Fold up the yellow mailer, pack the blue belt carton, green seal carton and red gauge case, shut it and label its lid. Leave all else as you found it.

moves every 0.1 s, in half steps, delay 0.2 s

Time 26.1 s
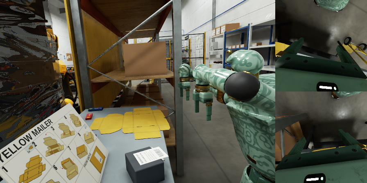C511 R586580550500600499509499400110e644562577 L580577448500600500509500400110e581526375

hold
R503496499 L503496499
R503490499e502492501 L503490499e504490501
R503484499e502484501 L503482499e510480499
R503476499e502476501 L503476499e514470500
R503470499e502472501 L503470499e516466501
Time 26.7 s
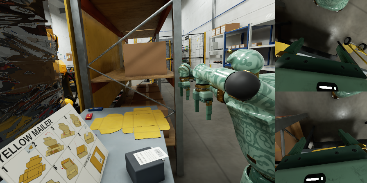C511 R586579550500600499509499400110e644561577 L580576448501600500510500400110e581525375

R502462501499500502500e501466503 L502462501501500503500e519460501
R502454501e501460503 L503456499e521454502
R503448499e501454503 L503448499e525448502
R503444499e501454503 L503444499e525446502
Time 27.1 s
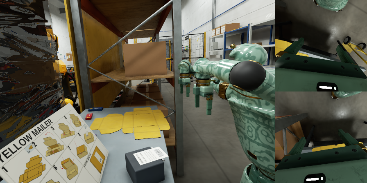C511 R586572550499600499509499400110e644555577 L580569448499600500509500400110e585518375

R500448500e502456501 L503448499e524448504
R500452500e502456501 L503454499e521450505
R503452499e502456501 L500454500e521452505
R503448499e502454501 L500450500e521450505
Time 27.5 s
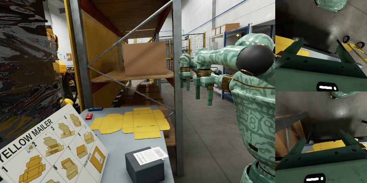C511 R587561550498600498509498400110e644545578 L581557448499600500509500400110e590506375

R502448501e502454501 L501452498e521450505
R500452500e500454500 L503454499e519452503
R500452500e500454500 L500454500e518454505
R500452500e502454501 L500454500e518454505
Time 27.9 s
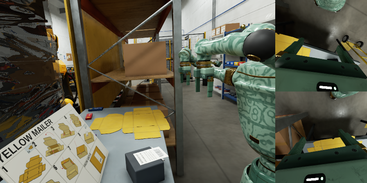C511 R587551551498600498509498400110e644535578 L581547448499600500509500400110e595495376

R503450499e502452501 L503454499e518452505
R503450499e503452499 L501452498500500500500e518452505
R500450500e500452500 L501452498e517452507
R500450500e500454500 L500452500e516454506
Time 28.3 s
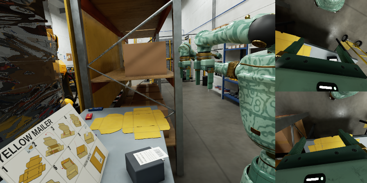C511 R587541550499600499509499400110e644524578 L581537448499600500509500400110e598485377

R500454500e501452498 L500456500e516456506
R501454498e501454498 L501456498e516456506
R501456498e503454499 L501456498e514456505
R500456500e504452501 L500456500e513456506
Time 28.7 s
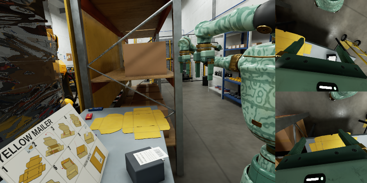C511 R587531550499600499509499400110e644514578 L581528448500600500509500400110e602475378

R500456500e506450499 L500456500e513456506
R500454500e506448499 L500454500500500500500e513454506
R500450500e506446499 L501452498e513454506
R500452500e506446499 L501454498e513454506
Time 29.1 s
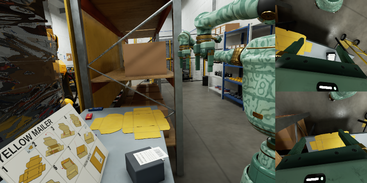C511 R587520550499600499509499400110e645500578 L580517448500600500509500400110e605463379

R501456498e506450499 L500456500500500500500e511456505
R501458498e504450498 L500456500e511458505
R500460500e503452499 L500458500e509460504
R500458500e503452499 L501460498e509460504
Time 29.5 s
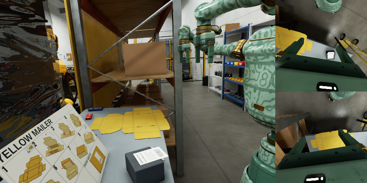C511 R587512550499600499509499400110e646492578 L580508448500600500509500400110e607456380

R501460498e503454499 L501460498e509460504
R500460500e503454499 L500460500e507462504
R500458500e503450499 L500458500e507460504
R498458499e504448498 L500458500e507458504
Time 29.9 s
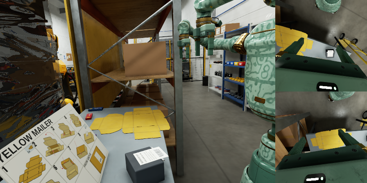C511 R586503550499600500509500400110e647482577 L580500448500600500510500400110e609447381

R499462497e506448499 L501462498e505460503
R501468498e507452500 L501468498e503464502
R500474500e507462500 L500476500e503472502
R500484500e503474499 L500484500e502482504
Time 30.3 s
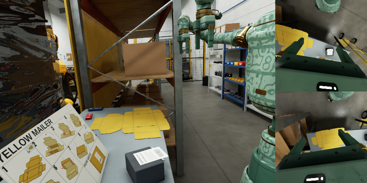C511 R586495550499600500509500400110e647471577 L580492448500600500509500400110e611439382

R500492500498498499500e501486498 Le501490503
L500496500501500498500
R501496498500500500500
hold
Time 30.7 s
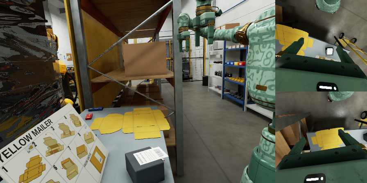C511 R586492551500600499509499400110e648465577 L580489448500600500510500400110e611435382

hold
hold
hold
L503500502501498498500
L508502510505496496500
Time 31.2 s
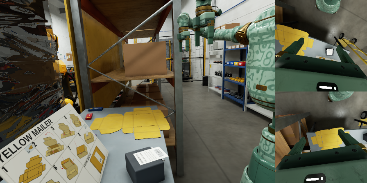C511 R586492550500600499509499400110e648465577 L580489448500600501510501400110e611435382

L513506521512494493500e495508497
R500500500 L518508531519490489500e494508494
L524508540524486485500e492514490
L528506548528482480500e491518489
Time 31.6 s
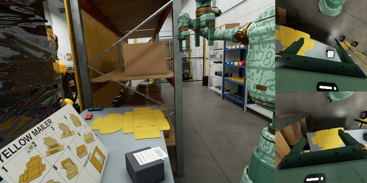C511 R586492550500600499509499400110e648465577 L582490451504600506513506401110e611436382

L532502556532476474500e489522488
L537494563537470470500e488526482
L540486570540464462500e486532481
L539474575543458454500e485534483
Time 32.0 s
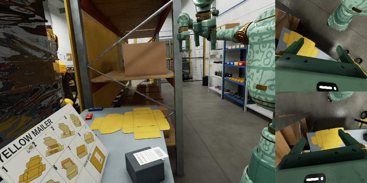C511 R586492550500600499509499400110e648465577 L588491462517594529531523408110e609439380

L533460576544454445500e487534479
L527446574544448435500e486540478
L515432571544442424500e485546476
L497422561542440413500e486548478
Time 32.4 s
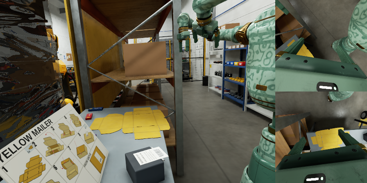C511 R586492550500600499509499400110e648465577 L595485478533571562567529432110e606446377

L476418549539438403500e488554475
L454420536537436392500e490554476
L429428520534436381500e492556473
L410446502532438374500
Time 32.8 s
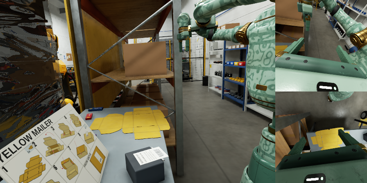C511 R586492550500600499509499400110e648465577 L591467491527521594595477478110e603457371

L395472485529442368500
L386506469528444362500
L386540457526444358500
L398576448522446356500
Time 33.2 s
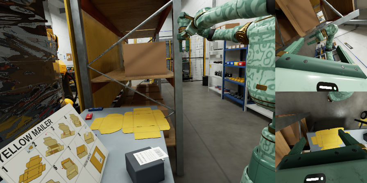C511 R586492550500600499509499400110e648465577 L573460490494494600550414498110e602466367

L419606441520450356500
L446632437516450359500e510562475
L473650433512450361500e512566479
L499662427507450367500e515560478
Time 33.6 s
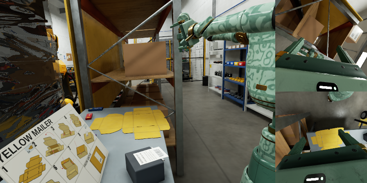C511 R586492550500600499509499400110e648465577 L553478479455509589452414485110e603477362

L514664415499446379500e518552473
L523664402492444393500e521550473
L526656390486440406500e525550471
L528648376481438417500e527548470
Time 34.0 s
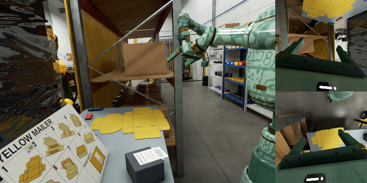C511 R586492550500600499509499400110e648465577 L553512463453552571413484454110e606491357

L533636373478440429500e530544470
L541622375475442440500e531540472
L548606383473446448500e528536476
L551590392472450455500e526532479
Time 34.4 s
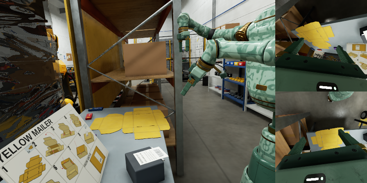C511 R586492550500600499509499400110e648465577 L560543437467584544443519420110e612501350

L550576401475456462500e525528481
L549562410476462467500e524524482
L544550421477468473500e522520486
L539538435480472479500e519516489
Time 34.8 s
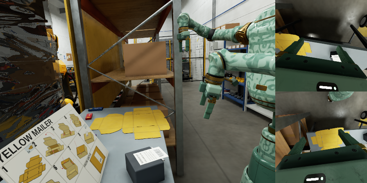C511 R586492550500600499509499400110e648465577 L571562413487598516484514402110e620510343

L533530447482478483500e516512491
L525522459486484488500e512510493
L517514471491490492500e508508496
L511508483494494494500
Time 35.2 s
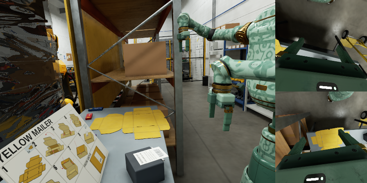C511 R586492550500600499509499400110e648465577 L578569402497600504500504400110e623513342

L504502493
hold
hold
hold
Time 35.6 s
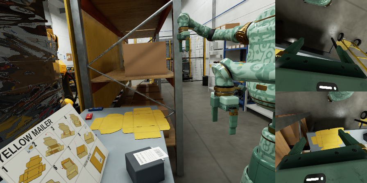C511 R586492550500600499509499400110e648465577 L579570399500600500504500400110e624514341

hold
R501502498500498500500
R499504497497494501500
R499510494492488502500
R497514493489484502500
R497518491487480505500
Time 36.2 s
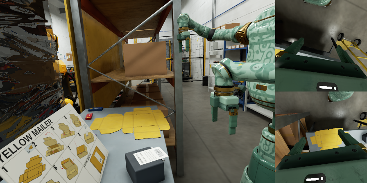C511 R586493550500600498512498401110e648465577 L579570399500600500504500400110e624513341

R494520484483476508500
R492524476480472508500
R490526469475470512500
R488526461470468516500
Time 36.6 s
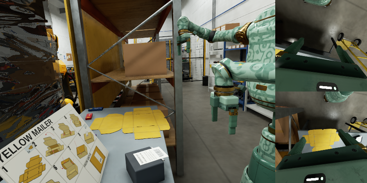C511 R585497547497599487529488405110e650468578 L579570399500600500504500400110e624513341

R485524451462468520500
R479520442457470524500
R474514432454472529500e515524503
R469504424449476533500e513524502
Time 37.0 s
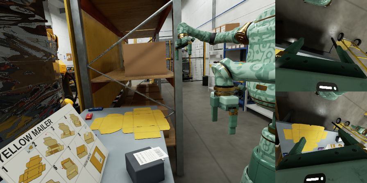C511 R581503536490590458555470422110e653473579 L579570399500600500504500400110e624513341

R463492419444482537500e504554498 Le500502500
R457480418440490539500
R442466403427496547500
R427456398420504550500e488576489
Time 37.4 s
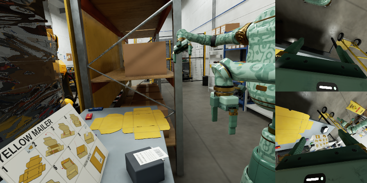C511 R575503524480570431571462441110e655479579 L579570399500600500504500400110e624514341

R425452425430516540500e483566486
R424456451438528531500e481556485
R418466464442536521500e478552483
R413482475450542510500e472544481
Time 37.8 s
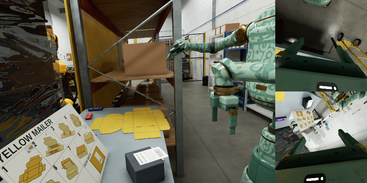C511 R561495508462524411579459455110e652489577 L579570399500600500504500400110e624514341

R411506481458546498500e467542478
R413534482467546488500e464540475
R421562478480546477500e459534472
R434588470492542466500
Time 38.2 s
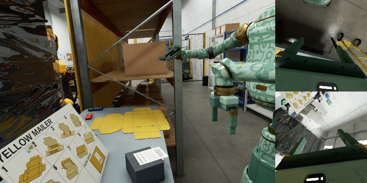C511 R543493503436492424567447449110e646499573 L579570399500600500504500400110e624514341

R452612460500534457500e452520470
R473628451510526449500e451516469
R496640442521518444500e449508468
R521640440527508441500e449500468
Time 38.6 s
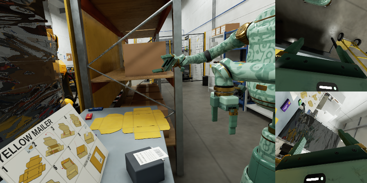C511 R529513496417508445535430437110e636505567 L579570399500600500504500400110e624514341

R542632444532502442500
R562622450535494441500
R573606460536490442500e451480472
R581592473537486445500e453476473
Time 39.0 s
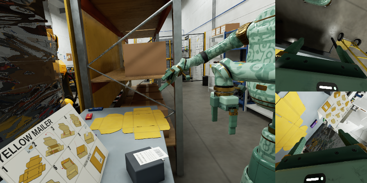C511 R534542484426551456503437423110e626506560 L579570399500600500504500400110e624514341

R585576485536484450500e459476475
R587562496536482454500e462474477
R582548507535482459500e467476478
R575538514533482462500e470478477
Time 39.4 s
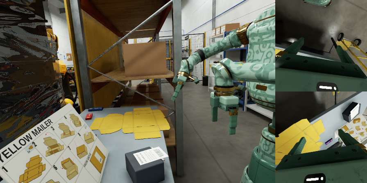C511 R551561479456584468491460409110e617502555 L579570399500600500504500400110e624514341

R567526519530484467500e473478479
R560518521526484472500e478480483
R550512522524486475500e481482485
R542506521521488480500e483484486
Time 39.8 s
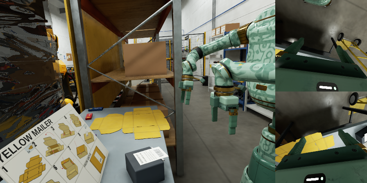C511 R566569482483597485496484401110e611497551 L579570399500600500504500400110e624514341

R531502518516490484500e488488489
R522500515512492489500e490490491
R513500509507496493500
hold
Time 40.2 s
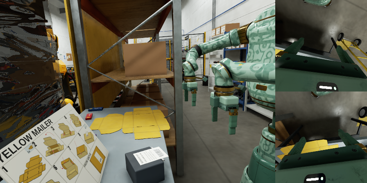C511 R575570486498600498503498400110e607494548 L579570399500600500504500400110e624514341

R502498501501500498500
hold
hold
hold
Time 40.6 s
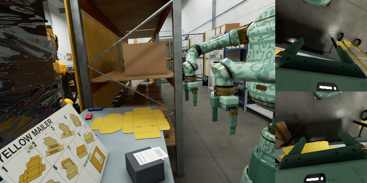C511 R576570487500600500504500400110e606493547 L579570399500600500504500400110e624514341

hold
B502497500
B505494500
B508492500
R499502502 L499500502 B510489500
B512486499
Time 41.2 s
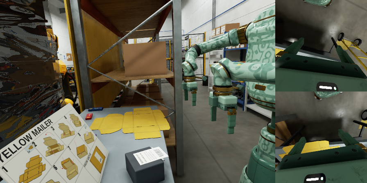C511 R574570488500600500504500400110e605493549 L578570401500600500504500400110e623514342

B514484499
B516482500
B518479500
B520477499
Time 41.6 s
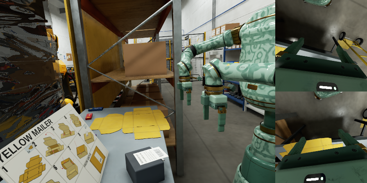C511 R568570494500600500504500400110e600493554 L572570406500600500504500400110e617514347

B522475499
B524473499
B526472499
B527471499
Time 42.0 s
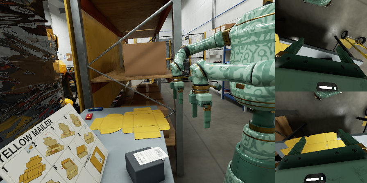C511 R559570503500600500504500400110e591493563 L562570416500600500504500400110e608514356

B527469499
B528467499
B529467499
B530466499
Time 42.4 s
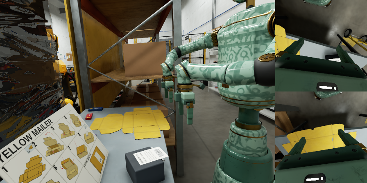C511 R546570515500600500504500400110e579493574 L549570428500600500503500400110e595514368

B531466499
B531466500
B530466499
B530466499
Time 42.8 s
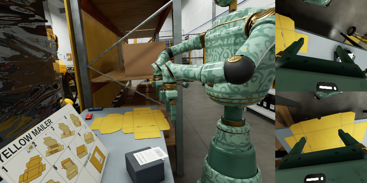C511 R532570529500600500503500400110e565493588 L535570442500600500503500400110e581514381

B529467499
B529467499
B528468499
B527470499
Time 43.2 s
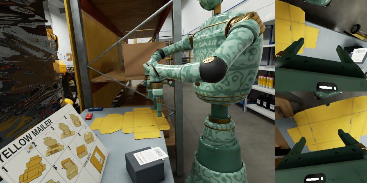C511 R519570543500600500503500400110e552493601 L521570455500600500503500400110e567514395

B526471499
B524472500
B522474500
B521477499
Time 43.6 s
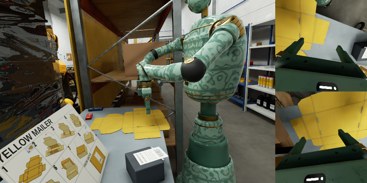C511 R506570555500600500503500400110e539493614 L509570467500600500503500400110e554514407

B520479499
B517481499
B515483500
B513485500
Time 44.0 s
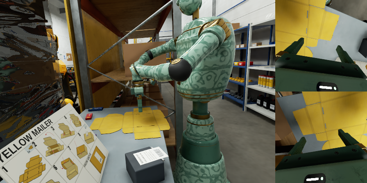C511 R497570564500600500503500400110e530493623 L499570477500600500502500400110e544514417

B511488500
B508491499
B506493499
hold
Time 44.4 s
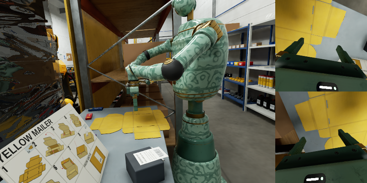C511 R491570570500600500503500400110e523493629 L493570482500600500502500400110e537514423

hold
hold
hold
hold
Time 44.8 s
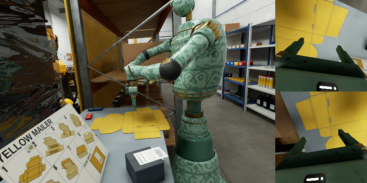C511 R490570571500600500502500400110e522493631 L492570483500600500502500400110e536514424

hold
hold
hold
R489520495 L491520503
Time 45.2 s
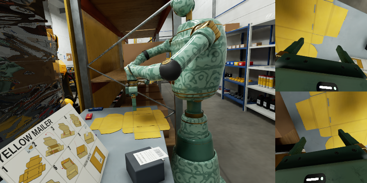C511 R490570571500600500502500400110e522493631 L492570483500600500502500400110e536514424

R478542490497500501500 L480544508502500501500
R465564484496500499500 L468568512503500499500
R457576481496500499500 L461580515504500501500
R455582477496500499500 L460588516
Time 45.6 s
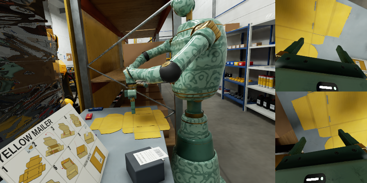C511 R487576570500600499503499400110e521496629 L489576485500600501502501400110e536516427

R457582478496500502500 L460586516503500502500
R467580485496500502500 L469582513
R480574491 L481576507
R492562494 L493564503
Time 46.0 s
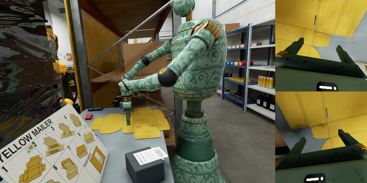C511 R477594566501600497503497400110e519506618 L481595488501600504502504400110e535523438

R498550496 L497550501
R501534498 L500536500
R500522500 L502522501
L500514500502500501500
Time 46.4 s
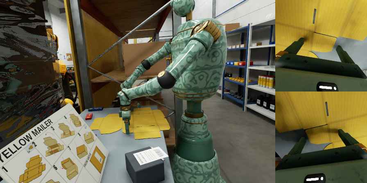C511 R475607565501600496503496400110e520514610 L479607489501600504503504400110e535527447

R500510500
hold
hold
R501504488 L501508513
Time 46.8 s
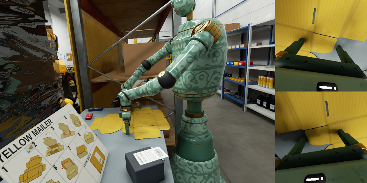C511 R475607565500600497503497400109e520515609 L479608489500600503503503400110e535527449

R500502478 L502504526
R500500476 L503502528
R500500483 L500500522
R501494488 L501496513
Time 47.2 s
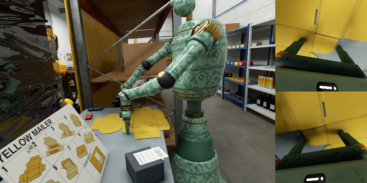C511 R475607562500600497503497400110e519515608 L479608491500600503503503400110e535527449

R501486488 L501488513
R500474486 L500474514
R502464482 L501462520
R502456475 L501456527
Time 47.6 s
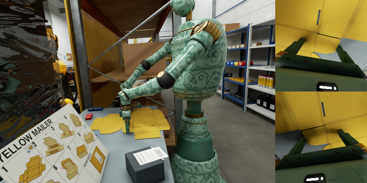C511 R475606562500600498503498400110e519515607 L479607491500600502503502400110e535527449

R502452468e486474503 L502454533
R504454459 L499456540
R502460453 L499460548
R503468449 L499468552
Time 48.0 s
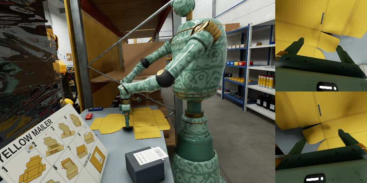C511 R475597559500600498502498400110e517510609 L479597495500600501503501400110e533525448

R503476449493498500500 L499476552509502501500
R503484463481498499500 L500484539521502502500
R502490479467500499465 L500490522535502502465
R501500484458500498500 L502502516540500501500
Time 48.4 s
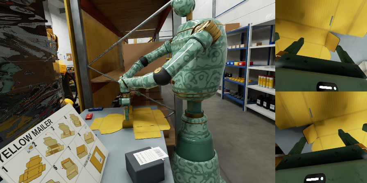C511 R476589550500600497502497400110e514507606 L479590504500600503503503400110e531523451

R499510480458500498460 L500518522543500500460
R500522476463500497470 L500538524539500500470
R501534474469500499478 L499536526532500502471
R504544476483500500500 L503544521519500503500
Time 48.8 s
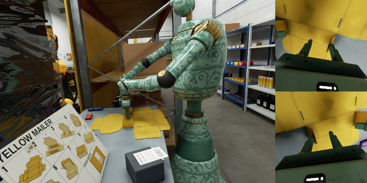C511 R475591546501594467502467406045e520512613 L478592508500595533503533405045e536527446

R504552483493500500494 L500550517509500501494
R502554489 L499554512
R502544494502500501500 L500544507499500502500
R500504500509500501500 L502504501492500502500
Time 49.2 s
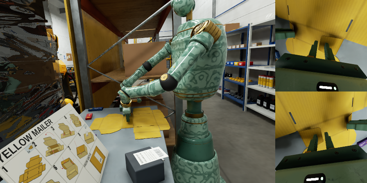C511 R476600542502591459503459409024e522518609 L479601512499591541503541409023e538530450

R501466506516500501500 L503468495484500499500
R496446517525500502500 L500446483477500499500
R499440531531500501500 L500440471469500499503
R499440545533500501500e471442514 L502440458467500499500
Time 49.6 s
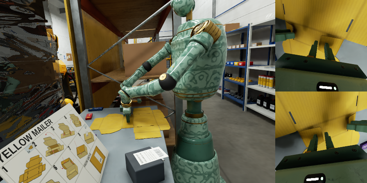C511 R476599542501594467503467406024e521518607 L479600512499594533503533406024e537530452

R503446553532500502506 L507444450469500499504e479466471
R522462546523500501500 L527460456479500498500
R549478535513500499511 L551478467488500499511
R573488535507500500500 L577490472492500497500
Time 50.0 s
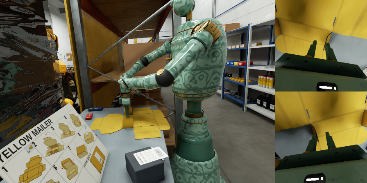C511 R476587551499599488503488401030e516507611 L480588503499599512502512401030e533524447

R586492536504500501517 L590494474494500498517
R594506532504500498500 L595506477496500499500
R594518525504500498517 L597518481497500498517
R594526522 L598526484
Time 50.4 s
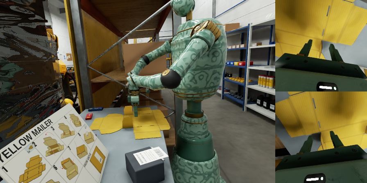C511 R492586558499600493503493400058e519504621 L495586497499600507502507400058e538525435

R592528521503500499516 L597528485498500499516
R595530520 L595528487498500499500
R593532519503500499517 L593530488497500498516
R585538516 L587536489498500499500
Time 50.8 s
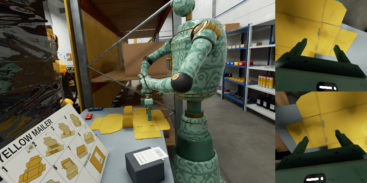C511 R512591563500600495503495400091e526507628 L516592493499600506503506400091e548528426

R573544513500500500500 L576544491501500498503
R550550507 L554546495
R528550505 L533546498
R512540501 L513538499
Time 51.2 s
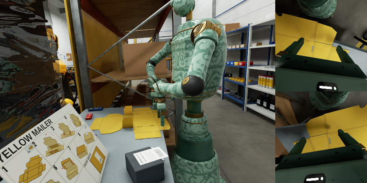C511 R529600566500600496503496400108e533513632 L533600491500600505503505400110e559532421

R503524499 L503526499
R500512500
hold
hold
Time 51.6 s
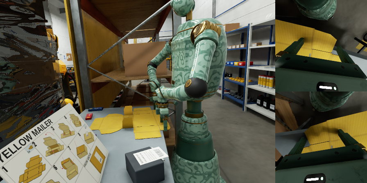C511 R531608566500600496503496400108e536518630 L535607491500600505503505400110e562534422

L500500500
hold
R500504500
R500506500
hold
R500506500
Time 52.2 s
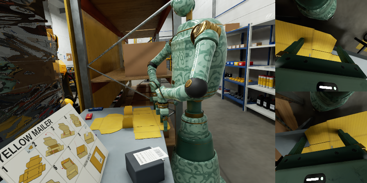C511 R531608566500600497503497400108e536518630 L535607491500600505503505400110e562534422

hold
hold
R504504491 L503502514
R507502483e492504490 L505506525
R506502480 L504504522
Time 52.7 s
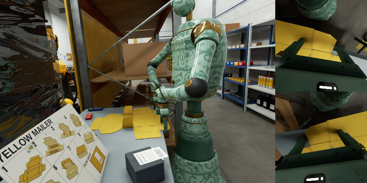C511 R531608566500600498503498400108e535518630 L535608491500600505503505400110e562534422

R505500482 L503500514
R503494485 L502494508
R502486487 L501486510
R502474487 L500474514
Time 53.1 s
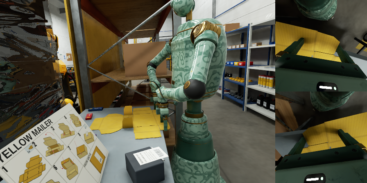C511 R532608564499600498503498400110e534518628 L536608493500600504503504400110e562536425

R502464482 L500466517
R502458475 L500458524504500501500
R501454469 L500454532
R502456461 L499456540
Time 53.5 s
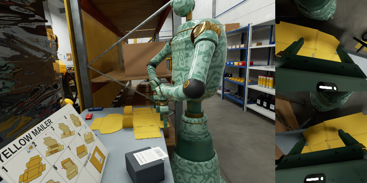C511 R532604564499600498503498400110e533517629 L536604494500600503503503400110e561535425

R501460455 L500460546
R501468448 L499468552
R502474451493498500500 L499476548507500500500
R503478466481498499500 L500480532519500501500
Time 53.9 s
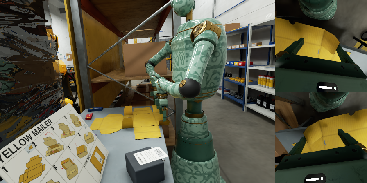C511 R532594558500600498502498400109e529515626 L536594500500600503503503400110e556535428

R502484482469500499467 L502482516531500501465
R502494487462500499500 L499492512535500502500
R502506482461500498460 L499506519537502503460
R500520478465500498470 L499522523535502502465
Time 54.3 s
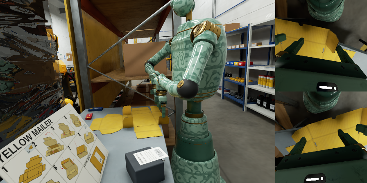C511 R532590550500599487503487401093e530515627 L536590507500599515503515401110e557536429

R500534476471500500477 L499534523529500503460
R501546477481500499500 L499546519518500502500
R502552482493500500493e505524482 L499552516507500500494
R502552489e500522478 L499554512
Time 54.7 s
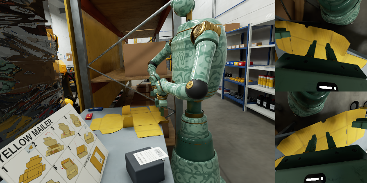C511 R532594546501593463503463407030e537517633 L535594512499592538503538408030e564536423

R502542494 L501544506499500502500
R500504500506500502500 L502504501492500502500
R499464504516500501500 L502464494484498499500
R498444518525500502500 L500442483477498499500
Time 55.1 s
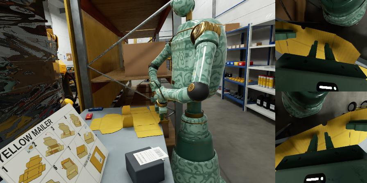C511 R533605543501592460503460408023e538522629 L535605514499591541503541409024e567539427

R497440529531500501503 L500440471469500499503
R497442544533500501500 L502444458467500499500
R498450549531500501507 L502450453468500498503
R498470535522500500500 L501468467479500498500
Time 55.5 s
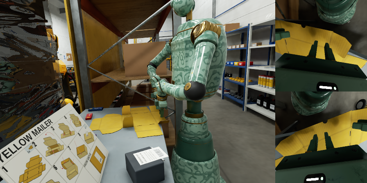C511 R533595547500597475503475403023e534518628 L535595511499597526503526403027e562538428

R500488514 L500486486491500499500
hold
hold
hold
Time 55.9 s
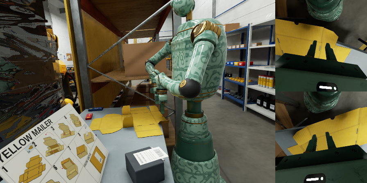C511 R532588554500599490503490401030e530514628 L536588504499599511503511401030e557535428

R490504525497496501500 L501506496503498499500
R483510551496494499525 L498514489506494502534
R477514569493492500500 L498524484509490501500
R474520574491492499540 L500530486509488501540
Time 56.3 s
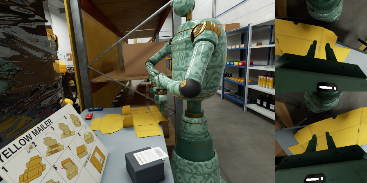C511 R531589557500599489505489401033e531513630 L535589503500599512504512401030e558535427

R476538564493492500537 L500534493506492502540
R485554543496494499524e516496516 L498536499503496499528
R494554520 L499530502
R496542502 L501518503
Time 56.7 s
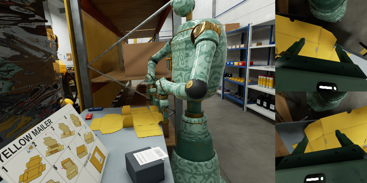C511 R526595571501599484511483402106e539507641 L535596501498599517511517402110e563536424

R503520488 L499506512
R505498479 L498496521
R504478476 L496484524
R502464475 L496476524
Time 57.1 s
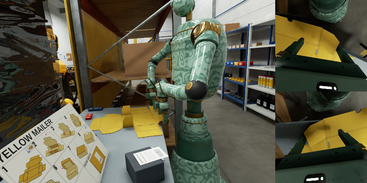C511 R526602570502599483511483402109e539510639 L535599504498598517512517402110e563538427

R503458471 L498472525
R503460466 L498472528
R505466460 L498474532
R505472460 L498478532
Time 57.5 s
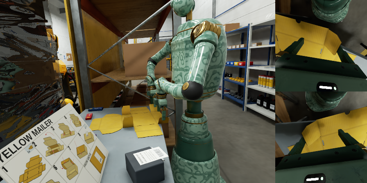C511 R526595565502599483511483402109e537510638 L534594508498599517512517402110e561538429

R503480473497500501500 L498484521502500501500
R502488487494500498465 L499490509506500502465
R503500488483500496500 L499498512516500501500
R504510483473500497460 L499508519527500503460
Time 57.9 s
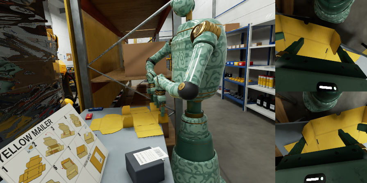C511 R527590558502598482511482402108e533510635 L534590513498598518511518402107e558539434

R503522478471500497470 L497522522531500504470
R503532473472500498475 L498532525528502505478
R503544478482500498500 L497544519517500504500
R504552483493500500494 L497552515506500502494
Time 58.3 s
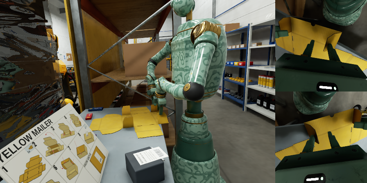C511 R528593554504594465510465407031e537511637 L533593517497593536511536407032e563540431

R502552489 L499554512
R502542494 L501544506
R500506500507500500500 L500506500493500500500
R500466507516500501500 L502468494484500499500
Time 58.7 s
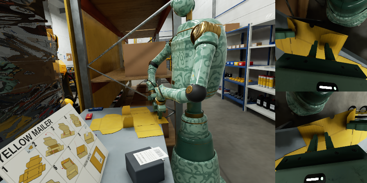C511 R528603551504592460510460409023e539517634 L533604521496591540510540409024e566542433

R496446517524500504500e476472500 L501446484476498496500e466490508
R495440528530500506503 L503440473471498497503
R494442542533500505503 L506442458466500497500
R494448549531500504506 L506448451469500496505
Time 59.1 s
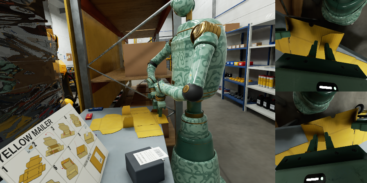C511 R528596554503596472511472405024e536515634 L533597518497596528511528405024e563542435

R495468535521500502500 L503468466481500497500
R499486516 L502488487
R501496503
hold
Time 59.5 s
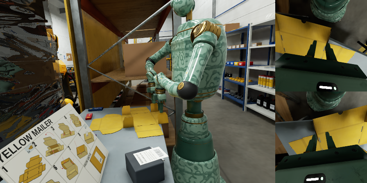C511 R527588561501599489511489401030e532509634 L534588511499599511511511401030e557539435

hold
hold
hold
hold
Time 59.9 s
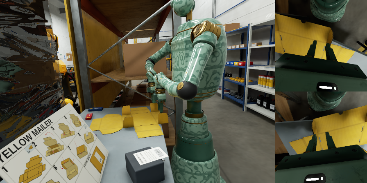C511 R527588561501599489511489401030e532509634 L534588511499599511511511401030e556539435

R481494507503500499500 L484494484497500501500
R459490518504500501513 L467490466496500499512
R439494534507498500500 L454492443494500498500
R429504548507498500523 L448500427494500498523
R430514561504500501500 L451512419496500499500
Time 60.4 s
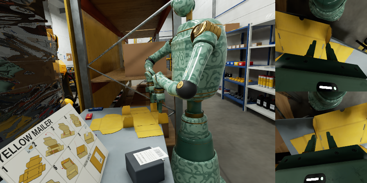C511 R523587563501600491511491401043e531507635 L531587507499600509511509401042e555537433

R439522570502500501520 L456522415496500499520
R442526572502500501500 L460526413
R443532570504500501520 L460530415497500501520
R450546560 L465544426
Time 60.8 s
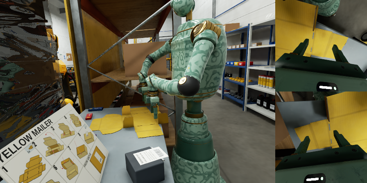C511 R508589576501600494512494401086e533503638 L520590491500600506511506401085e555532423

R462560546502500501504 L471558442497500501505
R477560528 L483562464
R489554512 L492556483
R496540502 L498542496
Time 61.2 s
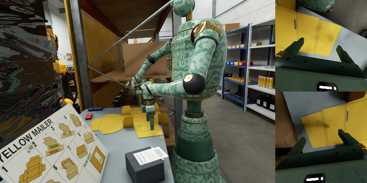C511 R497601590501600496512496401110e534506637 L512601474500600504512504401110e559530419

R500526500 L500526500
R503512499 L502512501
R503508499 L502506501
hold
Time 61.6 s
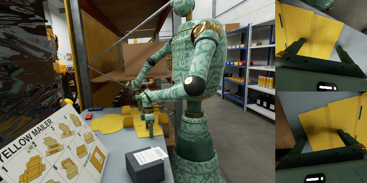C511 R496607590500600497512497401109e534509635 L511608473500600504512504401110e560532420

hold
R505502489 L502504516
R506500480 L501502527
R506500477e491498492 L501502527
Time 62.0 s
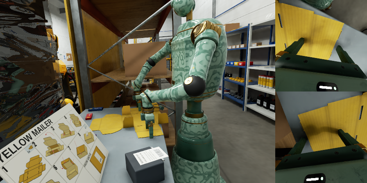C511 R496608590500600498512498401109e533510635 L511608473500600503512503401110e560532421

R504498483 L500500517
R503492488 L501494510
R503484488 L501486510
R502474487 L500474514
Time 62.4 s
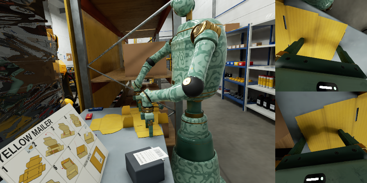C511 R496608588500600498512498401110e532509634 L511608476500600503512503401110e559533423

R501466484 L500466517
R503460478 L499460523
R505458472 L497456529504500501500
R505458465 L495458535
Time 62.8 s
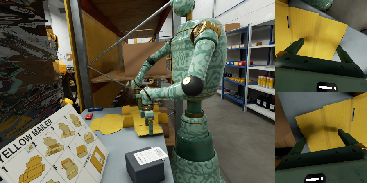C511 R497603588500600498512498401110e532507635 L511604477500600502512502401110e558532422

R505462460 L496464541
R506470456 L497470544
R506478456 L496478545
R506488458 L496488545
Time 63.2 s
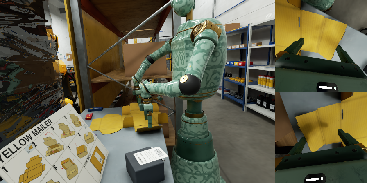C511 R497594583500600499511499401110e531504636 L510595481500600501512501401110e555530423

R506496463 L496496541
R503502473 L498504528
L499500512506500502500
hold
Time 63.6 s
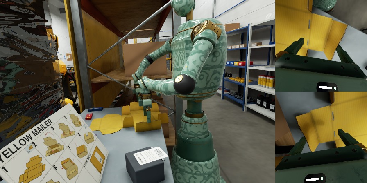C511 R498590576500600499511499401110e528503633 L510592489500600502512502401110e551531428

hold
hold
L502508482512500501500
L505518465521500502462
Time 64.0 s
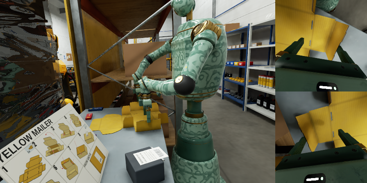C511 R498590575500600499511499401110e527504632 L510592490499600504512504401110e551531428

L504524455525500502500
L503526456524500504460
L503526463517500504460
L505524472509500501460
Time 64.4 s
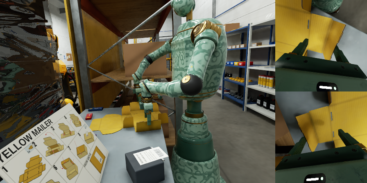C511 R498590575500600499511499401110e527504632 L511595484499599516512516402072e558531420

L501514484503500499467
hold
hold
hold
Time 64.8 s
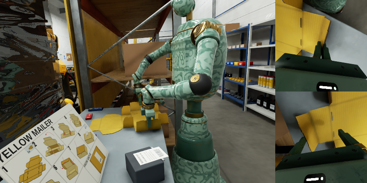C511 R498590575500600499511499401110e527504632 L511599478497597524512524404002e564530415

hold
R501506513
R499508531
R496516541
R495520543
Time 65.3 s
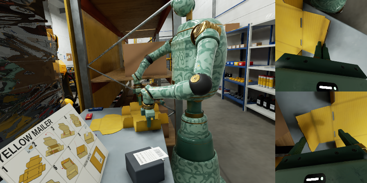C511 R498591578500600497512497401110e529503634 L511599478497597524512524404002e564530415

R496520538
R496518531
R499522516
R502524501
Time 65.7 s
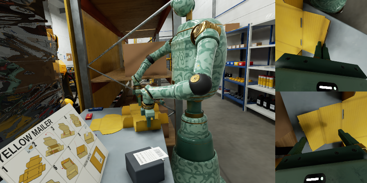C511 R497595585500600496512496401110e532504637 L511599478497597524512524404002e564530415

R505506479
R505486467
R505478465
R506480463
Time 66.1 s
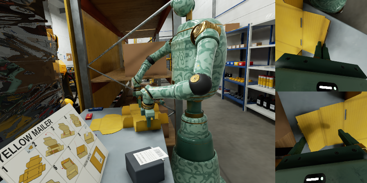C511 R497597583500600497512497401110e532505636 L511599478497597523512524404002e564530415

R505484465
R504488469496500499500
R503494492487500498500
R499500519479500495462
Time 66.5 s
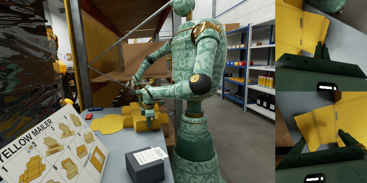C511 R498593577500600497512497401110e530505634 L511599478497597523512523404002e564530415

R497514537476500496500
R495524540475500498460
R495526535482500498460
R497522529491500499470
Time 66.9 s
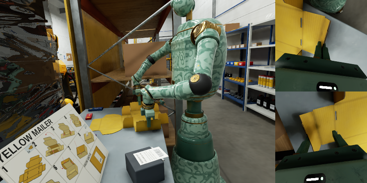C511 R497595581502598482512482402062e534504638 L511599478497597524512524404002e564530415

R499512516
R501504506
hold
R500500500500500500468
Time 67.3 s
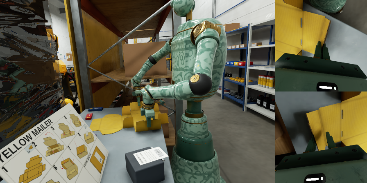C511 R497598586503597476512476404032e538505641 L511599478497597524512524404002e564530415

hold
hold
hold
hold
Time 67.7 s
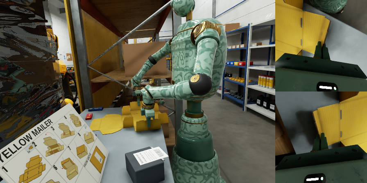C511 R497598586503597475511475404002e538505641 L511599479497597525512525404002e564530415

hold
R504500498 L499500487497502501500
R509500490502502501500 L496500481497504501500
R515500481503504502500e493498496 L494500469497506501500
R517500475504506501500 L493500464497508501500
R517500471503506499500 L492500461497508501500
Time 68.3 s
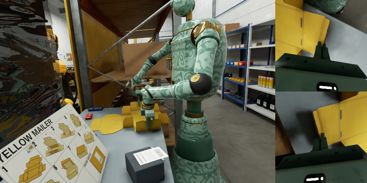C511 R498599584503597475509475404002e537505641 L510599477498597525510525404002e564529414

R519500472502506501500 L492502461497508501500
R515500478502504501500 L494502469497506501500
R509500487 L497500476
R504500493 L500500486496502499500
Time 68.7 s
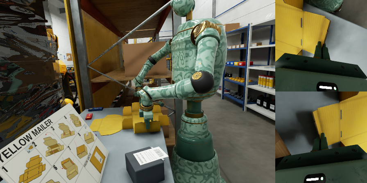C511 R501599578501597475505475403002e537506640 L509599470499597525506525403002e564527412

hold
hold
L501500496
R501496503 L501498496
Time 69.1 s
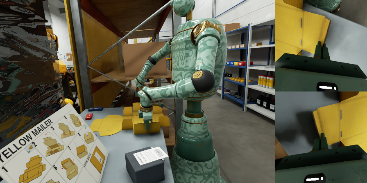C511 R502599576501597475504475403002e536507639 L508599468499597525505525403002e565526411

R501482503507500500500 L500484500493502500500
R499466497513500502500 L499466504488502499500
R500448486519498501500 L499448516483500500500
R500436468521498502500 L499436533479500498500
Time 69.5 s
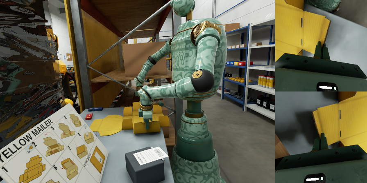C511 R503596575501598478503478403002e536506639 L508597468499597522505522403002e564526411

R502434446522498500500 L496434555479502498500
R504440430522498500500 L496442570479502498500
R504456430519498501500 L496458570481502499500
R504472437516498501500 L497472561484500499500
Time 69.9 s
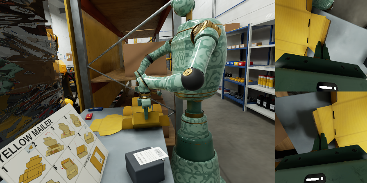C511 R503584568500600494503494400002e529503635 L508584476500600506505506400002e556524414

R502484461 L500486539
R501494484503498499518 L500494517498502499518
R503498495
hold
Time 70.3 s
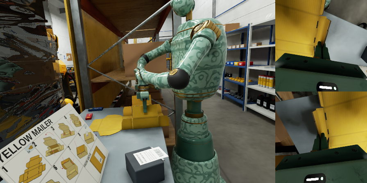C511 R503579558500600504503504400002e519501622 L507580486500600496505496400002e544524425

hold
R501496503 L501496498
R499476516493500500500 L503476485506500502500
R497456529488500499506 L503454471512500501506
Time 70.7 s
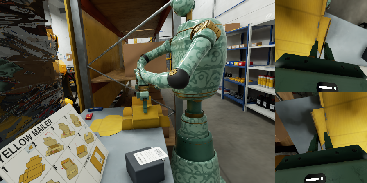C511 R503579557500600504504504400020e518501621 L507579486500600496504496400020e544524425

R498444535490500501500 L502442465510500499500
R500442532493500500508 L502444468506500499508
R500462522 L502464479503500499500
L500486493
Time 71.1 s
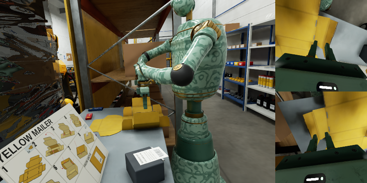C511 R503569563499600498504498400034e522497630 L508570480500600502504502400034e546519418

hold
R500500500
L501498498
hold
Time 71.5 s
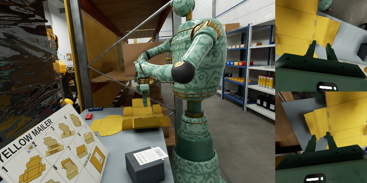C511 R503566565500600497504497400034e524494633 L508567479500600503504503400034e546516415

R501500498500498500500 L503502502
R507502490500490500500 L521514512
R514504483502482501504 L545528523
R520504477502478501500 L567540533497500501500e522538515
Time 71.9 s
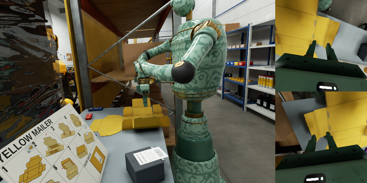C511 R503566565500600497505497400034e524494633 L508567479500600503504503400034e546516415

R522506474503476499504 L581550540
R522506474503474499500 L584556544496500499500
R521506473500472500505 L577560540496498502497
R521508473500474500500 L556560528497500515500
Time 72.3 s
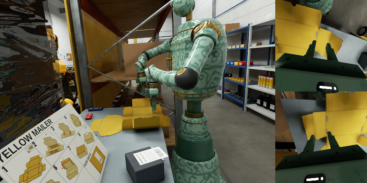C511 R507567560500600498522498402042e521495629 L523577486500600501504501400034e551523417

R522508474502474501505 L533560515499500531500
R522506471502474501500 L519562508499500538500
R521506473502474501505 L512562503499500538500
R516504480502478501500 L508556503498502535500
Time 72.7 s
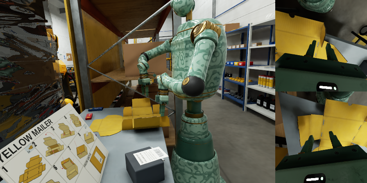C511 R511569554500600500541500409052e519498624 L533590491486599499505499400034e559532421

R513504485500484500500 L506546502499502531500
R508502491500492500500 L504526501499500519500
hold
L500500500502500501500
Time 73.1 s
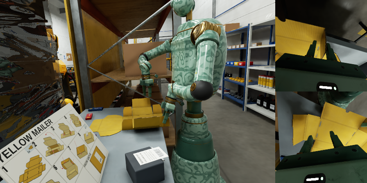C511 R515570550500600500553500415057e517499620 L535601492464593498505499400031e569537422

R499500502500500500503 L498500499502500501469
hold
hold
hold
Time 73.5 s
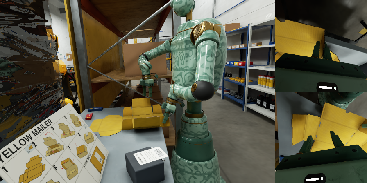C511 R515570550500600501554501416060e516499619 L535602492462593498505500400002e570538422

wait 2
R502502489497490501500 L500498500500500493500
R502508479494478501504 L497496501500500486500
R502510475492472502500 L496494499500500476500
R504510476491472503506 L493494500501500467500e464488503
R505510475491472503500 L491494499501500462500
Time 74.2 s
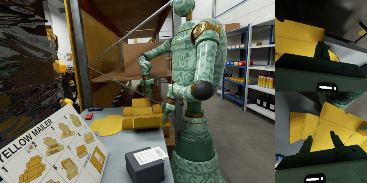C511 R515571548499600499560499420063e516501618 L535601492467594498505500400002e569537422

R505510475492472502506 L488494499502500461500
R505510475492472502500 L489496498504500459500
R505510475492472502505 L488496499504500459500
R505510475491472503500 L488498499501500460500
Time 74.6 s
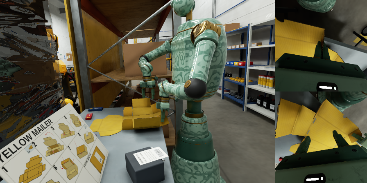C511 R516574542499600492576496435075e517504617 L533599492492600499504500400002e561535423

R502510475492472504505 L488500499501500460500
R505510475492472502500 L487500498502498461500
R505508475492472502505 L487502498502498461500
R505508475492472502500 L487504498501500462500
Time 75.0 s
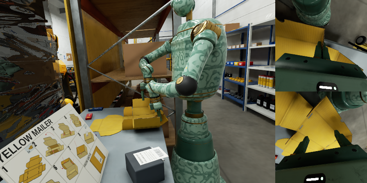C511 R516576537499599486588495453085e517507615 L531598492521598501504500400002e552532427

R505510475491472503505 L487504498500500464500
R504510476491472503500 L487506498500500464500
R506510477492472502505 L487506498500500464500
R507510476493472503500 L487508498500500464500
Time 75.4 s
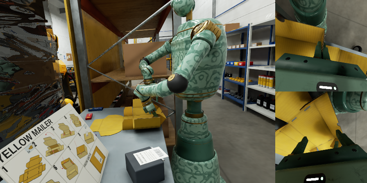C511 R517578531501598480596494473095e518510612 L528597492548588502504500400002e544530434

R507510476493472503505 L487510498500498464500
R505508479492476502500 L487510498501500467500
R502506482492480502505 L489510498500500468500
R502504489496486502500 L491508499499500480500
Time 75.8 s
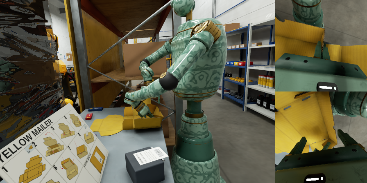C511 R519580526504597476600495494105e518512609 L525597492572570503504500400002e536528447

R502500494499494502500
hold
hold
hold
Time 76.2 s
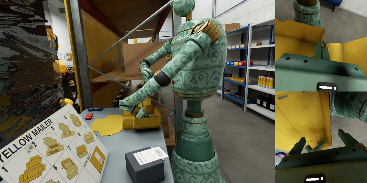C511 R519582524505596473600496505110e518513608 L523598492582557504504500400002e533527463

hold
hold
R499518487500502500500
R496538473
R497564472500502500500
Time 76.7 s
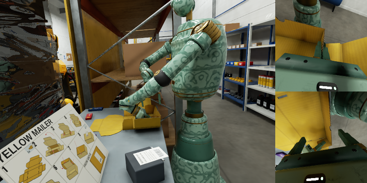C511 R519582523505596473600496504110e518514607 L523598492582557504504500400002e533527463

R497582479500502500500
R501588488
R501580496
R502560501
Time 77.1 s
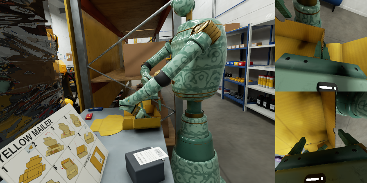C511 R518594518505596473600495503110e520520601 L523598492582557504504500400002e533527463

R501538503 L501506498499500502520
R499518502
R499514502
hold
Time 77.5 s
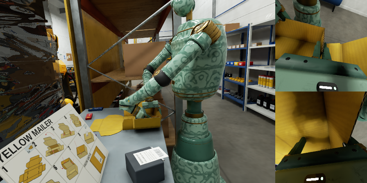C511 R518606518505596473600496503110e524526598 L523598492582557504504500400022e533527463

L497498498499500504500
R494514501499500497500 L489486498500500514500
R490514501499500497490 L484470499499502526506
R484514502 L477462499498502532500
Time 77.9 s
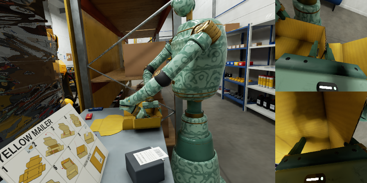C511 R518607518504596473600497503110e525526598 L523598492581559503504500400022e533527461

R484516502501500496486 L472462498499504533507
R487514501 L472470498505512528500
L475480498510524521506
L476486496510530517500
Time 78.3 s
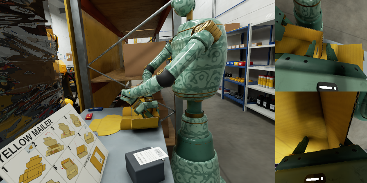C511 R516607518504596473600497502089e524526598 L519591491566575501502500400035e533524445

L475490495509532516505e501502498
L473492497510532517500
L473492497512532515506
L471492497510532517500
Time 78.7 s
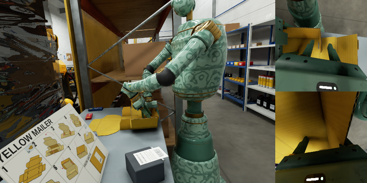C511 R516607518503596473600497502089e524526598 L514588490554584495482506402046e533523442

L471494497509532516505
L471492497509532516500
L471492497510532517506
L472492498510530517500
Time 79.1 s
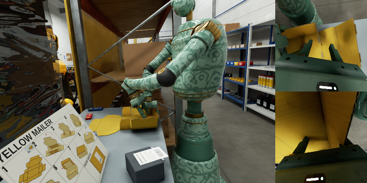C511 R516607518503596473600497502089e524526598 L509586490542590491458510410057e534523442

L472492498512530515505
L471492497510532517500
L471494497510532517506
L471492500510532517500e513510495
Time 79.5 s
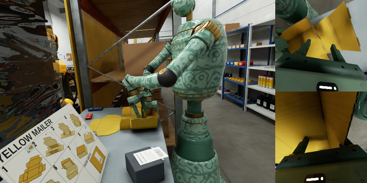C511 R516607518503596473600497502089e524526598 L503584490528595490438511423068e535524440

L471492500510532517505
L471494500510532517500
L471496500509532516506
L473498501509532516500
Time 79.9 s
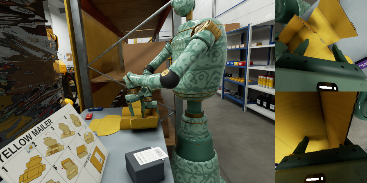C511 R516607518503596473600497502089e524526598 L497583490514599493420507441079e537525438

L474502502509532516505
L471508500508534510500
L467516499503536502508
L467526499500536500500
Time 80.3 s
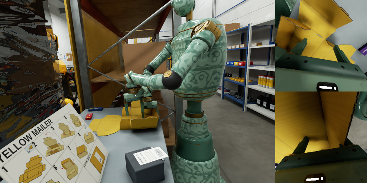C511 R516607518503596473600497502089e524526598 L491582490502600498408501462090e539527436

L471534500500536500508
L477550499500530500500
L483564500500520500504
L493568500500510500500
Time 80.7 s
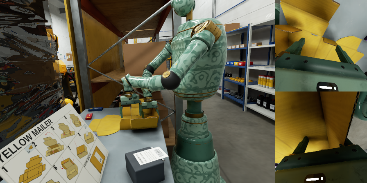C511 R516607518503596473600497502089e524526598 L485587490501600500401500488106e538527440

R496502499500500500500 L494502498501500498500
L492502497500498493500
L489504502
L506504502500500493497
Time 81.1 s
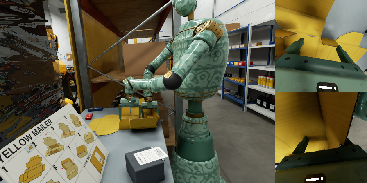C511 R516607518501596473600500502090e524526597 L483590490494600500400494496110e539528441

hold
L504506501501500496500
hold
hold
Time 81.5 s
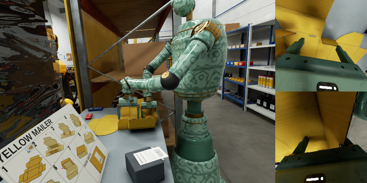C511 R514607518501596473600500502090e524526598 L481590490496600500400496496108e538528442

R502508501500498493500 L493496500502500494503
R502512501499496487503 L483492500501500491500
R503514502 L473522501500500493500
L474558502500502493500
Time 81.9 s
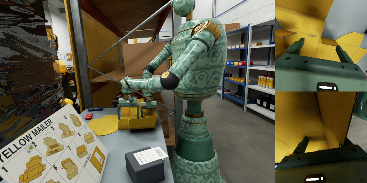C511 R514607518502596473600498502089e524526598 L481590491497600500400497496107e537527442

L486566500
R501516503 L496550499
R494516501 L499528497
R489516502500496493487
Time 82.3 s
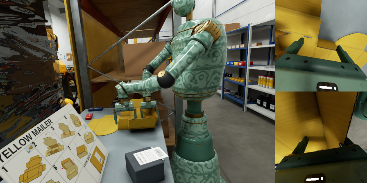C511 R515607518504596472600497502092e524525598 L477598491502600500400502497110e534527451

R484516502 L498504499
R483518500
R484520502
hold
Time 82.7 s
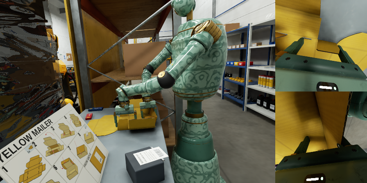C511 R514606518506596472600495503080e523525597 L477602491501600500400501497110e535528452

R493518503502500497487
hold
R499518502499500497500
hold
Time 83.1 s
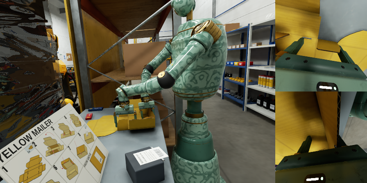C511 R512607518506596473600495503065e523525596 L476602491501600500400501497110e535528452

hold
hold
R498520503
R496522502501498496496
R493522503
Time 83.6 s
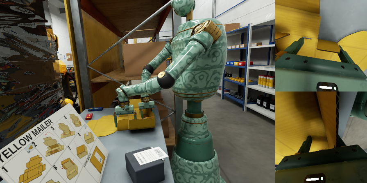C511 R511607518505596472600496503065e523525596 L476602491501600500400501497110e535528452

R496522502501498496491
R493522503
R499522502499500494493
hold
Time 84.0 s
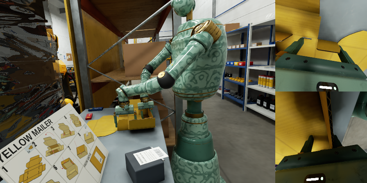C511 R510607518505596473600496503053e523524596 L477602491501600500400501497110e535528452

hold
hold
hold
R501520503501498491505
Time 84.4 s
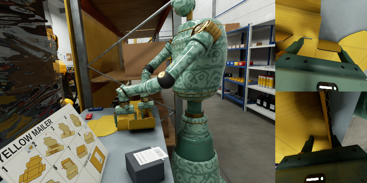C511 R510607518503596472600498503051e523525596 L477602491501600500400501497110e535528452

hold
hold
hold
R501520503501500491500
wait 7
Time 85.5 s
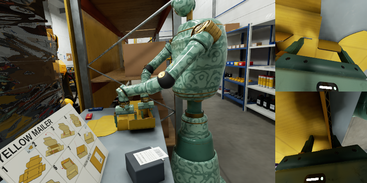C511 R510607518503596472600497504051e523525596 L477602491501600500400501497110e535528452

hold
hold
hold
hold
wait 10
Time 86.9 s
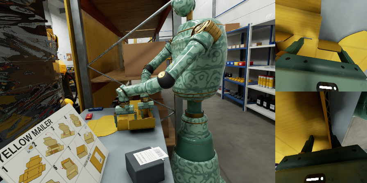C511 R510607518503596472600497504050e523525596 L477602491501600500400501497110e535528452

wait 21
R498520503 L500494493500494500500
R498520503501500491490 L501486488500488500500
L505484489
R498522503501500491494 L509482497
L516478501
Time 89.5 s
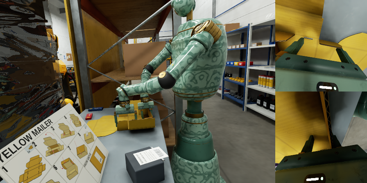C511 R510607517503596472600498504048e523525596 L477600490501600500400501493110e535528450

L521474502
L528472502
L534472503
L540476505
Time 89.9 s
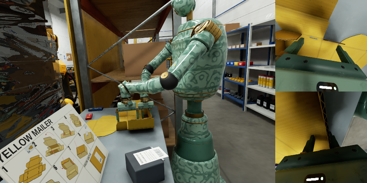C511 R510607517503596473600497503044e523525596 L481595489501600500400501492110e537528445

L543480505
L545486504
L547494505
L543502505
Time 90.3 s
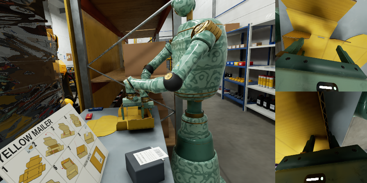C511 R510607517503596472600497503044e523525596 L490589490500600500400500492110e541529438

L535508502498500499494
L521514502
L506516502501500498463
L499512502
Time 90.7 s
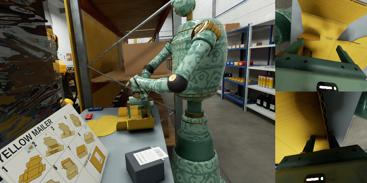C511 R510607517503596472600497503044e523525596 L499589491501600500400500492105e545531434

L496510499
R501520503
L494508498
hold
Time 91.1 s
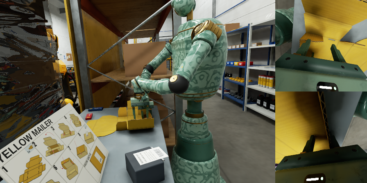C511 R510607517503596472600497503044e523525596 L501591491502600500400502492069e546531434

hold
L488488497
L475470495498498503513
L442474490499500502500
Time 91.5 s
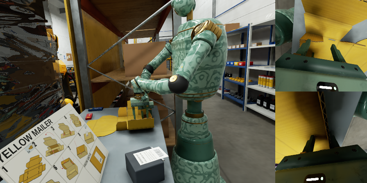C511 R510607517503596472600497503044e523525596 L501591491503600500400503492069e546531435

L413492482500502500526
L396502478
L398510480502500501538
L425538486501500503500
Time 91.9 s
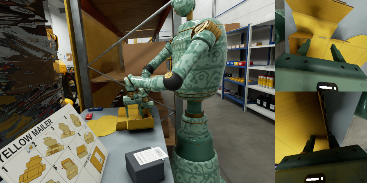C511 R510607517503596472600497503044e523525596 L487587489502600500400502492068e540528437

L458568491501502503504
L483572496499502502500
L496556499
L500532500
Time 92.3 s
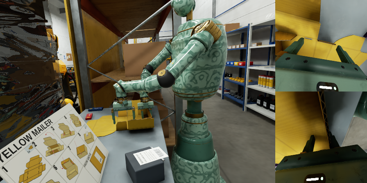C511 R510607517504596472600497503044e523525596 L475596486502600500400502493110e534525447

L498514499
hold
hold
hold
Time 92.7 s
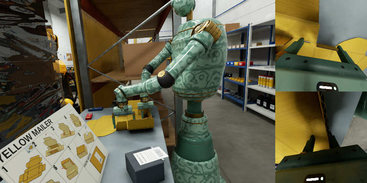C511 R510607517504596472600497503044e523525596 L475602486501600500400501493110e534527451

L498502499
hold
L497504498
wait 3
L501496498
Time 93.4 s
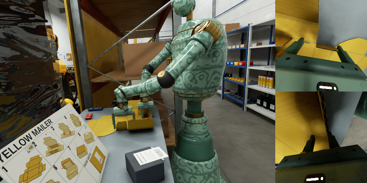C511 R510607517504596472600497503044e523525596 L474602486501600500400501493110e534527451

L506490499
L509486501
L513482502500500500500
L521478505
L525474505
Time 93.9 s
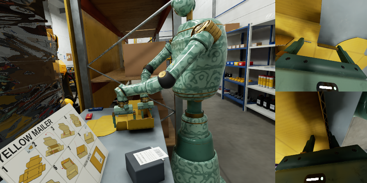C511 R510607517504596472600497503044e523525596 L475600486501600500400501493110e535527448

L535474509
L544476510
L550480512501500496500
L554486512
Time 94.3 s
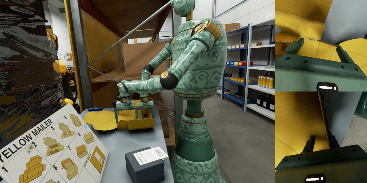C511 R510607517504596472600497503044e523525596 L479593487499600500400499493110e537528443

L557494512
L550496512
L544502510
L537508506501500498494
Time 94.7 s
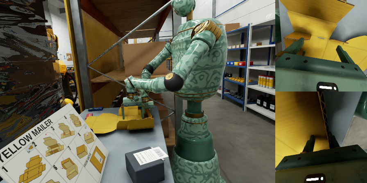C511 R510607517503596472600497503044e523525596 L490589489499600500400499493110e542529437

L522512503501500498500
L506514502499500497464
L498512499
L494510498
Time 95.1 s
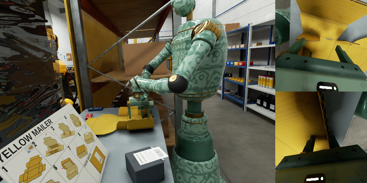C511 R510607517503596472600497503044e523525596 L498590491500600500400500493104e545531435

L496508499
hold
hold
R506504502500496493500
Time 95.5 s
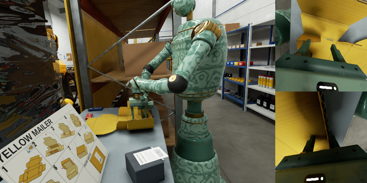C511 R509607517504596472600497503044e523525596 L499591491502600500400502493068e545531435

R511490502500492493540
R511488502500492493540
R504492501501496496540
R501498498499500497534
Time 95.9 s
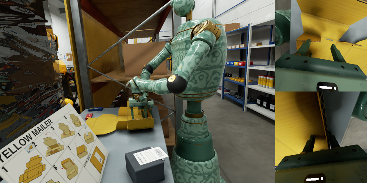C511 R511606518507596473600495507060e523524596 L498591491502600500400502493069e545531435

hold
R499500502500500500500
R496500502
R477498499
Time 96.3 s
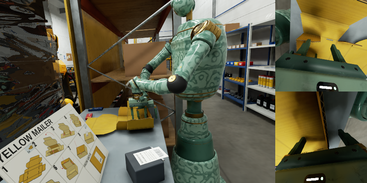C511 R511605518508596473600494507110e522524596 L498591491502600500400502493068e545531435

R457498495
R460504495
R473510497
R487518498
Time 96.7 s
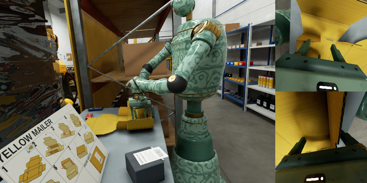C511 R505605517508596473600494507110e521523595 L498591491502600500400502493068e545531435

R494522501
R497524501 L500508500501500503500
hold
hold
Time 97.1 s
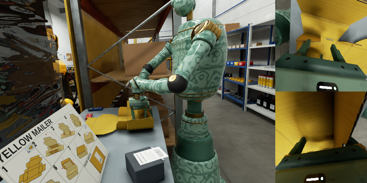C511 R503606517506596472600496507108e521523593 L498591491501600500400501493068e545531435

hold
L493488496
L483470489502500501505
L451472469
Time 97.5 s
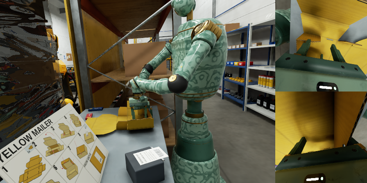C511 R503607517504596472600497507108e522523593 L498590491501600500400501493068e545531435

L427488451500500500505
L417506444
L423520450499500502503
L448540484
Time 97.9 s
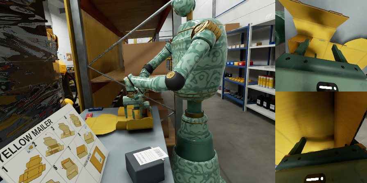C511 R502607517504596472600498507109e521524593 L488586483501600500400501493077e541527434

L474552521
L488538543
L490516544
L480506518500500500500
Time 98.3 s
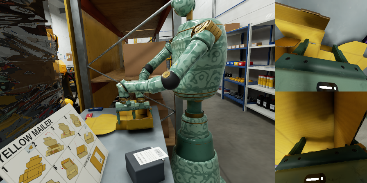C511 R502607517504596472600498507109e521524593 L479595484501600500400501493080e537527443

L472510491500500500510
L473518487
L479522498500500500528
L490520515
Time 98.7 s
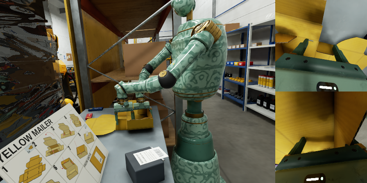C511 R502607517504596472600498507109e521523593 L475596485501600500400501493090e535526446

L499516523
L500510517
hold
L497502501
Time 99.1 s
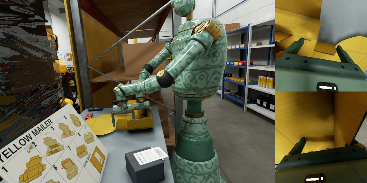C511 R502607517504596472600498507109e521524593 L474600488501600500400501493110e533526451

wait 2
L503506499
L509506501
L513500502
L519492501
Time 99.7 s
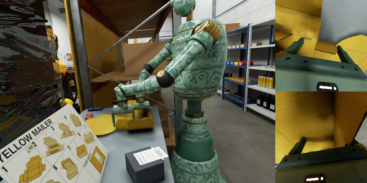C511 R502607517504596472600498507109e521524593 L474600489501600500400500493110e534527452

L523486501501500498500
L531482501
L535482505
L538486504
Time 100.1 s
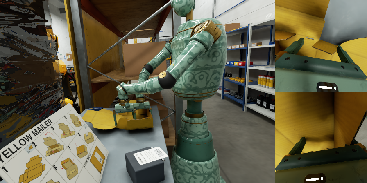C511 R502607517504596472600498507108e521523593 L476598489498600500400498493110e536528448

L531496501
hold
L510512499
hold
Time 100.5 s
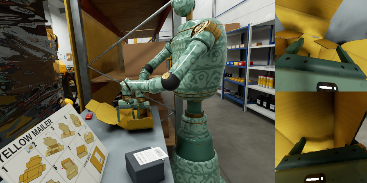C511 R502607517504596472600498507109e521523593 L481592489497600500400497493110e538529443

L512510501502500489500
L523500501502500479500
L536490500502500472500
L545490501502500475500
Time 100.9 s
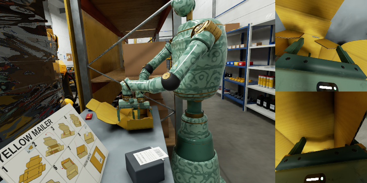C511 R502607517504596472600498507109e521524593 L482592489498600500400498493110e538529443

L547496502502500482500
L544504503
L538510501499500494492
L531516501499500502500
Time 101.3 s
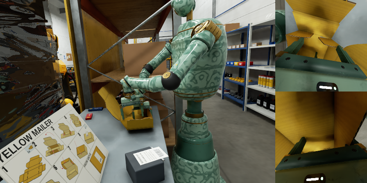C511 R502607517504596472600498507109e522524593 L490588490509600501401509493110e538528441

L523520501501500506481
L521522502500500507500
L518522502500500507485
L513518502501500503500
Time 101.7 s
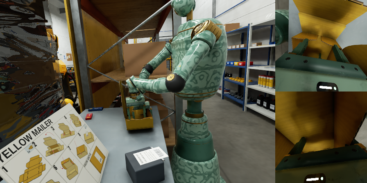C511 R502607517504596472600498507109e522524593 L495590490503600500400503492084e543530437

hold
hold
hold
R506508499 L503518499
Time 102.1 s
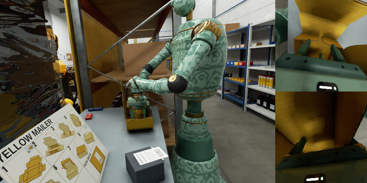C511 R502607517504596472600498507108e521523593 L496590490500600500400500492068e545531435

R508494498 L501520498
R508472498
R505448503
R500424514
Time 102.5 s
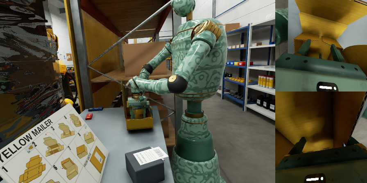C511 R503605516506596473600496507110e521523593 L496590490500600500400500492068e545531435

R500410524502500497494
R496416538504506498500
R493434546507514497491e485450548
R489458553509524497500
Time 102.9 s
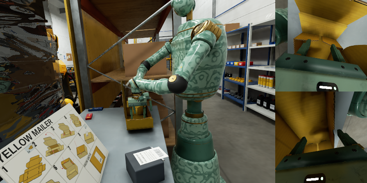C511 R504589520507596473600494506104e517516600 L496590490499600500400499492068e545531435

R486474556512532496490
R485484558512534496500
R483486558514534497490
R483488561514534497500
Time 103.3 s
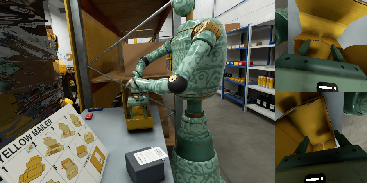C511 R502580531504598478599493487085e516508609 L496590490499600500400499492068e545531435

R483488561514534497490
R483488561514534497500
R481486560514534497490
R481488560514534497500
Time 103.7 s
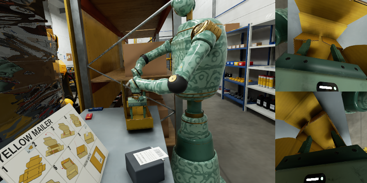C511 R499577545501599487592494461065e517503617 L496590490499600500400499492068e545531435

R483488561514534497490
R484490559512534496500
R485494558511534495491
R487496552505534496500
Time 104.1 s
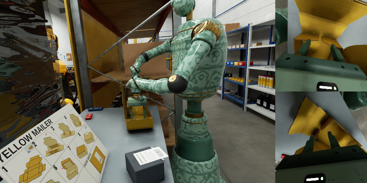C511 R495574559501600497577497436045e519497625 L496590490499600500400499492068e545531435

R487498544498534496496
R488500540493536496500
R490504539493536496496
R490504539493536496500
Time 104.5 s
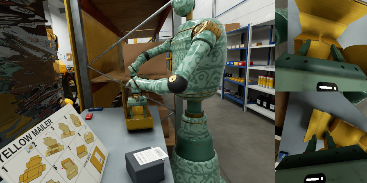C511 R493573568503600496561495421032e521495629 L496590490499600500400499492068e545531435

R489504541493536496497
R488504540493536496500
R489504538493534496496
R490508537493534496500
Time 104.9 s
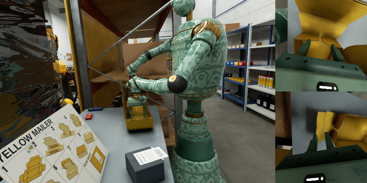C511 R491574577504599490537489408025e527494636 L496590490499600500400499492068e545531435

R490514532493534496497
R492536523492528497500
R494556516494518498500
R498560506494508498500
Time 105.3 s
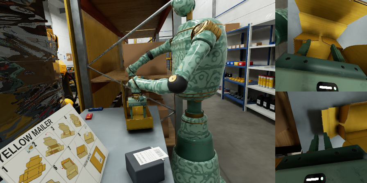C511 R489578585504598483510482402018e533495642 L496590490499600500400499492068e545531435

R499548497
R501528496497500501500
R499510497499500502497
hold
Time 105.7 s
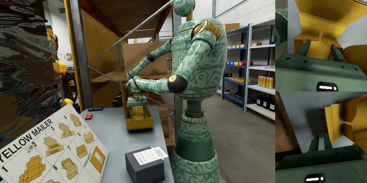C511 R489587586504598480507479402018e533499640 L496590490499600500400499492068e545531435

hold
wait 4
R496500499
hold
R497500498
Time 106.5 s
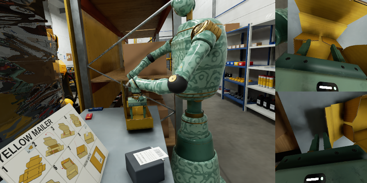C511 R489588586503598479507479402015e533500640 L496590490499600500400499492068e545531435

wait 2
R500504478491500499500
R503508456481500499515
R504512445477500499500
R504510445477500499527e498516489
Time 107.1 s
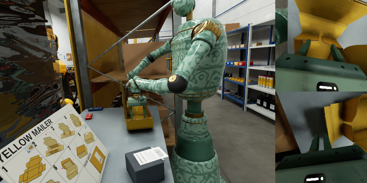C511 R489588584503597477507477403014e533500640 L496590490499600500400499492068e545531435

R503506442475502498500e496516488
R502502443475502498516
R503496439479500498500
R504492433484500499505
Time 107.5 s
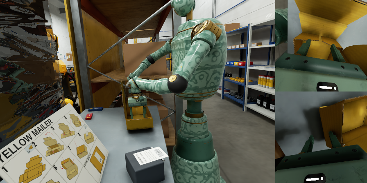C511 R490590571504591459506458409064e533505637 L496590490499600500400499492068e545531436

R506494430494500498500
R506500434506500499487
R505508443521498502500
R503516456531498504493
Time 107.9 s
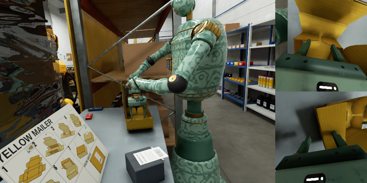C511 R491588559504587450506450413071e531508633 L496590490499600500400499492068e545531435

R500518468534500511500
R496520478534502518492
R492524487532502524500
R489530495527502528500
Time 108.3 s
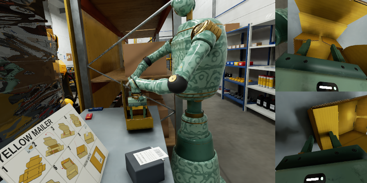C511 R492591549501594467507467406052e523508623 L496590490499600500400499492068e545531436

R487536501523504530500
R487538505521504533489
R486534510518504534500
R486530507512504532489
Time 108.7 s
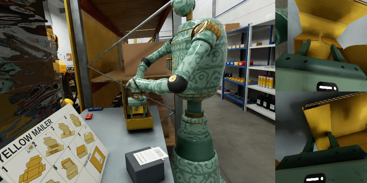C511 R490596547482597487509488401044e520511615 L496590490499600500400499492068e545531436

R486520510504504529500e513522495
R489516509500502524490
R490512508501500513485
R493510503
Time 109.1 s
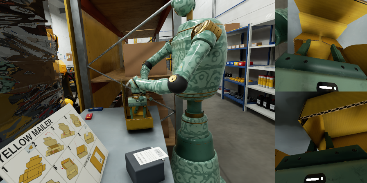C511 R488601549459591497507499400023e522517612 L496590490499600500400499492068e545531436

hold
R494508498500500500495
hold
hold
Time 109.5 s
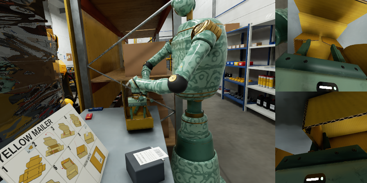C511 R487602551454589497507500400012e524518613 L496590490499600500400499492068e545531436

hold
hold
hold
R498514496
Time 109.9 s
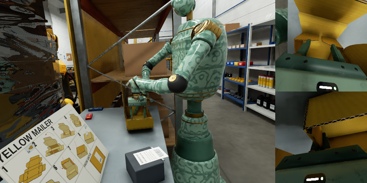C511 R487602551454589497507500400009e524518613 L496590490499600500400499492068e545531436

R499520497
R499528497
R499534497
R502536497
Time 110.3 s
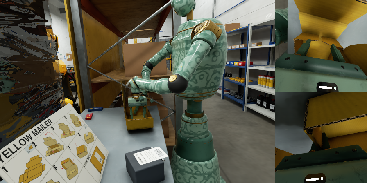C511 R487602551453588497507500400009e524518613 L496590490499600500400499492068e545531436

R502534497
R502534497
hold
hold
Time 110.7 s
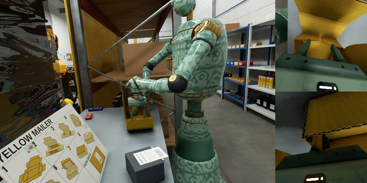C511 R487605551453588497507500400009e524519612 L496590490499600500400499492068e545531436

hold
hold
R499528497
R499532497
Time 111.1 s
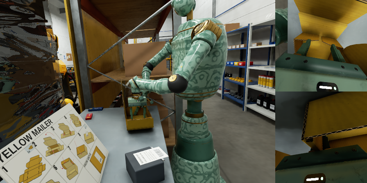C511 R487605551454589497507501400009e524519612 L496590490499600500400499492068e545531436

hold
hold
hold
R499528497 L503514499499498497500
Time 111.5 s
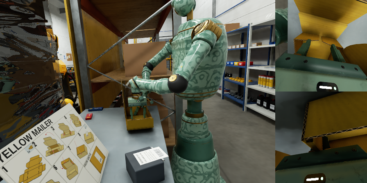C511 R487605551454589497507501400009e524519612 L496590490499600500400500492068e545531436

R499518497 L507492497499490497500
R499508497 L512468496501480498500
R499504497 L512450489502470501500
R499504497499500502500 L511450483500464500493
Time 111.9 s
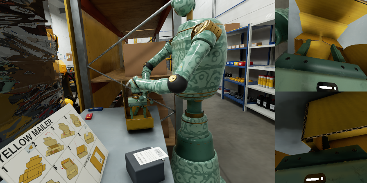C511 R487605551455589497507501400009e524519612 L497590490500600500401500489069e545531435

L509462480501462498500
L507472478501462498492
L506480477500462500500
L507482476500460500493
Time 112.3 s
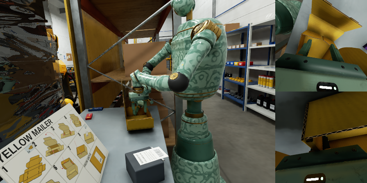C511 R487605550455589497508500400009e524519612 L499580487500600500406500466062e545528430

L507484476501460498500
L505486475501462498494
L503488471501464498500
L502490468501462498495e515494478
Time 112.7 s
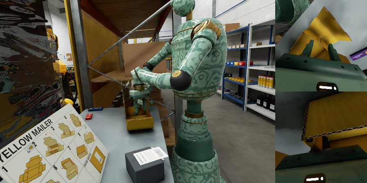C511 R487605550455589497508500400009e524519612 L501576482500600501420500440049e547525424

L501494467504462498500
L502498465507464497496
L501502462508464498500
L500504461507462497496
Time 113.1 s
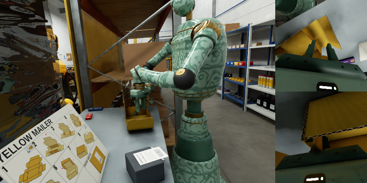C511 R487605550455589497508500400009e524519612 L501574475501600502440502420038e549524420

L498504460507462497500
L497502462507462497496
L497502462508464498500
L497504462508464498496
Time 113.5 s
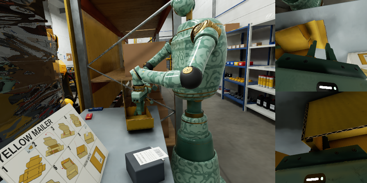C511 R487605550455589497508500400009e524519612 L501574467502600508464508407030e554522414

L497506464509462497500
L498510467507464497496
L501532474507472497500
L500552483508480498500
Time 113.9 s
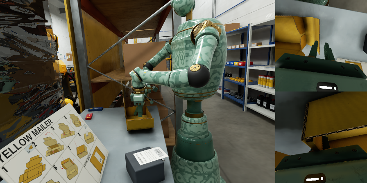C511 R487605550455589497508500400009e524519612 L500575459500599515492515401022e559520409

L498560492507490500500e520530513
L499552502
L501530506502500501500
L502510501502500501497
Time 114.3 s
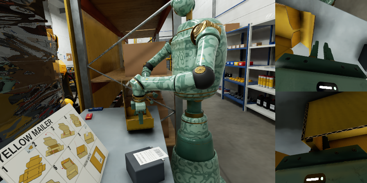C511 R487605550455589497508500400009e524519612 L500585455500598520508520402018e564523409

L500500500
hold
hold
L500500500
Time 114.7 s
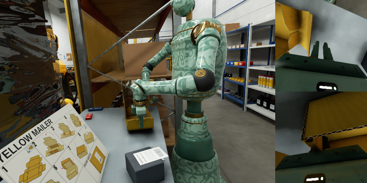C511 R487605550455589497508500400009e524520612 L500589456499598521508521403015e565525410

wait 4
L502498501
hold
L502498501
hold
hold
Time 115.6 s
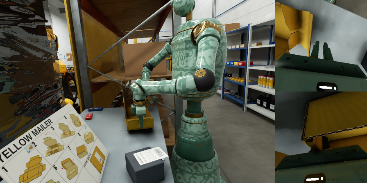C511 R487605550455589497508500400009e524520612 L500588456499598521508521403015e565525410

L496506517509500501500
L494510534518500502515
L495512547522500503500
L497510551525500502530
L496508555525500502500
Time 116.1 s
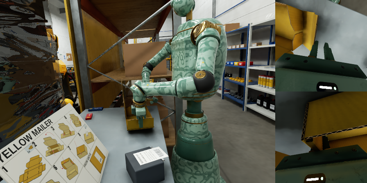C511 R487605550455589497508500400009e524520612 L499589461498596529507529405030e565526411

L495504557523500501516
L495496562521500502500
L495494564516500501505
L495494569507500500500
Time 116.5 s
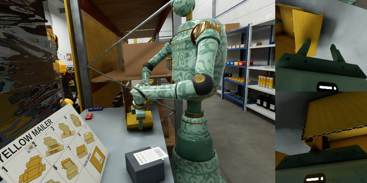C511 R487605550455589497507500400009e524520612 L498590472497589545507546411066e565530415

L496500567496500499487
L497508558479500498500
L496514545469500499493
L495516533465500505500
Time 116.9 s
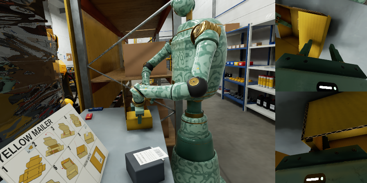C511 R487605550455589497508500400009e524520612 L497590488497589545507545411058e560534423

L494518520465498513493
L492522512466498518500
L491530503468498522500
L491534496472496527500
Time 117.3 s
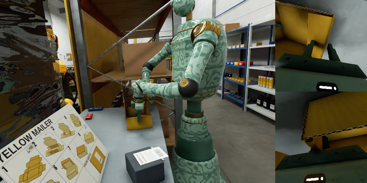C511 R487605550455589497508500400009e524520612 L496593493491597524506525403045e555535429

L491536492475496529488
L489534488477496530500
L489530488481496528490
L490518486488496528500
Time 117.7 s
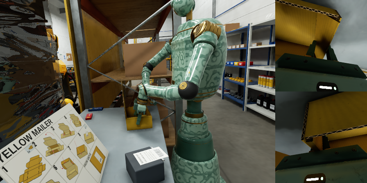C511 R487605550455589497507500400009e524520612 L494600492472596504506506400033e557539434

L493516488496500524484
L496510488498500513500
hold
hold
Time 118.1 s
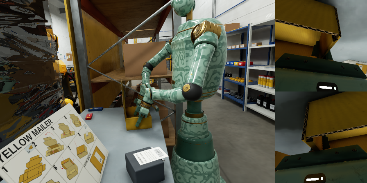C511 R487605551455589497507500400009e524520612 L493602489454588497508500400011e562541434

hold
L498506499500500500497
L497508501
L499512502
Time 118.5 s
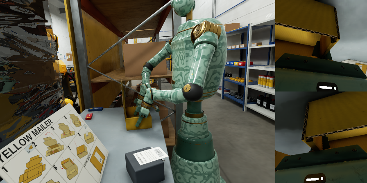C511 R487605551455589497507500400009e524520612 L493603489453588497508500400010e562541434

L500520500
L502526501
L502532501
L502532501
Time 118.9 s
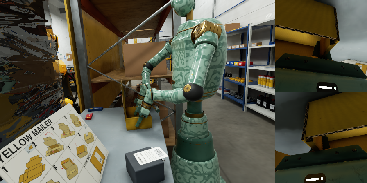C511 R487605550455589497507500400009e524520612 L493603489453588496508500400010e563541434

L502536501
hold
L501532503
hold
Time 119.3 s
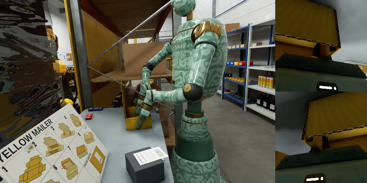C511 R487605550455589497507500400009e524520612 L493605489453588496508500400009e563542435

hold
L499528502
L499530502
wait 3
L499528502
L499516502
R498504499 L500506500
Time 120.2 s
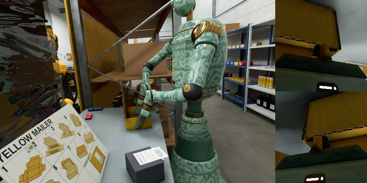C511 R487605551455589497507500400009e524520612 L493606489454589496508500400009e562542435

R495504489 L497502493
R490502479499496502500 L495502479501498503500
R485502458499494502500e487502465 L491500463
R481502446e486502452 L489498449501496503500
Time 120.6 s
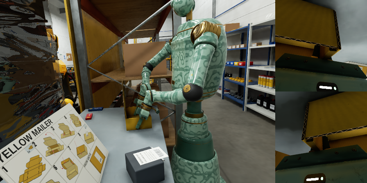C511 R487605550455589497507500400009e524520612 L493606488455589496508500400009e563542435

R481502439499494502500e488506446 L489498442
R481502442499494502500e491506448 L488500443499496502500
R485504454e494506459 L490500457
R491504467499496502525 L491500470499498502525
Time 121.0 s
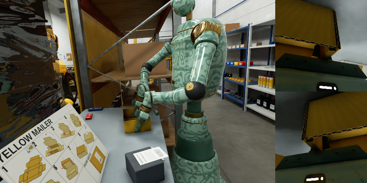C511 R483605539455589496510500401009e521520603 L491606478455589495511500401009e564539429

R495504482 L496500485
L497500493
hold
hold
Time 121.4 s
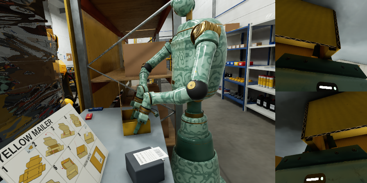C511 R481605533455589494512500401034e520521597 L490606472455589494513500401009e564537425

hold
hold
hold
hold
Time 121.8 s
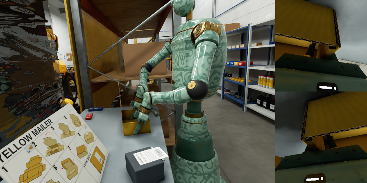C511 R481605533455589494513500401034e520521596 L489605472454589494513500401034e564537425

hold
R499478502 L500482500
R499450502 L500458500
R498418503e482462527 L502428501e497484479
R500404507e479452532 L503412499e494480477
R495402525500502500500e481448545 L502404501e492480480
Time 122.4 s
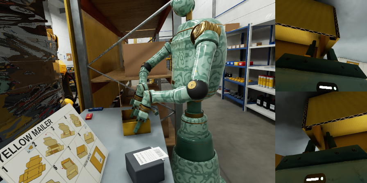C511 R481598533455589494513500401034e518517600 L489599472454589494513500401034e564535423

R490416551499504497500e490448558 L500406500e488484485
R482436577499506494500 L499420502e486486488
R479454592500508493505 L500440500500498500500
R478464601500510493500 L500466500
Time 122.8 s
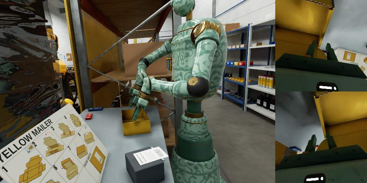C511 R480581538454589494511499401034e516508608 L490582472454589494512500401034e563532420

R475466599499510494508
R462466592499510494500
R447466582500510493504
R430466568499510494500
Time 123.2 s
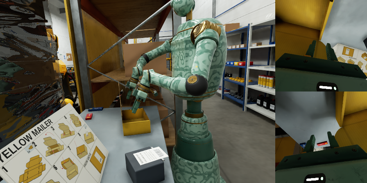C511 R475572558458591496505498400042e520500625 L490573472454589494513500401034e561531419

R418468553499510494503
R413466547499510494500
R413468543499508494505e481476482
R422472537499508494500
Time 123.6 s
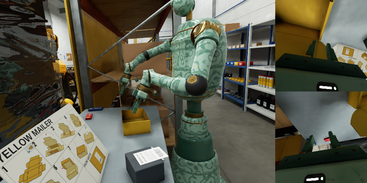C511 R461565573462592498497497400049e522493631 L490574472454589494513500401034e561531419

R438476531499506497500
R466484518500504500500
R488494507
hold
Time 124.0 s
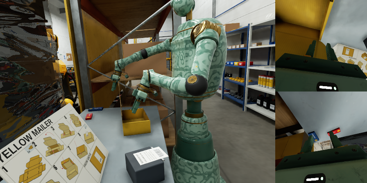C511 R445559582465594499492496400054e518490626 L490574472454589494513500401034e561531419

hold
hold
hold
R504498501
hold
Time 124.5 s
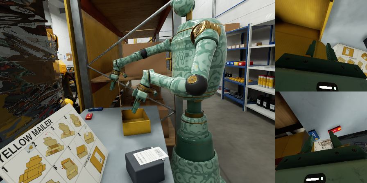C511 R443558582465594499491496401054e517489626 L490574472454589494513500401034e561531419

hold
hold
R500506500e502516501 L500504500e507514507
R500520500e506550502 L500518500e520548523
R502534501e509578501 L502532501e531576536
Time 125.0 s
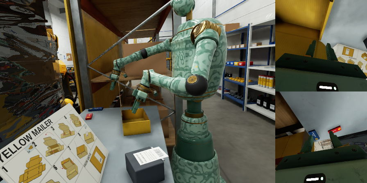C511 R444558583465594499491496401054e518489626 L490574472454589494513500401034e561531419

R502538501e509584501 L502536501e535584545
R500528500500500500500e508572498 L500526500499500502500e535576552
R500510500e508550496 L501512498e534556554
Re505524496 Le521528536
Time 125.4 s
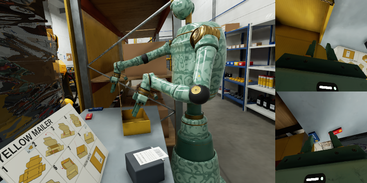C511 R444564583465594499491496401054e519503627 L490580472454589495513501401034e567544425

hold
L500500500
hold
B500500501
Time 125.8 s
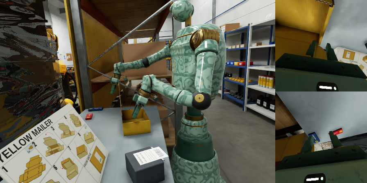C511 R444565583465594499491496401054e520510626 L490581472454589494513500401034e571552433

B503499508
B507498521
B512497536
B517496549
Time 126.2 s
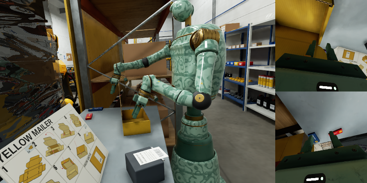C511 R443565581465594499492496400054e519510625 L490581471454588494514500401034e572552433

B522494559
B524494567
B525494572
B526494574
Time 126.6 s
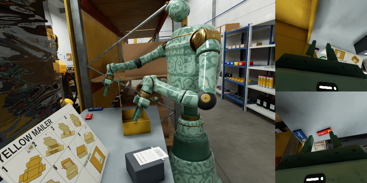C511 R430565561465594494505496400054e499510615 L491581459455588488527500404034e577552431

B525494571
B523494565
B520495556
B516496545
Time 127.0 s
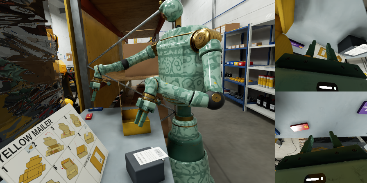C511 R414565526468594487526496404054e471510594 L496581439459588478547500412034e587552431

B511497531
B506498515
hold
hold
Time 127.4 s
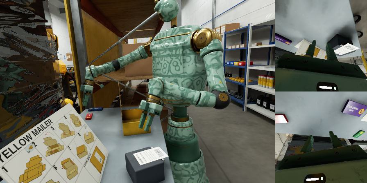C511 R409566502470594483539496408054e456510577 L502581427462589473558500419034e593552432

hold
hold
hold
hold
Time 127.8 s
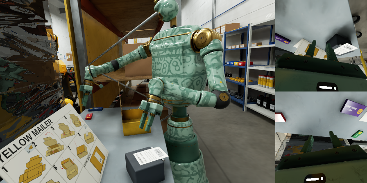C511 R409565501470594483540496408054e455510577 L502581427462588473559500419034e593552432

R497506529501502498500
R494512559502506497503
R491520585501510496500
R489522599501510496503
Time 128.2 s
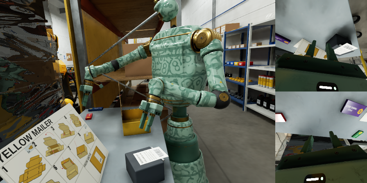C511 R408566504470594483539496408054e455510578 L502581427462588473559500419034e593552432

R489524606502510494500
R490524604502512494504
R489526606503512495500
R489524606503512495503
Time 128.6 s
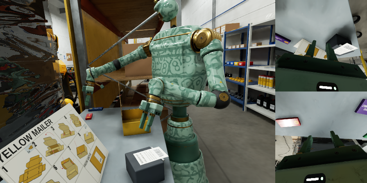C511 R406571524472595486533496406060e458509593 L502581427462588473559500419034e593552432

R489524606502512494500
R487524605502510494504
R489526606503510495500
R489524606503512495504
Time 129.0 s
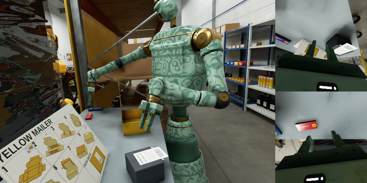C511 R404576546475596490524496403067e463506605 L502581427462588473559500419034e593552432

R489524606503512495500
R489524606503512495503
R489524606503512495500
R489524606503512495504
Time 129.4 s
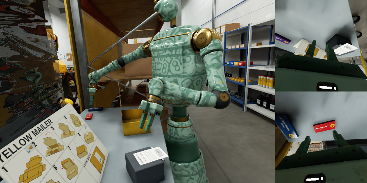C511 R402581569478597494516497401075e467504614 L502581427462588473559500419034e593552432

R489524606503512495500
R490524601502510497504
R492520584502508497500
R494514563502508497500
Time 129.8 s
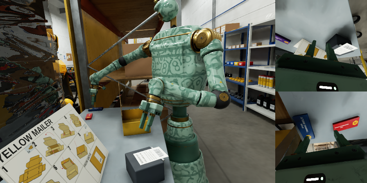C511 R399587592481598497507499400082e470503618 L502581427462588473559500419034e593552432

R497506534
R499502512
R501500503502500501500
hold
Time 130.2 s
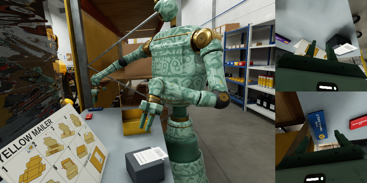C511 R398590605483599499502499400086e471504618 L502581427462588473559500419034e593552432

hold
R500524500
R499550502
R498564503e487538465
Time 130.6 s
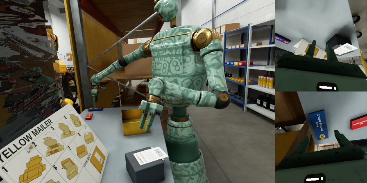C511 R398590606483599500502500400086e471504618 L502581427462588473559500419034e593552432

R496562502e488538461
R496548502499502502500
R501532503
R501516503
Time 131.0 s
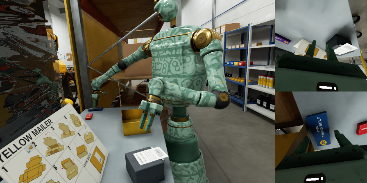C511 R397602606483599500502500400086e468512611 L502581427462588473559500419034e593552432

R500504500
R500500500502500501503
R500500500500500500462
R500500500
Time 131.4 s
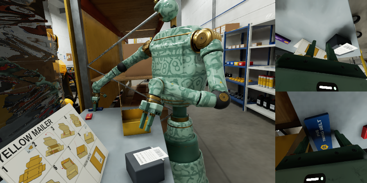C511 R397607607483598499501500400086e468515608 L502581427462588473559500419034e593552432

hold
hold
hold
hold
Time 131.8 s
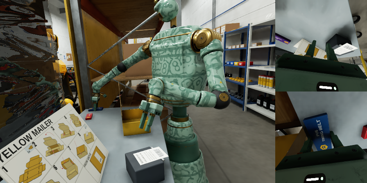C511 R397607607483598500501500400056e468515608 L502581427462588473559500419034e593552432

R507474497500496500490
R514450493500490500500
R531436487501480498500
R549438477501472498500
R562454472499466497500
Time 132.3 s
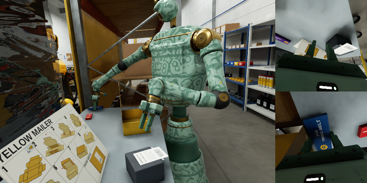C511 R398602606482598499504500400056e469510613 L502581427462588473559500419034e593552432

R570476468499464497500
R572486464499462497500
R573488463499462497500
R573486463499462497500
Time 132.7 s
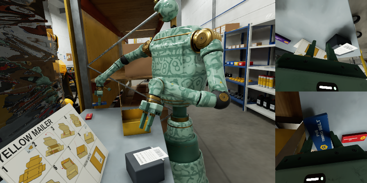C511 R410593600484599497527501404055e475499624 L502581427462588473559500419034e593552432

R575488464499462497500
R575488464499462497500
R574488465499462497500
R572488464499462497500
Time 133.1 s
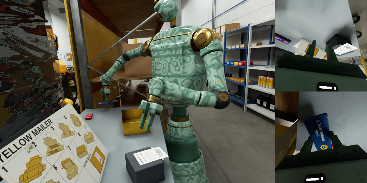C511 R425590592486599493552501415055e479492629 L502581427462588473559500419034e593552432

R575488464499462497500
R575488464499462497500
R573488463499462497500
R572488464499462497500
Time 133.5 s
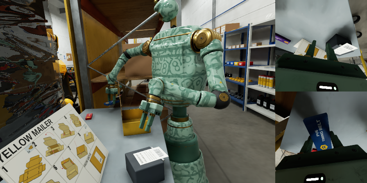C511 R441588584490599490574500433055e481487632 L502581427462588473559500419034e593552432

R571490463499462497500
R570490460498462499500
R568492457498464499500
R567492454497464501500
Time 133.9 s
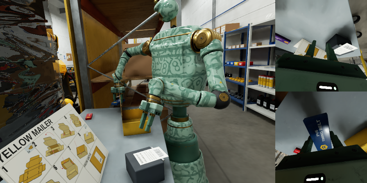C511 R456586576495599488590499456055e482485632 L502581427462588473559500419034e593552432

R565494450497462501500
R563494449496462502500
R562494448494464501500
R557494447496464499500
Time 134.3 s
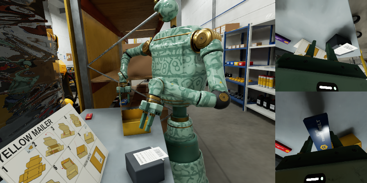C511 R470585566498599486598499483055e481489631 L502581427462588473559500419034e593552432

R552496441497466501500
R541498421497478501500e472570455
R532498406e468586433
R522496396
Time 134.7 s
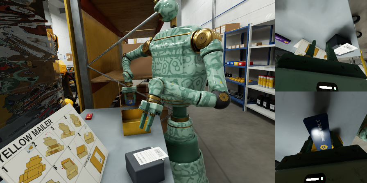C511 R482584554502599483600500509055e478498628 L502581427462588473559500419034e593552432

R518498394
R515498392
R513498395
R510498413
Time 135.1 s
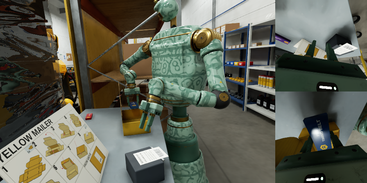C511 R488584533503598483599500513055e472517611 L502581427462588473559500419034e593552432

R509498436
R506498466
hold
hold
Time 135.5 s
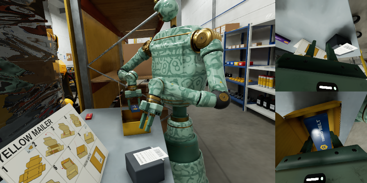C511 R490584513502598483599500513055e468528591 L502581427462588473559500419034e593552432

hold
R500500500
hold
R502502501
R502516504
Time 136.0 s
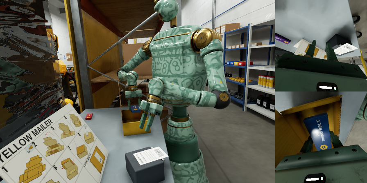C511 R490584512502598482599500513055e468528591 L502581427462588473559500419034e593552432

R506536506502502501500
R504558505499504502500
R503574502
R503572502
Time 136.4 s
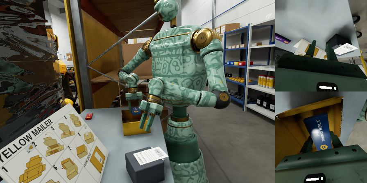C511 R491589513502599483599500512055e469529591 L502581427462588473559500419034e593552432

R502562501500500500500
R500544500
R500528500500500500514
hold
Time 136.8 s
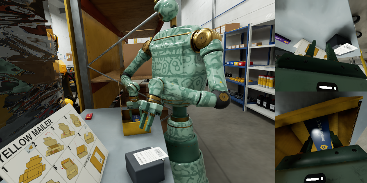C511 R491605513502598483599500511055e475535592 L502581427462588473559500419034e593552432

hold
R502500501
hold
R500500500
hold
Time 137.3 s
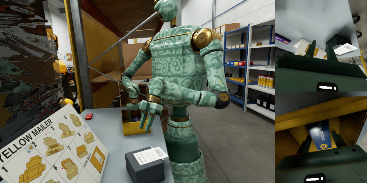C511 R491606513502598483599500511069e475536591 L502581427462588473559500419034e593552432

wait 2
R500470500
R499440502
R498414506
R498404518
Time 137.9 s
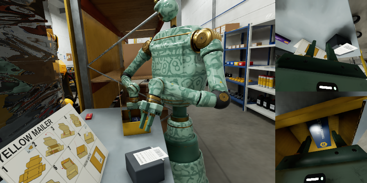C511 R491602513502598482599500511069e475535592 L502581427462588473559500419034e593552432

R495422550
R493452582
R493478604
R490494611
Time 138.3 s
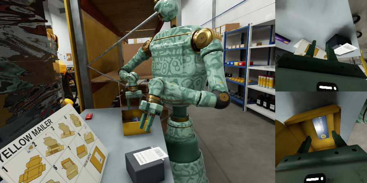C511 R490585520502598482599500511069e470527597 L502581427462588473559500419034e593552432

R489500613
R484502610
R468504604503500499500
R452504596
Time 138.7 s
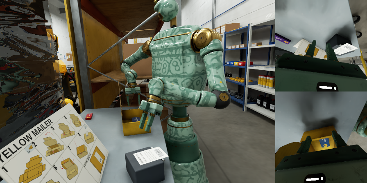C511 R488584544502598482599500511069e475511619 L502581427462588473559500419034e593552432

R433504585504498501500
R418506572504498501503
R407506560504498501500
R401506547504498501504
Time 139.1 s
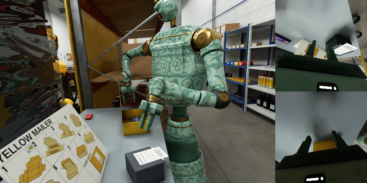C511 R476585564501599485599500512069e480491631 L502581427462588473559500419034e593552432

R397508524507498500500
R393508501507498500500
R392508485506498502500
R392508478508498503500
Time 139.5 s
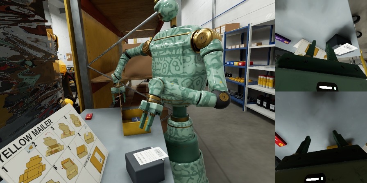C511 R455586572502599488599500513075e480488631 L502581427462588473559500419034e593552432

R393508473508498503500
R393508473508498503500e459552439
R391508472508498503500
R391508472507498504500
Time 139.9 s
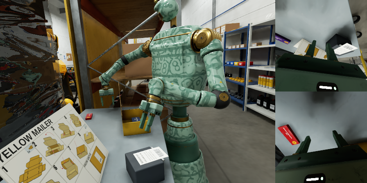C511 R431588567502600493599499514075e474500623 L502581427462588473559500419034e593552432

R393510473507498504500
R394508475508498503500
R411506478
R432504483505500503500
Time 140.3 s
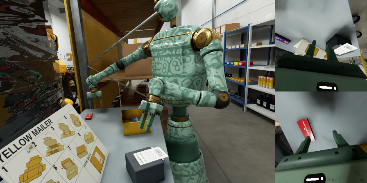C511 R408589562501600497599499515075e465510606 L502581427462588473559500419034e593552432

R462502491
R486500495
hold
hold
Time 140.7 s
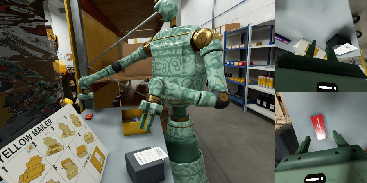C511 R396590560501600499599499515075e459514589 L502581427462588473559500419034e593552432

R500500500502500501500
hold
R502504501
R502524501
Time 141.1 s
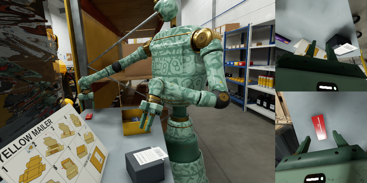C511 R396590559500600500599500515075e459514588 L502581427462588473559500419034e593552432

R499548502
R497562501
R497564501
R497550501
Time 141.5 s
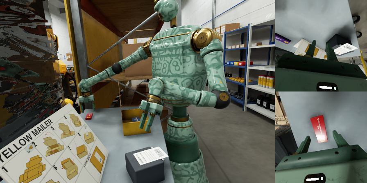C511 R396597560500600500599500515075e459516585 L502581427462588473559500419034e593552432

R497532501
R500514500
hold
hold
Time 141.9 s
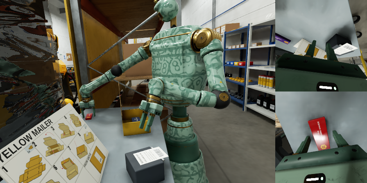C511 R395607560500600500599500515075e460520572 L502581427462588473559500419034e593552432

R499500502500500500460
hold
hold
hold
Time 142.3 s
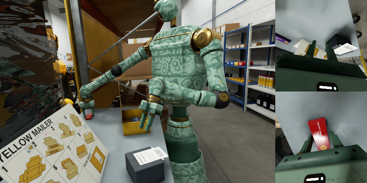C511 R395607560500600500599500515044e460520571 L502581427462588473559500419034e593552432

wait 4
R500498500
hold
hold
Le500492483
Le498474453
R500498500 L500498500e495458432
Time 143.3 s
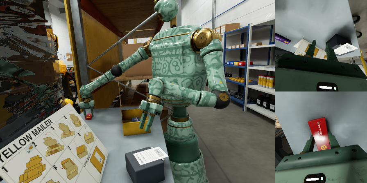C511 R395607560500600500599500515044e460520571 L502581427462588473559500419034e593552432

Le490450428
L502500501e489446434
Le485446439
Le482444444
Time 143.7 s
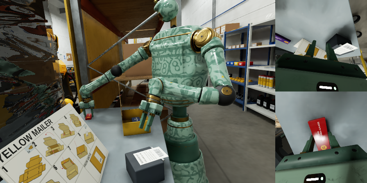C511 R395607560500600500599500515044e459520571 L502581427462588472559500419034e591544420

Le486458459
hold
hold
hold
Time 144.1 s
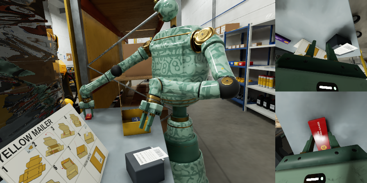C511 R395607560500600500599500515044e460520571 L502581427462588472559500419034e588534409

hold
R500486500 L527488489504496498500
R500472500 L554474476508490496503
R503454502 L576462467511484495500
R509442504 L585456463512482493507
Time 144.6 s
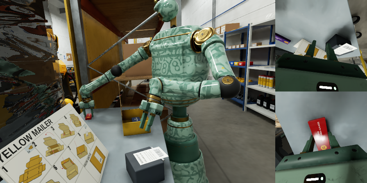C511 R395606560500600500599500516044e459520573 L504580426463589473560500420034e589532408

R527446511e504472587 L588454458510482492500
R546458514 L591454458510482492505
R561476520 L591454458510482492500
R568486521 L590454459510482492505
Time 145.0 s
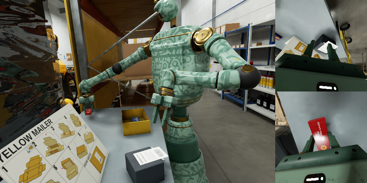C511 R397596561499600500599501515044e460516588 L521572418470592476569504428043e604522401

R570492521 L590454459511482491500
R569492520 L590454459511480491506
R569492520 L590452459511480491500
R568492521 L592452461513482492505
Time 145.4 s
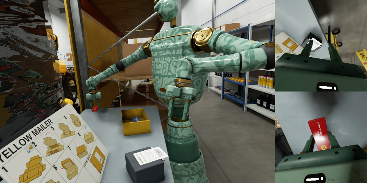C511 R413592565499600500599501516044e466510608 L542561408479596480580505440059e624496397

R568492521 L592454461512482493500
R568492521 L592454461510482492505
R569492520 L590452459510482492500e547396558
R567492519 L590452459513482492505
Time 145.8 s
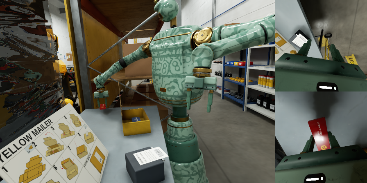C511 R425591569499600500599501516044e470506616 L559552401486598485587505450064e635474402

R569492520 L591454458513480492500
R568492521 L590454459510480492505
R566492520 L590454459510482492500
R564492519 L587454460511482491509e519468547
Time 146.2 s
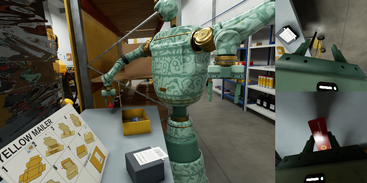C511 R440589572500600500599500516044e475499624 L578542392492599492593504463074e644454415

R554492517 L579458464510484492500e513480535
R540494512 L566466470507486493500e508484524
R522496507 L538480482506492494500
L513494495
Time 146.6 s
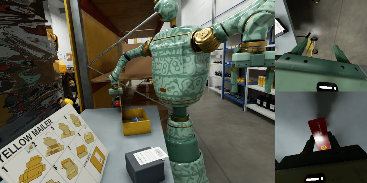C511 R453588576500600500599500516044e479492629 L596533383498600499597502475088e649446425

R500500500
L500500500498500499500
hold
hold
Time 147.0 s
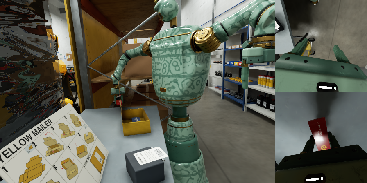C511 R456588577500600500599500516044e480490630 L601530381500600501598501479088e649445426

hold
B501504494
B503511484
B506519472
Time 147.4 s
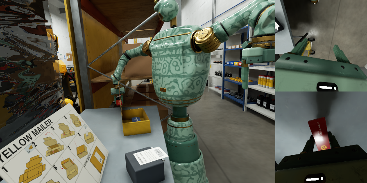C511 R456588577500600500599500516044e480490630 L601530381500600501598500479088e649445427

B509527461
B511534451
B513539442
L501500498 B515544434
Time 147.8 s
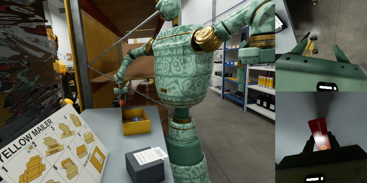C511 R464588578500600500600500506044e490490629 L590530370500600500595500470088e643445413

B517548427
B518551423
B518553421
B519554420
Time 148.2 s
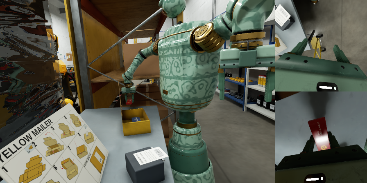C511 R481588579500600500599500486044e516490623 L563530349500600501587500451088e625445382

B519553421
B517551425
B516548430
B515543436
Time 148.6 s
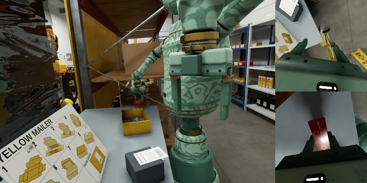C511 R501588574500600500593500463044e545490610 L526530331500600501573500432088e595445350

B513538444
B510532453
B507525464
B505517475
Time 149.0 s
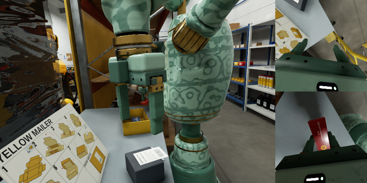C511 R516588567500600500584500446044e569490590 L493531324501600501559500419088e560445326

B503509487
B500503494
B498501491
B497503482
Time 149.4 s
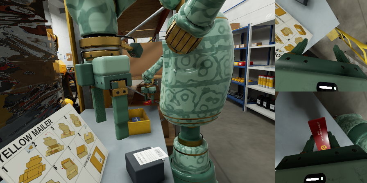C511 R519588564500600500581500442044e574490586 L485531323501600501555500416088e551445322

B496505472
B495507463
B494509455
B492511447
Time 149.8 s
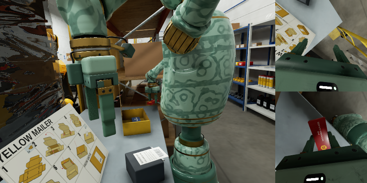C511 R528588565500600500577500437044e582490583 L479530326500600501549500413088e546445321

B491513439
B491514432
B490515427
B489516423
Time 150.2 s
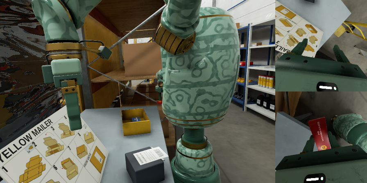C511 R550588564500600500566500425044e604490574 L462530337500600500534500406088e529445320

B489516420
B489517418
B489517417
B489517418
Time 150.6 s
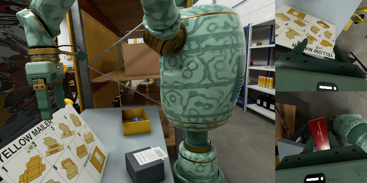C511 R584588555500600500544500410044e642490547 L440530358501600500509500400088e497445325

B489517419
B489517421
B489516425
B490514430
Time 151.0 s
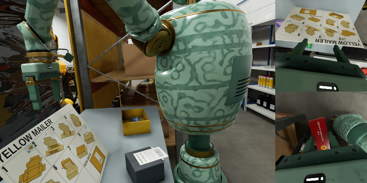C511 R609588541500600500524500403044e661490525 L426530379501600500487500401088e478445334

B491513435
B492512441
B493510449
B494509458
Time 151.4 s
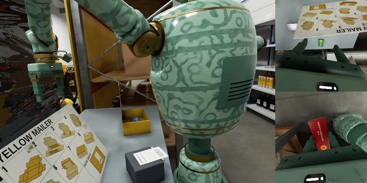C511 R630588523500600500504500400044e678490496 L418530401501600500467500405088e459445347

B495507466
B496505475
B497503485
hold
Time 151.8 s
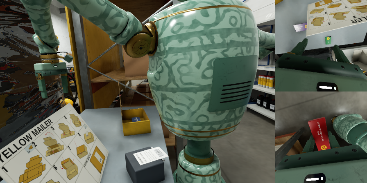C511 R640588510500600500492500400044e685490476 L415530415501600500456500410088e449445357

hold
hold
L496500499
L474504492500496500500
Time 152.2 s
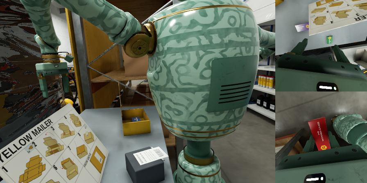C511 R641588508500600500490500400044e686490472 L415530417501600500455500411088e447445359

L447510486500490500500
L421516481500484500500
L406522478500482500500
L404536474499480502500
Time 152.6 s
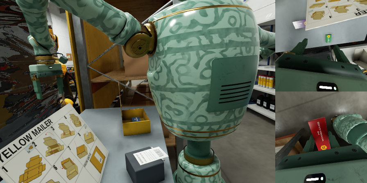C511 R641588508500600500490500400044e686490472 L407532415501600500459500409088e445446360

L411550474501480503500
L432572476501484503500
L452588478501488503500
L473600482501490503500
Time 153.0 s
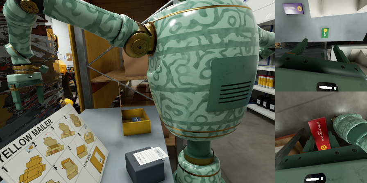C511 R641588508500600500490500400044e686490472 L388541410501600500473501404088e438454365

L487604484499492502500
L493606486499492502500
L493606486501494503500
L493608486501494503500
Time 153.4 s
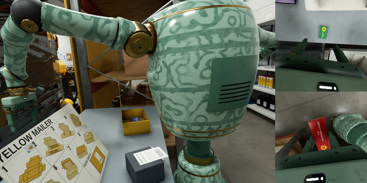C511 R641588508500600500490500400044e686490472 L383562406501600500480500402088e431465369

L496604485502492501500
L496586488500494500500
L496564492499496502500
L498536496
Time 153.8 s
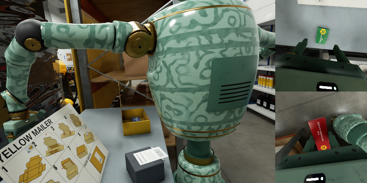C511 R641588508500600500490500400044e686490472 L382585403501600500485500401088e427477376

L501514498
hold
hold
hold
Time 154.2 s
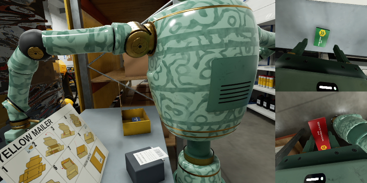C511 R641588508500600500490500400044e686490472 L381591403500600500486500401088e426483379

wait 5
L496524499
L489548498502498501500
L491566499
L496568499500500500500
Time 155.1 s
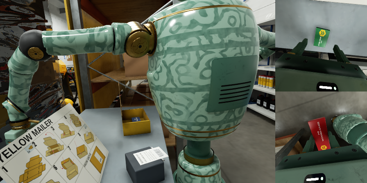C511 R641588508500600500490500400044e686490472 L381593403500600500486500401088e425485380

L500554500
L500534500
L499516497
hold
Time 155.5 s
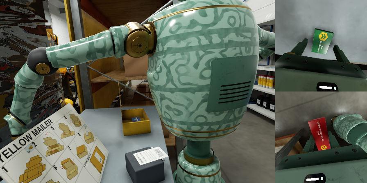C511 R641588508500600500490500400044e686490472 L380606403501600500486500401088e425497385

hold
L500500500500500500460
hold
hold
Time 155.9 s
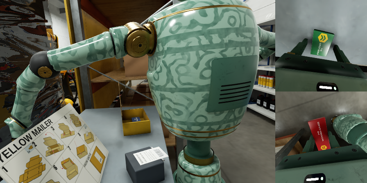C511 R641588508500600500490500400044e686490472 L380608403500600500487500401088e425499386

hold
hold
hold
R496498499 L502472501500502500500
R491496499500498500500 L502442504500504500500
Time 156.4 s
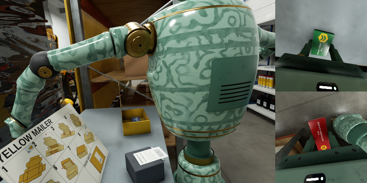C511 R641588508500600500490500400044e686490472 L380608403500600500487500401056e426499386

R487494498 L501414506500506500500
R482492498500498500500 L504400505500508500500
R475490498500496500500 L503392507500508500500
R471490497500496500500 L503392507499510497500
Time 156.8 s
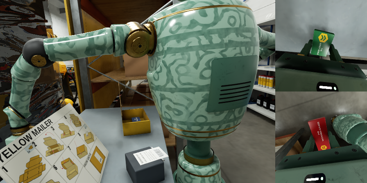C511 R639587508500600500491500400044e686491472 L380595404499600500483500401056e425489382

R469490496500496500500 L503394507499510497500e518442462
R466488497500496500500 L503394507501508498500e522450460
R465488495500494500500 L508394510501508498500e523450465
R466488497500494500500 L513396516498512499500
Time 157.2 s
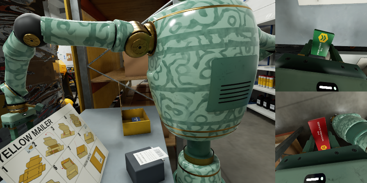C511 R633585508500600500494500400044e685493474 L380572405499600500476500403056e428474373

R466488497 L522398525498516499500
R466490497500496500500 L530402530501520498500
R466488497502494501500 L539408536501522498500
R466488497502494501500 L547418544499522497500
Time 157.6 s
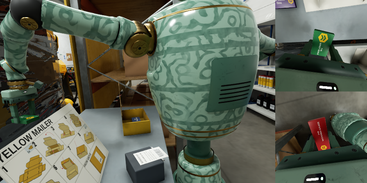C511 R624583507500600500498500400044e682498477 L385548410499600500465500406056e434461366

R466488497500496500500 L560434550498522499500
R466488497500496500500 L572450558500522500500
R466488497500494500500 L581470562501522498500e504490501
R469490496 L586486563499520497500e496500507
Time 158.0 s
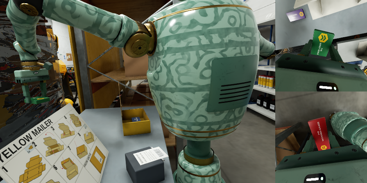C511 R618581506500600500502500400044e681501479 L395535418499600500452499412056e437455364

R472490495500496500500 L587496564501518498500
R475490498500496500500 L586498563501518498500
R482494498 L577498554501516498500
R487496498500498500500 L564498545502512497500
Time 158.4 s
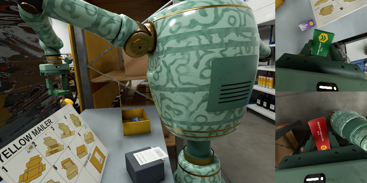C511 R611578505500600500505500400044e677505482 L413531431499600500440499420056e437453366

L538498526502508497500
hold
hold
L500500500
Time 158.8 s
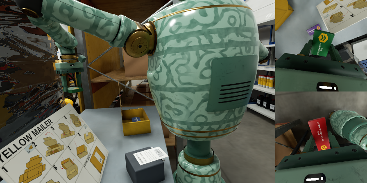C511 R609578505500600500506500400044e676506484 L423531439500600500434500425056e435454370

hold
hold
hold
R501500498
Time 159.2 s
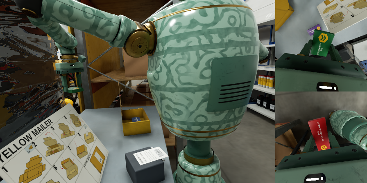C511 R609578505500600500506500400044e676506484 L423531439500600501434501425056e435454370

hold
R501498498
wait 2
B500500502
B501498508
B503496517
R502500501 B505495526
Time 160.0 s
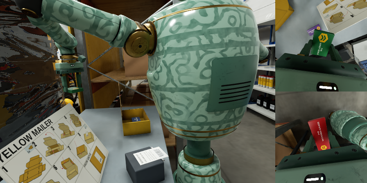C511 R608578506500600500507500400044e675506485 L423531438500600501435501424056e435454369

B506493535
B508491544
B509489553
B510488560
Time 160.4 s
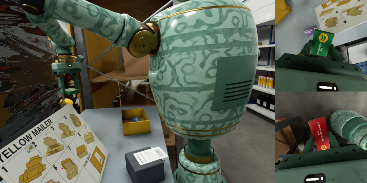C511 R601578513500600500517500401044e669506499 L423531427500600501442501418056e442454360

B512487565
B513486571
B514485576
B514484579
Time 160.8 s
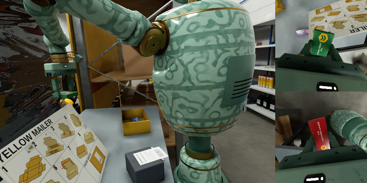C511 R587578524500600500533500406044e659506518 L426531410500600501457501410056e453454348

B515484581
B515484583
B515484583
L500500500498500499500 B515484582
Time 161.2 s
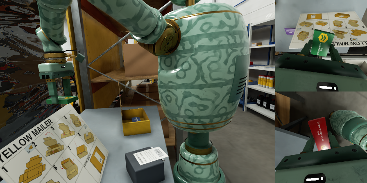C511 R563578535500600500554500416044e635506546 L434531386500600501479501402056e474454333

B515484580
B514485577
B513486573
B512486568
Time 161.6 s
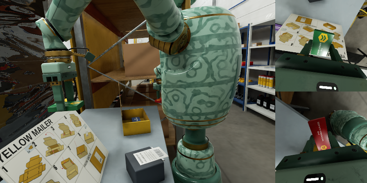C511 R538578540500600500573500431044e605506568 L448531365500600500503500400056e499455323

B511487562
B510489555
B509491548
B507492540
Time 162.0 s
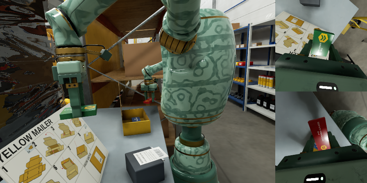C511 R516578540500600500585500447044e576506581 L462531350500600500523500403056e522455319

B505494531
B503495521
B502497512
B501498505
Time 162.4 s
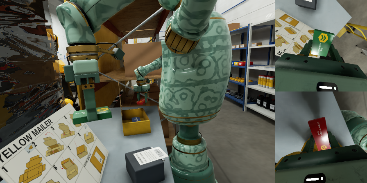C511 R504578538500600500590500457044e557506585 L472531343500600500533500406056e536455319

B499494504
B496487507
B494480513
L504496505499500502500 B493474517
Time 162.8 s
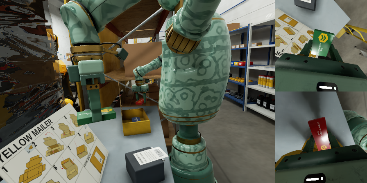C511 R503578538500600501591500458044e553506587 L474531343500600500535500406056e539455320

B492467521
B491462525
B490458528
B490454530
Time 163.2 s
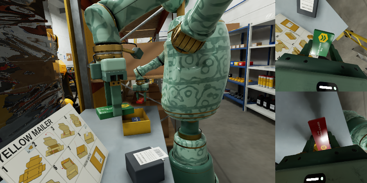C511 R503578547500600500593500463044e552506596 L485531350500600500540500408056e550455330

B489452531
B488451532
B489451532
B489453531
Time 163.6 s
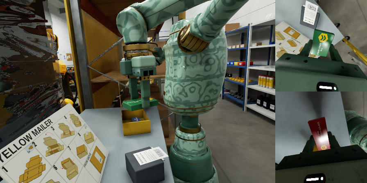C511 R503578560500600500596500472044e546506613 L502531363500600500548500412056e568455347

B489456529
B490459527
B492464523
B493470520
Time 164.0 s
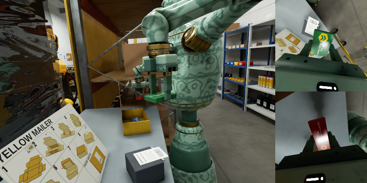C511 R501578573500600500598500481044e539506630 L518531376500600500556500417056e586455367

B494476516
B496483511
B498490506
hold
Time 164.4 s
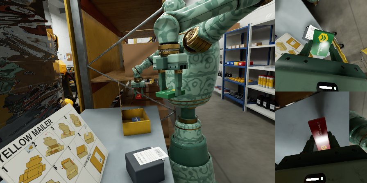C511 R499578581500600500599500486044e533506642 L528531386500600500561500421056e597455383

L499500497
hold
hold
hold
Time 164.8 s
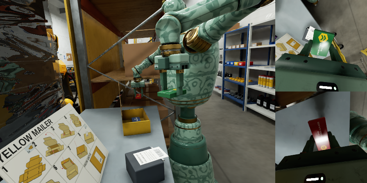C511 R498578582500600500599500487044e532506643 L528531386500600500561500421056e598455384

hold
hold
L494510520500512500500
L486520542500524500500
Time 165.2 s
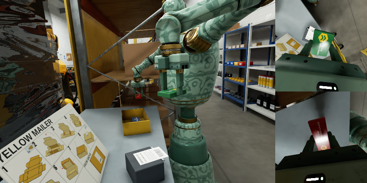C511 R498578582500600500599500487044e532506643 L528531387500600500561500421056e598454384

L483528554500532500500
L481530557500536500500
L480530559500536500500
L480532561502536501500
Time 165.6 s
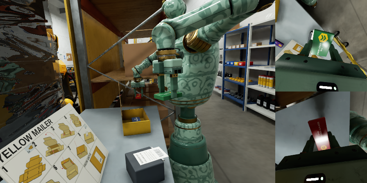C511 R498578582500600500599500487044e532506643 L525536397500600499542500409056e593461381

L480532561502536501500
L480530561500536500500
L480530561500536500500
L479532560500536500500
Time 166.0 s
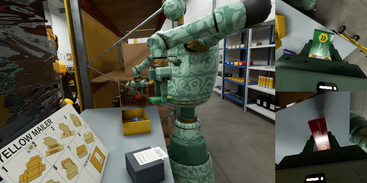C511 R499578582500600500599500487044e532506643 L521542408500600500520500402056e587471378

L480532559500536500500e451606508
L481532560500536500500e448590516
L480532561500536500500
R499500497 L480532561500536500500
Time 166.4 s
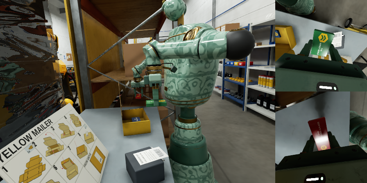C511 R498578582500600500599500487044e532506643 L517549421500600500493500400056e577494378

R498500484500498500500 L481530560500536500500
R498500467500496500500 L481530560500536500500
R495500446500494500500 L481532560500536500500
R492502430500492500500 L479532560502534501500
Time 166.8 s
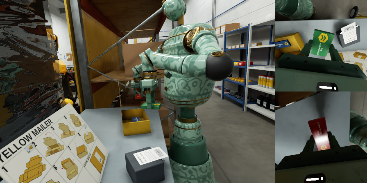C511 R498578579500600500599500488044e532507642 L513556434500600500466500406056e566510383

R492504422500492500500 L480530561502536501500
R492504422499492502500 L481530560500536500500e459552547
R493504421499492502500 L481530560500536500500
R493502421500492500500 L481532560500536500500
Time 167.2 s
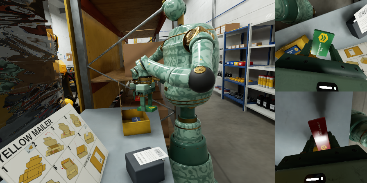C511 R496579565500600500600500493044e523516633 L508563447500600500442500419056e555521391

R493502421500492500500 L481532560500536500500
R492502422497492501500 L480530559502536501500
R492502422497490501500 L479530560502536501500e480542559
R492502422500490500500 L481530560500536500500e482542563
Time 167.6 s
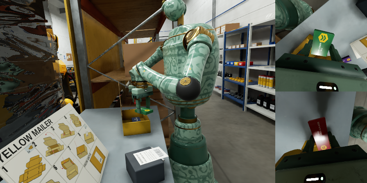C511 R495580548500600501600500499044e513523619 L504570460501600500422500437056e547531402

R493504421500492500500 L481530560499536502500
R492504422499492502500 L481532560501536503500
R491502424499492502500 L481532560502536501500
R493502428499492502500 L481530560502534501500
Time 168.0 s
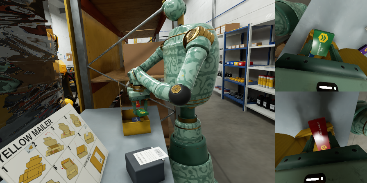C511 R492581531500600500600500506044e506527603 L500577473500600500408500460056e543539415

R495500443499494502500e494510445 L483526554500532500500e493524558
R497500462 L487522544500526500500
R501500481498498499500 L492512526502516501500
L498504511
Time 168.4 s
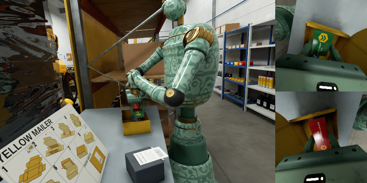C511 R491582517500600500599500511044e502529589 L496583485501600500401501484056e540544428

R501498498
R500498500
hold
hold
hold
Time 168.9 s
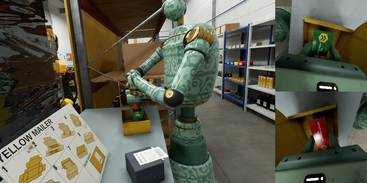C511 R491582516500600500599500511044e502530587 L495584488500600501401500489056e540546431

hold
L503500499
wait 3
L501516498
R500502500 L502538497499498502500
R502524501 L502560497
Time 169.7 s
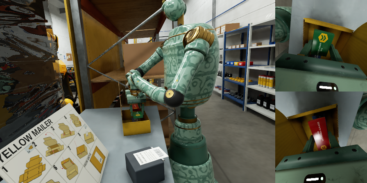C511 R491582516500600500599500511044e502530587 L495585487500600501401500489056e540546431

R502550501500498500500 L501574498
R502572501 L501574498
R502578501 L501562498
R502562501 L500544500
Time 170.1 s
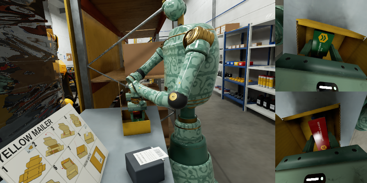C511 R490590516501600500599499512044e504532586 L496598487500600500401500488056e545549433

R501540498499500502513 L500528500500500500514
R501520498 L500512500
hold
hold
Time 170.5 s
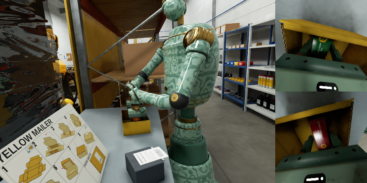C511 R491602516500600500599500512057e509538585 L496607487500600500401500488070e547550434

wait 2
R502476501 L502476501
R501448503 L502448501
R498422503 L500422500e489494495
R499410509 L501406496
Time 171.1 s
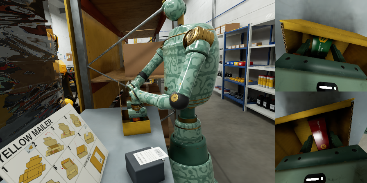C511 R491600516500600500599500512057e509537585 L496605487500600500401500487070e547550434

R499408526496500499500 L505402486503500499500
R500414543491500499497 L508406470506500499500
R502424562487500498500 L515418450512500501500
R500434572483500496500e518470594 L519432433516500501493
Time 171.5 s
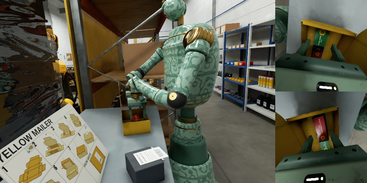C511 R491583519500600498599501512057e503530590 L496587486499600501401499488070e543548431

R496440577482500495500e531472598 L515440424519500501500
R486442578483500496495e534466596 L508442421519502501495
R471444575483500496500 L494440423519502501500
R459448569482500495500 L479438428519500501495e521464447
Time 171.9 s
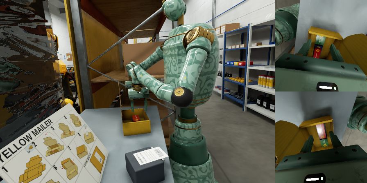C511 R491568533501599486599501512054e506523610 L499572473498599512401499487063e546541415

R446450562481500497500 L464436432521500502500e510466461
R438452552481500497495 L453438442521500502495e495470472
R427458523481500497500 L434446465519500503500e469480496
R417466495482500498497 L419460491519500503494e449490521
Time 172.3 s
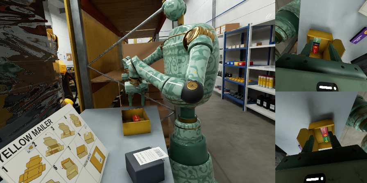C511 R482556547503596473599500512049e513515626 L495559457497596527401500488053e551533403

R427478480485500497500 L425474507516500501500e448496530
R451486479489500498500 L446484512511498502500
R477492487 L474494509
hold
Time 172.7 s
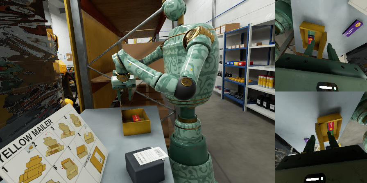C511 R467549549506592460599499513041e510513624 L480549454496591540401500489042e543530405

L502500501500500500500
R500500500499502502500 L500498500500500500497
hold
R500500500
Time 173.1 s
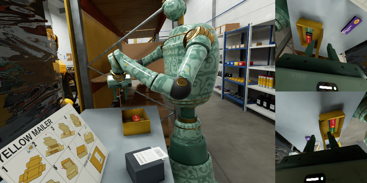C511 R464548547506591458599500513041e509513622 L476549455495591542401500488042e540530407

L500500500
hold
hold
hold
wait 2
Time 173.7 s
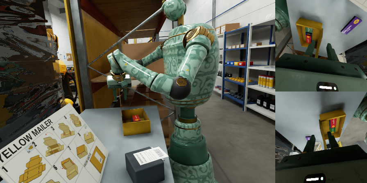C511 R463548547505591458599500512041e509513622 L476549455495591542401500488039e540530407

R520504513504500501500 L525504495496500499500
R541512525511500502500 L550512490491500499504
R564522531515500503500 L573522491487500498500
R576534527518500502507 L582534500482502498506e552510480
R574550504521500502500 L571550524481502497500e536522500
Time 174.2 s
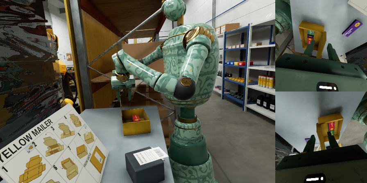C511 R469550550504593462599501512041e511513625 L483551453495592538401500488043e544530404

R564560476521500502505 L552562547481500497505e514532522
R552566455519500501500 L536566561481500497500e499536538
R544566445519500501505 L526564566481500497505e489536548
R534562439519500503500 L515562571481500497500e477536559
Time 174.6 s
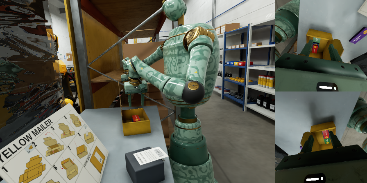C511 R484561549502597476599501512053e515515627 L496562460497597524401499488054e552535404

R523558431519500503505 L503560574482500498505e467534570
R511556426518500502500 L489556577482502498500e462530578
R504552426518500502504 L481552574482502498506e461524582
R503540439515500503500 L483540561487500498500
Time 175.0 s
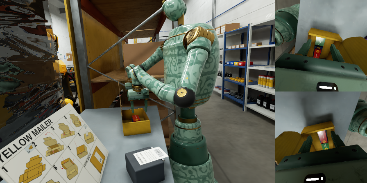C511 R490575535501600490599500511063e509525612 L498575475499599510401500488064e547542416

R503526456511500502503 L488526543490500501500
R501514477 L494514523
hold
L499500502
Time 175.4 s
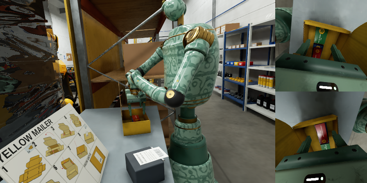C511 R490583524500600500599500511070e504530595 L495583486500600500401500489070e541546431

R500498500 L500500500500500500503
hold
hold
hold
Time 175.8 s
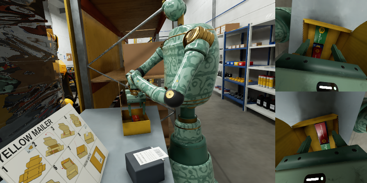C511 R490583523500600500599500511070e504530594 L495584487500600500401500489073e540546432

hold
R500530500 L501530498
R502562501 L501564498
R503582499 L502586501
R503586499 L502590501
R503570499 L502574501
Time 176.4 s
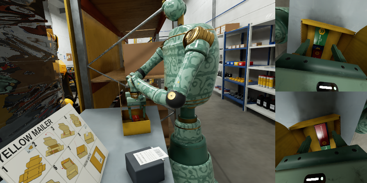C511 R490590523500600500599500511070e506533593 L495590487500600500401500489073e543548433

R503548499 L503550499
R502524501 L503524499
hold
L500500500
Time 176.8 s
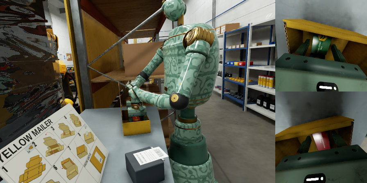C511 R490604523500600500599500511070e511539591 L495606487500600500401500489073e547551435

R500500500500500500478 L500500500500500500475
hold
hold
hold
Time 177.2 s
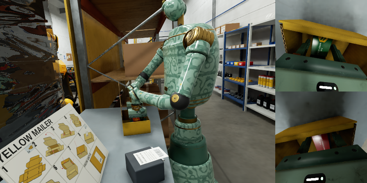C511 R490605523500600500599500512058e512539591 L496607487500600500401500489058e548551435

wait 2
R500498500500500500490 L500484500
L500468500
L500458500500498500500
R502500497e507506497 L502454501e496498502
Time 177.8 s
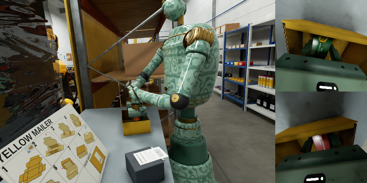C511 R490605524500600500599500512056e512539591 L495605487500600500401500489056e547551435

R504498483 L502462501
R505498472 L502476501
R504498469 L498488499
R503498473500500500514
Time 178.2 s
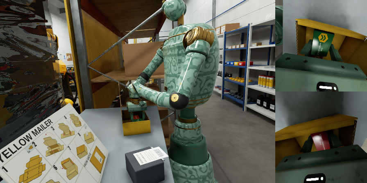C511 R490605521500600500599500512055e512540590 L496596487500600500401500488056e547551435

hold
hold
R500500500
R500496500
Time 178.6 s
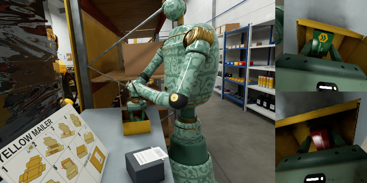C511 R491605517500600500599500512069e512540585 L495596487500600500401500488056e546550435

R500474500
R500448500
R501422503
R499406504
R499402519497500501500
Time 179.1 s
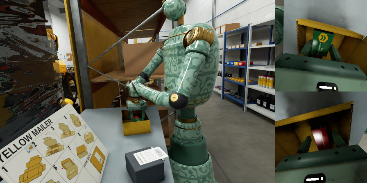C511 R491600517500600500599500512069e510539586 L495596487500600500401500488056e546550435

R501406534494500498497 L501498503
R501418556488500497500 L499498523
R501430570483500496496 L496498545
R497438580482500495500 L492498565
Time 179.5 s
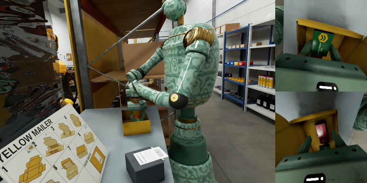C511 R491580520499600497599501511066e504530593 L495596487500600500401500488056e546550435

R489440581482500495495e535468598 L490500575
R475442577481500497500 L491502571
R462444571481500497495 L494506556
R449446565481500497500 L496510531
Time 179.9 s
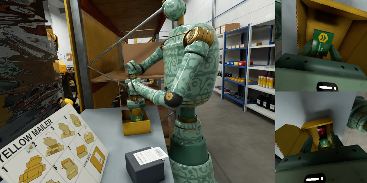C511 R490565536502599484599500511057e508523613 L494596500500600500401500488056e542550445

R437448554481500497495 L498514513502500501516
R423456525481500497500
R415464493482500498492
R426476477484500499500 L501500498
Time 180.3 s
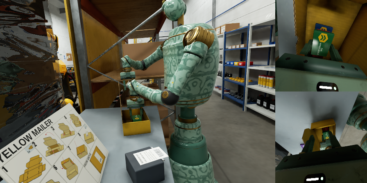C511 R480554550503595469599500511047e515515627 L493598508500600500401500488062e540550451

R448486477488500499500
R474492485
hold
hold
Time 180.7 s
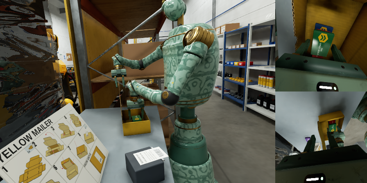C511 R464548547505591458599500512039e509514621 L493598508500600500401500488072e540550451

L500500500
L500496500
L500472500
L501446498
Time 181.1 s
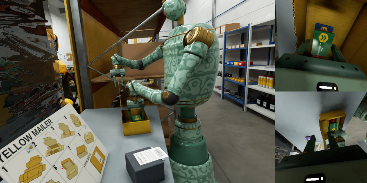C511 R463548547505591458599500512039e509514621 L493598508500600500401500488072e540550451

L502420494
L503404485503500499500e460472466
L506404466509500501500e447452421
L511414445514500500495e458444394
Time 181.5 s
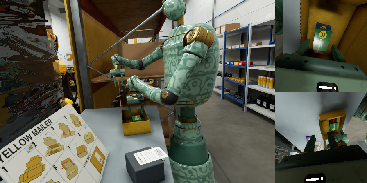C511 R463548547505591458599500512039e509514621 L493588507500600500401500488072e538549451

L514420432516500498500
L516422429517500500492
L516422429516500501500
L513424427516500501495e516462415
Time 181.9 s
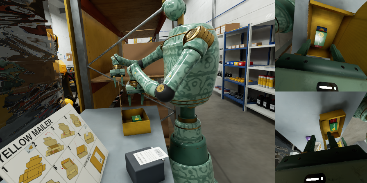C511 R463548547505591458599500512039e509514621 L495569497498600509401499488067e530539432

L502430422517500500500e525468423
L487440419517500500495e533474433
L463462419519500501500e536488454
L440482421518500502495e528502476
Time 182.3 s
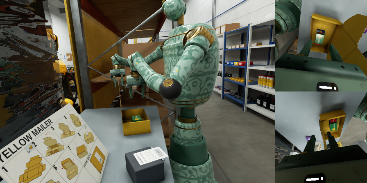C511 R463548547505591458599500512039e509514621 L497553481497598522401499488057e534532414

L429494423516500501500e517506492
L429500426515500503495e506506502
L440502438512500503500e499504504
L458502455509500501500e494502506
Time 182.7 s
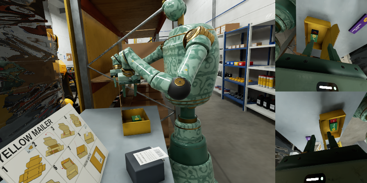C511 R463548547505591458599500511039e509514621 L486548465496594535401500488047e540531408

L475498476
hold
hold
L503500499499500502497
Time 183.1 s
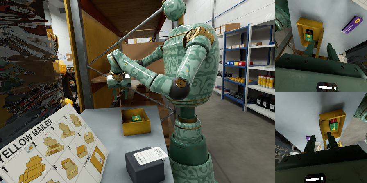C511 R463548547505591458599500512039e509514621 L476548455496590542401501489042e539531408

L501500498500500500497
hold
hold
hold
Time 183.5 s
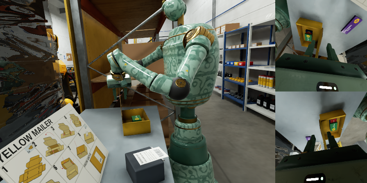C511 R463548547505591458599500512039e509514621 L476548455495591542401500489039e539531408

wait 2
R500516493 L497516508
R501534484 L496534517
R503556473 L495556525
R504568469500502500494e510546471 L494566530499500502494e513548552
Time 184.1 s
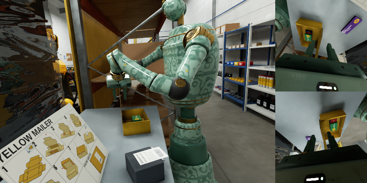C511 R463549546505591458599500512039e509515621 L475549455496591542401500489039e539532409

R507562471 L498560528
R505544479 L500544522
R503522488 L501522510
hold
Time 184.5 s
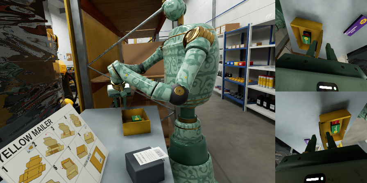C511 R464562540505591458599500511033e510523615 L474562461496591542401500489033e541540418

L500500500
R502500501500500500466 L500500500500500500467
hold
hold
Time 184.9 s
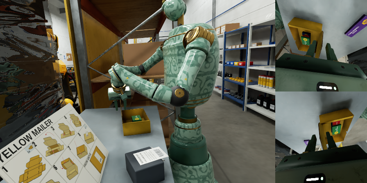C511 R464565539505591458599500511033e510525614 L474565463495591542401500489033e542542420

R500498500
hold
hold
hold
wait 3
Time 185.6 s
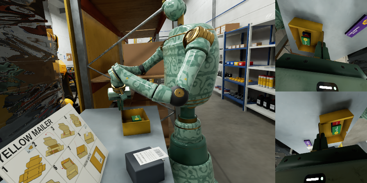C511 R464565539504591458599500511002e511525614 L474565463496591542401501489002e542542420

R506496502500514500500 L506498502501484503500
R512496501500530500500 L511498502501470503500
R516496501498538499500 L515498503501464503500
R514498500499538497500 L514498505502462501500e531518504
R513500499499538497500 L513500506500462500500e529518507
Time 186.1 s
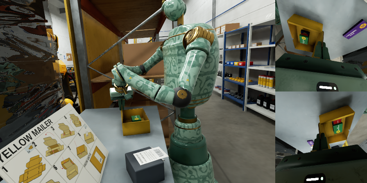C511 R465564539498591458600501497002e512525616 L475565463489591541403500475002e545543420

R514500497499538497500 L513500506500464500500e526516508
R514498497501536498500 L513498506502464501500
R515498496501536498500 L512498508502462501500
R513500495499538497500 L510498509500462500500
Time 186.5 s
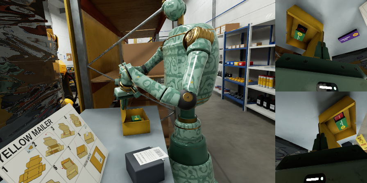C511 R468564539486590459595501469002e516526619 L478565464479591536414500449002e551546421

R513500495499538497500 L510498509500464500500
R512498493501536498500 L510500509501464503500e518516520
R510498492501536498500 L508500510501464503500e515516524
R511500491501538496500 L508500510500464500500e510514524
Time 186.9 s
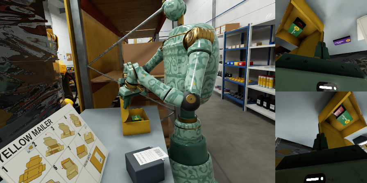C511 R470564537475590464583501445002e518527620 L480565466470591529431500427002e555549422

R511500491499538497500 L507498512500464500500
R509500490501536498500 L507498512499464502500
R509498490501536498500 L507498512501464503500
R509498490499536497500 L505500513501464503500
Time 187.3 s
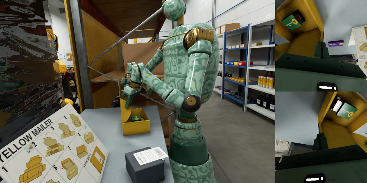C511 R472564536467590472565501424002e517530617 L482565468463591520454501411002e557552427

R507500490499536497500 L504500512499464502500
R505500489499536497500 L503498514499464502500
R506498487499536497500 L503498514499464502500
R506498487501538498500 L501500513499464502500
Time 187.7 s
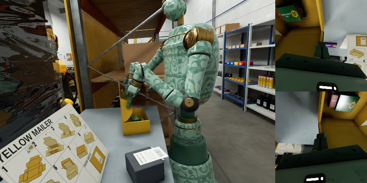C511 R474564533460590482542500409002e516533611 L483565471459591509480501402002e558555434

R505498486501538498500 L501500513499464502500
R503498485499536497500 L499500512499464502500
R502498487498536499500 L499500512499464502500
R502498487498536499500 L498500511499464502500
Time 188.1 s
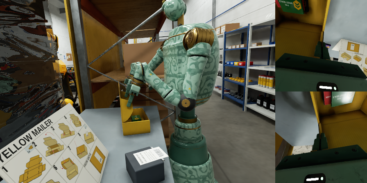C511 R475564531457590494515501401002e514536602 L483565473458591498507501400002e558557445

R501498488498530499500 L498498511499468502500
R502498497498504499500e502506489 L499500502497494501500
R502498508500478500500 L503500492497524501500
R502498511500464500500 L505498486499538502500e501498431
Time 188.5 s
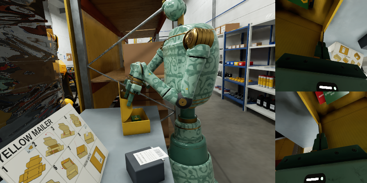C511 R475565528457590503492500400002e512538594 L483565476460591488530501405002e558558457

R501496513500462500500 L503498485499538502500
R500498514501462498500 L500500486499538502500
R497500515501462498500 L499500487497538501500
R497500515499462497500 L499500487497538501500
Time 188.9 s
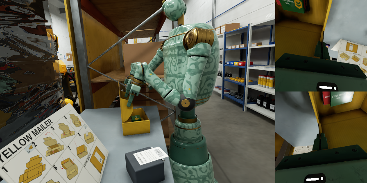C511 R475564531458590492519500402002e514537601 L483565473458591499504501400002e558557446

R495498514498462499500 L499498487499538502500
R497498512500462500500 L499498487499538502500
R495498511501462498500 L496498488499538502500
R495498511501462498500 L496500488499538502500
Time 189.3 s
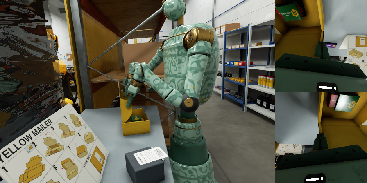C511 R474565534462590480547500412002e516534610 L483565470460591511475501403002e558555434

R493498510500464500512 L495500489499536502512
R496498507500478500500 L497498493499522502500
L499498497499508502500
hold
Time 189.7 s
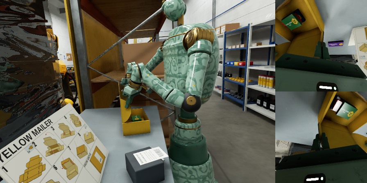C511 R472564536469590471569500427014e517530616 L482565468464591522450501414014e557551425

R501498503500500500500 L501498498499500502500
R502488508500488500500 L503488492499510502500
R503474517500478500514 L506472484500522500514
R507450526500472500500 L511450476501530498500
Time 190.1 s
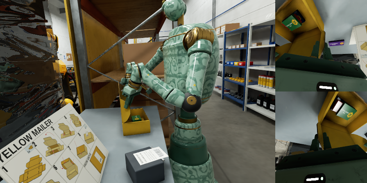C511 R472564536470590470570500429014e517529617 L482564467464590522447500415014e557551425

R508436532500470500524 L515436471498530499512e475460447
R506454523501480498500 L511454481498520499500
L504480493
hold
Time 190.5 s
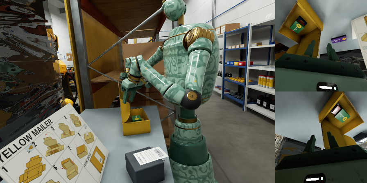C511 R473553542476590465583501444040e517522624 L484554462469591529432499427040e554545416

R500500500500500500500
hold
hold
R492504509491488503500 L493504488508510506500
R479510517482476505503 L484508477517522511503
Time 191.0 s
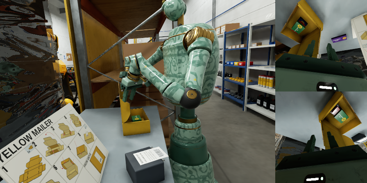C511 R473553542477591465584500445040e516520625 L484553462470591529430500428040e553543414

R473512523478472507500 L483512472520528513500
R473512525477470509504 L481512471519530515504e521520519
R473512525476470510500 L480512469519530515500e511516519
R472512524474470509504 L481512471517528514504e503508514
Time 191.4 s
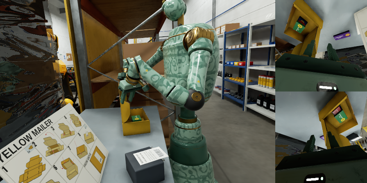C511 R470554545480586453590498457043e522521629 L482554458469585542422502438043e557546415

R476514518476470508500 L484514477518528512500e497504512
R482516509477470509503 L486518486518530512503e489502512
R490520493478468507500 L489522502519532511500e481502514
R497526479479468503500 L492524519519532508500e476502518
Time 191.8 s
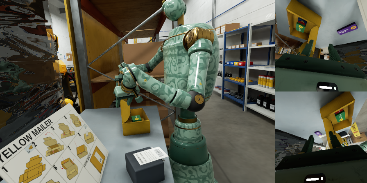C511 R464557550487575435598498479051e527522631 L478557452472575561410501457051e558548419

R503524463478470500500 L492524533518528505500e474504524
R507520454480474501500 L494522544518524505500e477504530
R512512450486482500500 L499512552513518502500e483506529
R515502450493490500504 L502504554507510500504
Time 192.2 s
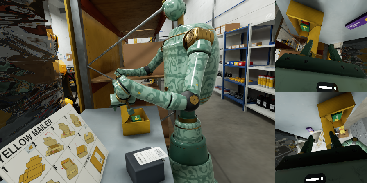C511 R463562546502563422600499502054e525529625 L475562456483563576402500479054e554549423

R514498447497494501500 L502500554502504501500
R512498446 L499498555502502501503
R511500452 L496500548500500500500
R507500461500502500496 L495500540500500500494
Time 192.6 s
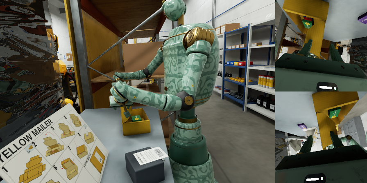C511 R465564535510557419599500512058e522533617 L475564467490557581401500488058e551550429

R507498468 L499498533
R507498471500500500484 L500498529500498500480e499508526
R503498473 L498500525
R498498477500502500485 L493500522500500500485
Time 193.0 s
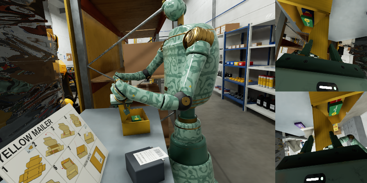C511 R467564527510557419599500512054e520535613 L475564476491557581401500489055e550551433

R493500481 L489500517
R493500486 L488500511
R494500491 L493500507
hold
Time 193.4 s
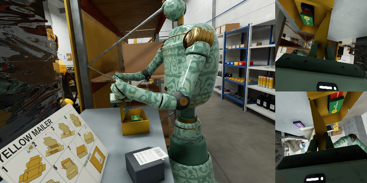C511 R466564522510558419599500512023e519536610 L473564480491558581401500488024e549552437

hold
R500500500499500502490 L499500502500498500490
R500500500499500502490 L499500502500500500490
R502500501500500500493 L500500500500500500492
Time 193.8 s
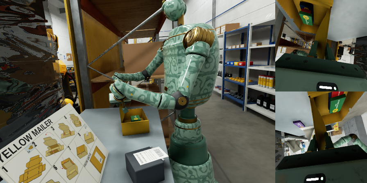C511 R466564521510557419599500512023e518536609 L472564481491558581401500488024e548552437

hold
hold
hold
R500500500500500500497 L501500498500500500497
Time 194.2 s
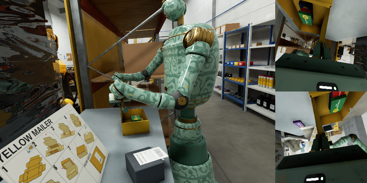C511 R466564521510557419599500512008e518536609 L472564481491557581401500488008e547552438

hold
hold
R504500505
R509500511500502500515
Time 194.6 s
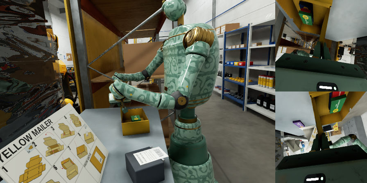C511 R466564521510557419599500512007e518536609 L472564481491557581401500489007e547552437

R512504522 L501500498
R510504531501500498516 L503500499
R508504546
R500494553500500500508 L500500500500498500500
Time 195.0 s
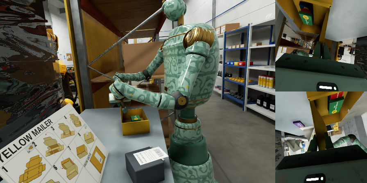C511 R467564524509557419599500512036e520536611 L472564481491557581401500489007e547552437

R495466540504500501500e500480524
R492436516511500502500
R490418491515500503500
R491414470518500502500
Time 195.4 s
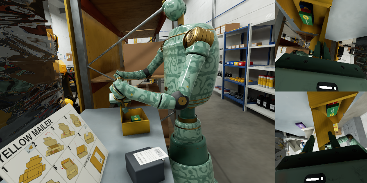C511 R467560533509559420599500512046e522533617 L472564481491557581401500489007e548552437

R495428443518498502500
R500446418516498501500
R504468401
R508486399503500499493
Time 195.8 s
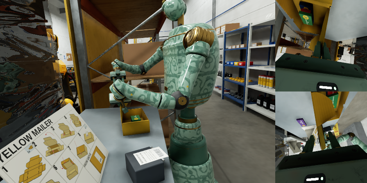C511 R466544524509569428599500512046e512525616 L472564481491557581401500489007e548552437

R510496413
R510500432
R507502461
hold
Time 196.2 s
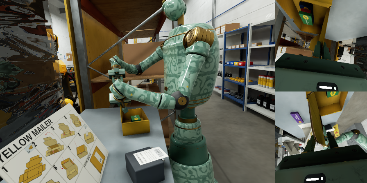C511 R467541504509571430599499512039e502523601 L472564481491557581401500489007e548552437

hold
R502498501499500502461
hold
R500500500
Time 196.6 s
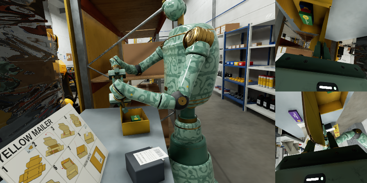C511 R468541501509571430599500512039e501524597 L472564481491557581401500489007e548552437

hold
hold
hold
R502500504497502515500
R507500507496502531500e525526520
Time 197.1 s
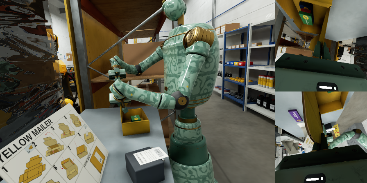C511 R468541501509571430599500512002e501524597 L472564481491557581401500489007e548552437

R509502508495502540500
R507502507495502540500
R507504507495502540500
R506504506495502540500
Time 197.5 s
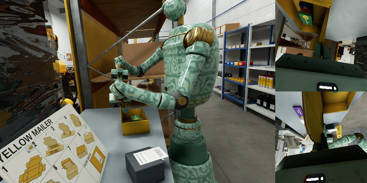C511 R469541502496569428598519512002e505528600 L472564481491557581401500489007e548552438

R506504506495502540500
R506506506494502542500
R506506506494502542500
R506506506494504542500
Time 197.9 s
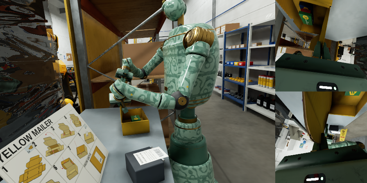C511 R472542502478563426589545511002e512534604 L472564481490557581401500489007e548552438

R504508505494504542500
R504508505494504542500
R501508506495504540500
R499506504495504535500 L503500499
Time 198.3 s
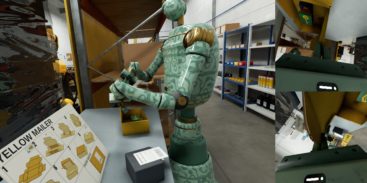C511 R474544502461551423572569509002e522541606 L472564481490557581401500488007e548552438

R495500504499504509500e519512496
R491494503503504481500
R486490503505504467500
R486492503506506466500 L501500498
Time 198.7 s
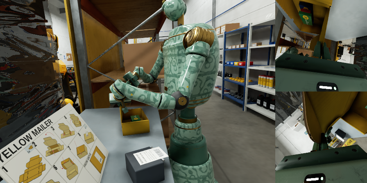C511 R475545502453541422558581508002e530545608 L472564481490557581401500488007e548552438

R487492501506506466500
R487492501505504465500
R484494502505504465500
R487494501505504467512
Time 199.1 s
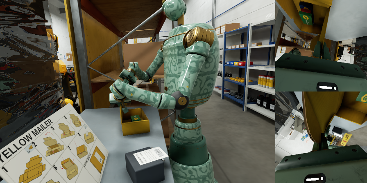C511 R473543502466555424577562511002e519539606 L472564481490557581401500488007e548552438

R491496503503504481500
R496496502500504493500
R500498500
R501496498501502498500
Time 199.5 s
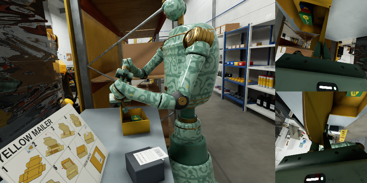C511 R471542502479564426590543512014e512533604 L472564481491557581401500488007e548552438

R501484498503500485500
R500466500505500472518
R497440501505500465500
R494428498505500465536
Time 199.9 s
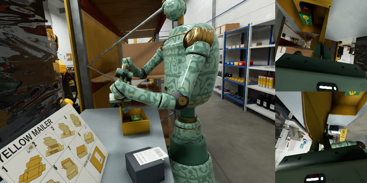C511 R471541502482565427592538511014e510532603 L472564481490557581401500488007e548552438

R473450497504500469500e457454471
R451482494504498476505
R441500491503498481500
R442506493503500481505
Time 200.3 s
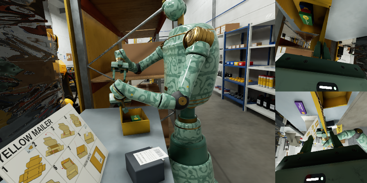C511 R468529502498570429598514511055e500520600 L472564481490557581401500488007e548552438

R465524495503500473500
R489540498503500466500
R516538501505502465500
R534528506505502467500
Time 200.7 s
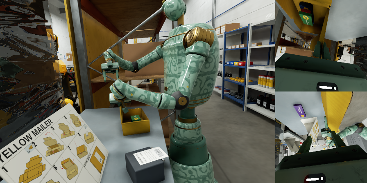C511 R457531501511571430599496513065e495516592 L472564481490557581401500488007e548552437

R542526506504500469500
R542530506505500472500
R537536506503500473500
R534538503504500476500
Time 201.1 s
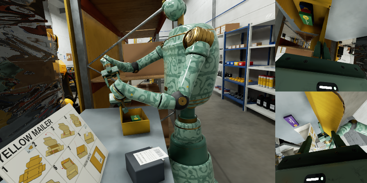C511 R464539502530567432594469511065e496518590 L472564481490557581401500488007e548552437

R529538503505498479500
R525538502502498482500
R516536501502500487500
R507536500503500492500
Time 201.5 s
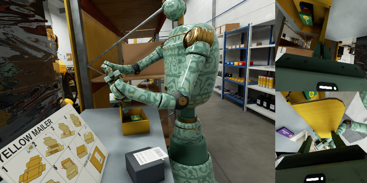C511 R470545502541563433588454511065e497521590 L473564481490557581401500489007e548552438

R503532499502500497500
R501528498501500498484
R499522497501500503500
R501518496
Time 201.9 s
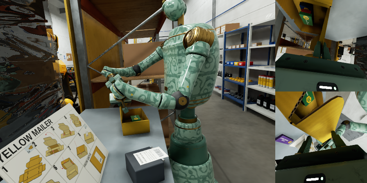C511 R472552503546559434584447510066e498524589 L473564481491557581401500489007e548552437

R502516497
hold
hold
hold
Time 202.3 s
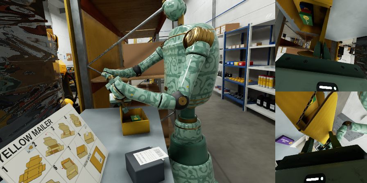C511 R471555502545560434584447510050e499525588 L473564481491557581401500489007e548552437

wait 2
L501500498
L505500496500498500515
L512502486
L517504475500500500516
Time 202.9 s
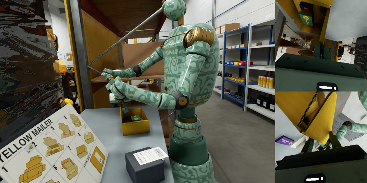C511 R471555502545560434584447510050e499525588 L473564481491557581401500489007e548552437

L516502458
R501502498501500503500 L514498444500500500508
R508504498501500510500 L505492436e504488462
R519506501498500518500 L491492434498500499500e487482465
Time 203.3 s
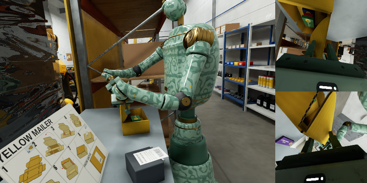C511 R472555502546560434584447510050e499525588 L475564476490558581401499488038e551552433

R527508503497500527500 L458504445489504498500e450470478
R533512505496500531500 L423522457481508497520e413456500
R535514505495500535500 L401534475478508497500
R537516506494500537500 L405540494477508499518
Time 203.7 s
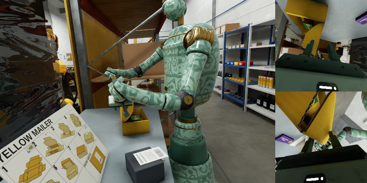C511 R475556502539564433590457511050e502528593 L472564462491560580401500489046e547548426

R540518505495500540500 L439546534481506499500
R538522504495500540500 L471550572487502501500
R535522505494500537500 L486554592489502502500
R531524504495500535500 L492556598490502501500
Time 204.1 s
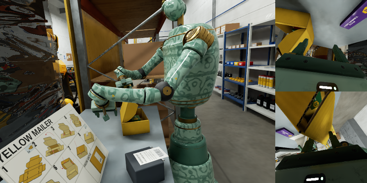C511 R483559503521570431598482512050e510533601 L455572462498570571400501496084e528538433

R527522503496500531500 L492554598492502502500
R522520503497500527500 L496554596493500503500
R514514500498500518500 L503554589494500501500
L511552580
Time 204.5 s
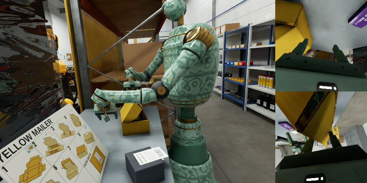C511 R490564504504571429599507512050e520539607 L453584482499575567400500498084e526539445

L513540559
R498500499 L511528537499500502500
L508514517
hold
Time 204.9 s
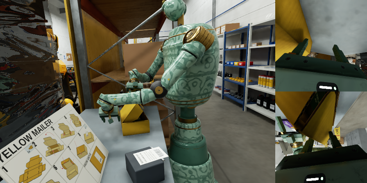C511 R492566505498570428598515512050e523541608 L454594498499576565400500498084e526540454

hold
hold
R503506499499500509500
R506514502498500518497e531518504
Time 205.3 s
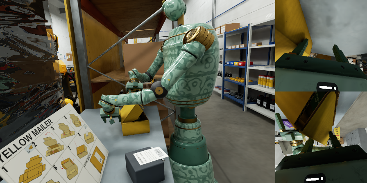C511 R492566505499570429598514512050e523541608 L455596500499576564400500498083e527541455

R508516503497500522500
R508518503497500522500
R512524503497500527500
R515530503497500534497
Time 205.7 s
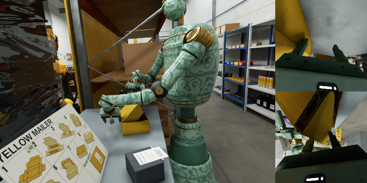C511 R493568505491568427596526512048e528543609 L455596500499576565400500498083e527541455

R512528503497502534500
R511524502497502527500
R504516501
R500508500499500504500
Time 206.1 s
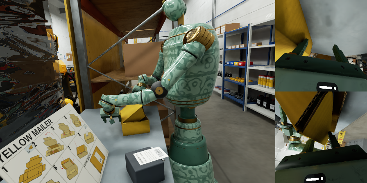C511 R497574505476562426588547511046e539547611 L455595500499576564400500498083e527541455

hold
hold
hold
R502512501501500510500
R504522501498500518503
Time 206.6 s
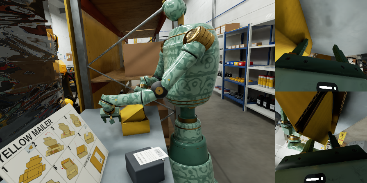C511 R497575505474561425586550511045e542548612 L455595500499576565400500498083e527541455

R506526502498502518500
R506522502499502512500
R506514502502500497500
R509508501503500481506
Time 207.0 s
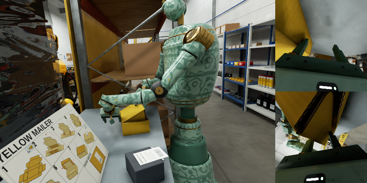C511 R499579506468557424580559510049e547549612 L455595500499576565400500498083e527541455

R511506502505500472500
R512504501505500472506
R514510500505500467500
R516516501506500463506
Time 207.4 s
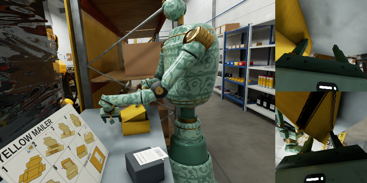C511 R501581506476562425588547511062e546549612 L455596500499576564400500498084e527541455

R514522500507498461500e471496490
R512526501506498463500
R507524500505500465500
R504520501505500467500
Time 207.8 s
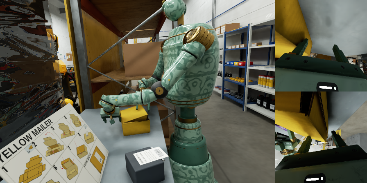C511 R504585506496569428597519512068e538547610 L455596500499576564400500498084e527541455

R500516500503498481500
R500514500500498493503
hold
hold
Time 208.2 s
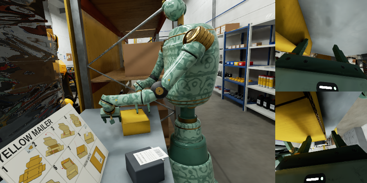C511 R504588506506571429599504513068e535547609 L455596500499576564400500498084e527541455

hold
R500504500503500499503
hold
hold
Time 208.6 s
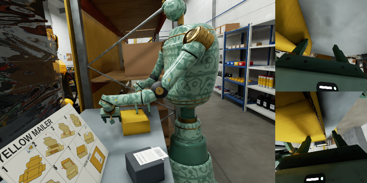C511 R504589506506570429599504513071e535547609 L455596500499576564400500498084e527541455

R502506501
R502508501
hold
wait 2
L499498502e495494479
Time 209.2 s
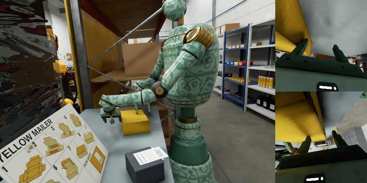C511 R504589506506570429599505513071e535547609 L455596500499576564400500498084e527541455

Le490490462
L500500500e489486456
Le489484459
R502508501 L502500501e487482462
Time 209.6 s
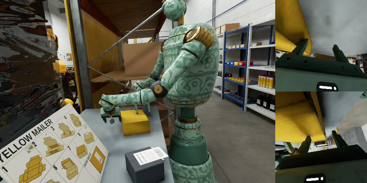C511 R504589506506570429599505513071e535547609 L455596501499577564400500498084e526540451

L502498501502502501500e485480466
Le484476467
L503500499e481476471
L503500499501500498500e483474474
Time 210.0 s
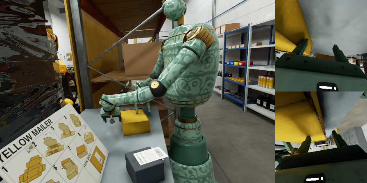C511 R504589506506570429599505513071e535547609 L455596501498577564400499498084e523536443

Le481472478
R502508501 L503500499e481470482
Le483470486
hold
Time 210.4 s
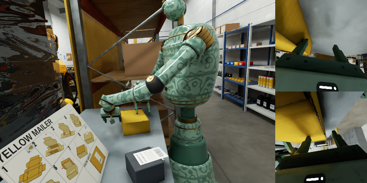C511 R504589506506570429599505513071e535547609 L455596501499576564400500498083e519530438

hold
hold
R502484501 L493480493
R499458502 L485458483
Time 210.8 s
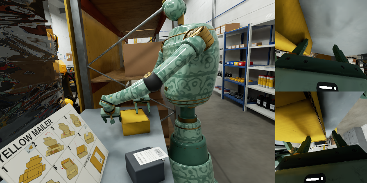C511 R504589506506570429599505513071e535547609 L455596501498577564400500498083e517527436

R484432509504500498500 L485430473
R467430521508500498492 L497416462499500502500e498458436
R443452534517500500500 L515426445492496504500
R423482547523500501477 L536450428486492507496
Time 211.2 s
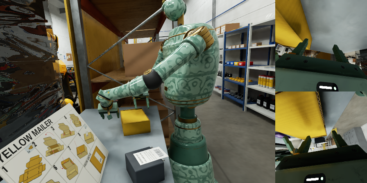C511 R500577509507573432599503513066e528542611 L453583495498577564400499498084e516520428

R412500552524500500500 L554476420481488511500
R414502553523500501481 L565494418479486513496
R429502544519500501500e465476491 L568502418479486513500
R450500531514500500491e477486492 L569504416477486513495
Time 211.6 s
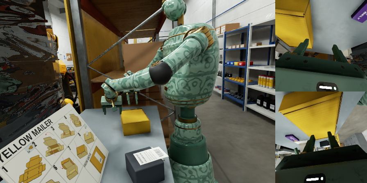C511 R485575518507582443599501513028e519535611 L461577481488583554401492491076e523515411

R476500515 L569506416477486513500
R492500504 L569506416477486513495
R500500500502500501500 L569504416477486513500
L569504416477486513496
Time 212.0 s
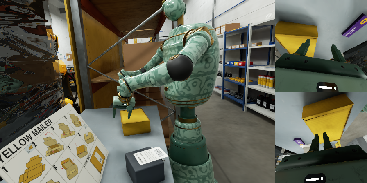C511 R476575523507586450599500513015e514532610 L475578462474589538404480482066e538509394

L567504415477486513500
L565502414478486514495
R502500501 L566500417480486515500
L566502417480486518496
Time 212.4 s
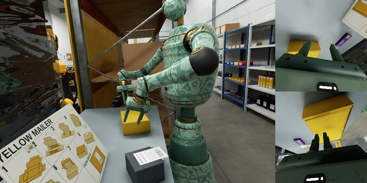C511 R476575523506587450599500513015e514532610 L489579444462591519409466477057e555505384

L566502417480486518500
L566500417480486518495
L566500417480486518500
L566500417479486520495
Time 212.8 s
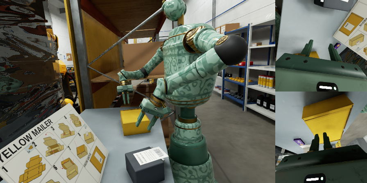C511 R476575524506587450599500513015e514532610 L503579425449586501417451473048e573498378

L567500415479486520500
L565498418480486518496
L553498432483488515500
L539500449488492511500
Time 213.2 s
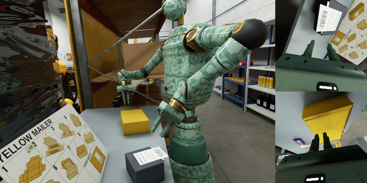C511 R476575524506587450599500513015e514532610 L519579405437576481429435473039e587485377

L521500473493496507500
hold
hold
L500500500500500500497
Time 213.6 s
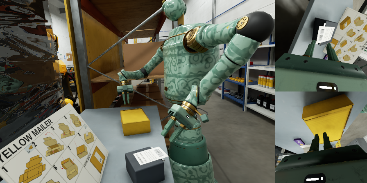C511 R476575524506587451599500513015e514532610 L524579398434570475434429475039e589483377

hold
hold
L501498498
hold
hold
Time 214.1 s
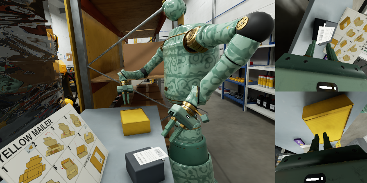C511 R476575524506587451599500513015e514532610 L524579398434570474434429475036e589483377

hold
hold
hold
R500502500
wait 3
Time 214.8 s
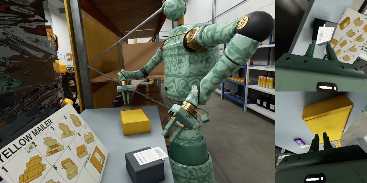C511 R476575523506587451599500513015e514532610 L524579398434570474434429475036e589483377

L492512494500498500500
L483528486
L470542477
L462550474501498498500
L465542481
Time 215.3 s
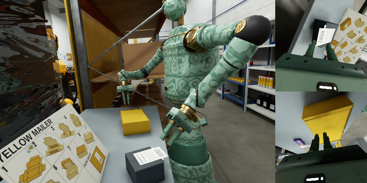C511 R476575524506587451599500513015e514532610 L520585395434570474435429474036e587487377

L476524489
L487500494
L494484498500500500490
L499478502
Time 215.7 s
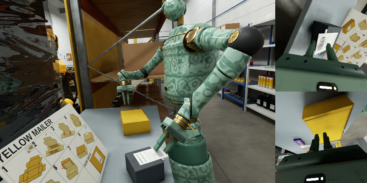C511 R476576523506587451599500513015e514532610 L514590392435571474434430473036e583493378

L497478501499500502482
L500486500
L502494501
hold
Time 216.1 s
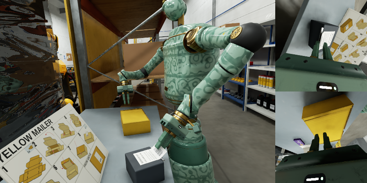C511 R476575524506587451599500513015e514532610 L514587392434571474434429473014e585490377

hold
hold
L500498500500500500486
hold
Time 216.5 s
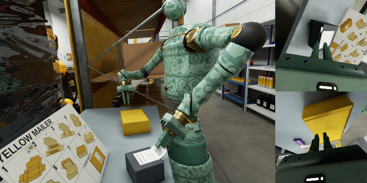C511 R476575524506587451599500513015e514532610 L515586392434571474435429473014e585490377

hold
hold
L500500500
hold
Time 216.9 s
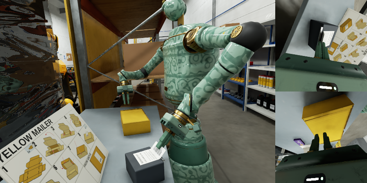C511 R476575523506587451599500513015e514532610 L515586392434571474434429473000e585489377

hold
L491474496
L480446491
L469418489
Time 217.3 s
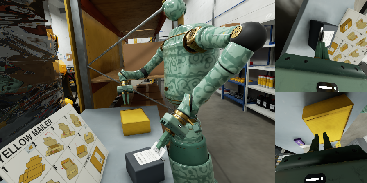C511 R476576523506587451599500513015e514532610 L515586392435571474434430473000e585489377

L468408498
L460418524499502497500
L449442555501504496500
L439470577501506491500
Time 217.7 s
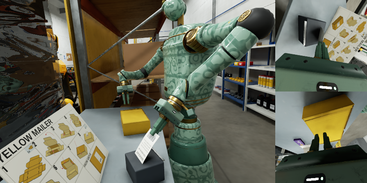C511 R476576523506587451599500513015e514532610 L508569391435571474434430473000e589480377

L435488586501506491500
L437496590501506491500e420572504
L440496592503504492500e410568512
L448494598503506492500e403560522
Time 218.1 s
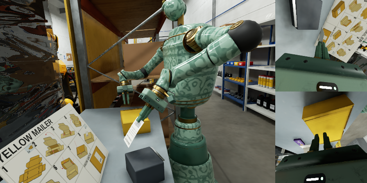C511 R476576523506587451599500513015e514532610 L496563408438575477429434476000e582488377

L463496605502506489500e406560528
L477494610502506489500
L488496610503506492500
L494496612503506492500
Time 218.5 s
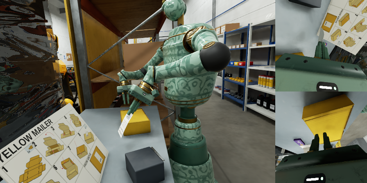C511 R476576523506587451599500513015e514532610 L486562430443580481423440478000e562502381

L494496612504506491500
L494494612504506491500e411534568
L494496612503506492500
L494494612503506492500
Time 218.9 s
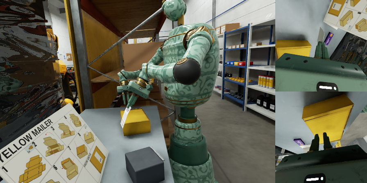C511 R476576523506587451599500513015e514532610 L485561454448584486418446481000e544513392

L494494612504508491500
L494494612504508491500
L496496613504506491500
L495494615503506492500
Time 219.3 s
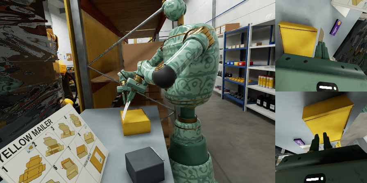C511 R476576524506587451599500513015e514532610 L484560478453587490414452484000e526518410

L496494610503506492500
L497494594503506492500
L498496571503506495500
L498496539
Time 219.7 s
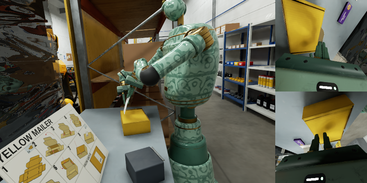C511 R476576524506587451599500513015e514532610 L483559502458590493410457487000e514519431

L499498512
L502498501501500498500
L501500498
hold
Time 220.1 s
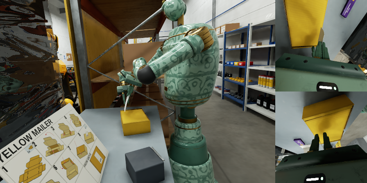C511 R476576524506587451599500513015e514532610 L482558509459591494410459489000e511518440

hold
R501502498494500498500 L501522496502498501500
R502504497487500498500 L503544492502496501500
R502506497485500497500 L508544496
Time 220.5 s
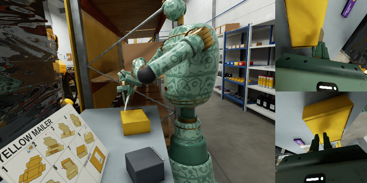C511 R476575523506586450599500513015e514532610 L482559509460591495409460488000e511518440

R502504497484500499500 L514532500
R502504497482498498500 L527528503500500493500
R501504498482498498500 L537530506503500485500
R501506498485500497500 L537534506503500481500
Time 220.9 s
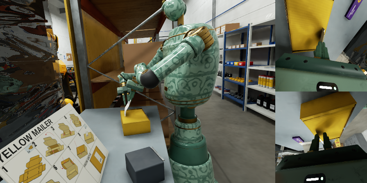C511 R476577523508580441599500513015e517534611 L484567508460592494409460487000e514523439

R502506497485500497500 L533538505503500478500
R501504496482500498500 L524540504504500476500e515522503
R502504497482500498500 L518540502504500476500e517522504
R501504498485500497500 L512538501502500482500
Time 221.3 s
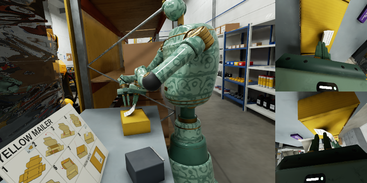C511 R477578522510572432599500514015e520536612 L491575509474597496405474486000e516527439

R501502498487500498500 L507532500502500489500
R501502498 L503518499502500494500
L500506500
hold
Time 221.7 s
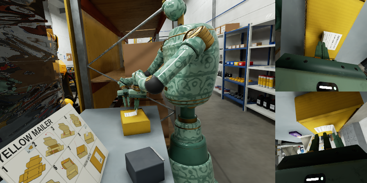C511 R477579522511564424599500514015e524538612 L494583509486599498402486485000e519531440

hold
hold
R506508473
R509516448
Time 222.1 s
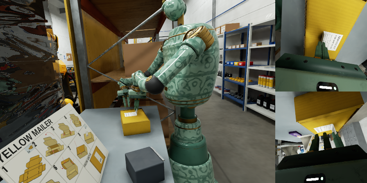C511 R477579522511564424599500514015e524539612 L493583510487599498402486485000e520531440

R510524442
R507528454
R506528473
R505524486
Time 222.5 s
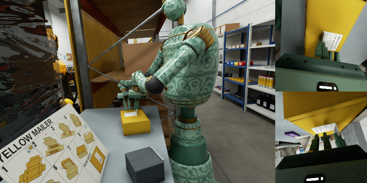C511 R478583512511564424599500515015e523542606 L493583510487599498402486485000e520531440

R503520495
R501514498
R501512503 L494498498
L489498498501500498516
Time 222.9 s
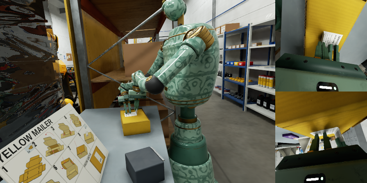C511 R478587509511564424599500514014e523544601 L493583510486599498402486485000e520531440

L502498501502500489500
L521496505502500479524
L540494508502500482500
L548490508502500494504
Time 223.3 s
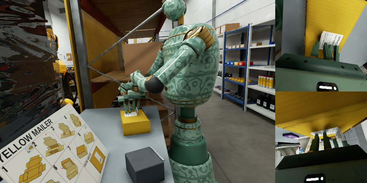C511 R478587509511563423599501514015e524544601 L494583509492600499401492485025e519531440

L543490505501500498500
L529486503500500500496
L506482502
L488480499
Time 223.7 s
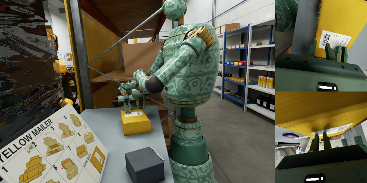C511 R478587509511563423599501514014e524544601 L503581511497600500401497485028e519530439

L487484498
L494494498
hold
L498500499501500498493
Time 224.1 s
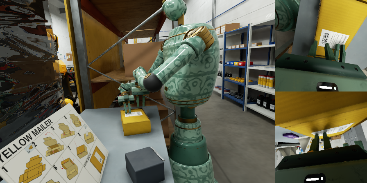C511 R478587509511563423599501514014e524544601 L502578511497600500401497485026e517528439

hold
hold
hold
hold
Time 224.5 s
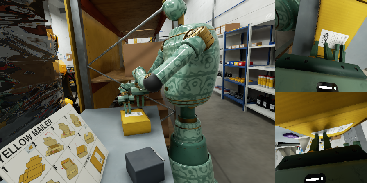C511 R478587509511563423599501514014e524544601 L501578511497600500401498485019e518528439

hold
R501496506 L482508498
R501480513 L466520494
R494458530 L467534495
R491446549 L481544497499502502500e518526510
R490448568 L493540500
R489456577 L500534500
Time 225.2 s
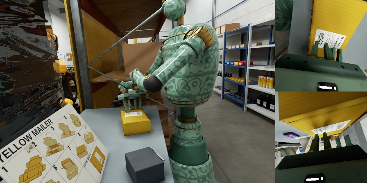C511 R478581514511564424599500514015e523540608 L496583510498600500401498485019e520531440

R489466574 L500526500
R491474559 L500518500
R497486534 L500510500
hold
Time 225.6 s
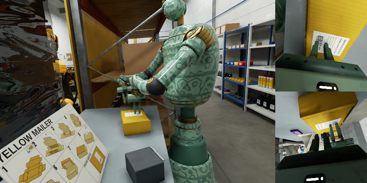C511 R476573527510565424599500514015e524535617 L495589510497600500401497486019e522534441

R499500502
hold
hold
hold
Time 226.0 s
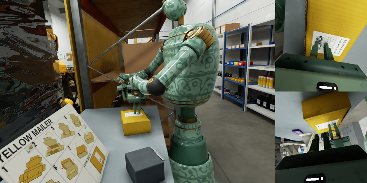C511 R475571532511564424599500514015e524533620 L495589510497600500401497486019e521534441

R499496502 L502486501
R498488506500500500505 L502460497
R498478511 L503430485
R498470513500500500512 L510418468500498500506
R499462516 L515424445
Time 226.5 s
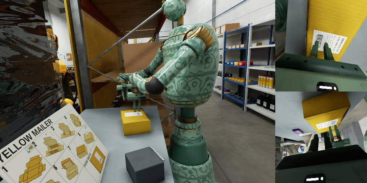C511 R475570532511564424599500514020e524533620 L495584509497600500401497486019e520532440

R498460518500498500515 L520436424499500497516
R499464516 L521444415e514462418
R499470512500500500510 L523448416498500499514e520464420
R499478509 L520458431
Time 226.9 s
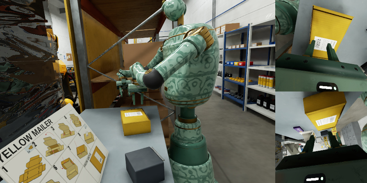C511 R475561536511564424599500515045e523528625 L499567494497600500401497485039e518521424

R498486506500500500504 L515470450498500499507
L506484473
L504494491
R502498501 L501498498
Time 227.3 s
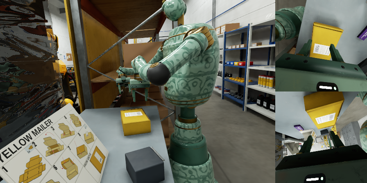C511 R474558538511565424599500514059e523526626 L501561483497600500401497485060e522515413

hold
L501500498
hold
hold
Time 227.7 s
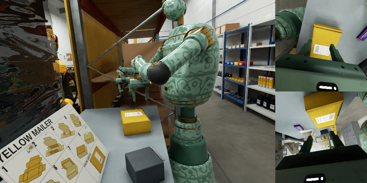C511 R474558538511564424599500514059e523526626 L501561483497600500401497485060e522515413

hold
hold
hold
hold
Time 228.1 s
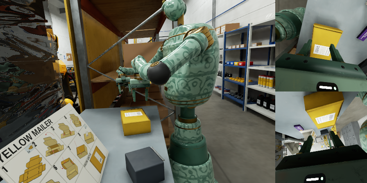C511 R474558538511564424599500514059e523526626 L502561483497600499401497485060e522515413

hold
hold
hold
hold
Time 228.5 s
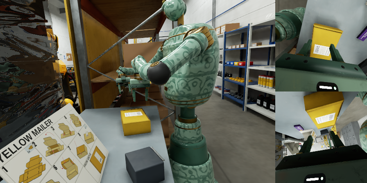C511 R474558538511564424599500514059e523526626 L502561483497600499401497485060e522515413

done
